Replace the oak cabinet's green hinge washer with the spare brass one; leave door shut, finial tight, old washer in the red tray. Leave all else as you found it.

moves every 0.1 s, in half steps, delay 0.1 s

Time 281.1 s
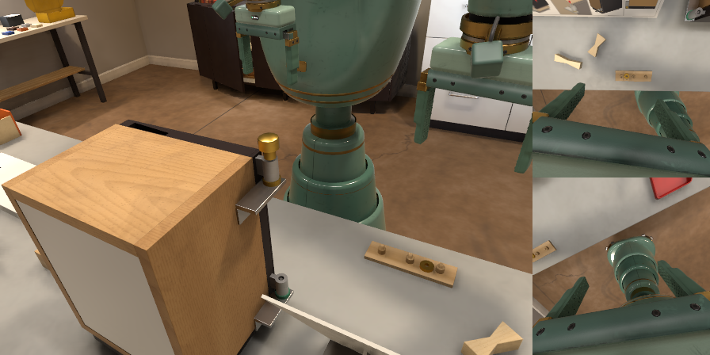C534 R495567434499600500429500570110e434494467 L556570351500600501428499570110e622507381

hold
L500500502500526500500
L500500502500564500500
L500498500500590500500
R500498502 L500498500500598500500
L500498500500598500500
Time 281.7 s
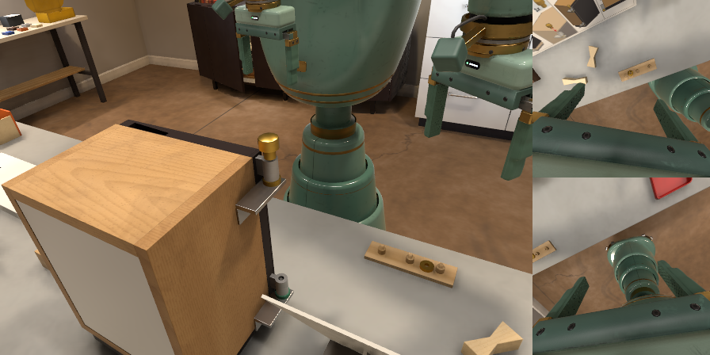C534 R495567434499600500429500570110e435494467 L556570351500600501469499595110e622507381

L500500502500600500500
L500500502500600500500
L500500500500598500500
L484494504500578500500
L459484507500550500500
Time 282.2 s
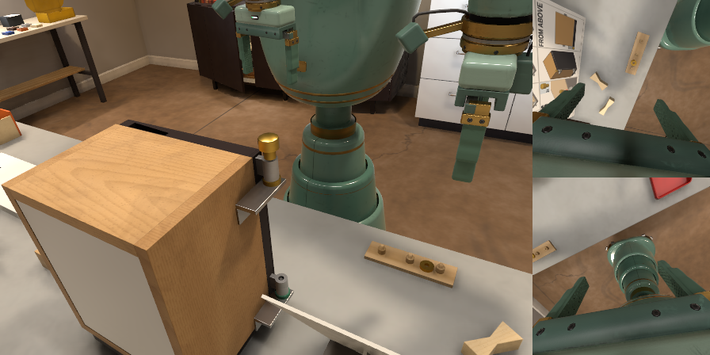C534 R495567434499600500429500570110e434494468 L555570352500600501559499581110e621509381

L433474510498534500500
L413470512498532500500
L401466516498536500500
L397462516498536500500
L399462516500536500500
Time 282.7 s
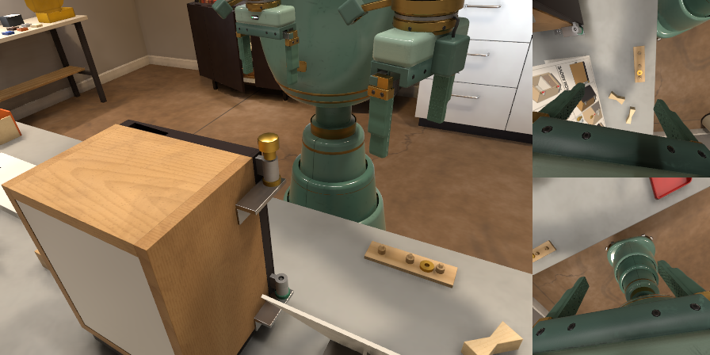C534 R495567434499600500429500570110e434494467 L535562355500600500580500560110e606524374

L397464518500538500500e399490465
L397464518500538500500e404474469
L399464518500536502500e404464475
L399464518500536502500e407466483
L403464517500536502500e408466491
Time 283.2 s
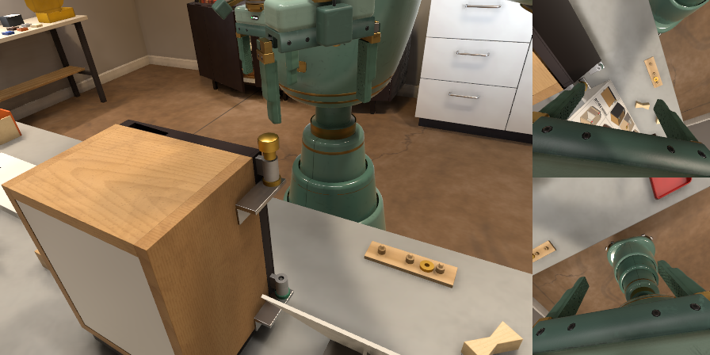C534 R495567434499600500429500570110e434494467 L506552360501600500597499526110e574519365

L417470516498530502500e421470497
L435476512498524502500e442474501
L461486507500514502500e466482502
hold
hold
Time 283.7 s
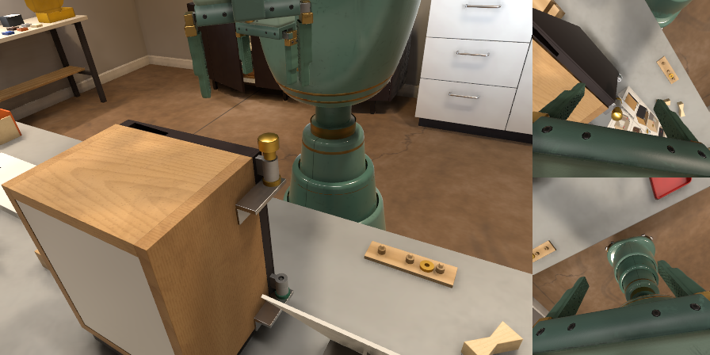C534 R495567434499600500429500570110e434494467 L491547362500600500600500508110e561513365

hold
L500500502
R500498500500498500500
R499496492498494500500
R496490480496486500500
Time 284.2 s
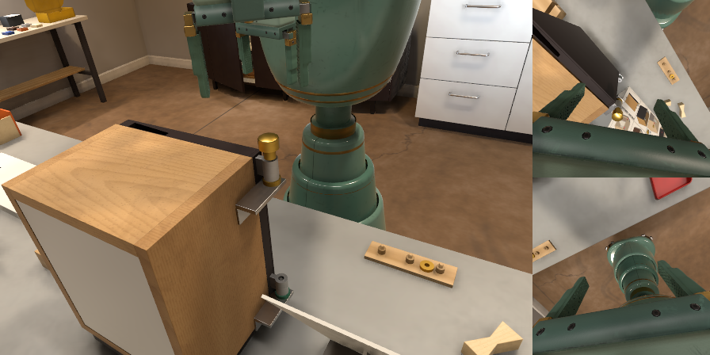C534 R495567433499600499427500569110e435494468 L491547362500600500600500508110e561513365

R490484467496474502500e500512498
R485478455496464502500e500514498
R480472446495456505500e500516498
R473466439493448505500e500520498
R465464438495442507500e502524496
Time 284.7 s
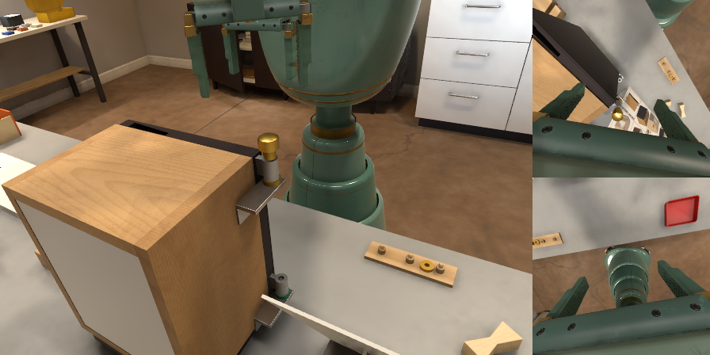C534 R491561421498600495408500540110e434497467 L491547362500600500600500509110e561513365

R456462435497438506500e500524498
R449462440499436506500e504524496
R441462444501432508500e502526498
R438468455503432506500e502526498
R435474461504434504500e500526500
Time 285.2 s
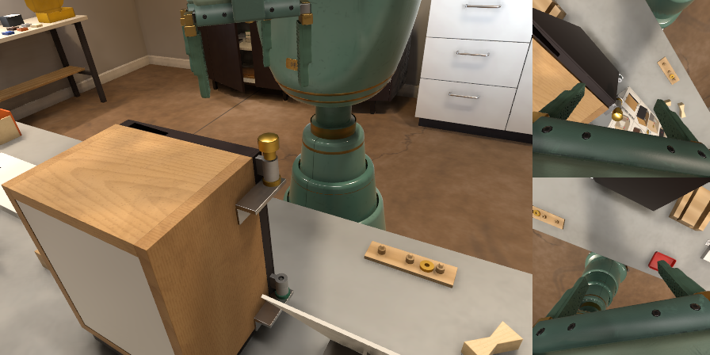C534 R478551407497600493401496487110e435503467 L491547362500600500600500509110e561513365

R434478471504438504500e500522500
R437484479506444503500e500524502
R444490486506450501500
R451496492506456499500
R459498497504464500500
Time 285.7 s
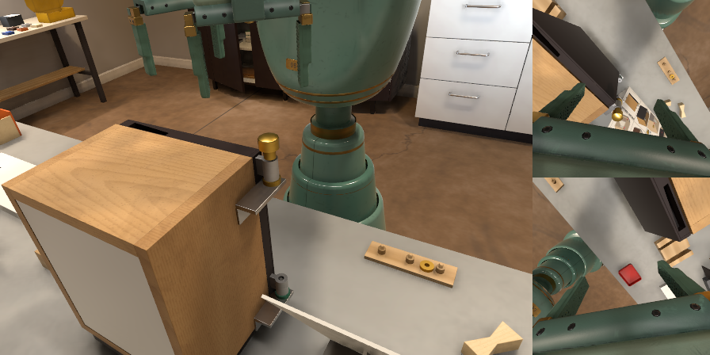C534 R461547400499600498423498436110e435509467 L491547362500600500600500509110e561513365

R472500499504474500500
R484500500502484500500
hold
R498498500
R500498502500500500500
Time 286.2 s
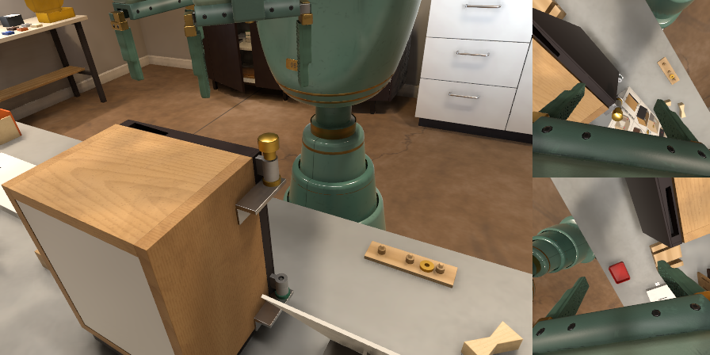C534 R457547400500600500433500426110e434510467 L491547362500600500600500509110e561513365

hold
R500500500
R500500500 B502499502
B505498506
B510496512
B514494517
B518493521
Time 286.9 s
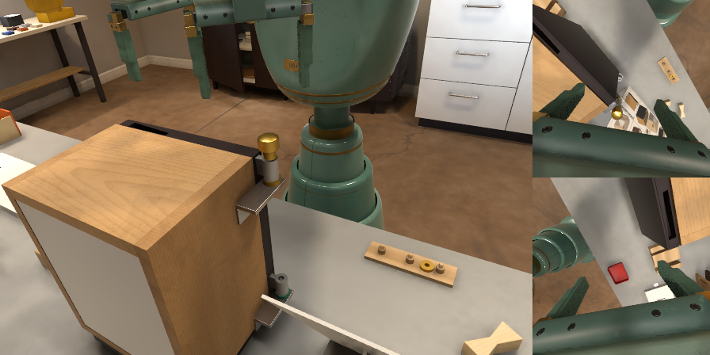C534 R456547397500600500434500425110e431510462 L492547360500600500599500511110e561513364

B521492524
B522491526
B523491526
B523492526
B521492525
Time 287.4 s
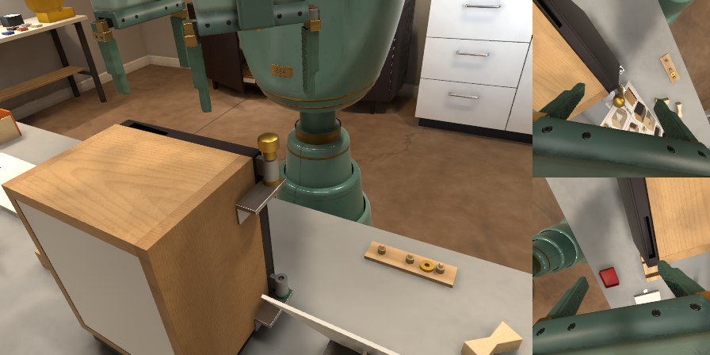C534 R454547385500600500441500419110e424510447 L493547351500600500598500520110e562513361

B518492522
B515494517
B512496513
B507497508
hold
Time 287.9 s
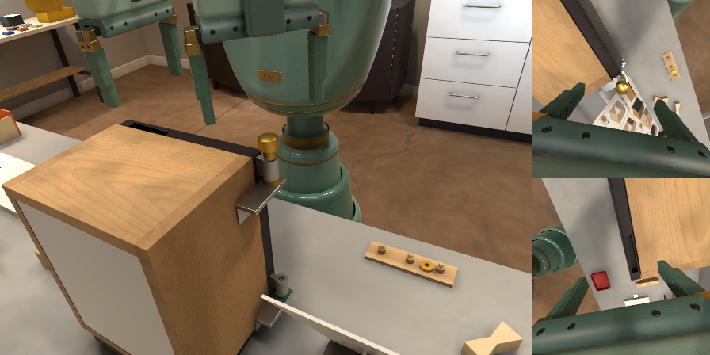C534 R453547376500600500447500415110e420510438 L494547345500600500597500526110e562513360

hold
hold
hold
hold
E494500
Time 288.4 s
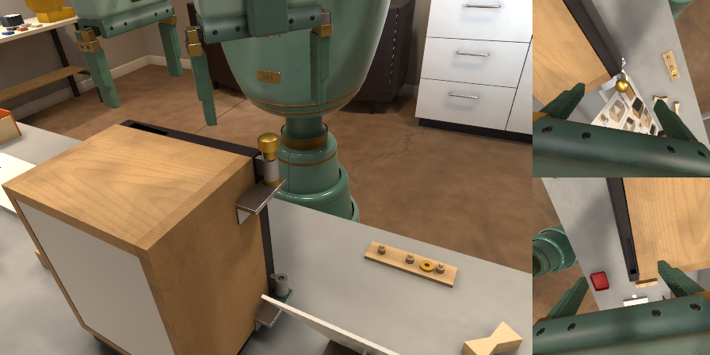C534 R454547376500600500447500415110e419510437 L494547345500600500596500526110e562513360

E473498
E442495
E411492
E394491
E399492
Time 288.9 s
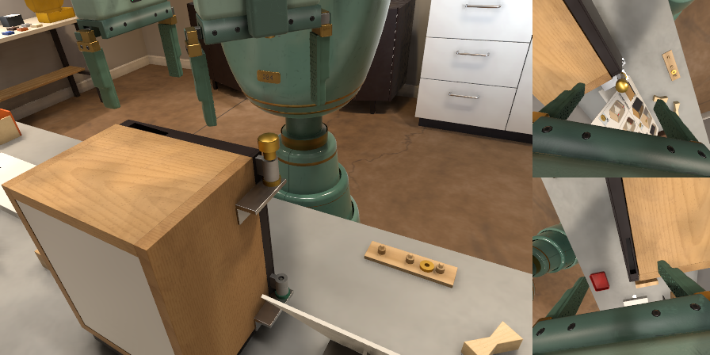C534 R454547376500600500447500415110e419510438 L494547345500600500596500526110e562513360

E424494
hold
hold
hold
hold
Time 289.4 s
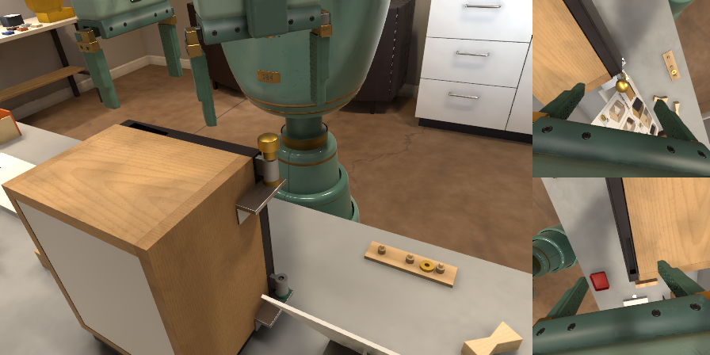C534 R454547376500600500447500415110e419510438 L494547345500600500596500526110e562513360

hold
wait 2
L501516502500500500460
L500532504500500500460
L500540504500500500460
L499540503502500499463
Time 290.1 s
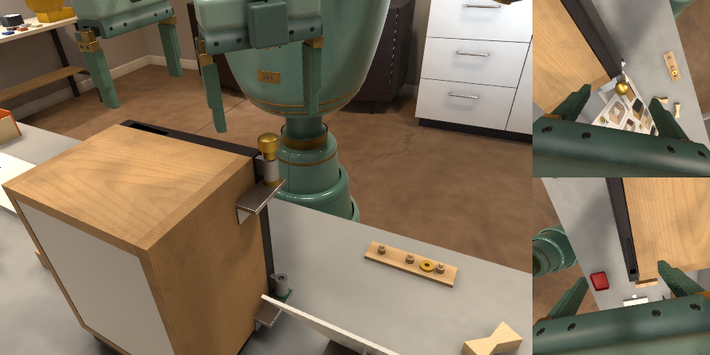C534 R454547376500600500447500415110e419510438 L494551345500600500596500526068e563517360

L501536502
L501530502
L501516502
L499506503
hold
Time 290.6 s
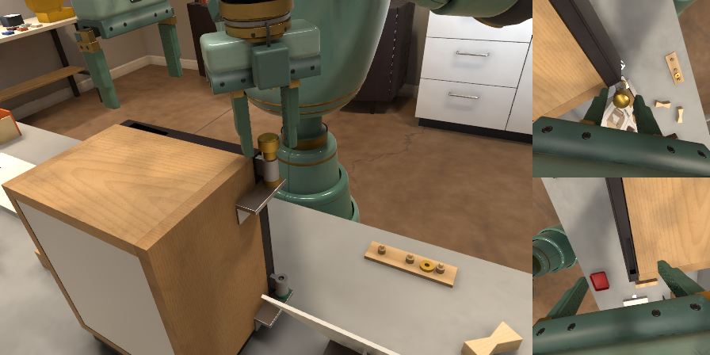C534 R454547376500600500447500415110e419510438 L494559345500600501596499526040e563521361

hold
L501498502
hold
L501498502500500500460
hold
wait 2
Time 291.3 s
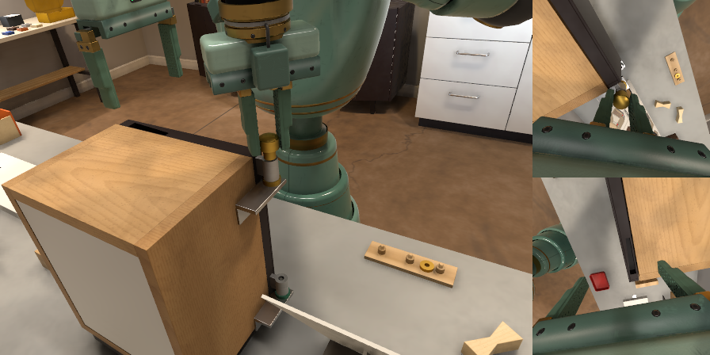C534 R453547376500600500447500415110e419510438 L494559346500600501596499526024e563521361

L500500500500476500500
L501500502500432500500
L501500502500398500500e507480496
L501500502500388500500
L501500502500388500500
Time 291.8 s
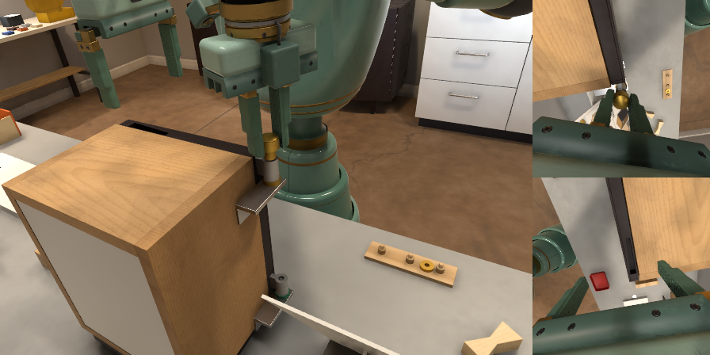C534 R454547376500600500447500415110e419510438 L494559345500600501577499564024e564519361

L501500502502386499500
L501500502502388499500
L501500502502390499500
L502500503502388499500e503478498
L500500504502388499500
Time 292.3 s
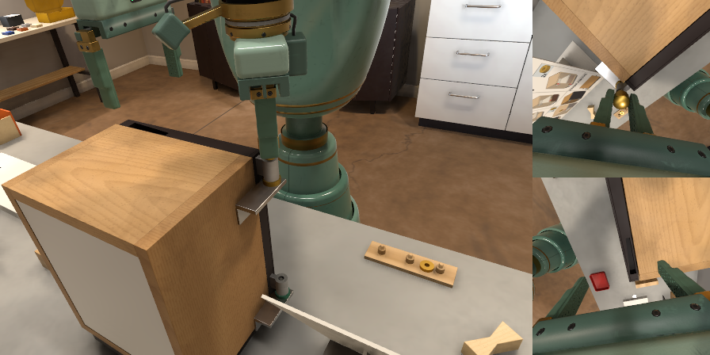C534 R454547376500600500447500415110e419510438 L494559345500600500476499597024e566510360

L500500504502390499500
L500500504502388499500
L500500504502388499500
L500500504502390499500
L500500504502388499500
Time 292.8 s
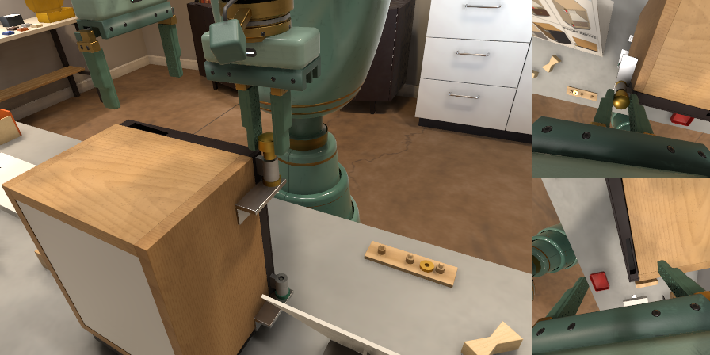C534 R454547376500600500447500415110e419510437 L494559345500600500408500539024e566505359

L498500505502388499500
L498500505502388499500e498484501
L498500505503388501500
L498500505503412501500
L498500505502458499500
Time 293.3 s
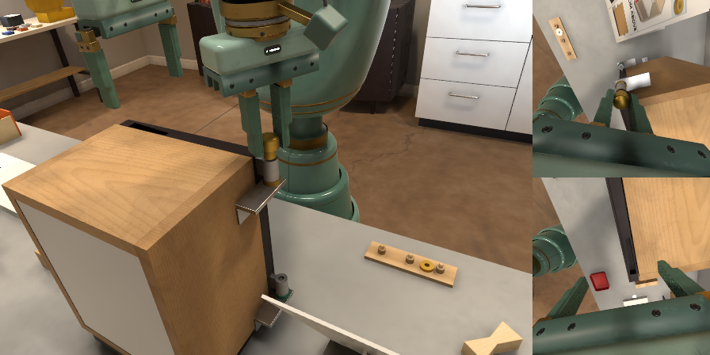C534 R454547376500600500447500415110e420510438 L495559345500600500419500442024e566499360

hold
L498500505503500501500
hold
hold
L498500505502544499514
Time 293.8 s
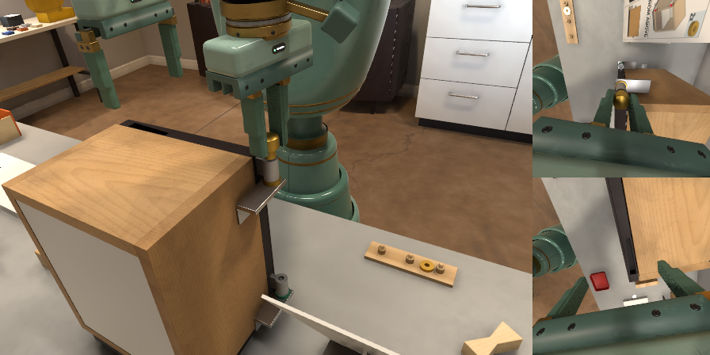C534 R454547376500600500447500415110e420510438 L495559345500600500431500427024e566498360

L498500505502588499510
L499500503501608502500
L501500502501610502500
L501498502500608500500
L500498500500606500500
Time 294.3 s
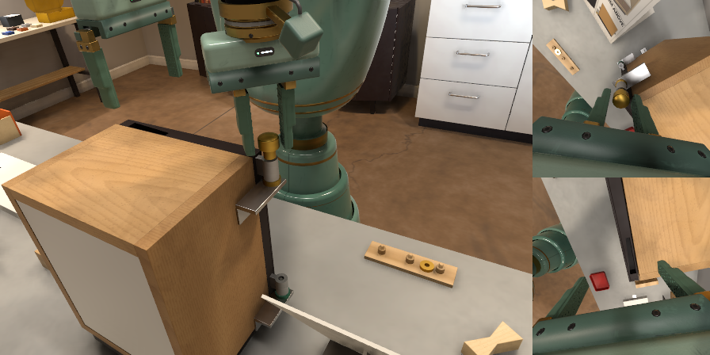C534 R454547376500600500447500415110e419510438 L494559345500600501400500498034e566503359

L500498500500606500500
L500500500498606501500
L500500500499608503500
L501500502500608500500
L501498502500606500500
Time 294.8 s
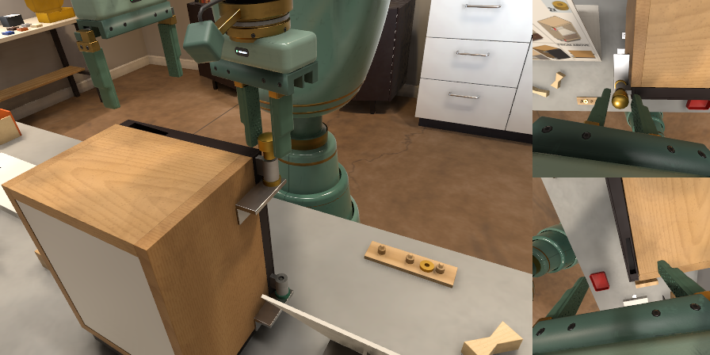C534 R454547376500600500447500415110e419510438 L494559345500600501443499582034e566509360

L500498500500608500500e497530502
L500498500498608501500
L500500500498606501500
L500500500498606501500
L501500502500606500500
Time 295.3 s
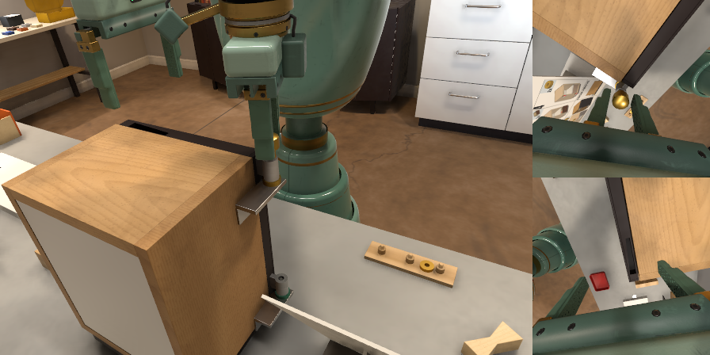C534 R454547376500600500447500415110e419510437 L494559345500600501537499593034e565516360

L501500502500606500500
L500498500500606500500e491530505
L500500500498608501500
L500500500498608501500
L503498501498608501500
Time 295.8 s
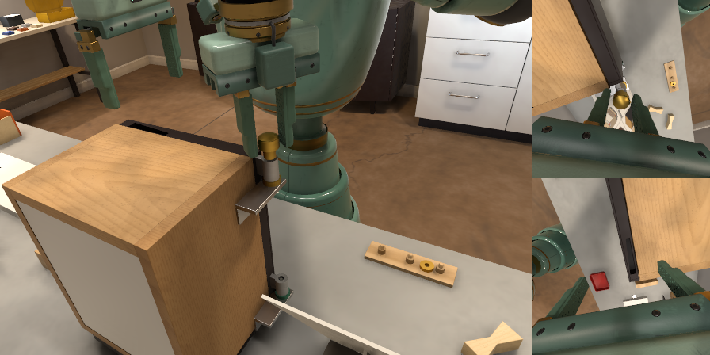C534 R454547376500600500447500415110e419510437 L494559345500600501598500521034e563523361

L501498502500606500500
L500500500500606500500e495510503
L500500500500606500500e497504502
L500498500498608501500e503498501
L499500503498608501500e502498499
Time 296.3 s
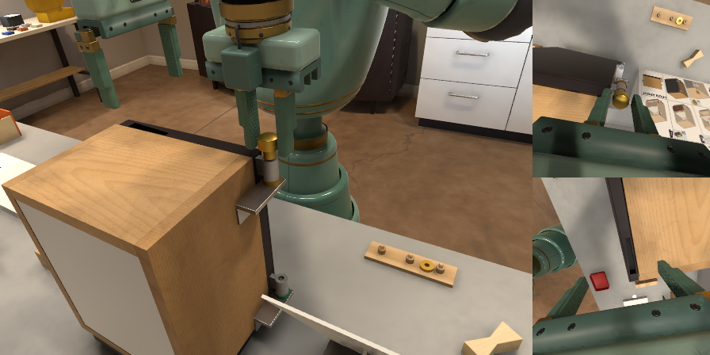C534 R453547376500600500447500415110e419510438 L494559345500600501579501438034e562526362

L501500502498608501500e502500499
L501500502500606500500e500502500
L500498500500606500500
L500498500500608500500
L500498500500606500500
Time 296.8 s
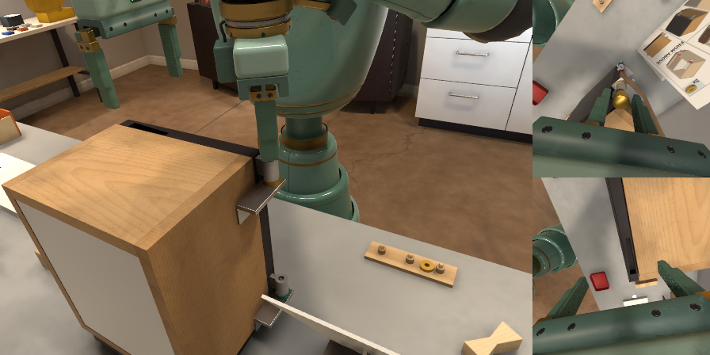C534 R454547376500600500447500415110e419510437 L494559345500600501492501400034e561526362

L501500502500600500500
L501500502500564500500
L500500500500524500500
hold
hold
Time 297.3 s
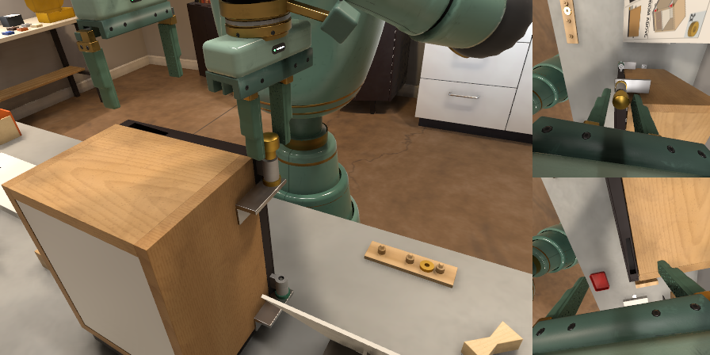C534 R454547376500600500447500415110e419510437 L494559345500600501431501428034e559531364

L501498502500454500467
L501498502500410500500e510480494
L500498500500392500500
L501496502500390500500
L501498502499390498500
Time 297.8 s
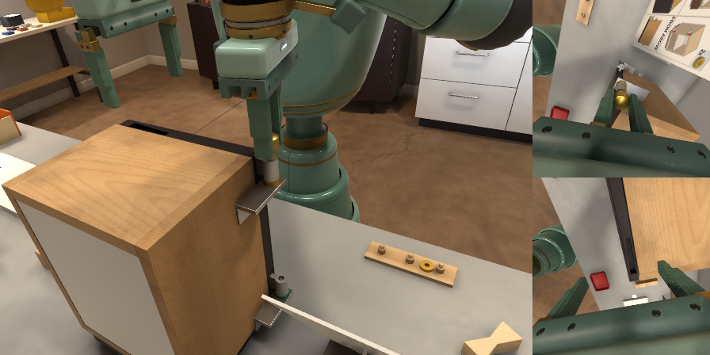C534 R454547376500600500447500415110e419510438 L494559346500600501475501403024e561527363

L501498502502390499500
L501498502502392499500e508474493
L501498502502392499500
L501498502502390499500
L501498502500392500500
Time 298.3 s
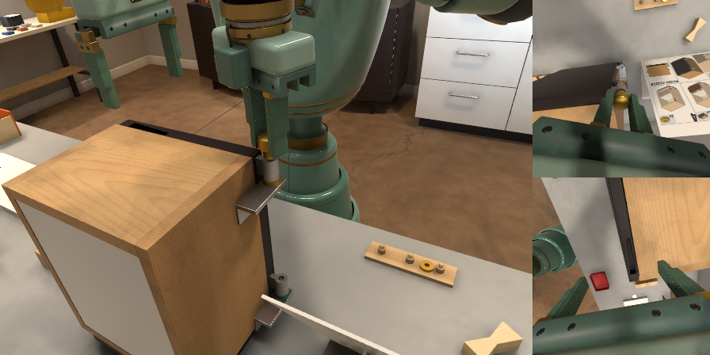C534 R454547376500600500447500415110e419510437 L494559345500600501568501427024e564520361

L499498503502392499500
L499498503502392499500
L499498503502390499500
L499498503501390497500
L499498503501392497500
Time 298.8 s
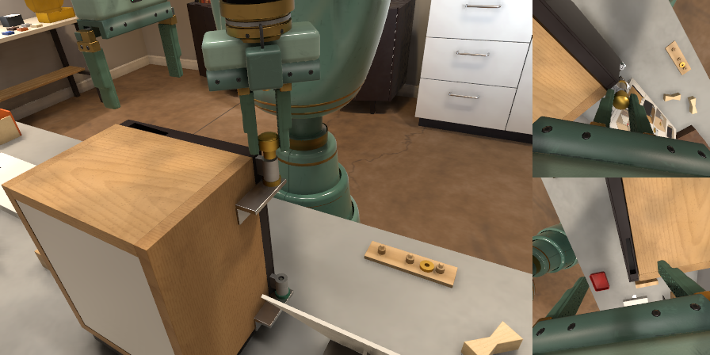C534 R454547376500600500447500415110e419510437 L494559345499600501598500518024e565512360

L499498503502392499500
L500498504502392499500e502482499
L500498504502392499500
L500498504502390499500
L500498504502390499500
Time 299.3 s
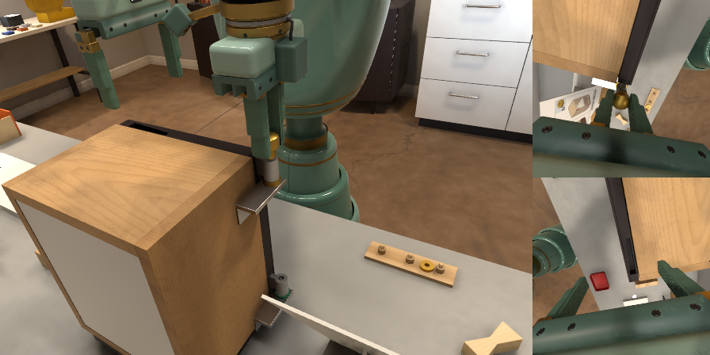C534 R454547376500600500447500415110e419510437 L494559345499600500540500592024e566506359

L500498504503392498500
L500498504503390498500
L500498504502390499500
L498498505502390499500
L498498505502392499500
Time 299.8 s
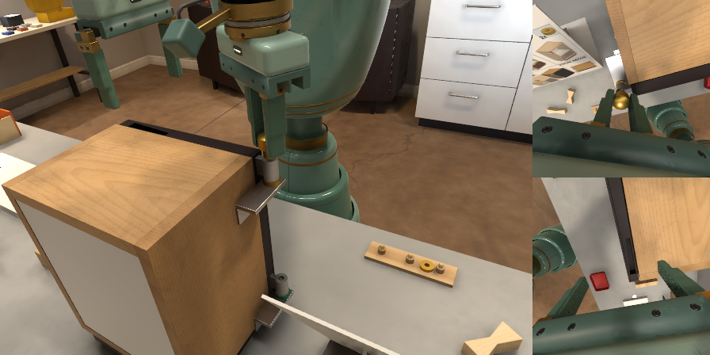C534 R454547376500600500447500415110e419510437 L494559345500600500444500583024e566500359

L498498505502392499500
L499498507502392499500
L499498507502392499500
L499498507502392499500
L499498507502392499500
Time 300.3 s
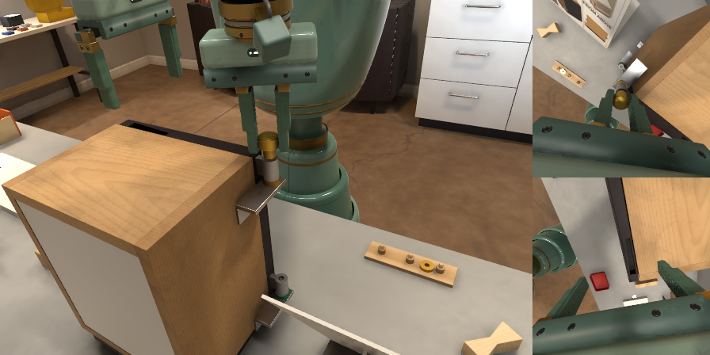C534 R454547376500600500447500415110e419510437 L495558345500600500400500498024e565493360

L498498508502390499500
L498498508502398499500
L498498508502436499500
L498498508502476499500
hold
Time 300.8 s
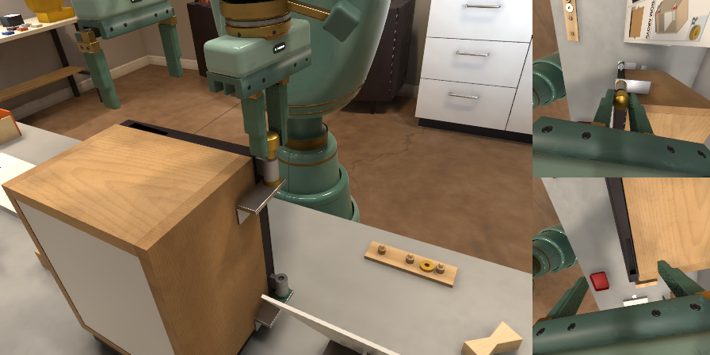C534 R454547376500600500447500415110e419510437 L495558345500600500437500422024e564487361

hold
L498498508503548501514
L498498508503594501510
L500498504500612500500
L502500499500614500500
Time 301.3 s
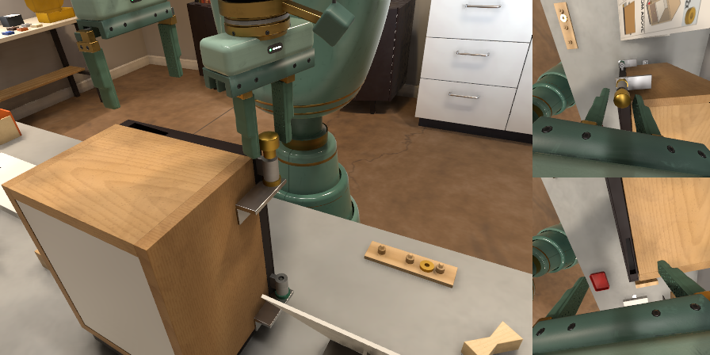C534 R453547376500600500447500415110e419510438 L494558346500600501411500454034e565491360

L501500497500612500500
L502500499501612502500
L501498502501612502500
L501498502498612501500
L500500500498612501500
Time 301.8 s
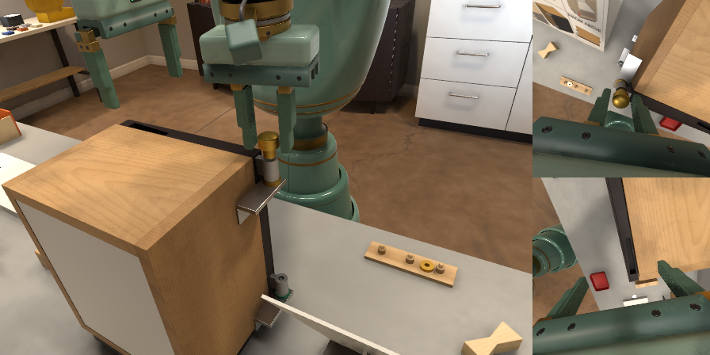C534 R454547376500600500447500415110e419510438 L494558345500600501410499543034e566497360

L500500500500614500500
L500500500500614500500
L500498500499612503500
L501498502499612503500
L501500502498614501500
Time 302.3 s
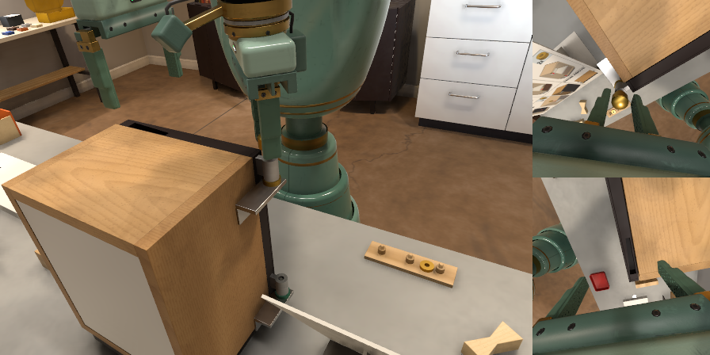C534 R453547376500600500447500415110e419510437 L494558345500600501490499600034e566503359

L501500502500612500500
L500500500500610500500
L500500500498612501500
L500500500498614501500
L501498502498614501500
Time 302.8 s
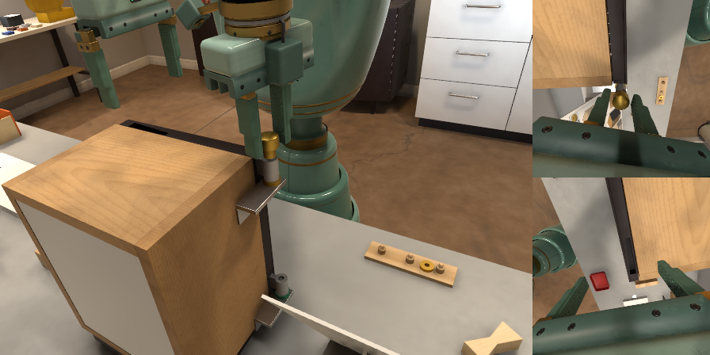C534 R454547376500600500447500415110e419510437 L494558345500600501586500551034e565511360

L501498502500612500500
L500500500500612500500
L500500500498610501500
L502500499498610501500
L503498501500612500500
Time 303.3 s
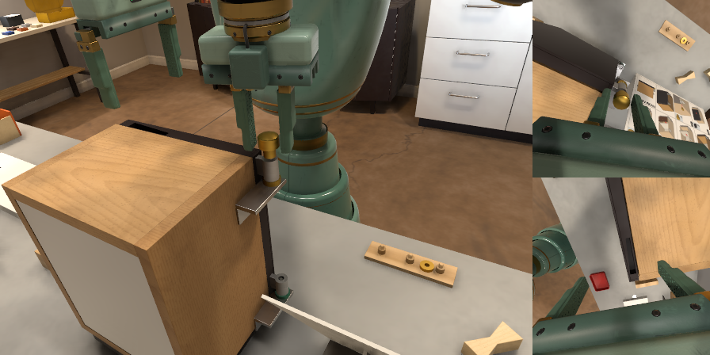C534 R453547376500600500447500415110e419510437 L494558345500600501592500462034e564516360

L501498502500614500500
L498500501498612501500e490534508
L500500500498612501500
L502500499500612500500
L500500500500612500500
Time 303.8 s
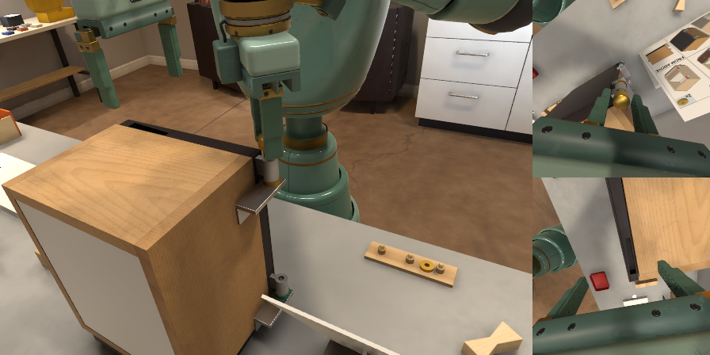C534 R453547376500600500447500415110e419510438 L494558345500600501515501401034e562524362

L500500500500604500500
L501500502500566500500
L501498502500524500500
hold
hold
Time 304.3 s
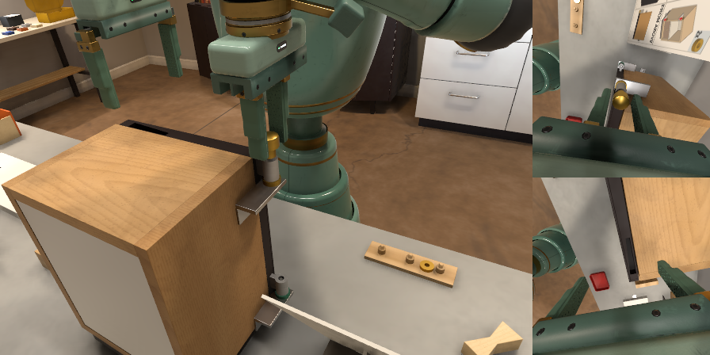C534 R454547376500600500447500415110e419510438 L494558345500600501447501416034e560529363

L501500502500454500467e503494498
L501500502500408500500
L500498500500388500500
L501498502501386497500
L501498502502386499500e508472493
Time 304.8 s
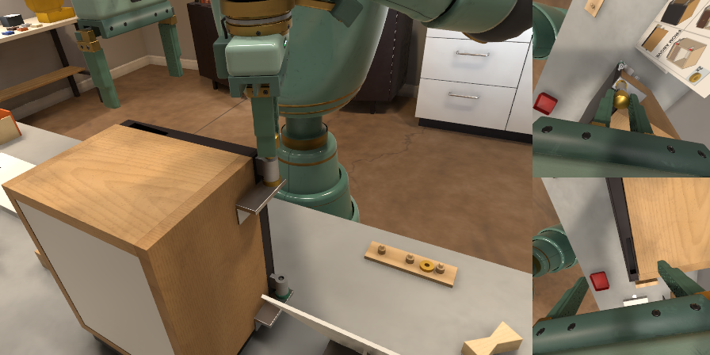C534 R454547376500600500447500415110e419510438 L494558345499600501507501400024e563523362

L501500502500386500500
L501500502500386500500
L501500502502386499500
L501500502502386499500
L499500503502388499500
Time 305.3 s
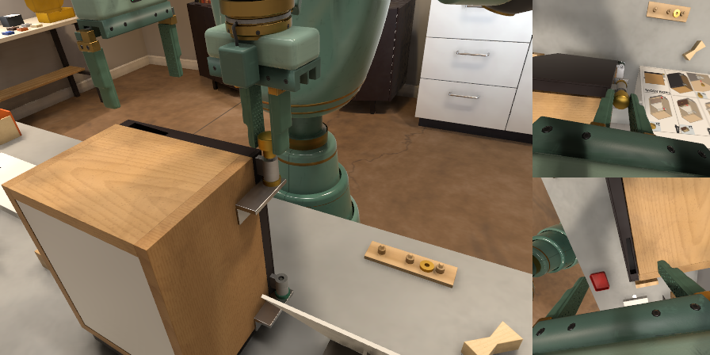C534 R454547376500600500447500415110e419510438 L494558345500600500590501456024e565516360

L499500503502388499500
L499500503502386499500
L499500503502388499500
L499500503502388499500
L499500503502386499500
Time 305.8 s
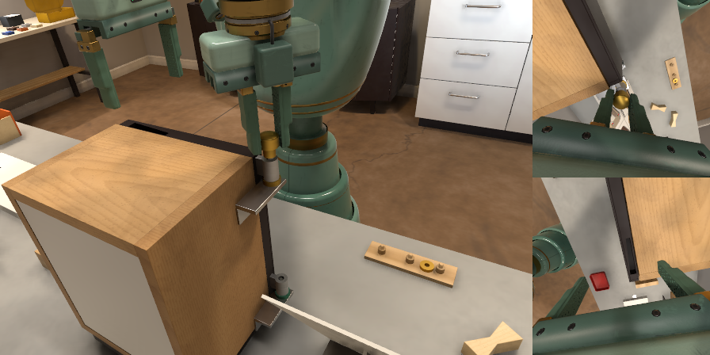C534 R454547376500600500447500415110e420510438 L494558345500600500584500554024e566508360

L500500504502388499500
L500500504502388499500
L500500504502386499500
L500500504502386499500
L500500504503388498500
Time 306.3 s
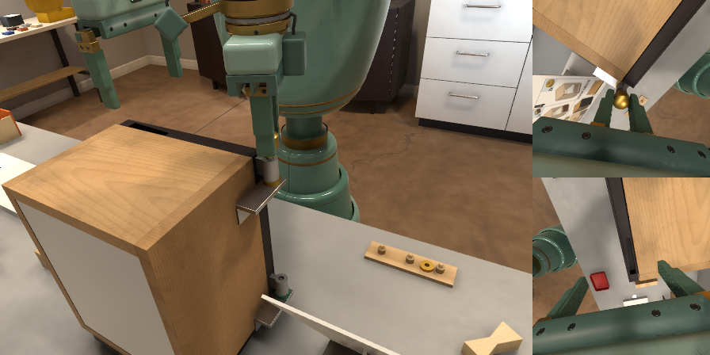C534 R454547376500600500447500415110e419510438 L494558345500600500506500600024e566503359

L498500505503388501500
L498500505503388501500
L498500505503388501500
L498500505502388499500
L499500507502386499500
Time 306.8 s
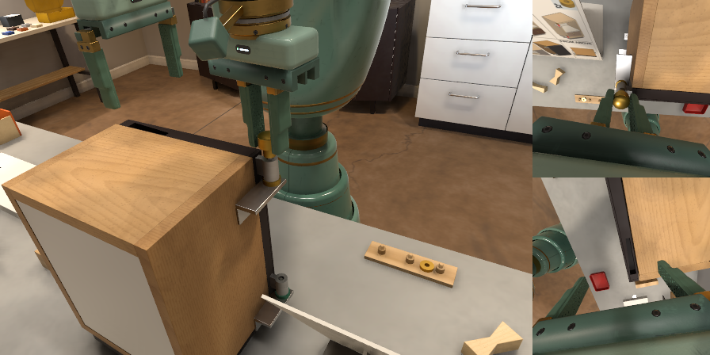C534 R454547376500600500447500415110e419510438 L495558345500600500418500557024e566496360

L499500507503386501500
L499500507503388501500
L499500507502388499500
L498500508502388499500
L498500508502394499500
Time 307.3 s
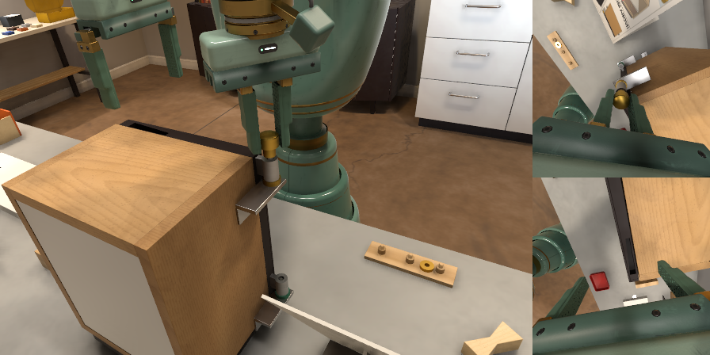C534 R454547376500600500447500415110e419510438 L495558345500600500409500458024e564489361

L498500508502434499500
L498500508503476501500
hold
hold
L498500508503546501514
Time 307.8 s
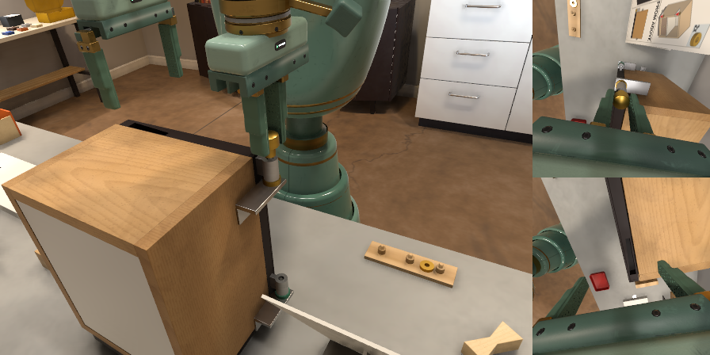C534 R454547376500600500447500415110e419510438 L495558345500600500441500419024e564486361

L498500508503592501510
L498500505501616502500
L500500500500616500500
L502500499500614500500
L502498499501612502500
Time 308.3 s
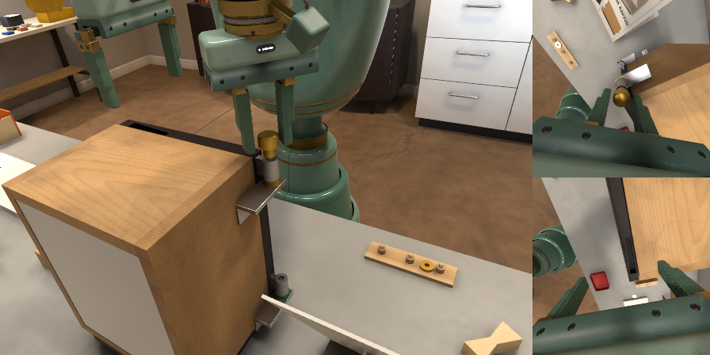C534 R453547376500600500447500415110e419510438 L494558346500600501402500480034e565491360

L500498500501612502500
L500500500498612501500
L501500502498612501500
L501498502500612500500
L500498500500612500500
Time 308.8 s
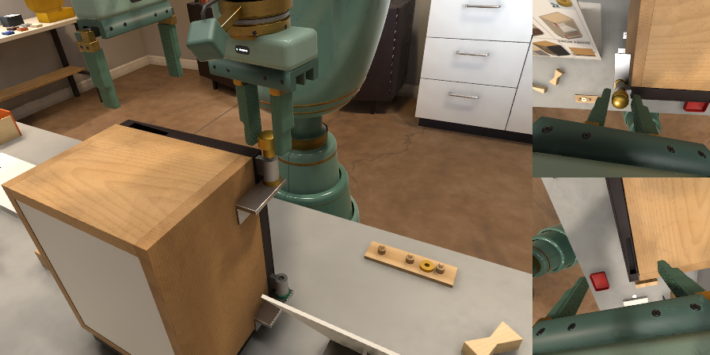C534 R454547376500600500447500415110e419510438 L494558346500600501440499580034e566500359

L500500500501614502500
L500500500499614503500
L500500500498612501500
L501498502498612501500
L501498502500612500500
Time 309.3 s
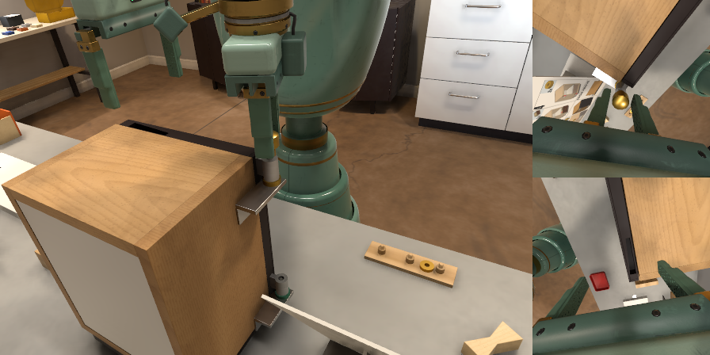C534 R454547376500600500447500415110e419510438 L494558345500600501528499596034e566505359

L501500502500614500500
L500500500498614501500
L500500500499614503500
L500498500500612500500
L500498500500612500500
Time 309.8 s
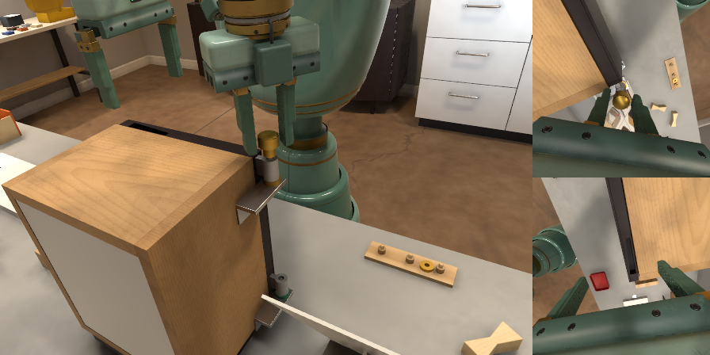C534 R454547376500600500447500415110e419510438 L494558345500600501597500525034e565511360

L501500502498612501500
L501500502499614503500
L500500500500612500500e491534505
L500500500500612500500
L500500500498612501500
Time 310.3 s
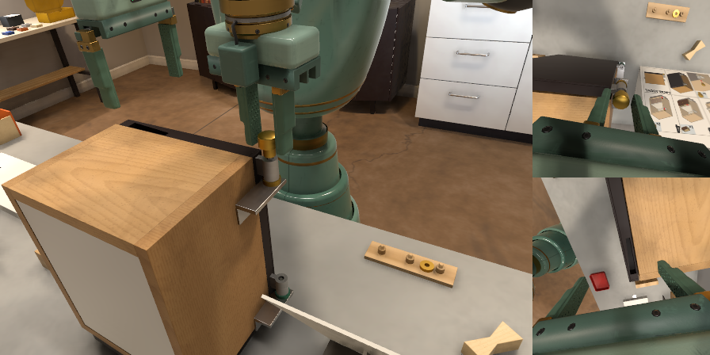C534 R454547376500600500447500415110e419510437 L494558345500600501563501423034e563521361

L500498500498612501500
L501498502500612500500
L501500502500612500500
L500500500498604501500e487532510
L500500500498568501500
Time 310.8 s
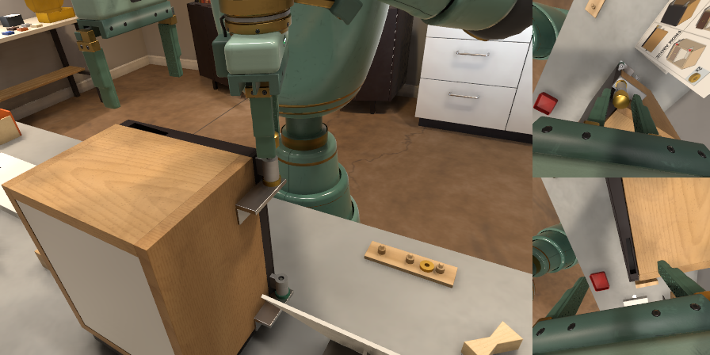C534 R454547376500600500447500415110e419510437 L494558345500600501476501403034e561526362

hold
hold
hold
L501498502502454499467
L501498502502408499500
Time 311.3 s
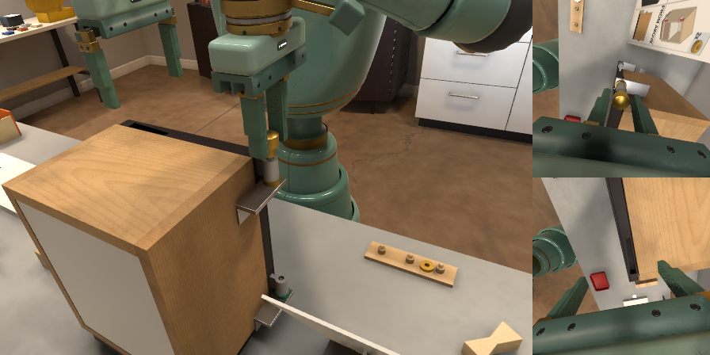C534 R454547376500600500447500415110e419510438 L494558346500600501451501413034e561528363

L501498502500388500500
L501498502500388500500e510474492
L501498502502388499500
L501498502502388499500
L501498502502386499500
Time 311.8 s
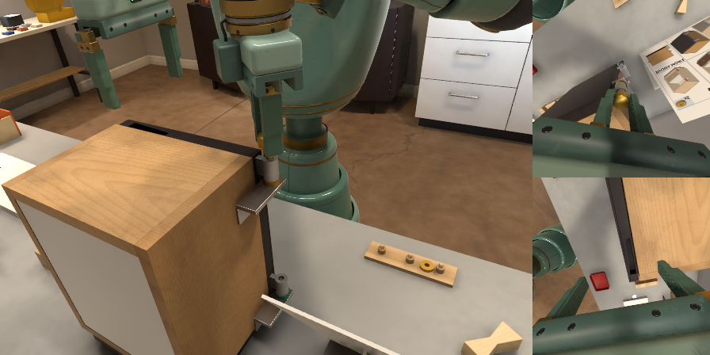C534 R454547376500600500447500415110e419510437 L494558345500600501538501408024e563522361

L501498502502386499500
L501498502502386499500
L499498503502388499500
L499498503502388499500
L499498503502388499500
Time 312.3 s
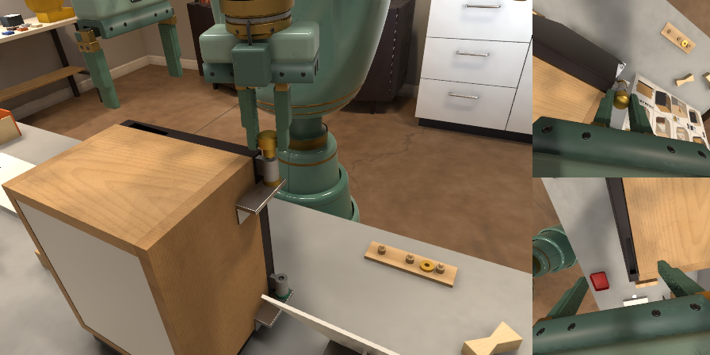C534 R454547376500600500447500415110e419510437 L494558345500600501599500486024e565514360

L499498503502388499500e502480499
L499498503502388499500
L500498504502388499500
L500498504502386499500
L500498504502388499500
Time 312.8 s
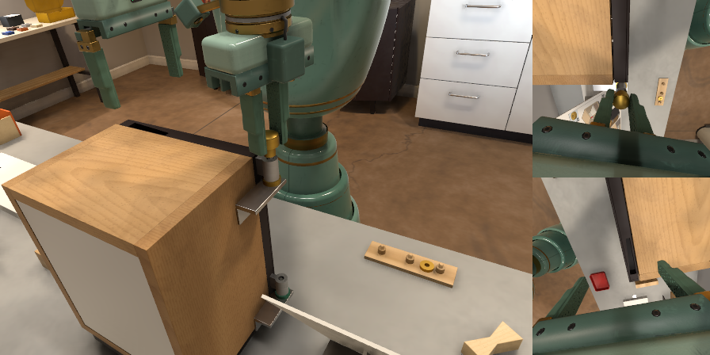C534 R454547376500600500447500415110e419510438 L494558345499600500563500577024e566507359

L500500504503388498500
L500500504503386498500
L500500504502388499500
L498500505502388499500
L498500505503388498500
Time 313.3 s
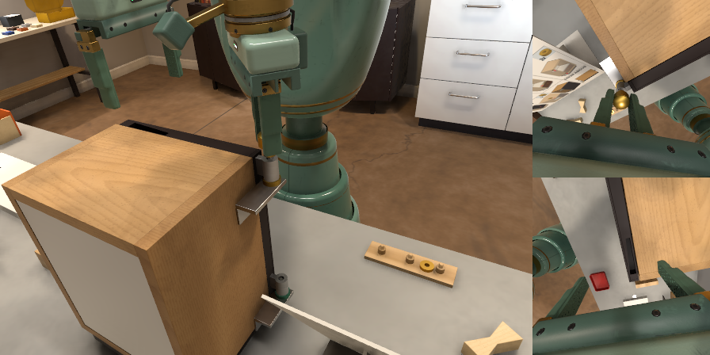C534 R454547376500600500447500415110e419510438 L494558345500600500466500594024e566501359

L498500505502388499500
L498500505502386499500
L498500505503388501500
L499500507502388499500
L499500507502388499500
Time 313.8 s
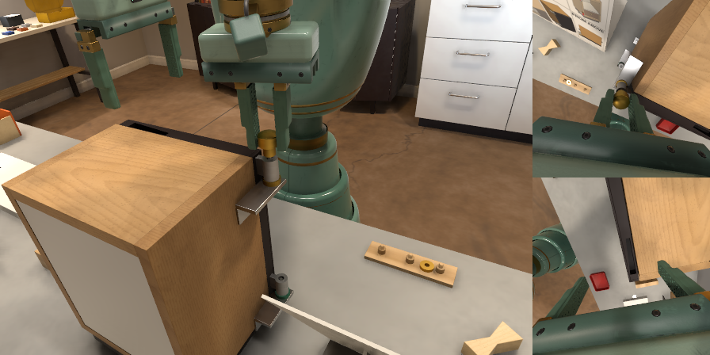C534 R454547376500600500447500415110e419510438 L495558345500600500400500509024e565492360

L499500507502388499500
L498500508502388499500
L498500508502396499500
L498500508502434499500
hold
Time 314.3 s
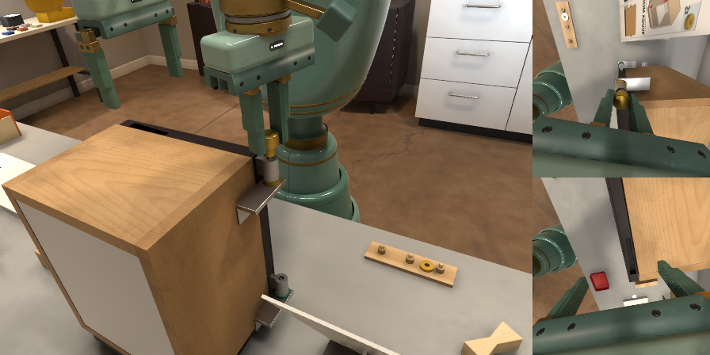C534 R454547376500600500447500415110e419510437 L495558345500600500432500427024e564487361

hold
hold
L498500508503544501515
L499500507503590501510
L501500502500610500500
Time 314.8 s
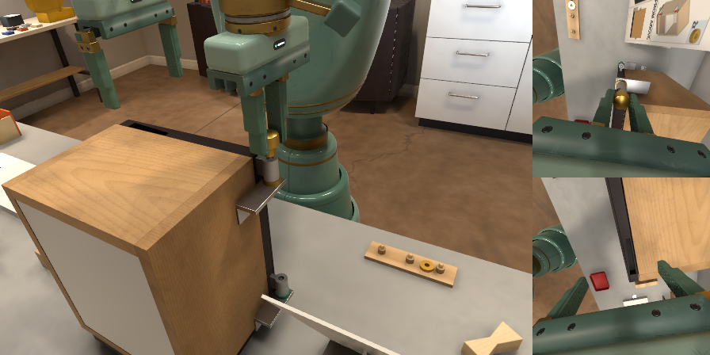C534 R454547376500600500447500415110e419510438 L494558345499600500432500427038e564487361

L500500500500610500500
L500500500500608500500
L502498499501608502500
L503498501499610503500
L501500502498608501500
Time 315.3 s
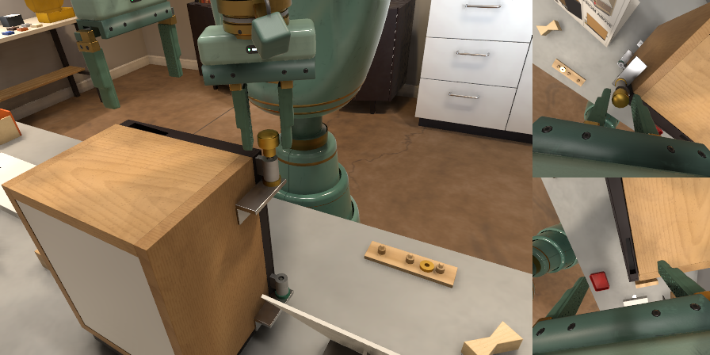C534 R453547376500600500447500415110e419510438 L494558345500600501404499527034e566496360

L500500500498608501500
L500498500500608500500
L500498500500608500500
L500500500500608500500
L500500500498608501500
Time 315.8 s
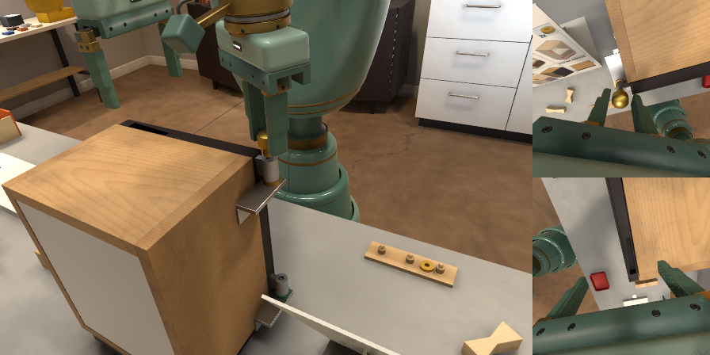C534 R454547376500600500447500415110e419510438 L494558345500600501461499592034e566501359

L501500502498608501500
L501500502500608500500
L501500502500608500500
L500498500501610502500
L500498500499610503500
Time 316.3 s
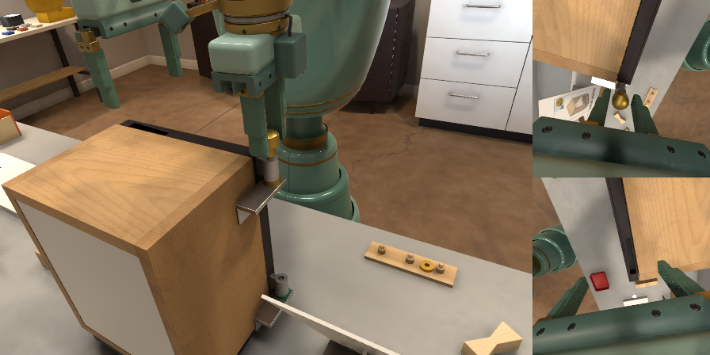C534 R454547376500600500447500415110e419510438 L494558345500600501555499583034e566507359

L500500500498608501500
L501500502498606501500
L501498502500606500500
L500498500500608500500
L500500500498610501500
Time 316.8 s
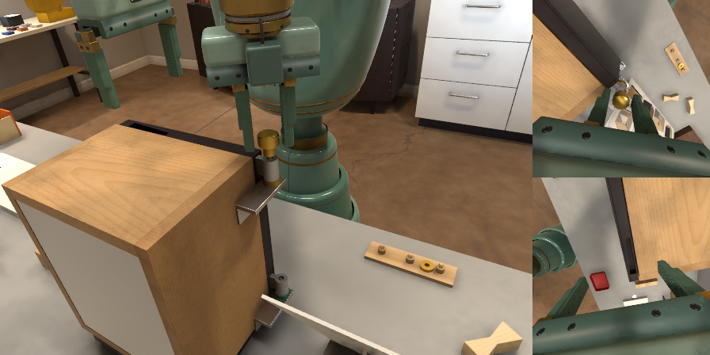C534 R454547376500600500447500415110e419510438 L494558345500600501600500499034e565513360

L501500502498608501500
L501500502498608501500
L500500500500610500500
L500500500500608500500e490532506
L500498500500602500500
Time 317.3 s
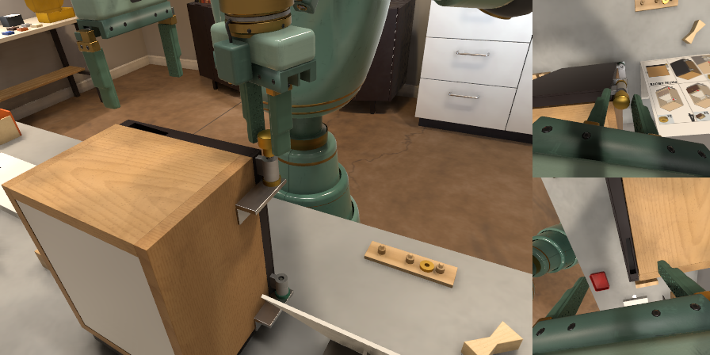C534 R454547376500600500447500415110e419510438 L494558345500600501545501411034e563521361

L501500502500566500500
hold
hold
L500498500
L500498500500492500467
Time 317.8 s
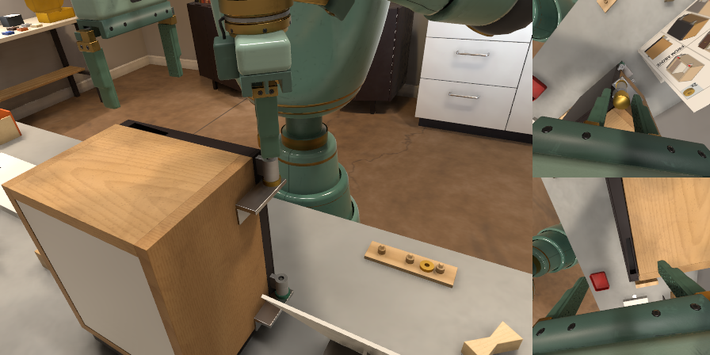C534 R454547376500600500447500415110e419510437 L494558346500600501508501400034e562524362

L500498500500456500500
L501498502500414500500
L501498502500392500500
L501498502500390500500
L501498502499392498500e507474496
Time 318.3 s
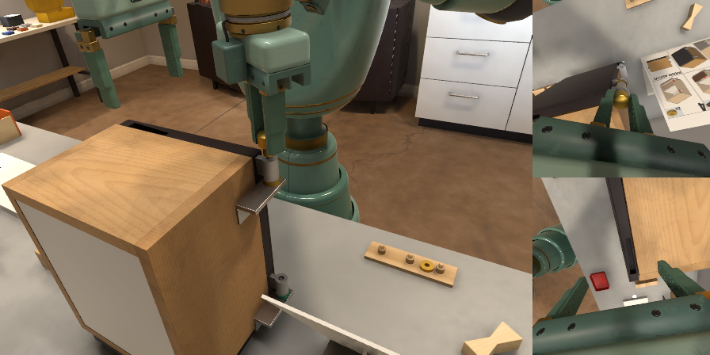C534 R454547376500600500447500415110e419510437 L494558345500600501556501417024e564519361

L501498502501392497500
L501496502502388499500
L500496504502390499500
L500496504501390497500
L500496504502390499500
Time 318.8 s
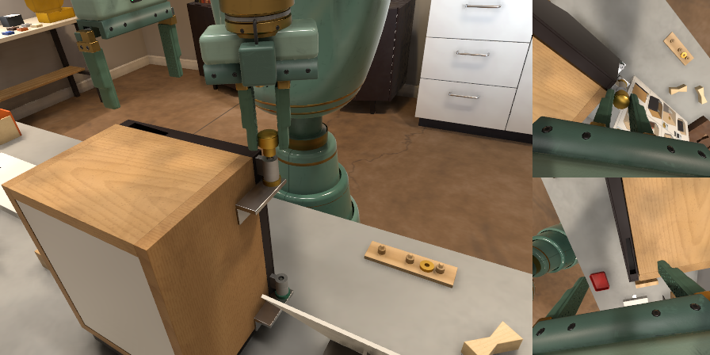C534 R454547376500600500447500415110e419510438 L494558345500600501600500502024e565512360

L500496504502390499500
L500496504502390499500
L500496504502390499500
L500494504502388499500
L498494505502390499500
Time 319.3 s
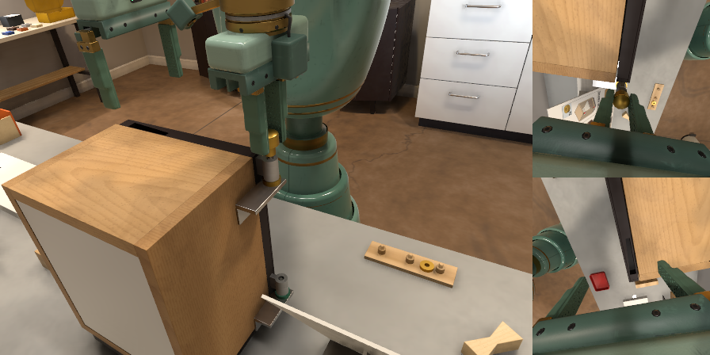C534 R454547376500600500447500415110e419510438 L495558345499600500542500591024e566504359

L498494505503390498500
L498494505503390498500
L498494505502392499500
L498496505500390500500
L498496505500396500500
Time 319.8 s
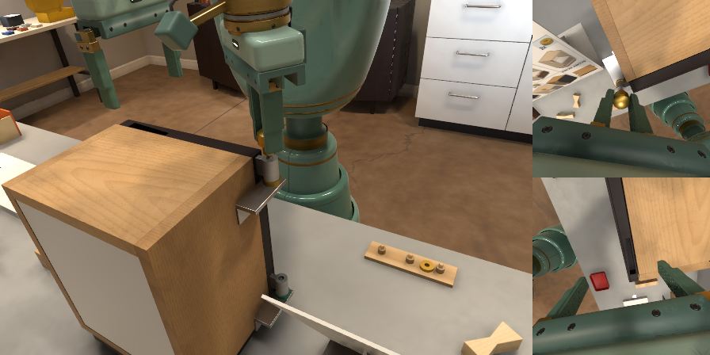C534 R454547376500600500447500415110e419510437 L495557345500600500455500589024e566498360

L498496505503436501500
hold
hold
L500498504500500500500
hold
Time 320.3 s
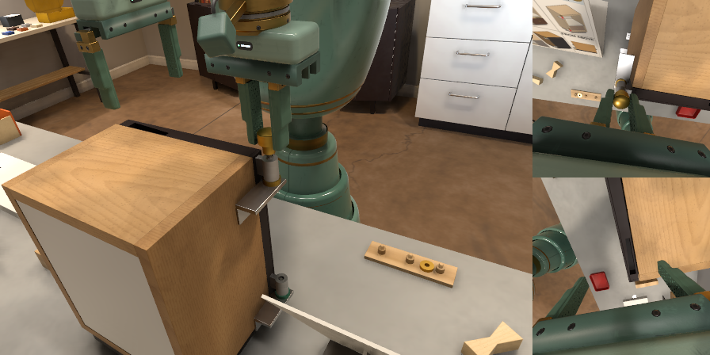C534 R454547376500600500447500415110e419510438 L495557345500600501418499557024e566495360

hold
R502510503500500500460 L495486503
R502522503500500500460 L489476501
R502526503498500501460 L472478495
R502526503497500499464 L456490488
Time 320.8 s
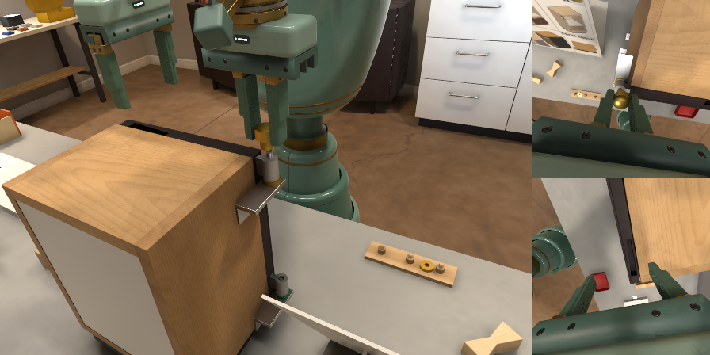C534 R454549376500600500447500415070e419512438 L494555345500600501418499557024e565494360

R501526502 L446500482
R501524502 L444504481
R503514501 L458508487
R501504502 L473512492
L489518497
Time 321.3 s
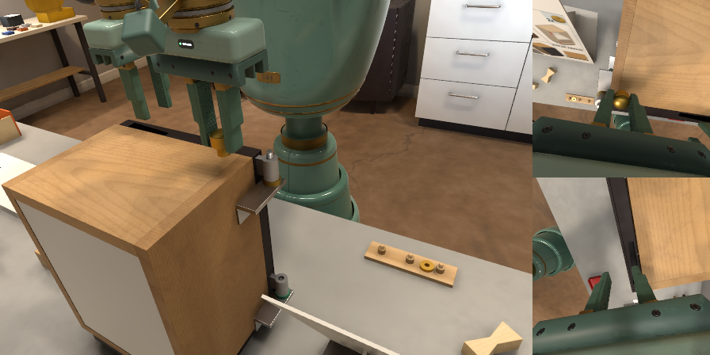C534 R454556376500600499447499415034e419516439 L481555341500600501418500557024e551495360

L497520499
L500512500
hold
hold
R500512500500502500500 L501502502500500500515
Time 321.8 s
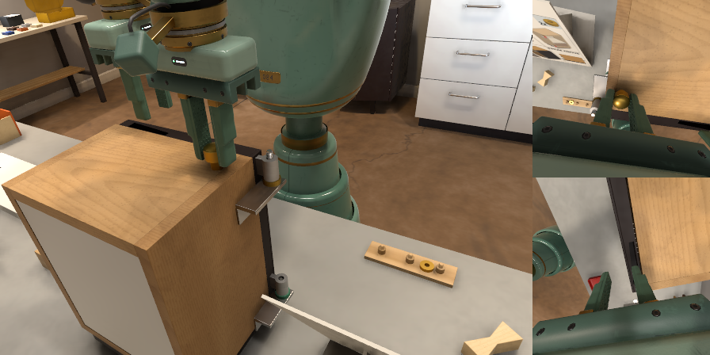C534 R454556376500600499447499415034e419517439 L480558340500600500418500557024e549497360

R500524500 L501498502500500500512
R501528502 L501480502
R502524503 L503458501
R506518506500504500500 L511456508499502503500
R508512510500506500500 L526466513
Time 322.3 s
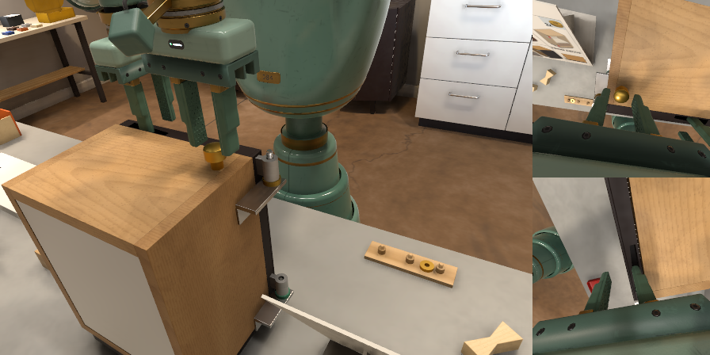C534 R454562376500600499446499416034e419521439 L480552341499600500418499557036e551494360

R512506514500508500500 L550478525496504505500
R514502517500510500500 L571488534490508508500
R514498517500510500500 L587492541490510510500
R513498516500510500500 L590498544490508510500
R511498512500508500500 L580512538490508510500
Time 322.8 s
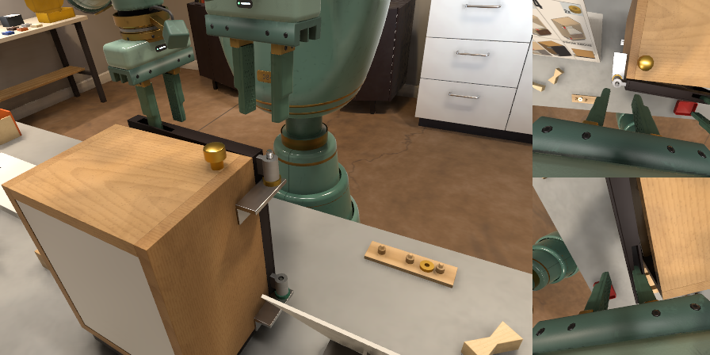C534 R457563380500600499439499420034e418521440 L496549348493600494422498562036e569492361

R510498510500506500500 L566530532490510510500
R509500509500506500500 L545558523490512510500
R509500509500508500500 L527582515488512511500
R508500510500508500500 L510598506487512514500
R508498510500506500500 L499602503485512515500
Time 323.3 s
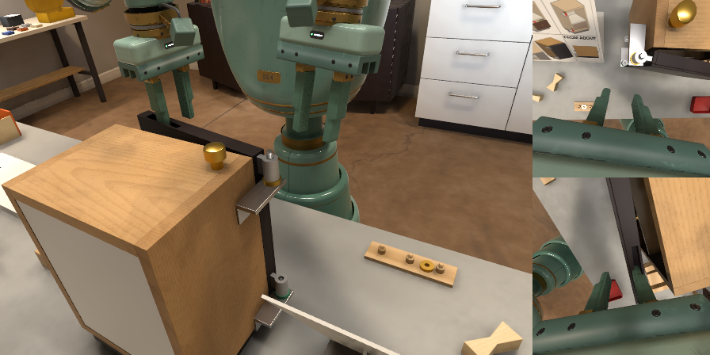C534 R460563382500600499434499425034e417520440 L509563354481597485428497570036e591501366

R507492508502504499500 L496602500485512515500
R506486506502504499500 L493604499487512514500
R503476501e503490496 L493604499487510514500
R504470495 L493604499485510515500
R513476482 L494600501485512515500
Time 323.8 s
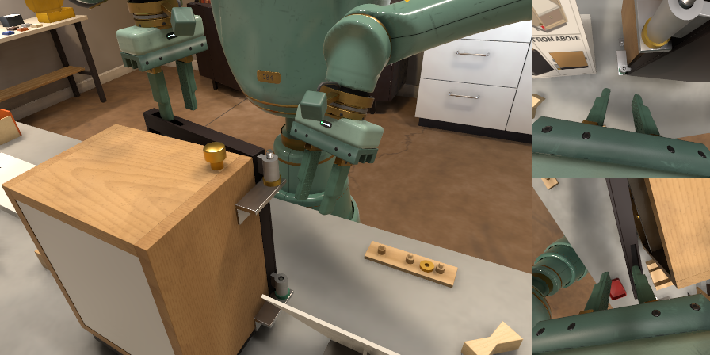C534 R461559383500600499431500427034e417518440 L507591354467591476436497577036e594515368

R521484463 L496596500487510514500
R533492448 L497580499490508510500
R538496440 L497558499490506508500
R535500444498500501500 L497530499
R528500455 L500510500
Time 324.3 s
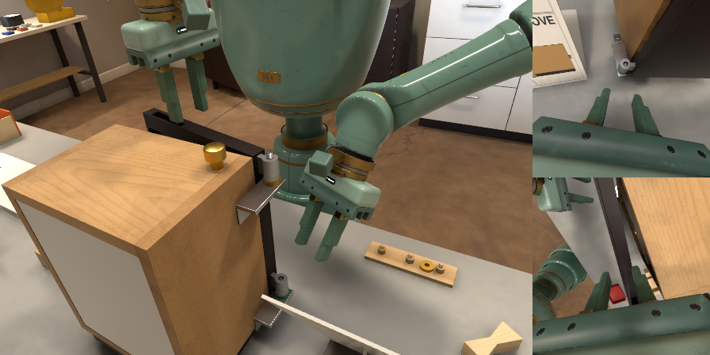C534 R468556371500600500432500427034e429514433 L506611355457585471443499582036e593527371

R514500476
R504498491
hold
hold
R501514502498500501496
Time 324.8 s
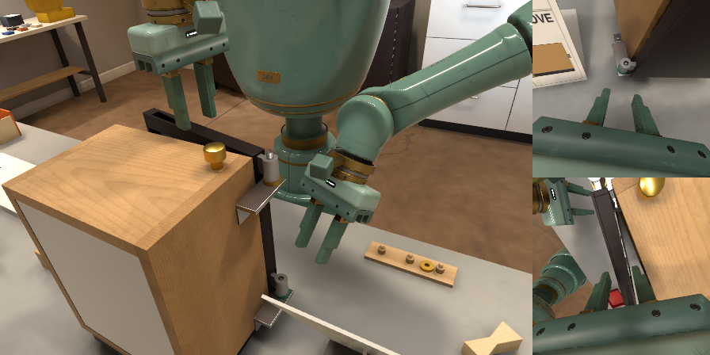C534 R471556367500600499431500427034e437513430 L506611354457585470443500582036e593528371

R503530501
R500542500
R500546500
R501544502499500498500
R501538502
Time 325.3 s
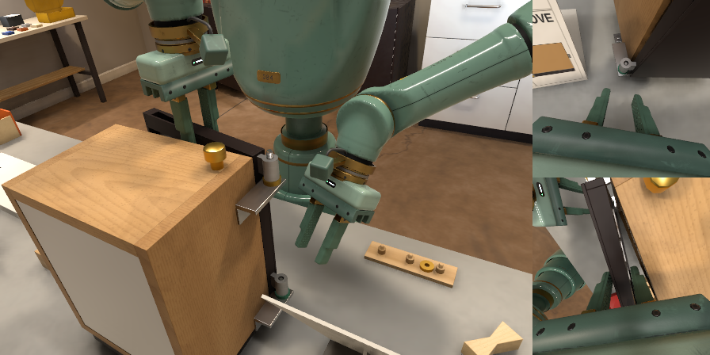C534 R471566367500600499431499427030e437518431 L506611354457585470443500582036e593528371

R499524503
R500508500
hold
hold
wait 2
R499498503500500500470
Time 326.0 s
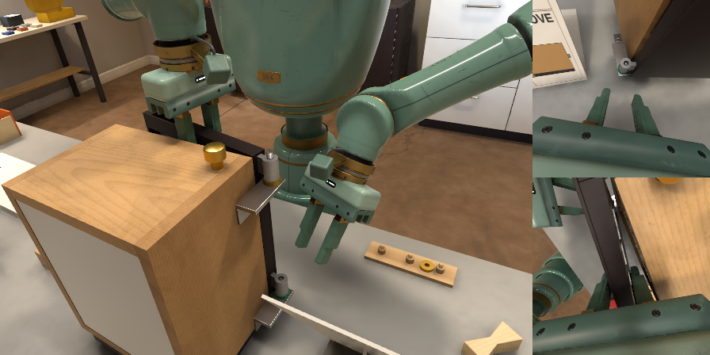C534 R471570366500600498431499427030e438522432 L506611354457585470443500582036e593528371

hold
hold
R500500500
R500494500
R500486500
R500476500
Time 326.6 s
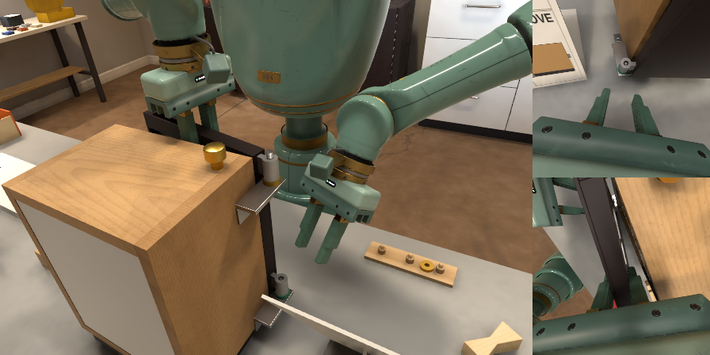C534 R471570367500600499432499427022e437522432 L506611354457585471443499582036e593528371

R500468500
R501462502
R501456502
R500458500
R500462500
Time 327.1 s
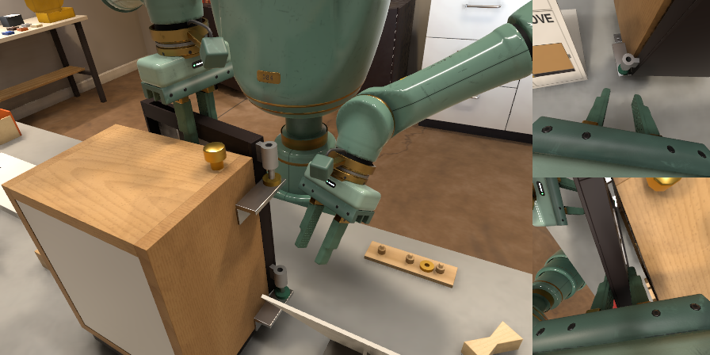C534 R471564367500600499432500427022e437518431 L506611354457585471443499582036e593528371

R500466500
R500466500
R501472502
R501482502
hold
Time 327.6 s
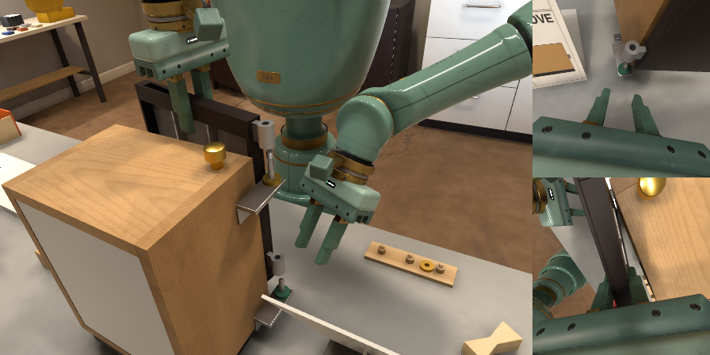C534 R471558366500600499431499427022e437514431 L506611354457585471443499582036e593528371

hold
hold
hold
R502490503
R503488505
hold
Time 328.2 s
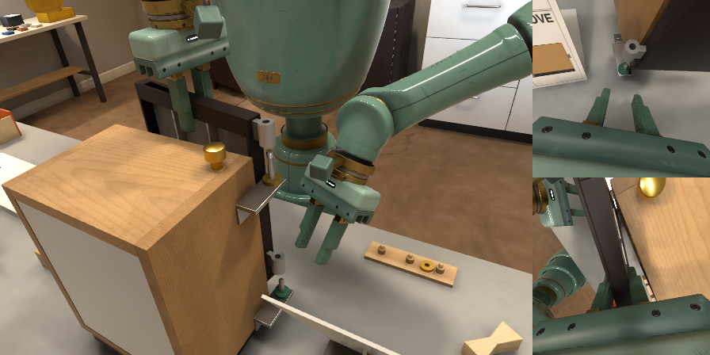C534 R471558366500600499431499427022e437514431 L506611354457585471443499582036e593528371

hold
hold
R489490513
R477490524
R463490536
R456490545 L496500500
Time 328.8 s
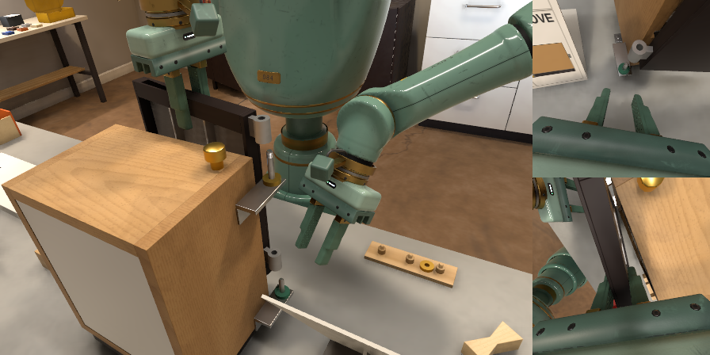C534 R469557369500600498431499427022e433515432 L506612354457585471443499582036e593528371

R448490551e433512535 L482510487499502503500
R445490553e433512540 L466520475
R446488551e435504540 L457526469
R451488548e442498539 L456526470498500501500
R462490539e454496532 L464520476
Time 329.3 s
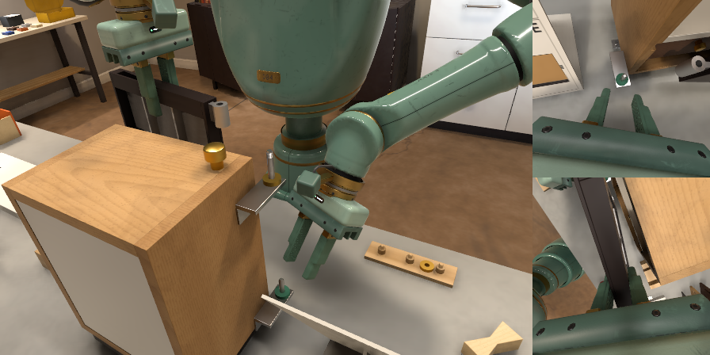C534 R455557381500600498432499427022e416517441 L500616350456585471444499583036e586530369

R474490531e468496525 L477514483
R486490517e483496514 L484510488
Re492496507 L488508491
L494506497
hold
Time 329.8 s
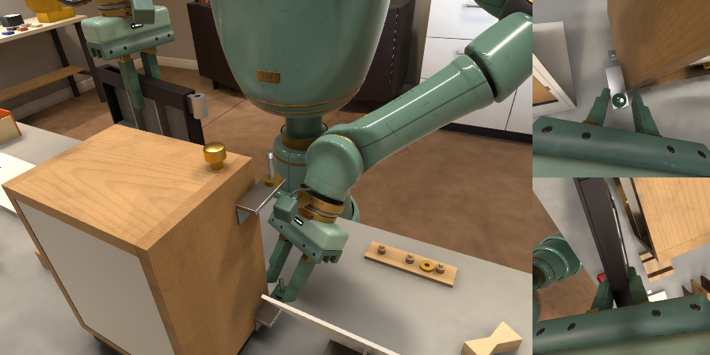C534 R449557387500600498432499427022e409518447 L493620345455584470444499583036e578534367

hold
hold
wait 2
L502496503
hold
hold
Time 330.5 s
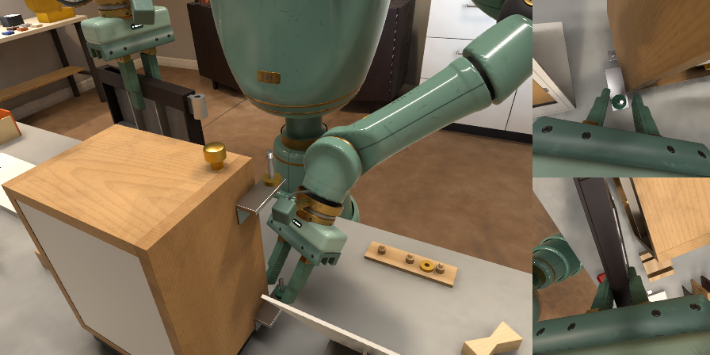C534 R449557387500600499432499427022e409518447 L493620345455584470444499583036e578534367

hold
L501498502500502500465
hold
hold
L499498503
hold
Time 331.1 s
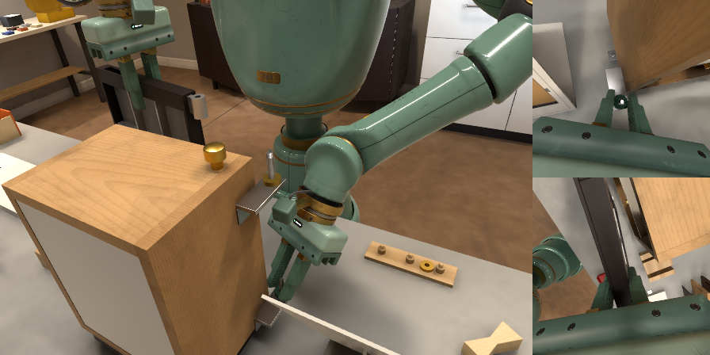C534 R449557387500600499432499427022e409518447 L493620344455584471445499583021e578533367

L499488503
L499476503
L499468503
L499466503
L500466504
L500468504e506480494
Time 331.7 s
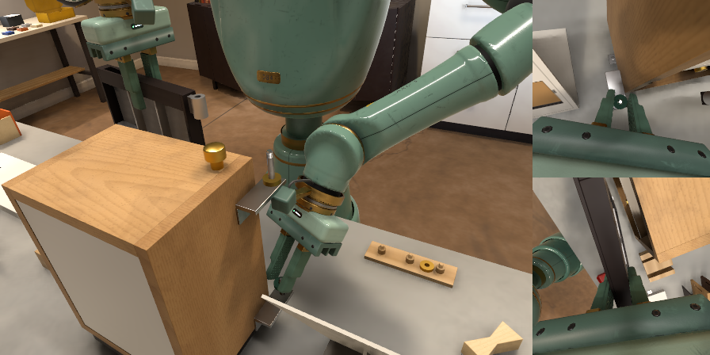C534 R449557387500600499432499427022e409518447 L493615344455584471445499583021e580531367

L500480504
hold
hold
L514498522
L529496548
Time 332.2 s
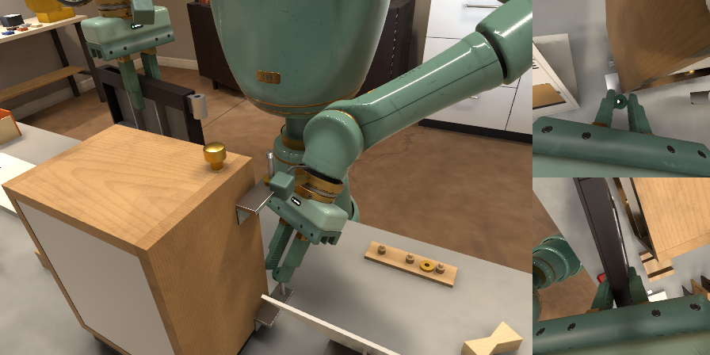C534 R449557387500600499431499427022e409518447 L493611345455584471445499583021e581528366

L542496572
L545496589
L537500603
L521500607e517522518
L497504607500502500500e490534510
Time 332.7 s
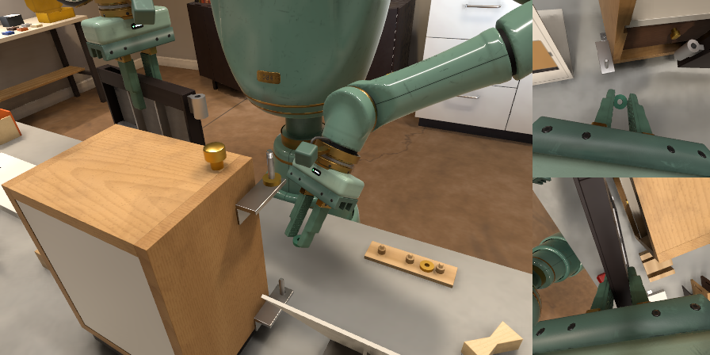C534 R449557387500600499432499427022e409518447 L502610364455584471444499583021e591531371

L475506608e464548506
L453508601500502500500
L437508592498504501500
L426510585500504500500
L420510579500504500500e403562519
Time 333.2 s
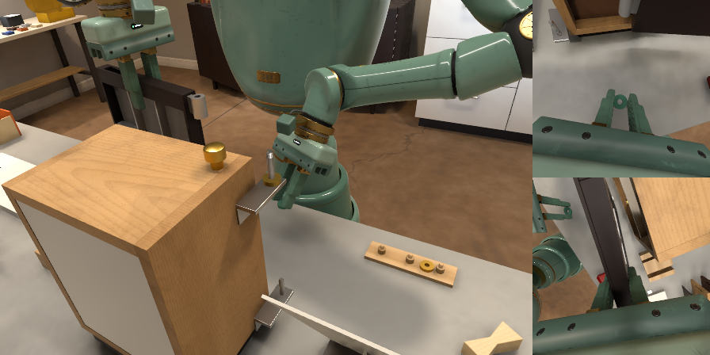C534 R449557387500600499431499427022e409518447 L494612391454584472446499584021e581544374

L416510572500504500500e401552523
L413512569500504500500e400548530
L412510567500504500500e402542538
L410510568e403536544
L413510569501504502500e408530549
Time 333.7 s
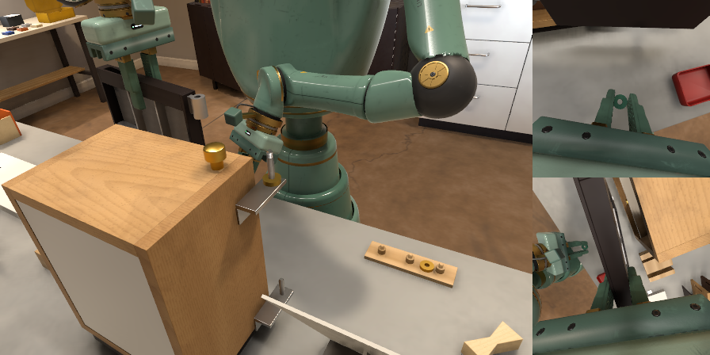C534 R449557387500600499431499427022e409518447 L472616410454584473449500586021e555558381

L413510569501504502500e410524552
L412510567500504500500e412516556
L412510567500504500500e413508562
L413510566501504502500e419502563
L420510562501504502500e425496562
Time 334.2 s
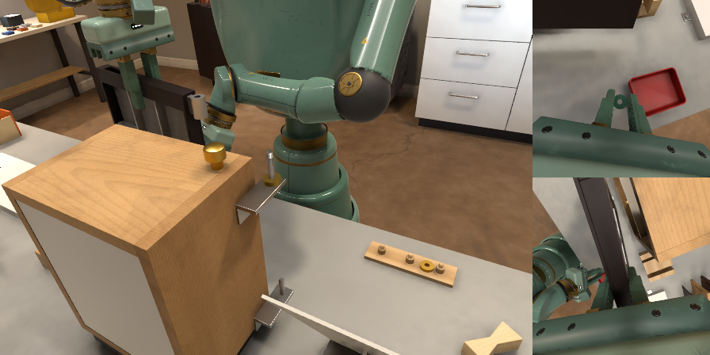C534 R449557387500600499431499427022e409518447 L448619427453584474452500588021e530564397

L435508552e440494552
L454504537500504500500
L476500518
hold
hold
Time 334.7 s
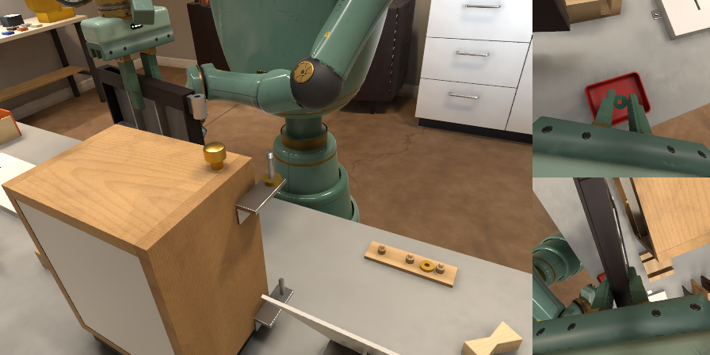C534 R449557387500600499431499427022e409518447 L432621439452584475454500589021e516563409

L503500501
hold
hold
L499520498
L498540497
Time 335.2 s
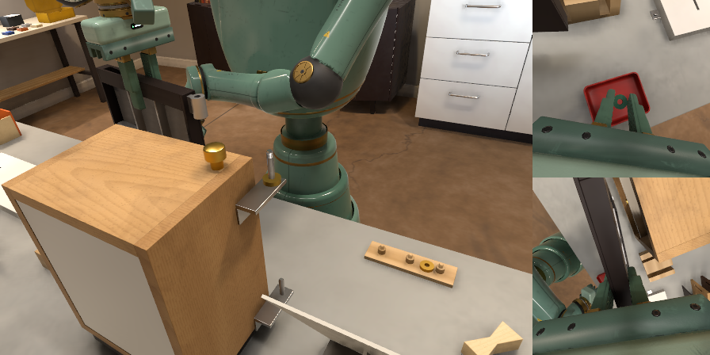C534 R449557387500600499431499427022e409518447 L432621439452584476454499589021e516563409

L497544499
L501536502
L501530502
L501524502
L501514502
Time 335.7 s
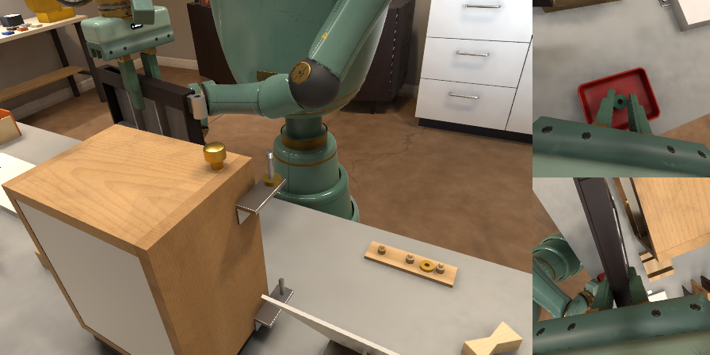C534 R449557387500600499431499427022e409518447 L432631438452584475454500589021e516564412

L503504501
hold
hold
L503502501502500499514
L503502501502500499510
hold
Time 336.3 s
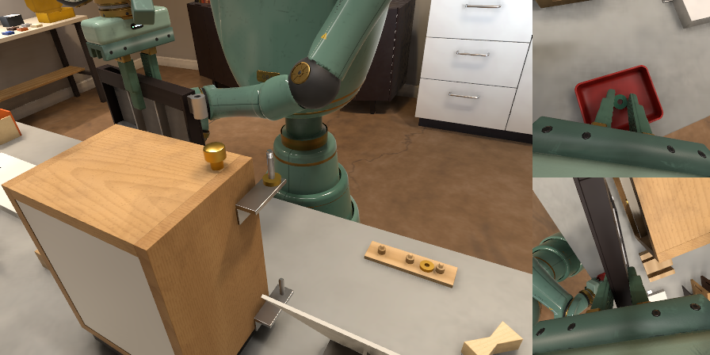C534 R449557387500600499431499427022e409518447 L432632439452584476454499589023e516564413

hold
L501484502e496494493
L501462502e498490485
L504446495498496501500e503492480
L512444489498492501500
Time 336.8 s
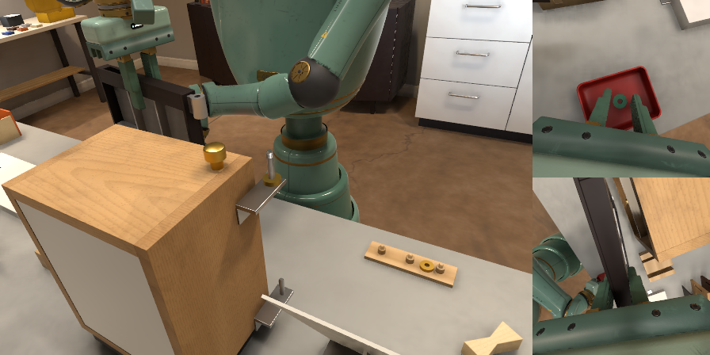C534 R449557387500600498432499427022e409518447 L432629439452584476454499589031e516563411

L526450477500486500500
L541462459500480500500
L554476445499472498500
L567488435499464498500e554518477
L573496430498462501500e558518477
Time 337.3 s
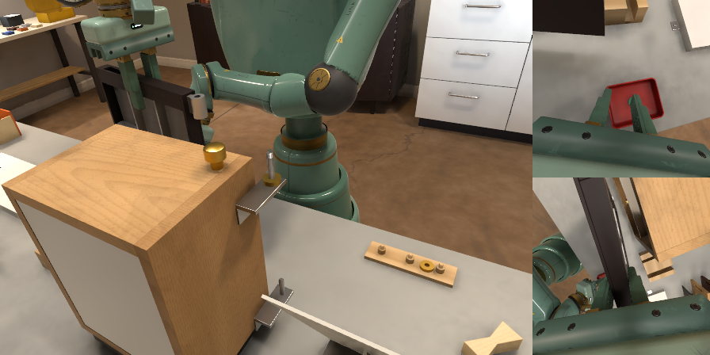C534 R449557387500600499432499427022e409518447 L440618430456584470442499581031e523565405

L575498429498462501500e563518481
L576498431499460498500e562518488
L579498431499460498500e562516493
L581498437497460499500e563516495
L583498440497460499500e565516498
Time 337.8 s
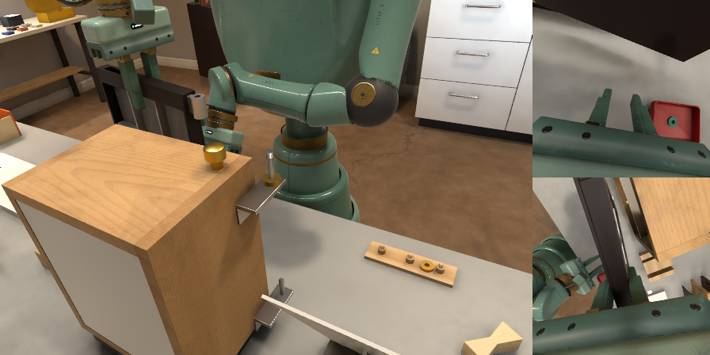C534 R449557387500600499432499427022e409518447 L459617412469585457418498557031e539570400

L586500445499460498500e565514503
L586500450499460498500e566512507
L589498451497462499500e565510510
L590498452497460499500e567508509
L592498456500460500500e563504511
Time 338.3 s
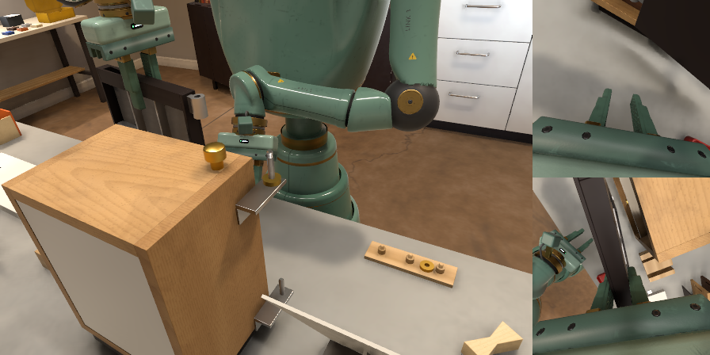C534 R449557387500600499432499427022e409518447 L480617397486585449403499525031e557573400

L591498458500460500500e564502512
L592498460499462498500e562500513
L593498462499462498500e563502527
L595498461499462498500e561508548
L593498462499462498500e556514565
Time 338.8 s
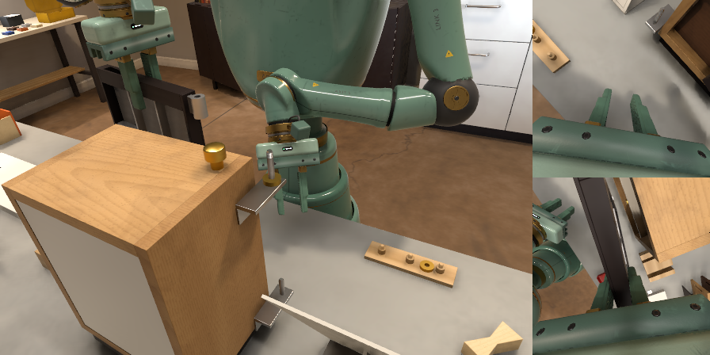C534 R449557387500600499432499427022e409518447 L504617386504585448400499490031e574573404

L594498464499460498500e548510562
L592496465497460499500e541506557
L594496464497462499500e537500546
L592498465499462498500e530502545
L594498464499462498500
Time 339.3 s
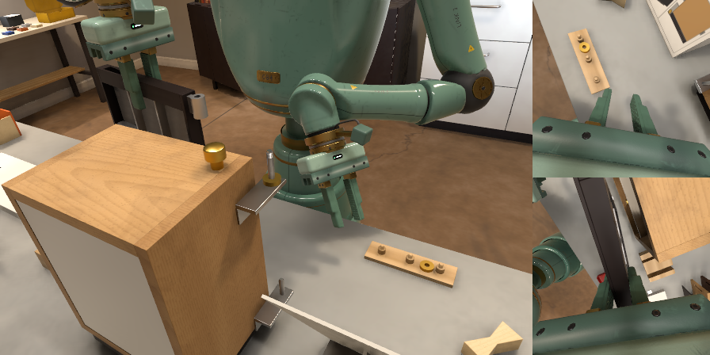C534 R449557387500600499431499427022e409518447 L528616376522585452410499457031e587575418

L592498467499462498500
L589498467499462498500e512500530
L582500471499466498500
L569504476499472498500
L551510481500478500500
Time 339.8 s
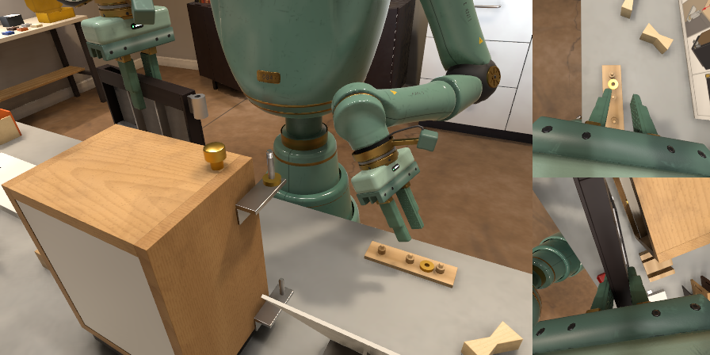C534 R449557387500600499432499427022e409518447 L551616366537585463429500430031e592574425

L533520489500484500500
L516528496
L507524501
L503512501
L501502502500500500500
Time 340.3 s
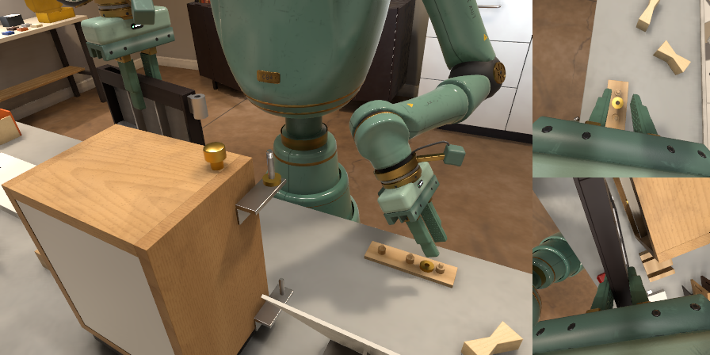C534 R449557387500600499431499427022e409518447 L559622363541585467438500422031e594573425

hold
hold
hold
L501510502500492500500
L499522503500484500500e481508499
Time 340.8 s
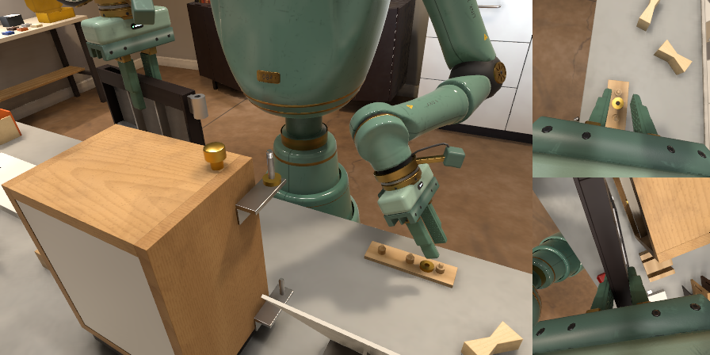C534 R449557387500600499432499427022e409518447 L559622363542585467438500421031e594573425

L499528503500484500500
L499526503498490501500
L501524502
L501522502500498500500
L503522501
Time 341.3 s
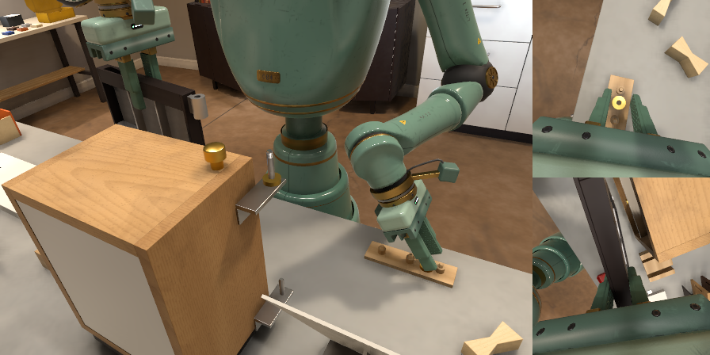C534 R449557387500600499432499427022e409518447 L558629363545585471446500416031e590574424

L501520502
L501512502
hold
hold
hold
R501490502 L501502502500500500469
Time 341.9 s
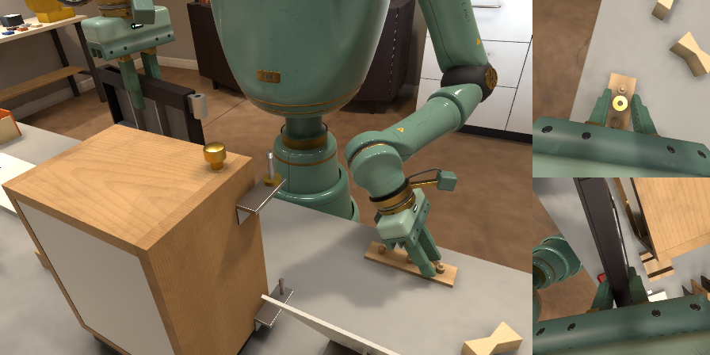C534 R449557387500600499432499427022e409518447 L559633363545585472447500415032e590575424

hold
hold
hold
L501492502
L501476502
L501462502e495506519
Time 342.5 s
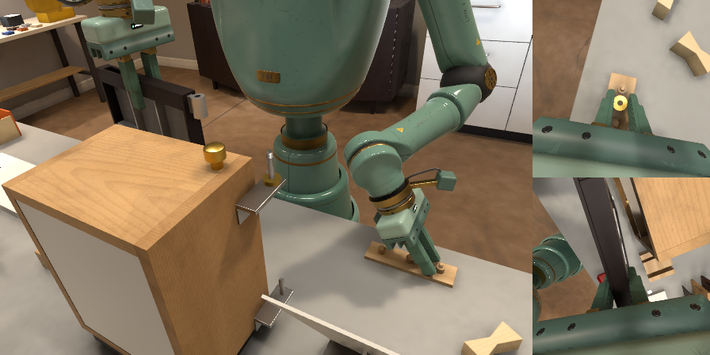C534 R449557387500600499431499427022e409518447 L558632363545585472447500415022e590575424

L501456502e488510523
L501464502500500500500e489508517
L503482501e493504508
L503494501
hold
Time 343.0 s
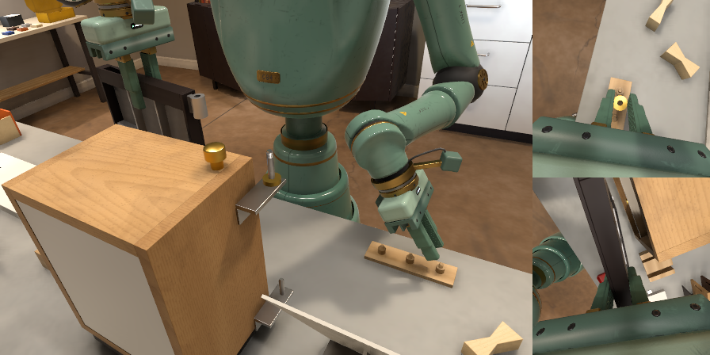C534 R449557387500600499431499427022e409518447 L558624363544585472446500416022e588576428

hold
hold
hold
L499500503
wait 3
L490496499500510500500
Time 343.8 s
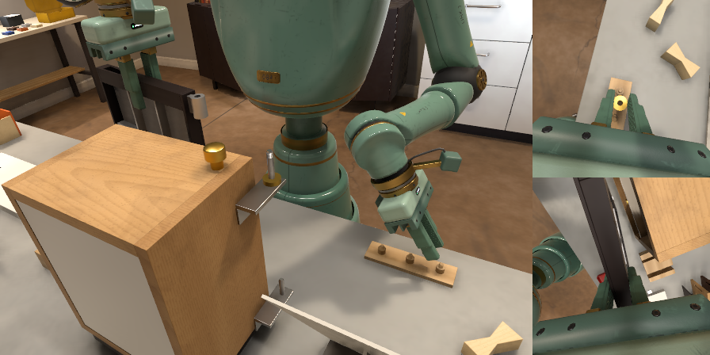C534 R449557387500600499431499427022e409518447 L558624363545585472447500416022e587576428

L478490494500522500500
L469486490498530501500
L465486490498536501500
L460486490500540500500e523484467
L460484490500540500500e522482465
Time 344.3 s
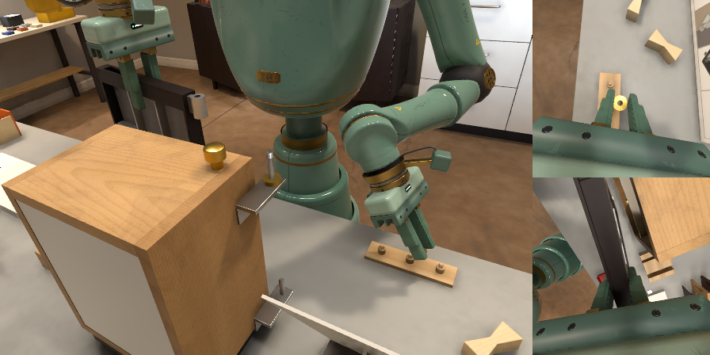C534 R449557387500600499432499427022e409518447 L552622361538585463431500428022e590575425

L459484488501538502500e519482464
L460484490501538502500e517482465
L460484490500540500500e516482466
L460484490500538500500e514480467
L458484491500538500500e513480465
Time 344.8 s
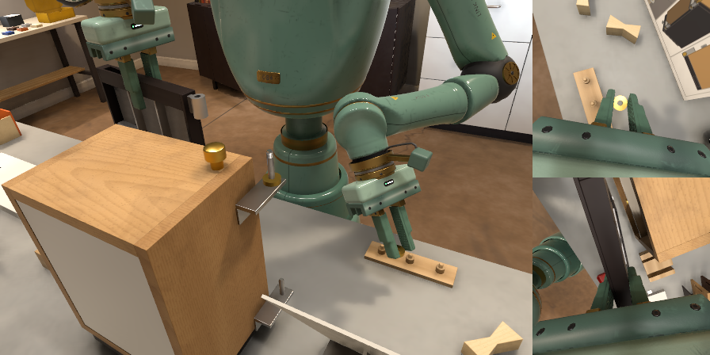C534 R449557387500600499432499427022e408518447 L541618358523585452410500457022e595570415

L458484491501540502500
L458486491501540502500
L458484491500538500500
L459484493498538501500
L459484493498540501500
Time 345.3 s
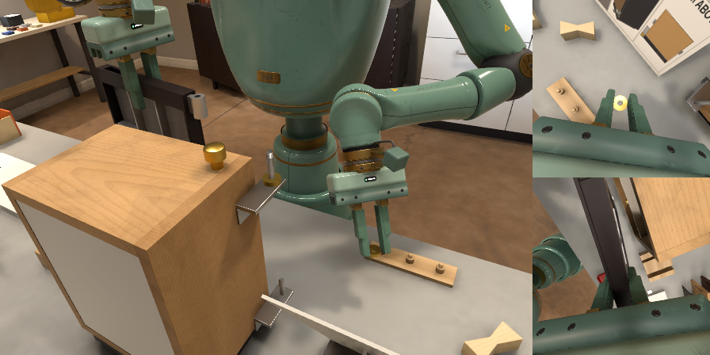C534 R449557387500600499431499427022e408518447 L530615355505585447400500491022e597565407

L460484495501540502500
L459484496501540502500
L459484496500538500500
L459484496500538500500
L459484493500540500500e499476466
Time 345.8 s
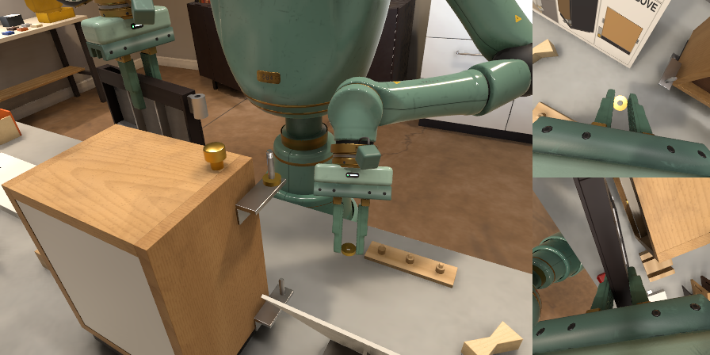C534 R449557387500600499432499427022e408518447 L518610353484584449405500530022e598559398

L460484495501540502500e498474467
L460484495500538500500e495478471
L459486496500538500500
L461488492500534500500
L462490489501530502500
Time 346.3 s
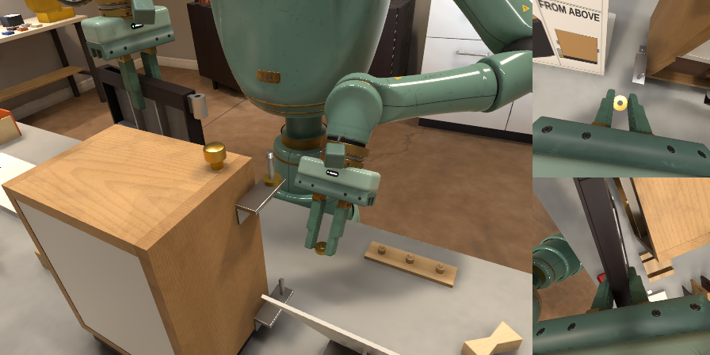C534 R449557387500600499432499427022e409518447 L508607352469584457419500559022e596555391

L462494485501528502500
L457498480500528500500
L459502479500526500500
L463504482501522502500
L476508486501514502500
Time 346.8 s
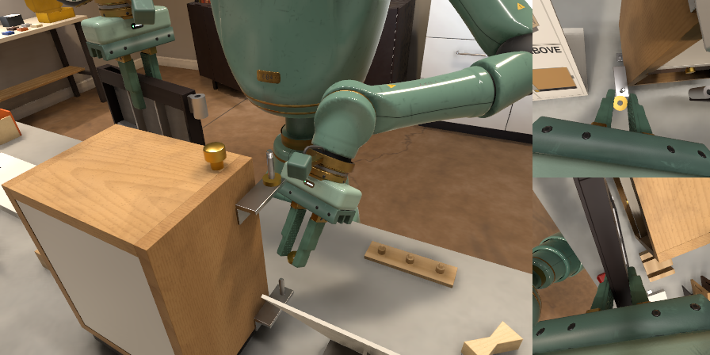C534 R449557387500600499432499427022e409518447 L496607346458585468439500579022e588554385

L486510492498508501500
L495514498
L498516501500502500500
hold
L502502503
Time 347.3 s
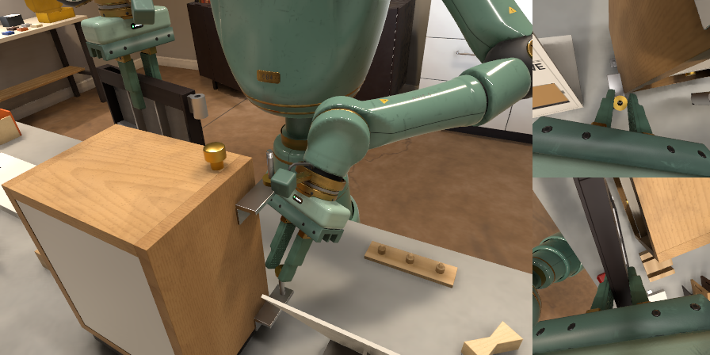C534 R449557387500600499432499427022e409518447 L493611344455584470444500583022e586555384

hold
hold
hold
hold
L500502500498500501500
L498504501
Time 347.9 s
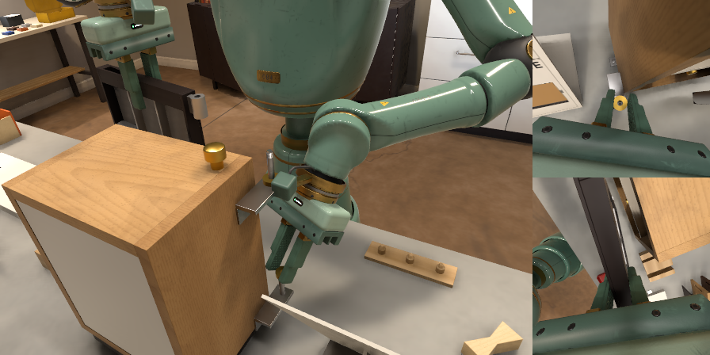C534 R449557387500600499432499427022e409518447 L493611345455584470444500583022e586555385

L499506503498498501500
L499506503498498501500
L499506503
L501506502
L501508502
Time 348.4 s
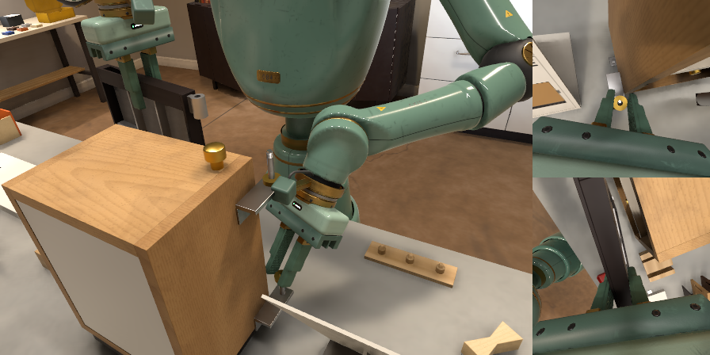C534 R449557387500600499431499427022e409518447 L493613345455584469443500582022e586556386

L503512501
L504522503
L504526503
L504526503
L504522503
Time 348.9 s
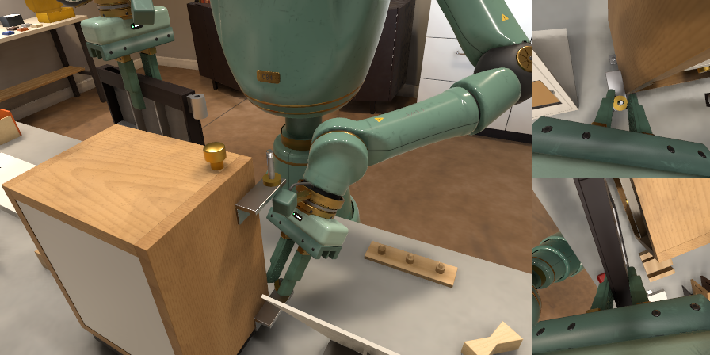C534 R449557387500600499431499427022e409518447 L492618344454583469443500582022e585558387

L504514503
L504504503500500500500
hold
hold
L504498503500500500519
hold
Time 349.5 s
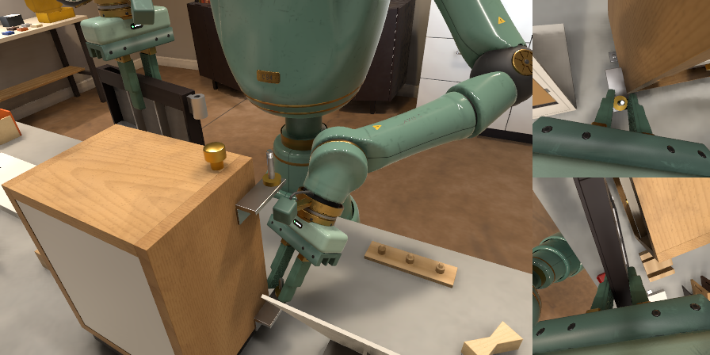C534 R449557387500600499431499427022e409518447 L492620344454583469443500582022e584559387

hold
hold
L511492508
L530484522
L549476535
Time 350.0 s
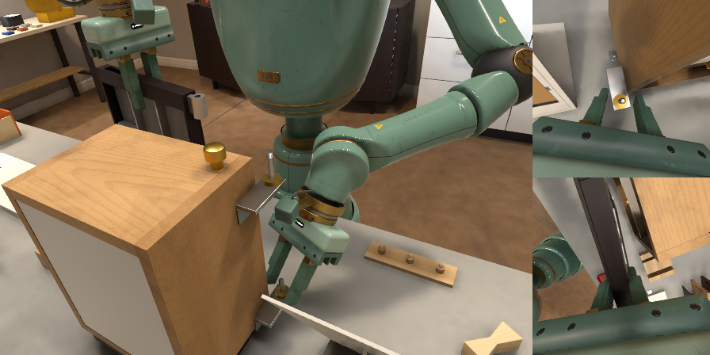C534 R449557387500600499432499427022e409518447 L493620345455584469443500582041e585558388

L555470541
L551460538
L543446531
R507490496 L531428524
R517488486 L520406516
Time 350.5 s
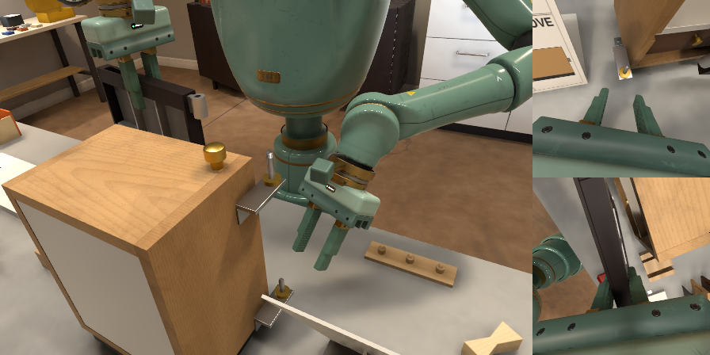C534 R449557387500600499431499427022e409518447 L506611354454583469443500582041e600550390

R533486473501498502500 L512394509501502497500
R544484460 L507390505
R553482452501498502500 L504390503
R558480447501498502500 L502388503
R557482450501498502500 L503390505
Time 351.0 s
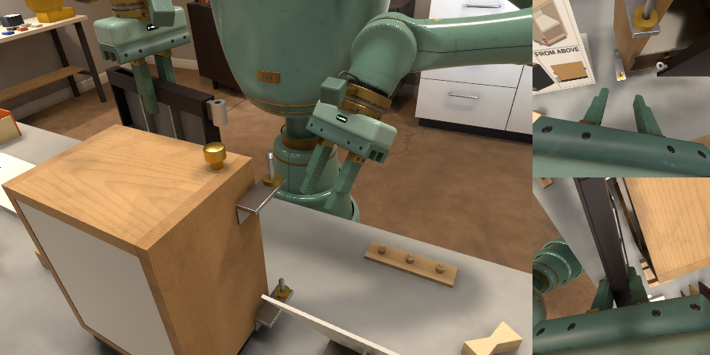C534 R457556379499600500432499426022e419515439 L509584356455584469444500583041e606537384

R549484457501498502500 L503392505
R538486465 L502404503
R527488478 L502426503
R518492488 L501452502
R510494492500498500500 L499476503
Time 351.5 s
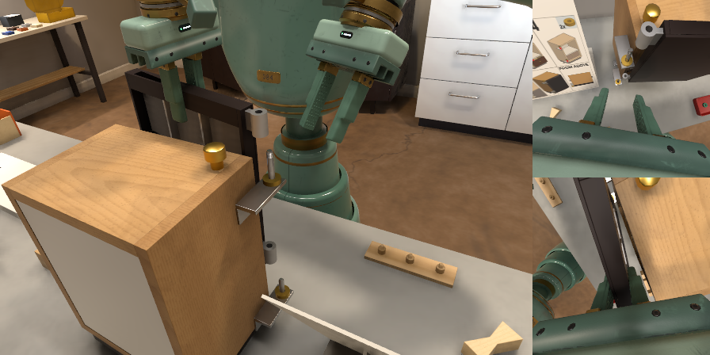C534 R469555368498600501433499425022e435512431 L510559356455584469444500583041e606526379

R507498496
R504500500
R502500503
R499494503500500500500
hold
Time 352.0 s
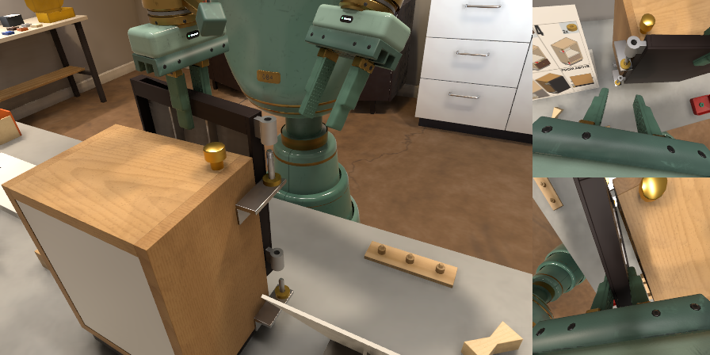C534 R470557366498600500434499425022e438513430 L510557356455584470444500583041e605525378

hold
hold
R501494502
R501500502499502498500
R502502503
R500500504
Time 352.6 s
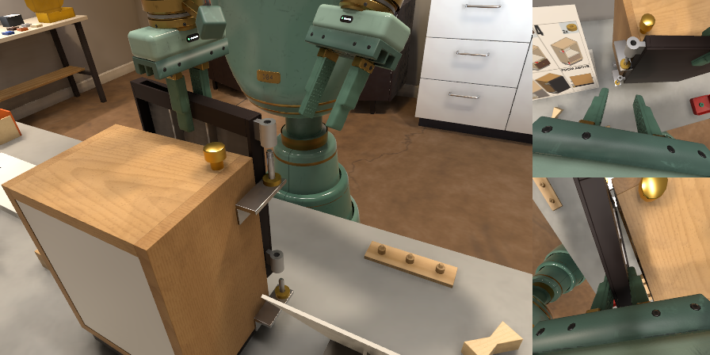C534 R470558366499600500434499425022e438514430 L510557356455584470444500583041e605525378

R502500503 L502498503
R501498502
R501498502
R499496503
R502496503
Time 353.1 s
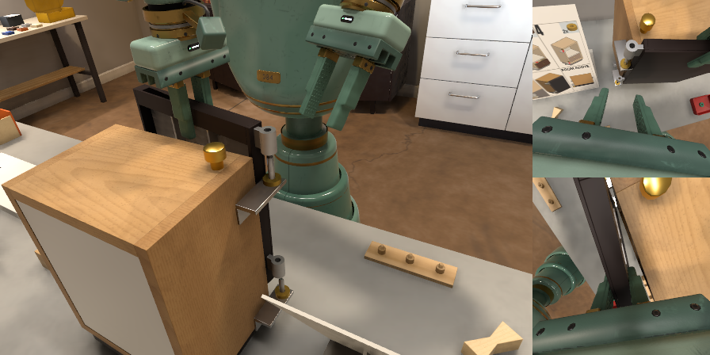C534 R470560366499600500433499425022e438515430 L510557356455584470444500583041e606525378

R501496502
R501494502
hold
hold
R501494502
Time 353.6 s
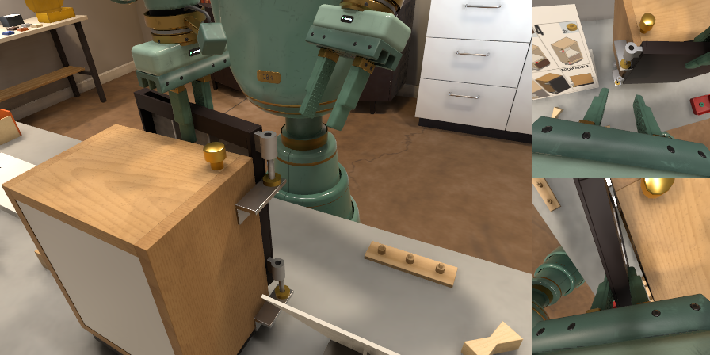C534 R470561366499600500433500425022e438516430 L510557356455584470444500583041e606525378

R501500502
R502502503
R502502503
R501502502
R499504503
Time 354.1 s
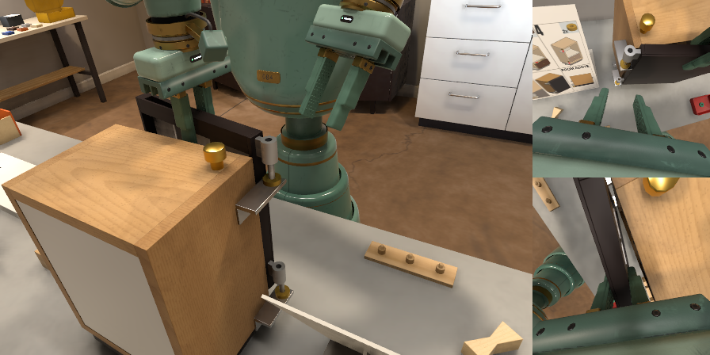C534 R470564366500600500433499425022e438518431 L510557356455584470444500583041e606525378

R499508503
R501514502500500500500
R501516502
R501512502
R501502502500502500500
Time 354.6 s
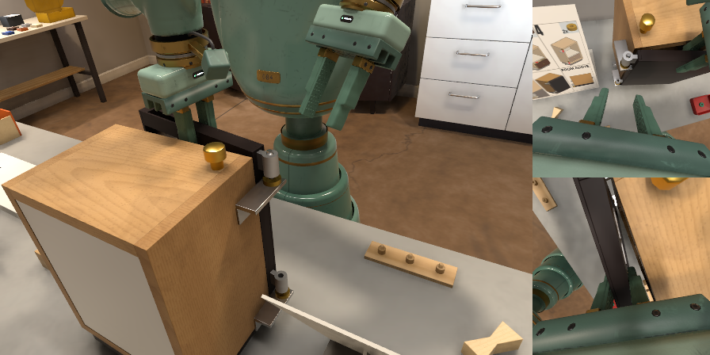C534 R470569366500600499434500425022e438521431 L510557356455584470444500583041e606525378

hold
R501496502
hold
R501504502499500498514
R501504502499500498506
R501504502500500500500
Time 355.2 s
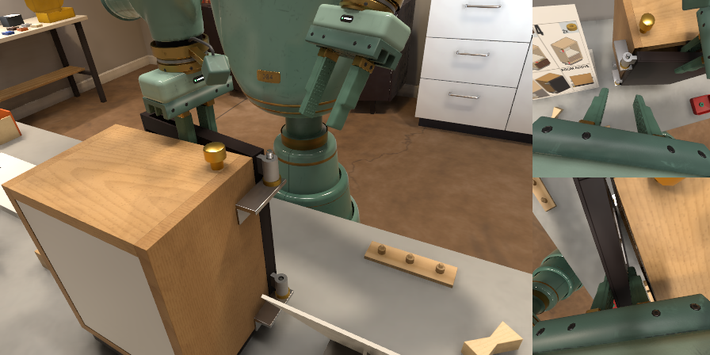C534 R470570366501600499433500425033e438521432 L510557356455584470444500583041e606525378

hold
R498496501
R498474501
R498452501
R501442502
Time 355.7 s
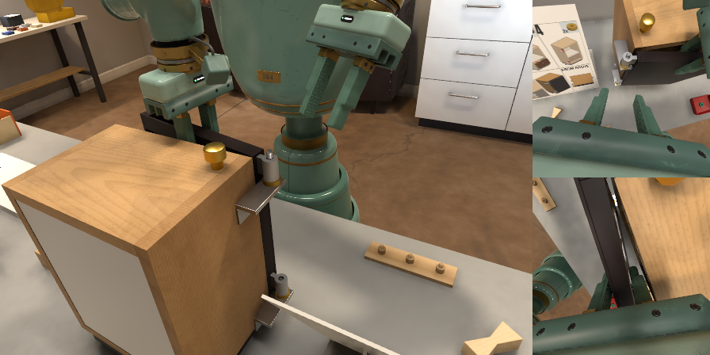C534 R470569366501600499433500425028e438521431 L510557356455584470444500583041e606525378

R500446504
R496460523
R490474544 L497498499501500497500
R486486565 L490488494507500492500
R484498575 L480474488512500484500
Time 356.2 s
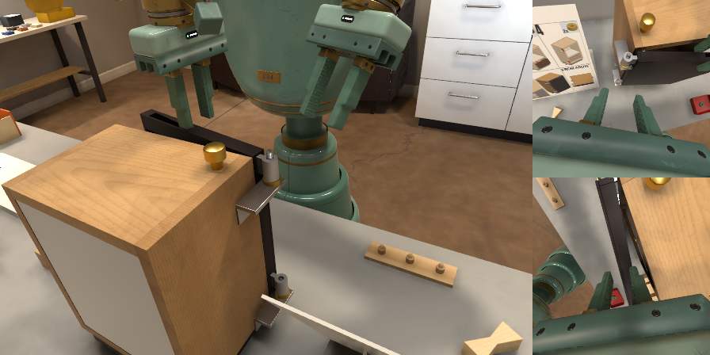C534 R470557371500600499433499425028e432515432 L510557356456584470444500583041e605526378

R486514565 L473466485514498481500
R490528544e469526522 L471464484515498478500
R492532518e489532513 L470464482517500477500
R489528501500496500500 L467464482515500478500
R486518492500492500500 L462470480515500478500
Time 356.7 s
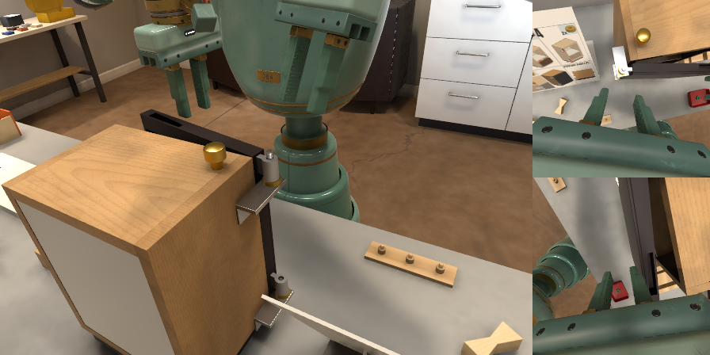C534 R466562384500600499434499425028e420521439 L503548352473595483443499582041e583521365

R484506488500490500500 L453478478513500479500
R483500486501490502500 L447486475513500482500
R485500485501490502500 L443494472514500483500
R485498485500490500500 L441498471512500484500
R486498487499490498500 L442500473510500485500
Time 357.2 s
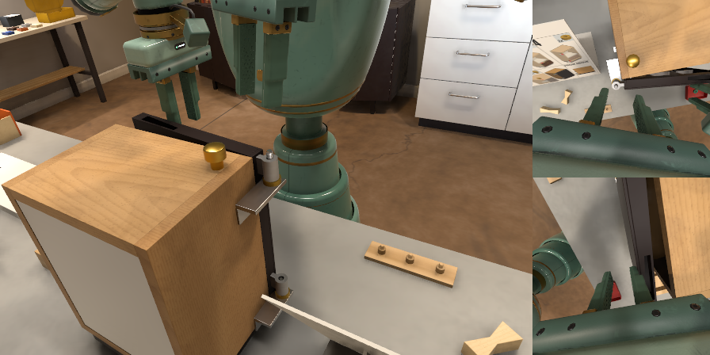C534 R462563380500600499440500420028e421521439 L491544346490599494443499582041e564514360

R488498491498492501500 L452504479508498489500
R494500494 L465508483505498493500e441500505
R497500495500498500500 L481514490502500495500
R497498495500496500500 L492518498
R496498497 L497514499500500500500
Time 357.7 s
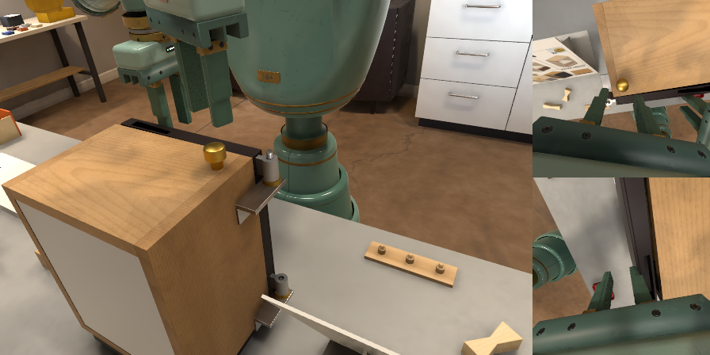C534 R460563378500600499445500416028e422522438 L480546340501600501443499582041e546512361

R496498497500498500500
hold
R499498503
R505494518
R509486534
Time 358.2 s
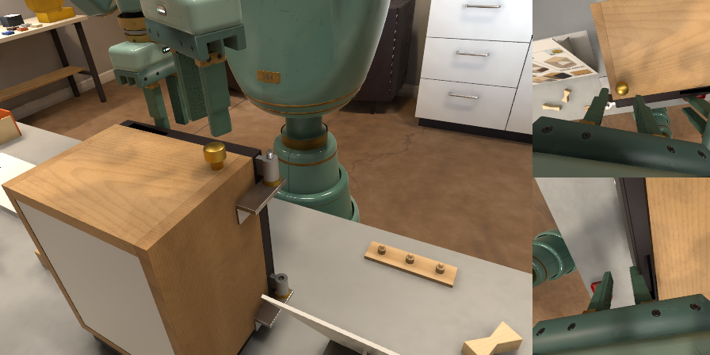C534 R459563377500600499446500416028e422522438 L479547340501600502443499582041e546512361

R505474543
R497464545 L501498502
R489452547
R483444548
R482450542
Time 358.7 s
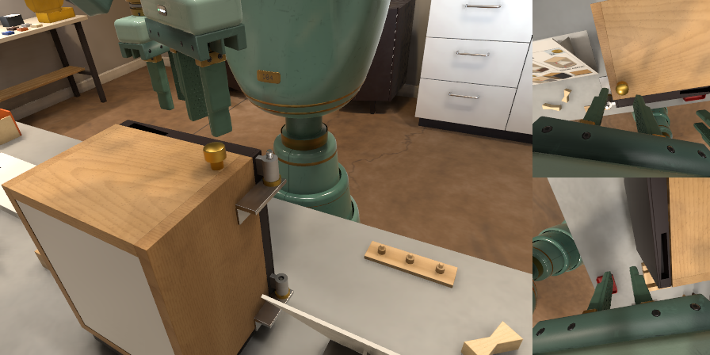C534 R459556387500600499446499416028e413516442 L479547340500600502443499582041e546512361

R488462532e476476515
R494480517
hold
hold
hold
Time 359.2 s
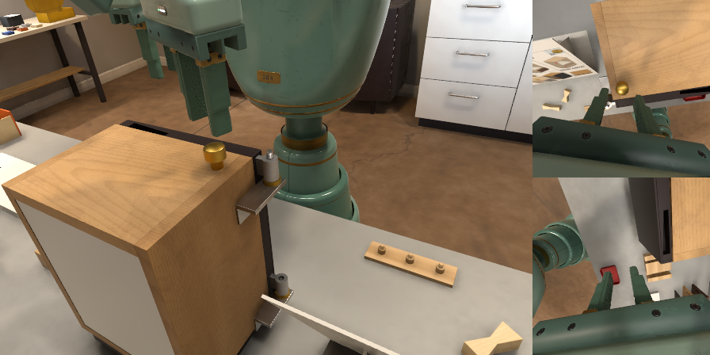C534 R456548394500600499446499416028e408511446 L479547340501600502443499582041e546512361

R501498502 L500514504498500501500
L498532505497500502500
L500540504
L501536502498500501500
L501532502
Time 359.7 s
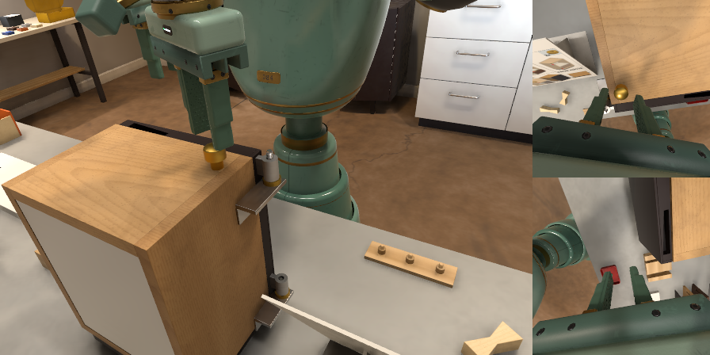C534 R456548394500600499446500416028e408510446 L479553341500600500443500582041e547518361

L499528503
L499516503
hold
L500498500
hold
L500498500500500500460
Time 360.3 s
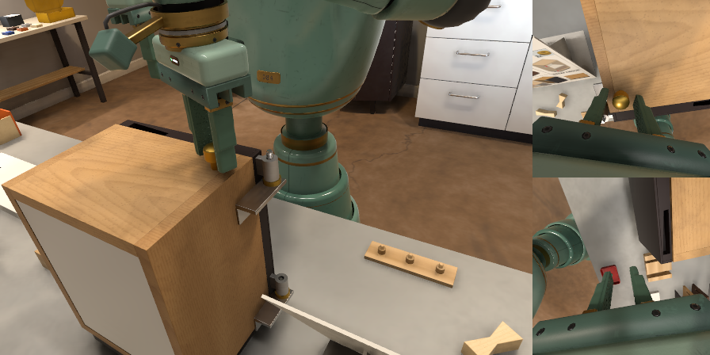C534 R456548394500600499446500416028e408510446 L479558341500600500443500582041e547520362

hold
hold
hold
L501496502
L501486502
L504474503
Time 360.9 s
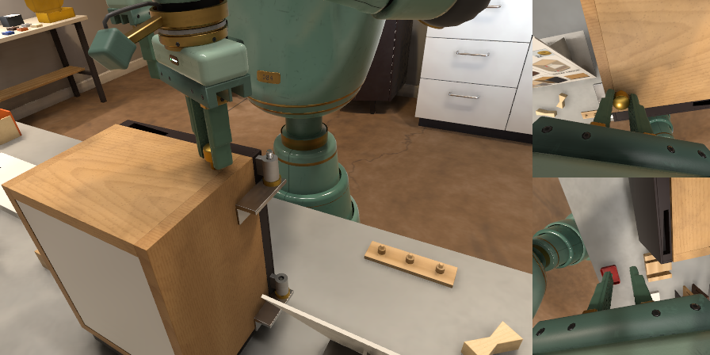C534 R456548394500600499446500416028e408511446 L479557341500600500443500582024e547520362

L512472505
L525476509
L541486512
L553494517e554504498
L553500517
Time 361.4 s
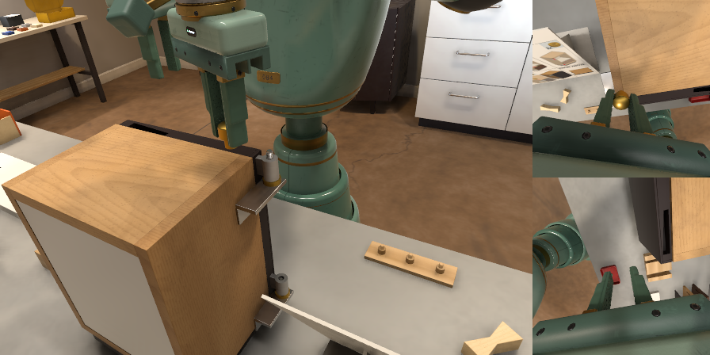C534 R456548394500600499446500416028e408510446 L487553343499600499442500582024e556517360

L545500516
L531504510
L519508505
L509510504
L504510503
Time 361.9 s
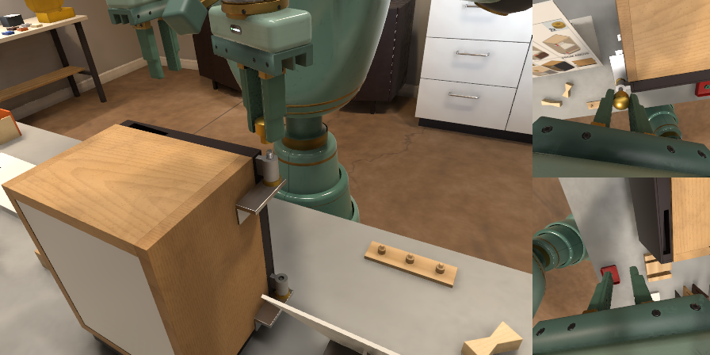C534 R456548394500600499446500416028e408510446 L494554345500600500443500582024e563518360

L500506500
L500502500
hold
hold
L499502503
L499506503
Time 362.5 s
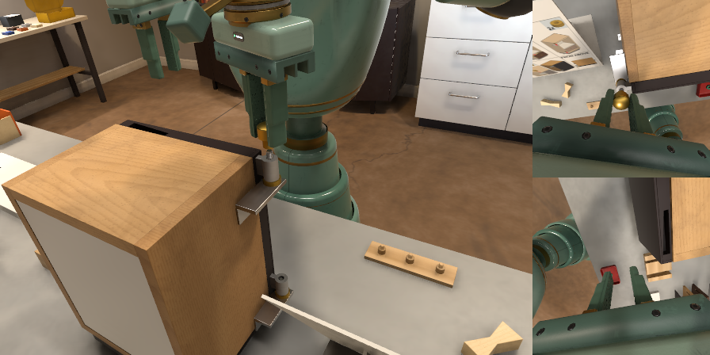C534 R456548394500600499446500416028e408510446 L494555345500600500442500582024e563519361

L499508503
L500508500
L500508500
L501508502500508500500
L501504502500546500500
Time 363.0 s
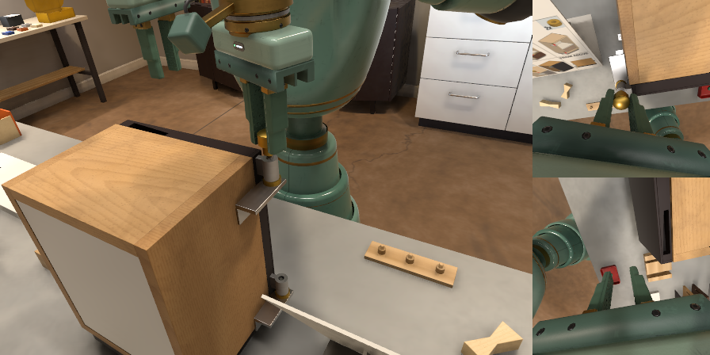C534 R457548394500600499446500416028e408510446 L494558345500600500444500583024e563521361

L501502502500588500500e492530507
L501504502500610500500
L501504502497614499500e494520506
L501502502497612499500e501506502
L501502502499614498500e502500499
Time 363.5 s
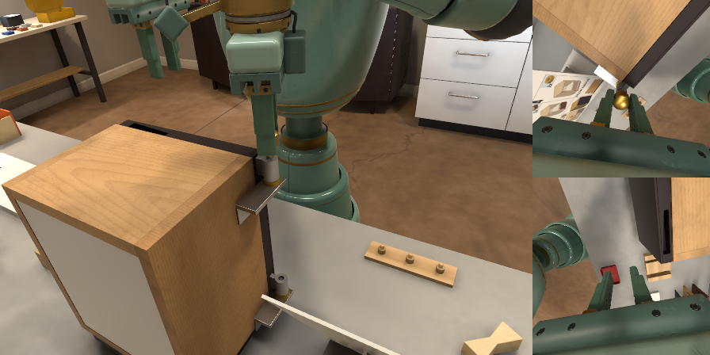C534 R457548394500600499446500416028e408510446 L494558346499600500531500595024e562525362

L500502500499614498500e500502500
L500502500497614499500e501504502
L500502500497614499500e501502502
L500502500497614499500e503502501
L500502500497614499500e501504502
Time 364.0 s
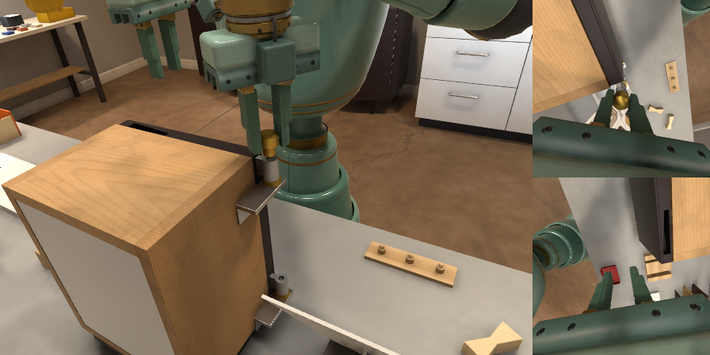C534 R457548394500600499446500416028e408510446 L494558346499600500595501532024e562525362

L500502500497614499500e500504500
L500502500499614498500e500502500
L500502500499614498500e500500500
L500502500497614499500e501502502
L500502500497614499500e498504501
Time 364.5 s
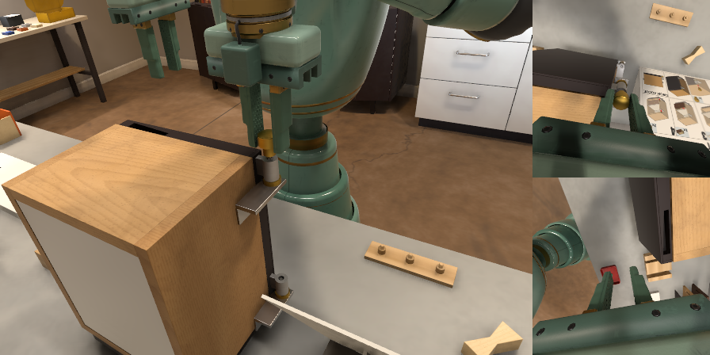C534 R457548394500600499446499416028e408510446 L494558346499600500576501435024e562525362

L500502500499612498500e500502500
L498502501499614498500e500500500
L498502501497614499500
L498502501497614499500
L498502501497614499500
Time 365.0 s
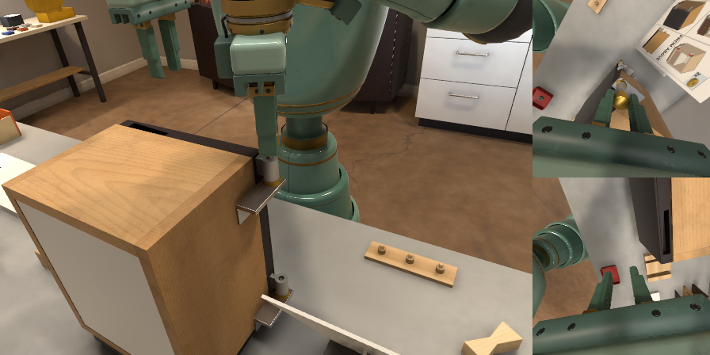C534 R457548394500600499446500416028e408510446 L494558346499600501474500403024e561527363

L498502501497608499500
L498502501498568501500
L498502501498526501500
hold
hold
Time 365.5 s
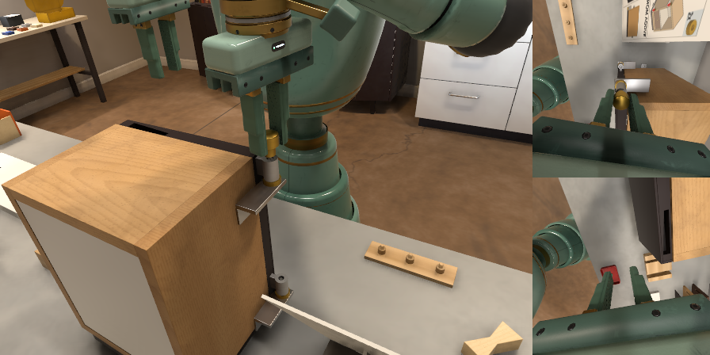C534 R457548394500600499446500416028e408510446 L494558346500600500430500429024e559530364

L498502501498456501515
L498502501499412503510
L498502501499392503500
L501498502501392502500
L501498502501392502500
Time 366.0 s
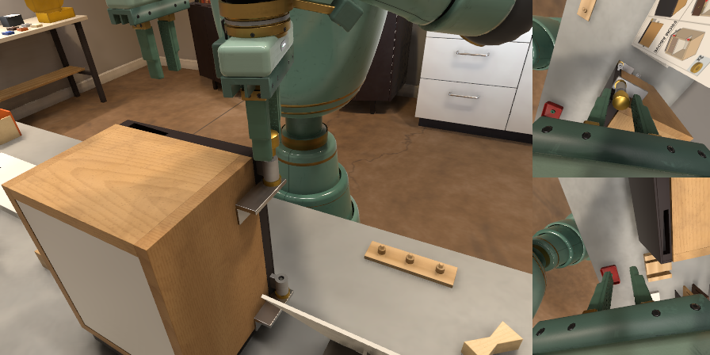C534 R456548394500600499446500416028e408510446 L494559346499600500492500400034e562525362

L501498502501390502500e510476494
L501498502501392502500
L501498502501392502500
L500498500501390502500
L501498502501392502500
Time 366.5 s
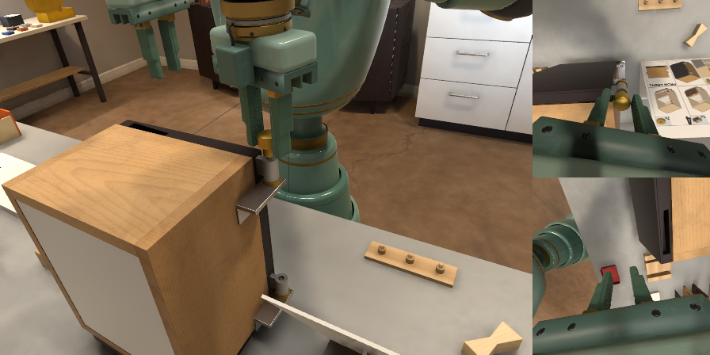C534 R456548394500600499446500416028e408510446 L494559345499600499580501440034e565518361

L501500502502390499500
L501500502502390499500
L499498503501392502500
L499498503501392502500
L501498502501392502500
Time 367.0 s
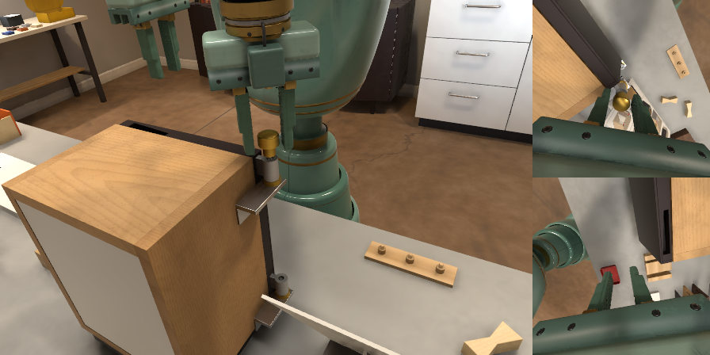C534 R456548394500600499446500416028e408510446 L494559346499600499594501535034e566511360

L500498500501392502500
L500498500503392501500
L501500502503392501500e497484499
L501500502502392499500
L501498502500392500500
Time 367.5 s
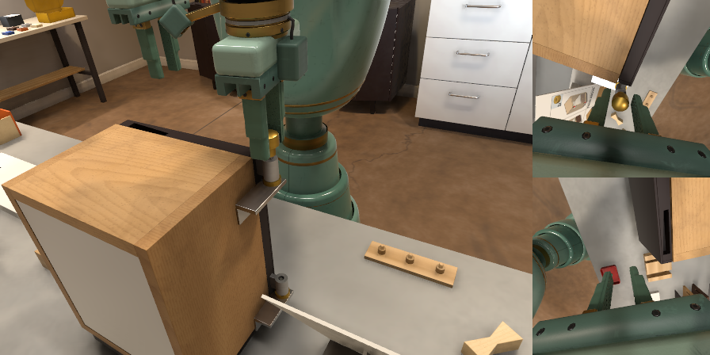C534 R456548394500600499446500416028e408510446 L494559345499600500522500597034e566505359

L499498503501392502500
L499498503501392502500
L501500502502392499500
L501500502502392499500
L500498500501392502500
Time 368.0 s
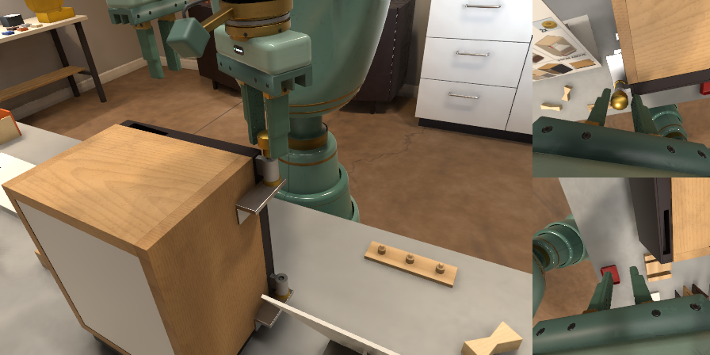C534 R457548394500600499446500416028e408510446 L494559346500600500438500578034e566500359

L498498501501392502500
L499498503501392502500
L499498503502390499500
L501500502502392499500
L501500502500392500500
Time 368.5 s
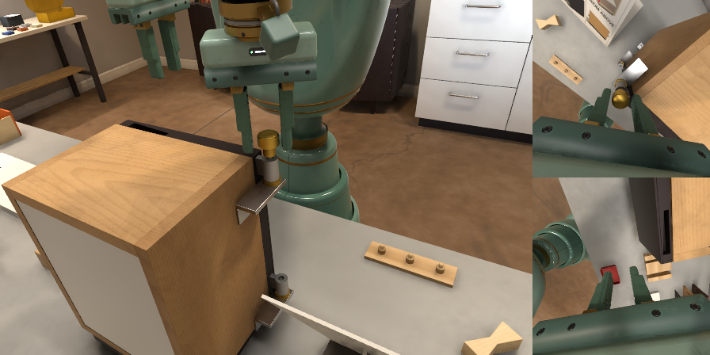C534 R457548394500600499446500416028e408510446 L494559346500600500400500490034e565494360

L501498502501392502500
L501498502501398502500
L501498502500436500500
L498500501500476500500
hold
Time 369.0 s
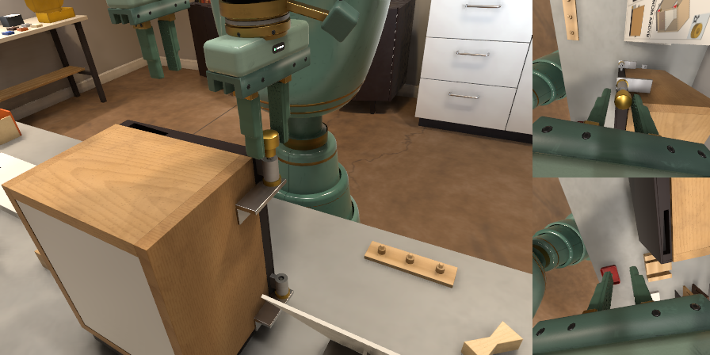C534 R456548394500600499446500416028e408510446 L494559346499600499436499423034e564488361

L501500502
hold
L501498502500508500467
L500498500500546500500
L502498503500588500500
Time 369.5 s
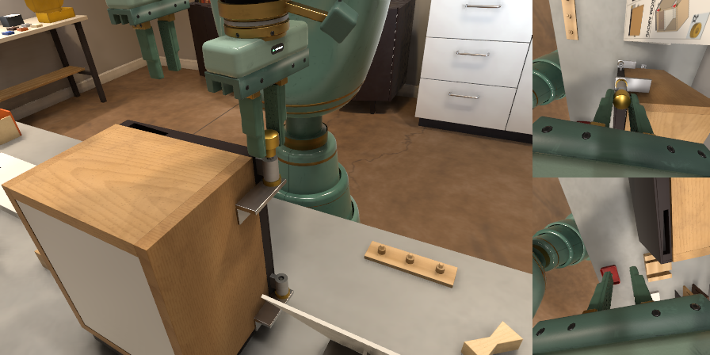C534 R456548394500600499446500416028e408510446 L494559345499600500433499426024e564489361

L501498502498610501500
L501498502497612499500
L500498500497612499500
L500498500498610501500
L497498499500610500500
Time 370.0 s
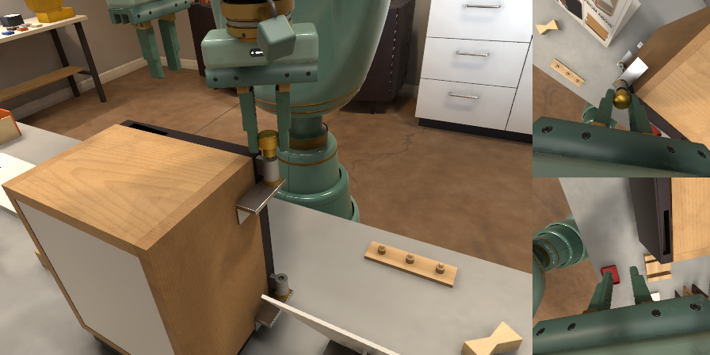C534 R457548394500600499446500416028e408510446 L495559346499600500401499515024e566495360

L497498499498612501500
L496498500498614501500
L496498500498614501500
L494498501498610501500
L494498501498612501500
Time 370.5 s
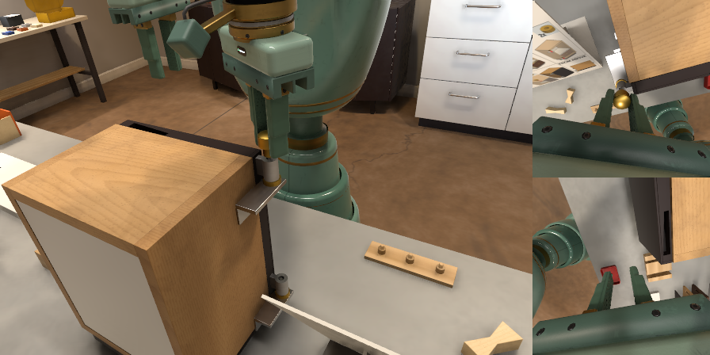C534 R457548394500600499446500416028e408510446 L495559345500600500462500592024e567501360

L492498502498612501500
L493498504498612501500
L493498504498612501500
L494498506498610501500
L492498507498612501500
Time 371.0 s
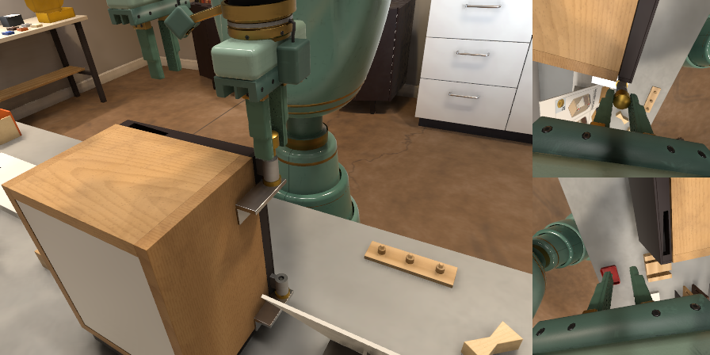C534 R457548394500600499446500416028e408510446 L495559345500600500558500581024e566507359

L493498508498614501500
L495498507499614503500
L496498509501612502500
L496498509501610502500
L498498508501612502500
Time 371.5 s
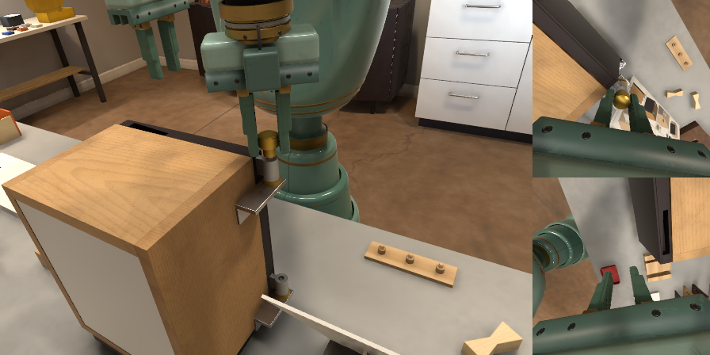C534 R456548394500600499446500416028e408510446 L494559344500600499600500493024e565513360

L500498509500612500500
L500498509500612500500
L502498508500612500500
L504498507499612498500e490532506
L503496505499612498500
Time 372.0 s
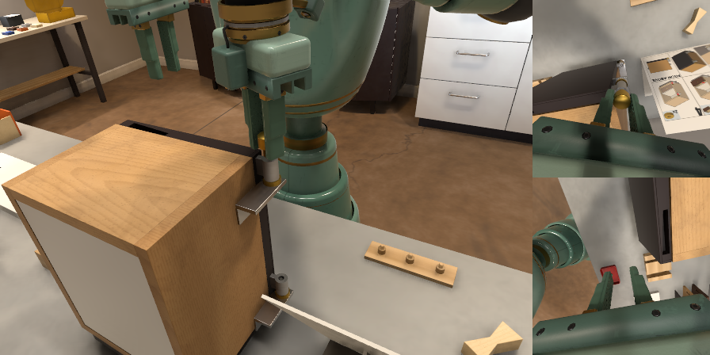C534 R456548394500600499446500416028e408510446 L494559345499600500537500407024e563522361

L505496504499612498500
L505496502497612499500
L505496502497606499500
L506496499497568499500
hold
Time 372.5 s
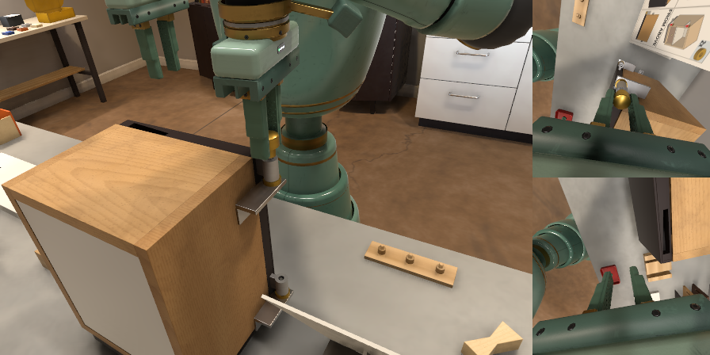C534 R456548394500600499446500416028e408510446 L494559346499600501450500413024e561529363

hold
hold
L505496497497454499515
L505496497499408498510e510478492
L503498501500386500500
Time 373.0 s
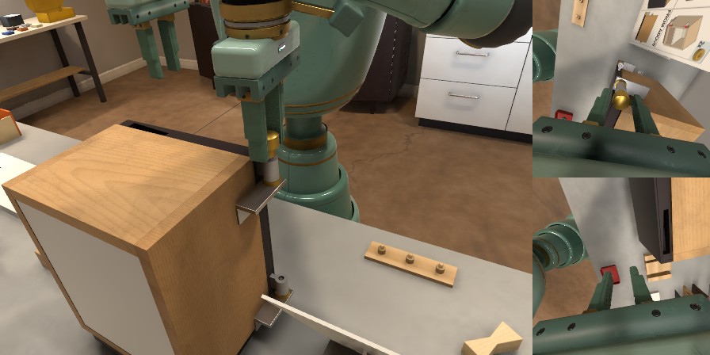C534 R456548394500600499446500416028e408510446 L494559345499600500468500405039e561528363

L499500503501386502500
L499498503501388502500
L501498502501388502500
L501498502500386500500
L499498503501388502500
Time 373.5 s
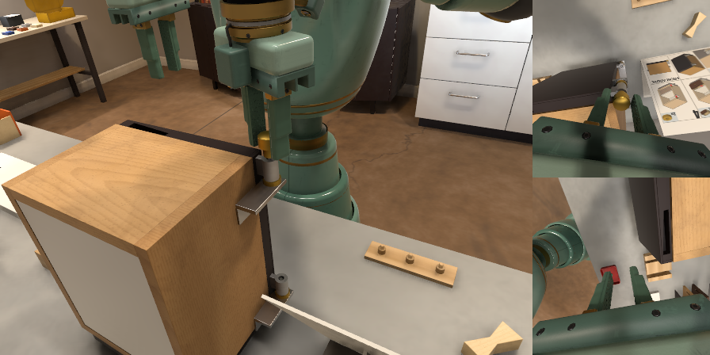C534 R457548394500600499446500416028e408510446 L494559345499600499565500424034e564520361

L499498503501388502500
L501500502503388501500e503480498
L501500502503388501500
L501498502501388502500
L501498502500388500500
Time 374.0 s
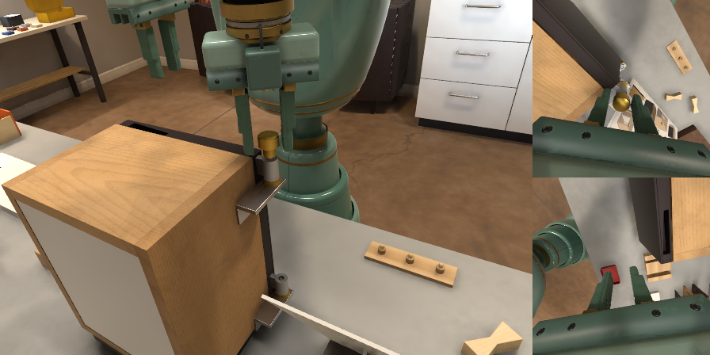C534 R456548394500600499446500416028e408510446 L494559346499600500596501527034e566512360

L500498500502388499500
L500498500503388501500
L499498503501388502500
L501498502500388500500
L501500502502388499500
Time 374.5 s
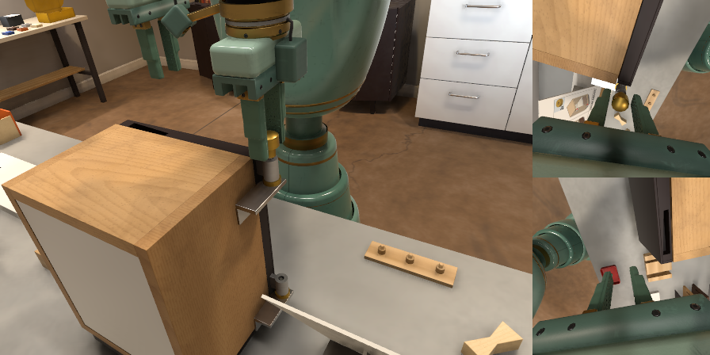C534 R457548394500600499446500416028e408510446 L494559345499600499527501596034e566505359

L499500503503386501500
L499498503501386502500
L500498500500388500500
L500498500500390500500
L501498502501388502500
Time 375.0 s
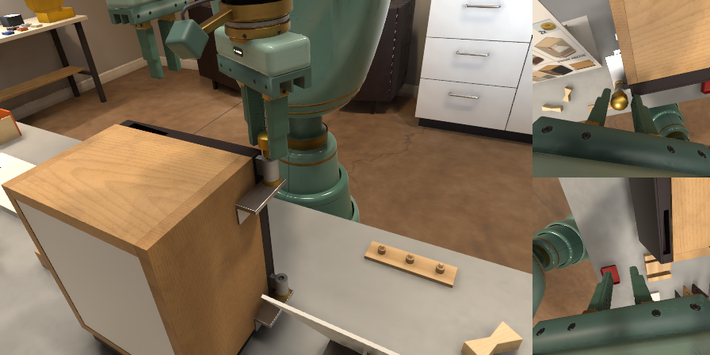C534 R457548394500600499446500416028e408510446 L494559345500600499439500579034e566500359

L501498502501388502500
L501500502503388501500
L499500503503388501500
L499498503500388500500
L501498502500386500500
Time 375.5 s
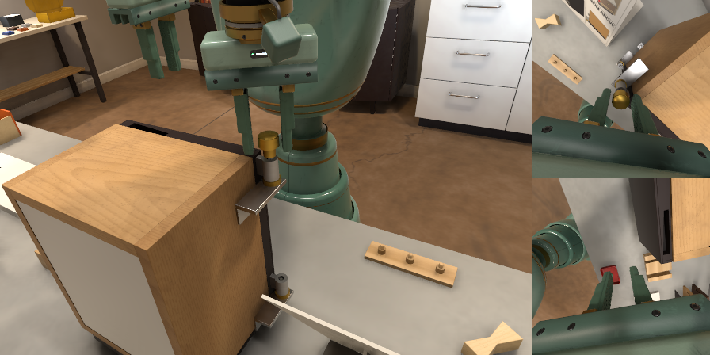C534 R456548394500600499446500416028e408510446 L494559346499600500401499489034e565494360

L501498502500386500500
L501500502503398501500
L498498501501434502500
L500498500500474500500
hold
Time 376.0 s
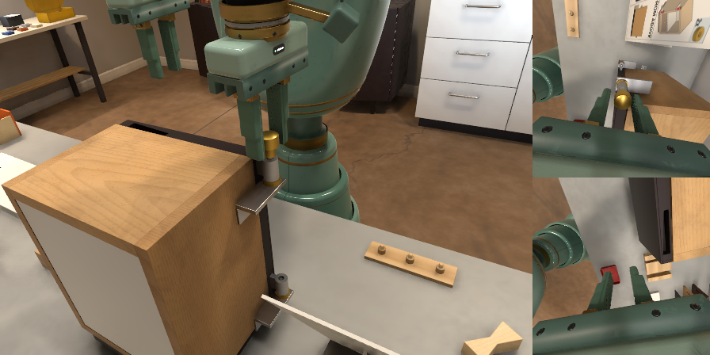C534 R456548394500600499446500416028e408510446 L494559345499600500440499420034e564488361

hold
L501500502500548500467
L501500502498592501500
L501500502500612500500
L501500502500614500500
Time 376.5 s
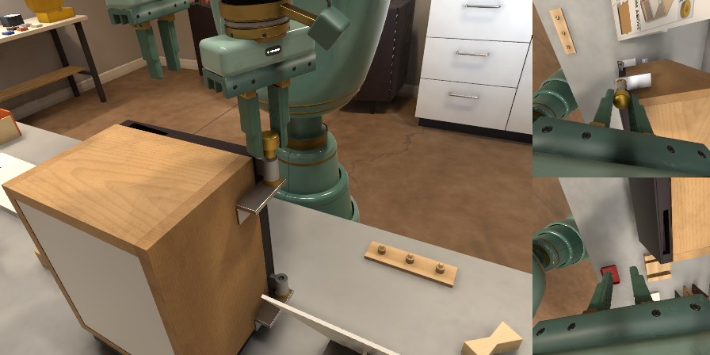C534 R456548394500600499446500416028e408510446 L494559345499600500413499451024e565490361

L500500500498614501500
L500498500498614501500
L497498499498612501500
L497498499498612501500
L496498500498610501500
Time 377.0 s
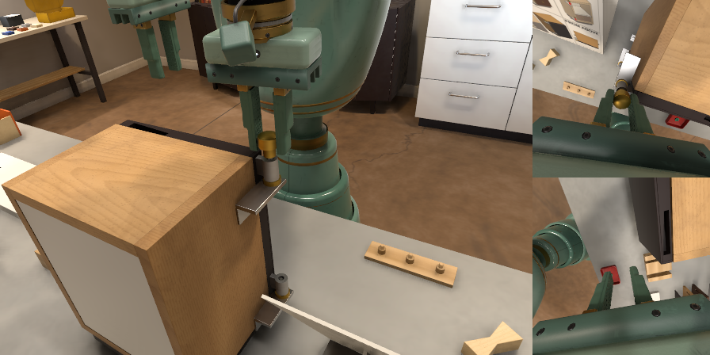C534 R457548394500600499446500416028e408510446 L495559346500600500414499550024e566497360

L496498500498614501500
L494498501498612501500
L494498501498614501500
L492498502497614502500
L493498504497612502500
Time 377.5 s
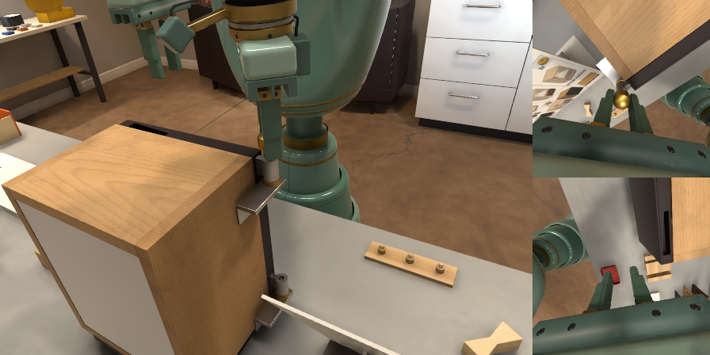C534 R457548394500600499446500416028e408510446 L495559345500600500498500600024e566503359

L493498504498614501500
L494498506498612501500
L492498507498614501500
L493498508498614501500
L495498507501612502500
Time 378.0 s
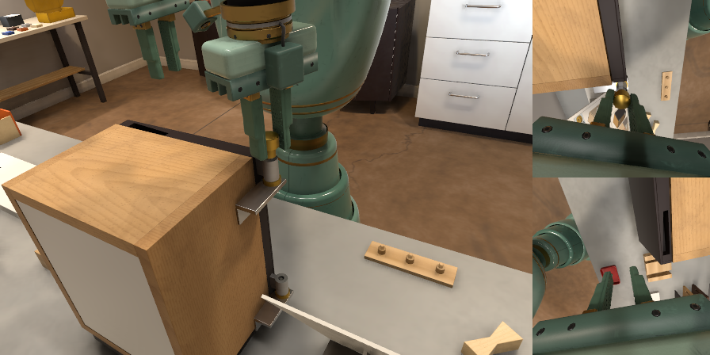C534 R457548394500600499446500416028e408510446 L495559344500600499590500544024e566511360

L496498509501614502500
L496498509500614500500
L498498508500614500500
L500498509500614500500
L500498509500612500500
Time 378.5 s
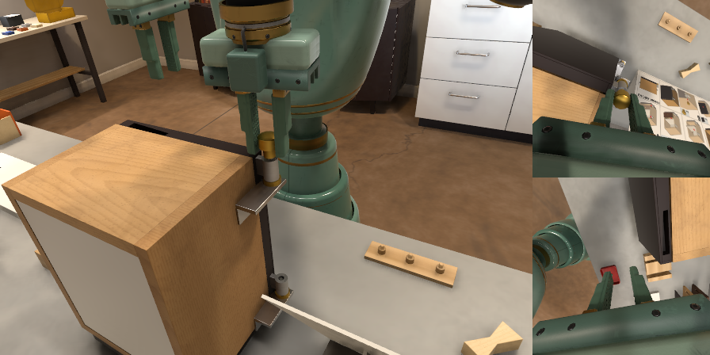C534 R456548394500600499446500416028e408510446 L494559345499600499584500445024e565517360

L502498508499612498500e491532505
L503498505499614498500
L503498505499614498500
L505498504499614498500
L505498502496612497500
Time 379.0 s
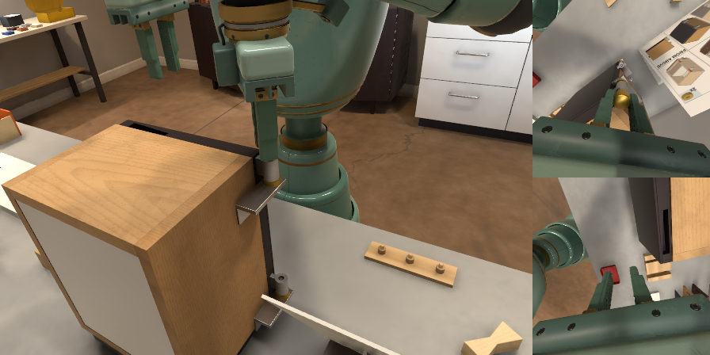C534 R456548394500600499446500416028e408510446 L494559345499600500507500400024e563524362

L505498502496606497500
L504498500497566499500
hold
L505498497497504499500
hold
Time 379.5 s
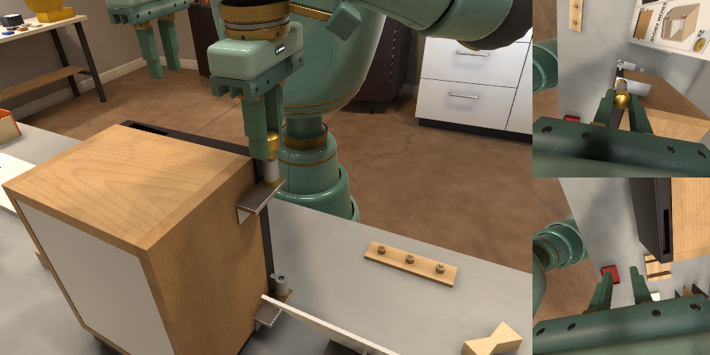C534 R456548394500600499446500416028e408510446 L494559346499600500448500414024e561528363

L505498497497492499514
L505498497498454501510e503492498
L504498500500412500500
L499498503500390500500
L499498503500388500500
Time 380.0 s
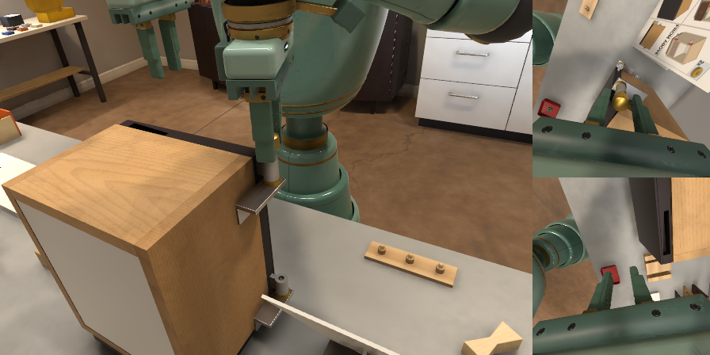C534 R457548394500600499446500416028e408510446 L495559345499600500487500401034e562526362

L499498503501386502500e510476494
L501498502501388502500
L500498500501388502500
L500498500501388502500
L499500503501388502500
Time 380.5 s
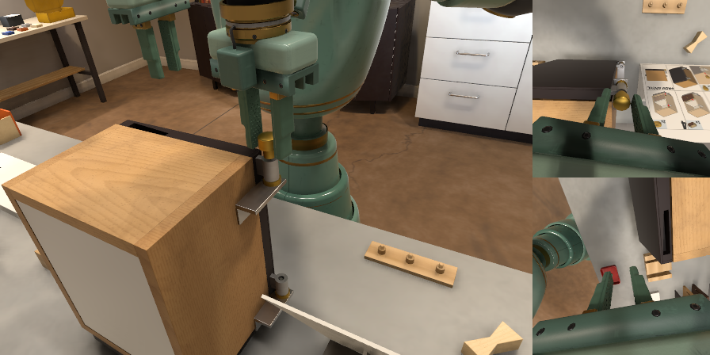C534 R457548394500600499446500416028e408510446 L494559345499600500579500438034e564519361

L501500502501386502500
L501498502501388502500
L501498502503388501500
L499498503503388501500
L499498503502386499500
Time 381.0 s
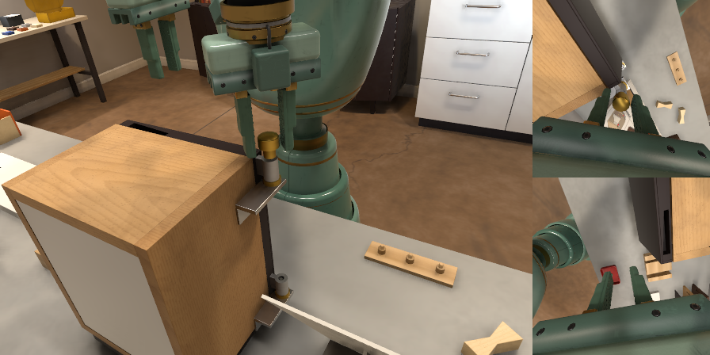C534 R456548394500600499446500416028e408511446 L494559345499600500589501545034e566510360

L501498502500386500500
L501498502501388502500
L501498502501390502500
L500498500503388501500
L498500501503386501500
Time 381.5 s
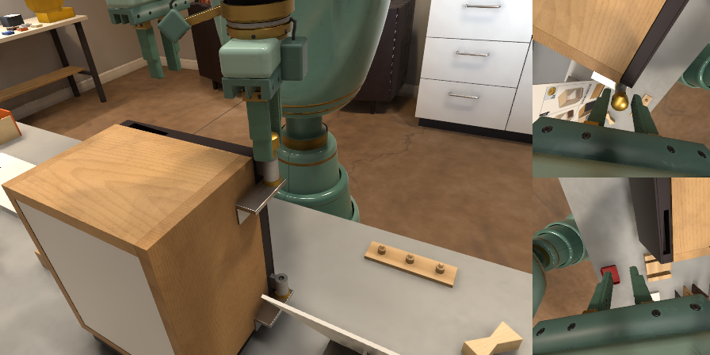C534 R457548394500600499446500416028e408510446 L494559345499600499517501598034e566505359

L499500503502388499500
L501498502500388500500
L501498502500388500500
L501498502501386502500
L501498502501386502500
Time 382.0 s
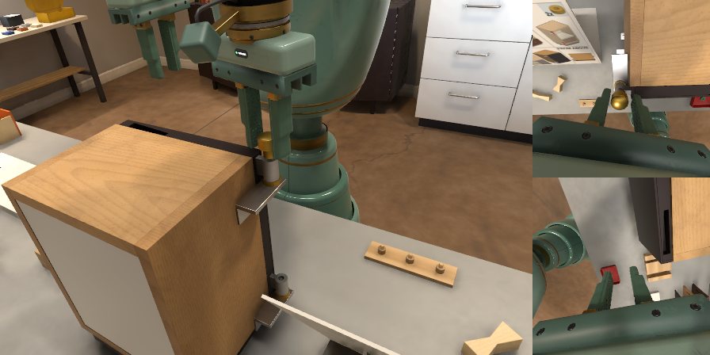C534 R457548394500600499446500416028e408510446 L494559345499600499418500557034e566497360

L501498502503388501500
L499500503503388501500
L498500501500388500500
L498498501500388500500
L501498502500388500500
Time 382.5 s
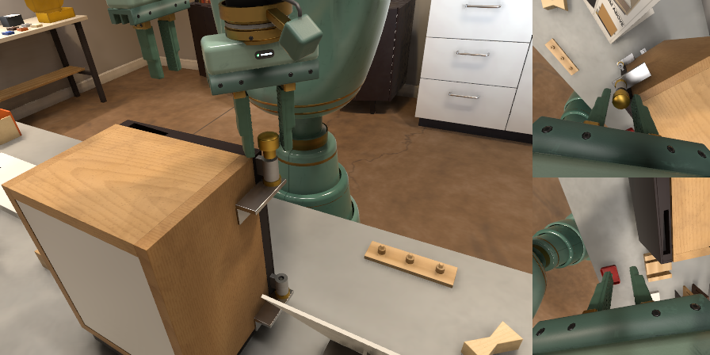C534 R456548394500600499446500416028e408510446 L494559345499600499405499469034e565492360

L501498502503394501500
L501500502501434502500
L500498500500476500500
hold
hold
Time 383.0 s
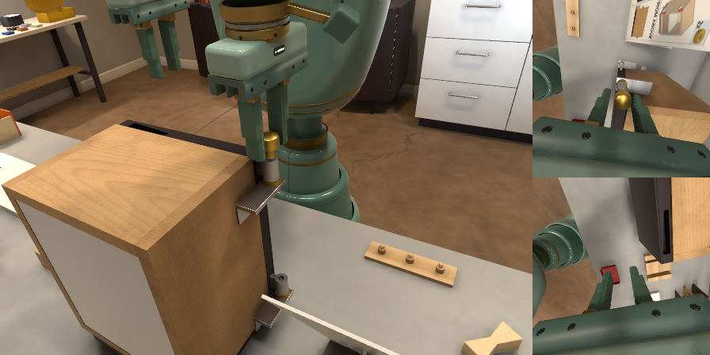C534 R457548394500600499446500416028e408510446 L494559345499600500440499420034e564487361

L501500502500546500467
L501500502498592501500
L502500503500612500500
L501500502500614500500
L500500500498614501500
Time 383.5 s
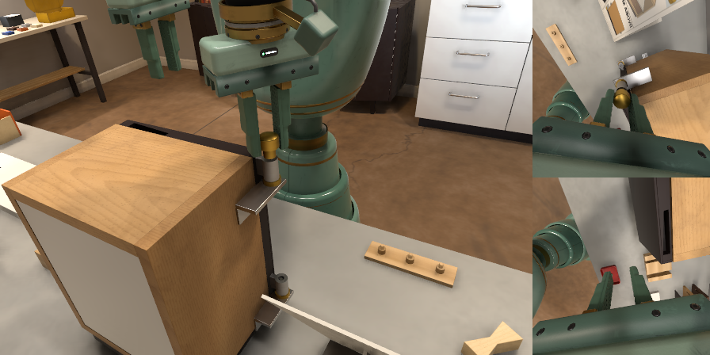C534 R457548394500600499446500416028e408511446 L494559346499600500402499480024e565492360

L500500500498612501500
L497500499498612501500
L497500499498612501500
L496500500498614501500
L496500500498614501500
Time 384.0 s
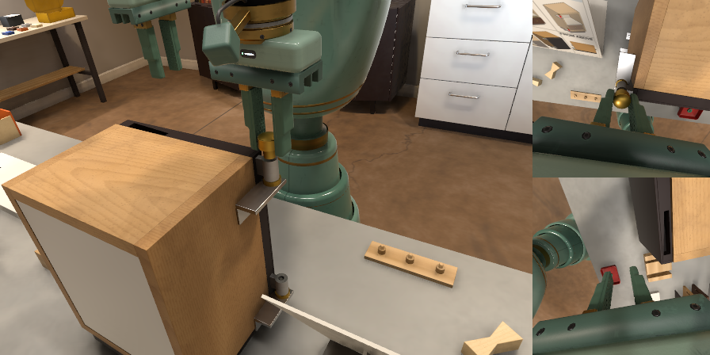C534 R457548394500600499446499416028e408510446 L495559346500600500425500566024e566498360

L494500501498612501500
L494500501498614501500
L492500502498614501500
L493500504498612501500
L493500504498612501500
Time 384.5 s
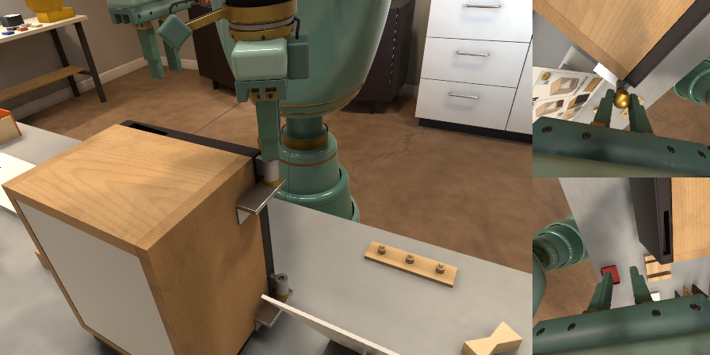C534 R457548394500600499446500416028e408510446 L495559345500600500518500598024e566504359

L492500507498614501500
L492500507499614503500
L493500508499614503500
L493500508499612503500
L496498509501614502500
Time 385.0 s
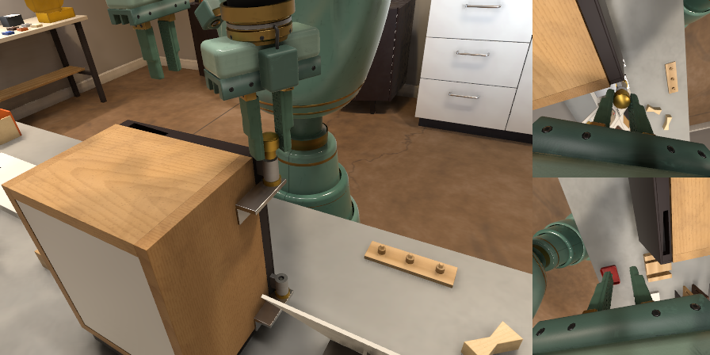C534 R456548394500600499446500416028e408510446 L495559344500600499593500536024e566510360

L496498509500614500500
L499498510500614500500
L499498510500614500500
L500498509500614500500
L502498508500612500500e492534507
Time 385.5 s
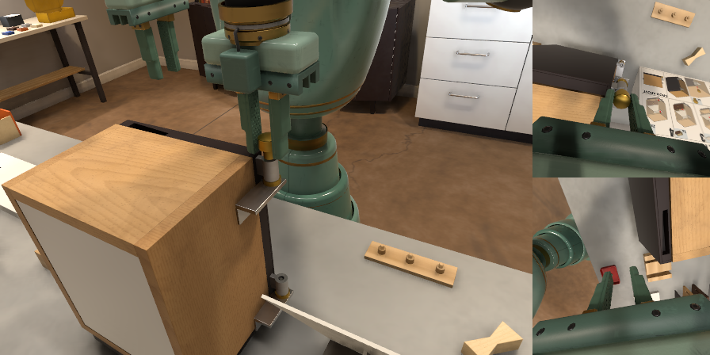C534 R456548394500600499446500416028e408510446 L494559345499600499578500438024e565517360

L504498507499612498500
L503498505499612498500
L505498504499614498500
L505498502499614498500
L505498502496604497500
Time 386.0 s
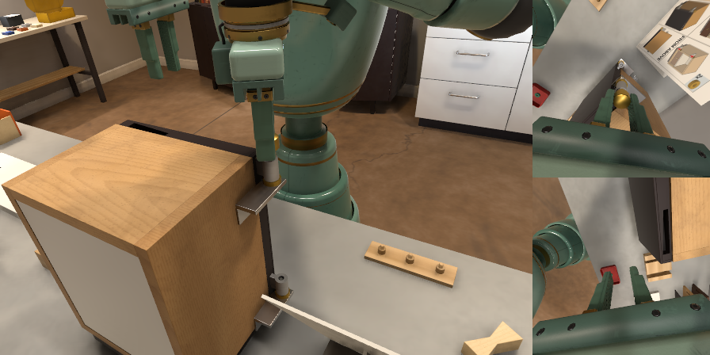C534 R456548394500600499446500416028e408510446 L493560346499600500477500403024e562526362

L506498499497566499500
L506498499497526499500
hold
hold
L505498497499454498515
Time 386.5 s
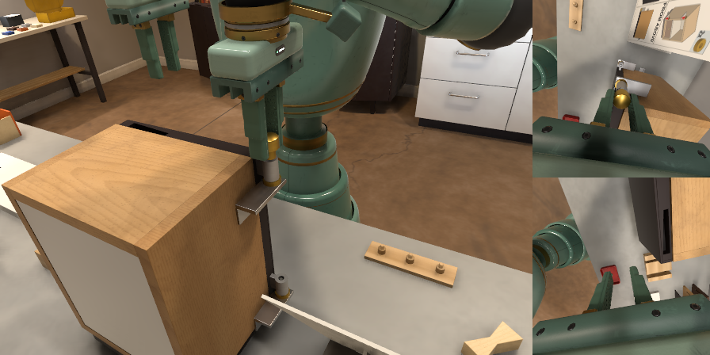C534 R456548394500600499446500416028e408510446 L494560346499600500449500414024e561528363

L505498497500410500509e508480493
L504498500500390500500
L501500502500388500500
L499498503500388500500
L499498503501388502500
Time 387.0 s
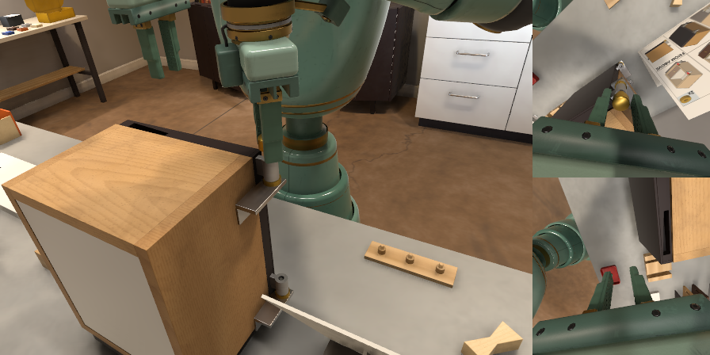C534 R457548394500600499446500416028e408510446 L494560345500600500528500404033e563523362

L501498502501388502500
L501498502501390502500e505480497
L501498502501390502500
L499500503501390502500
L500498500500388500500
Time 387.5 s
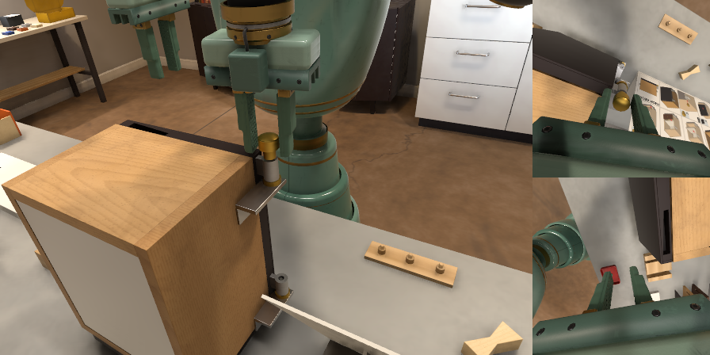C534 R456548394500600499446500416028e408510446 L494560346499600500597501474033e565516360

L500498500502390499500
L501498502503388501500
L499500503501390502500
L501498502501390502500
L501498502500390500500
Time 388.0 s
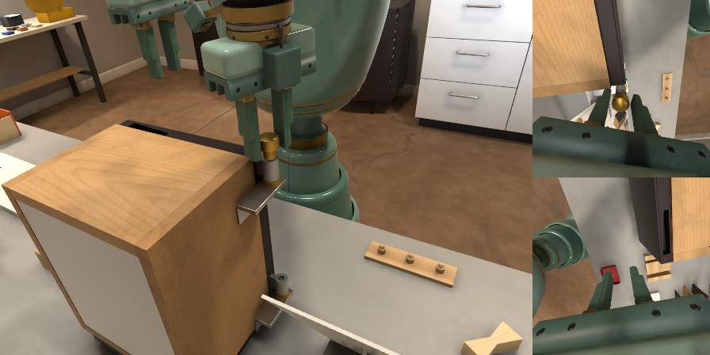C534 R457548394500600499446500416028e408510446 L494560346499600499573501568033e566509360

L501498502502390499500
L499500503503390501500
L498500501501390502500
L500498500500388500500
L501498502501390502500
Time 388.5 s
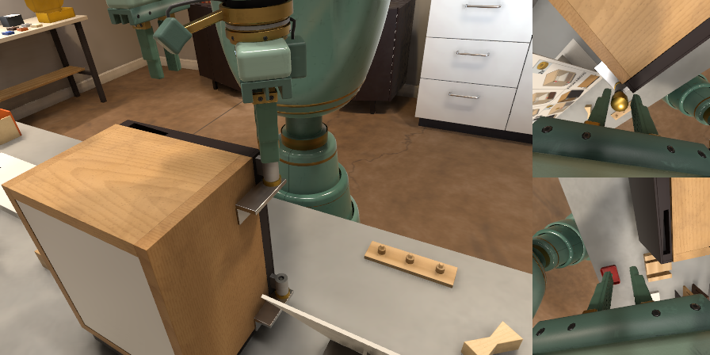C534 R457548394500600499446500416028e408510446 L494560345499600499481501598033e566503359

L501498502501390502500
L501498502503388501500
L499498503503390501500
L499500503500388500500
L499500503500390500500
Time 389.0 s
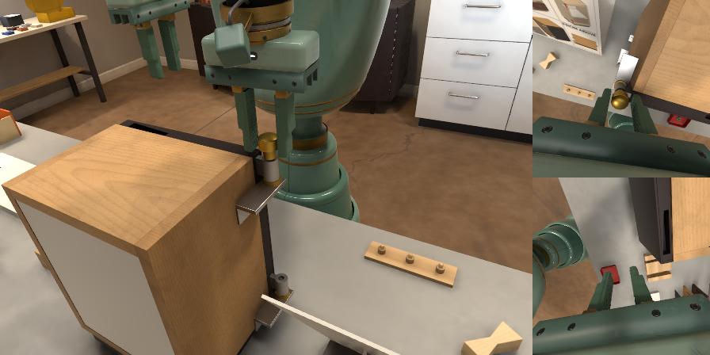C534 R456548394500600499446500416028e408510446 L494560346499600499403499526033e566496360

L501498502503390501500
L501498502503388501500
L500498500500390500500
L500498500500398500500
L501498502500436500500
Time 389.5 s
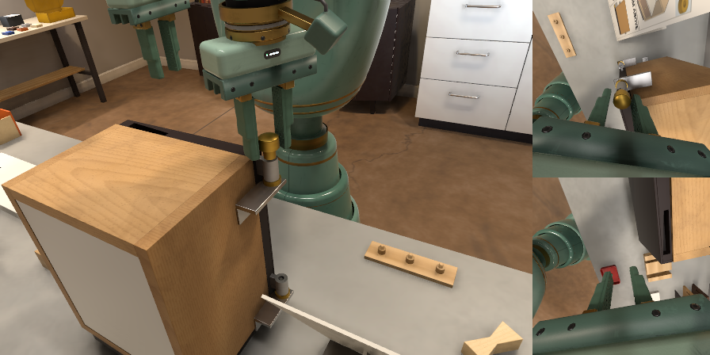C534 R456548394500600499446500416028e408510446 L494560345499600499420499440033e565490360

L501500502500476500500
hold
hold
L498498501500544500467
L498498501500586500500
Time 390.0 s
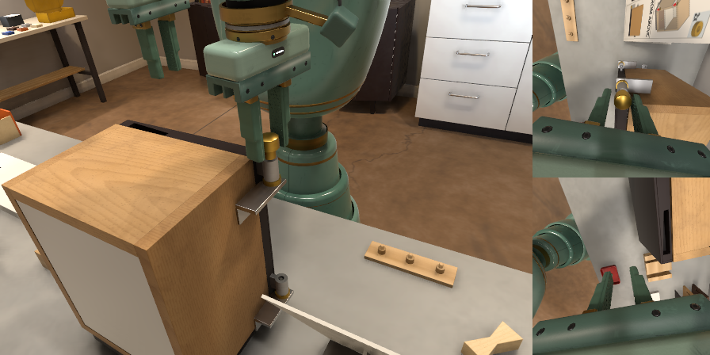C534 R456548394500600499446500416028e408510446 L494560345499600499426499433024e564489361

L501500502500604500500
L501500502498604501500
L500498500498604501500
L499498498500604500500
L497498499498606501500
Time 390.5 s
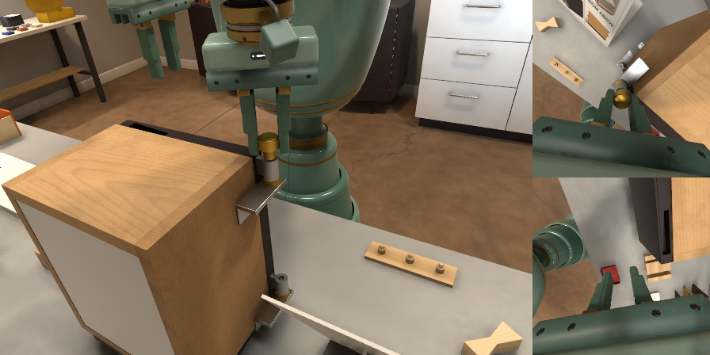C534 R457548394500600499446500416028e408510446 L495560346499600500401499512024e566494360

L497498499498606501500
L496498500498606501500
L496498500498606501500
L494498501498604501500
L494498501498604501500
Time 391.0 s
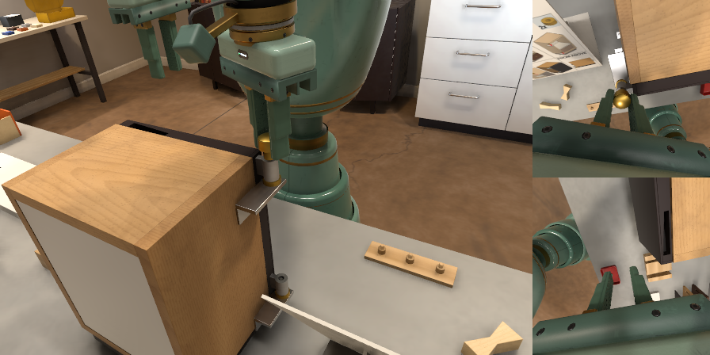C534 R457548394500600499446500416028e408510446 L495560345500600500462500592024e567502359

L492498502498604501500
L492498502498606501500
L491498505498606501500
L491498505498606501500
L494498506498608501500
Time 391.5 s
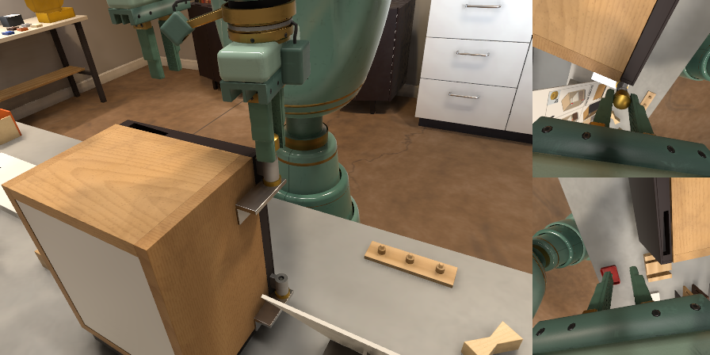C534 R457548394500600499446500416028e408510446 L495560345500600500545500590024e566506359

L497498504498606501500
L501498502500608500500
L500500500500606500500
L500500500498606501500
L498500501498608501500
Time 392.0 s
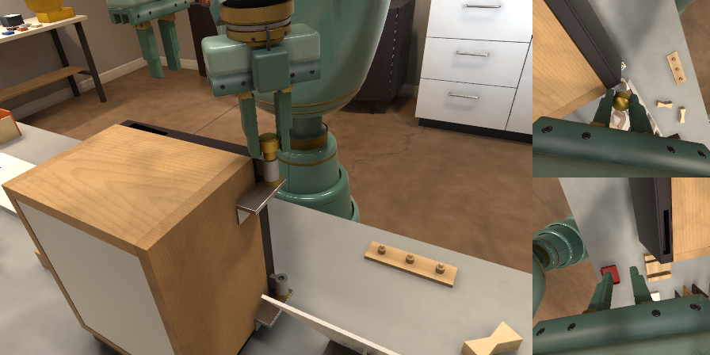C534 R457548394500600499446500416028e408510446 L494560345499600500599501516024e566512360

L498500501497608499500
L498500501497600499500
L498500501500564500500
L499500503500526500500
hold
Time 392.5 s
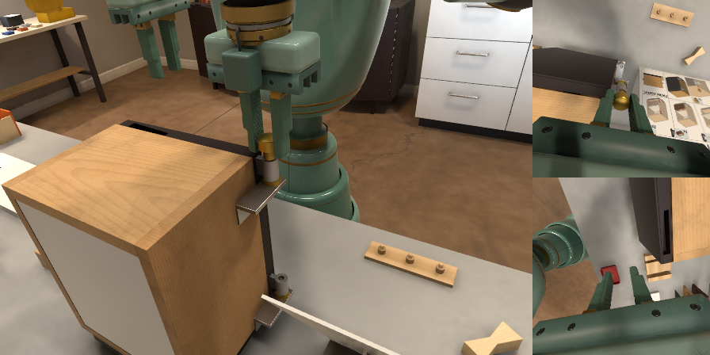C534 R457548394500600499446500416028e408510446 L494560345499600500583500443024e565517360

hold
L499500503500502500540
L499500503500502500540
L499500503500500500538
hold
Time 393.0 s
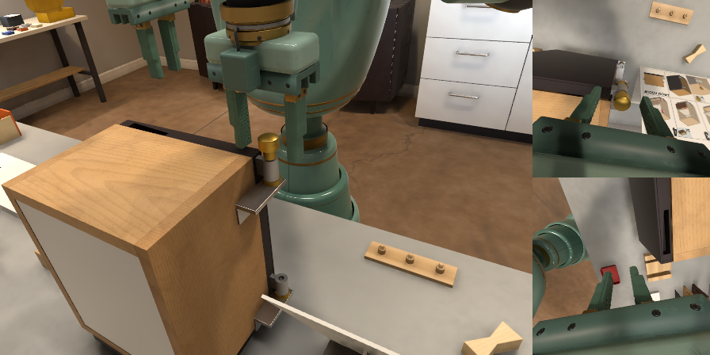C534 R456548394500600499446500416028e408510446 L494560346499600499581500442064e565517360

hold
hold
L500496500
L500478500
L501458502
L505450504
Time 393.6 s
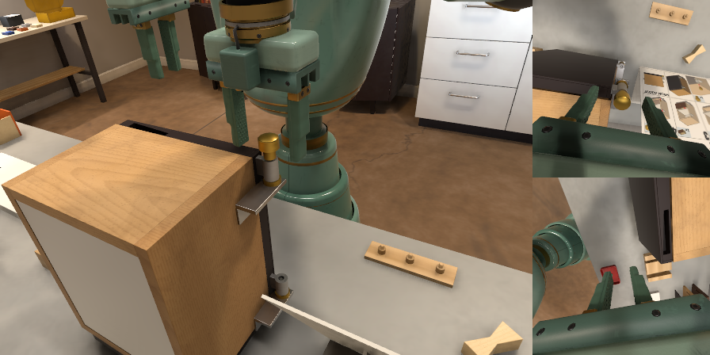C534 R456548394500600499446500416028e408510446 L494557346499600499582500442070e565515360

L510454510
L524462523
L542470538
L557478553
L567484563
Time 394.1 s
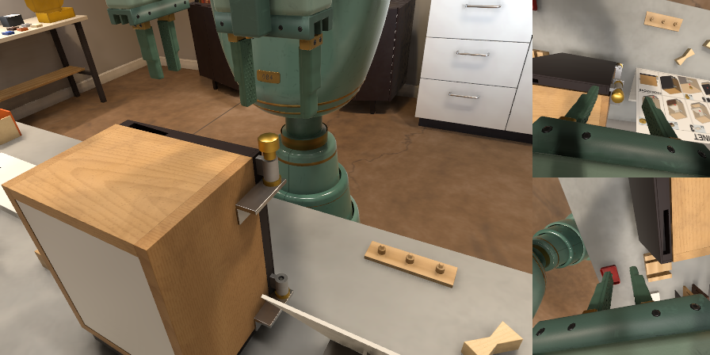C534 R456548394500600499446500416028e408510446 L499547350499600499582500442070e570509360

L571488566
L567490563
L553492551
L538494536
L521496521
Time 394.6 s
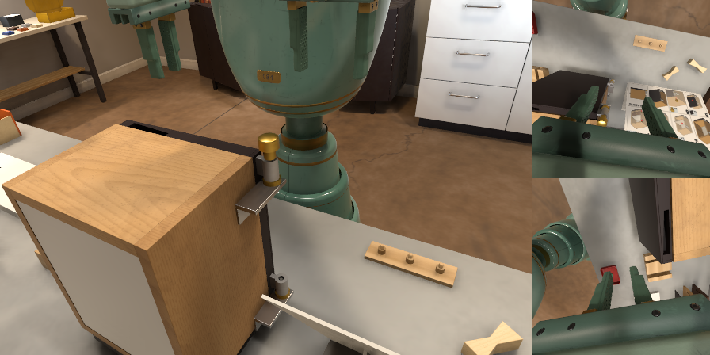C534 R457548394500600499446500416028e408510446 L516544365499600499582500442070e587505364

hold
L501500502
hold
hold
hold
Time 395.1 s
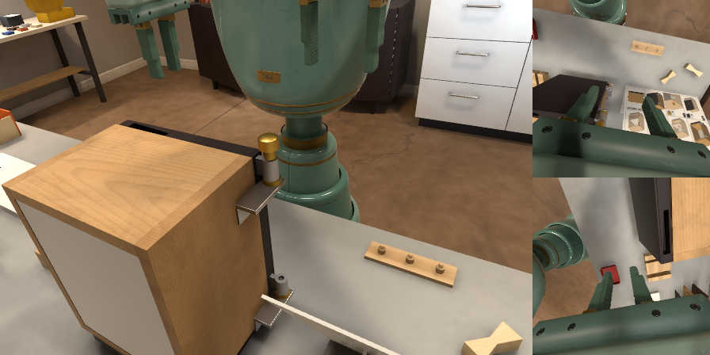C534 R456548394500600499446500416028e408510446 L518544368499600500582500443070e590504365

hold
hold
hold
hold
hold
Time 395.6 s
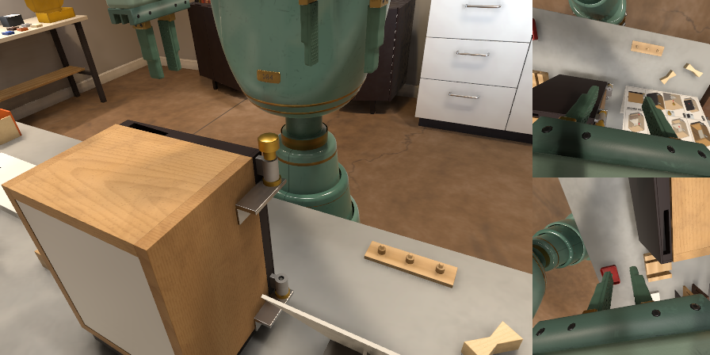C534 R457548394500600499446500416028e408510446 L518544368499600500582500443070e590504365

hold
hold
hold
hold
hold
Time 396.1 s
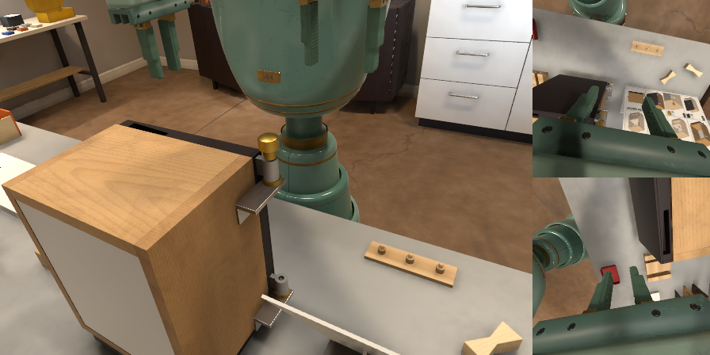C534 R457548394500600499446500416028e408510446 L518544368499600500582500443070e590504365

done
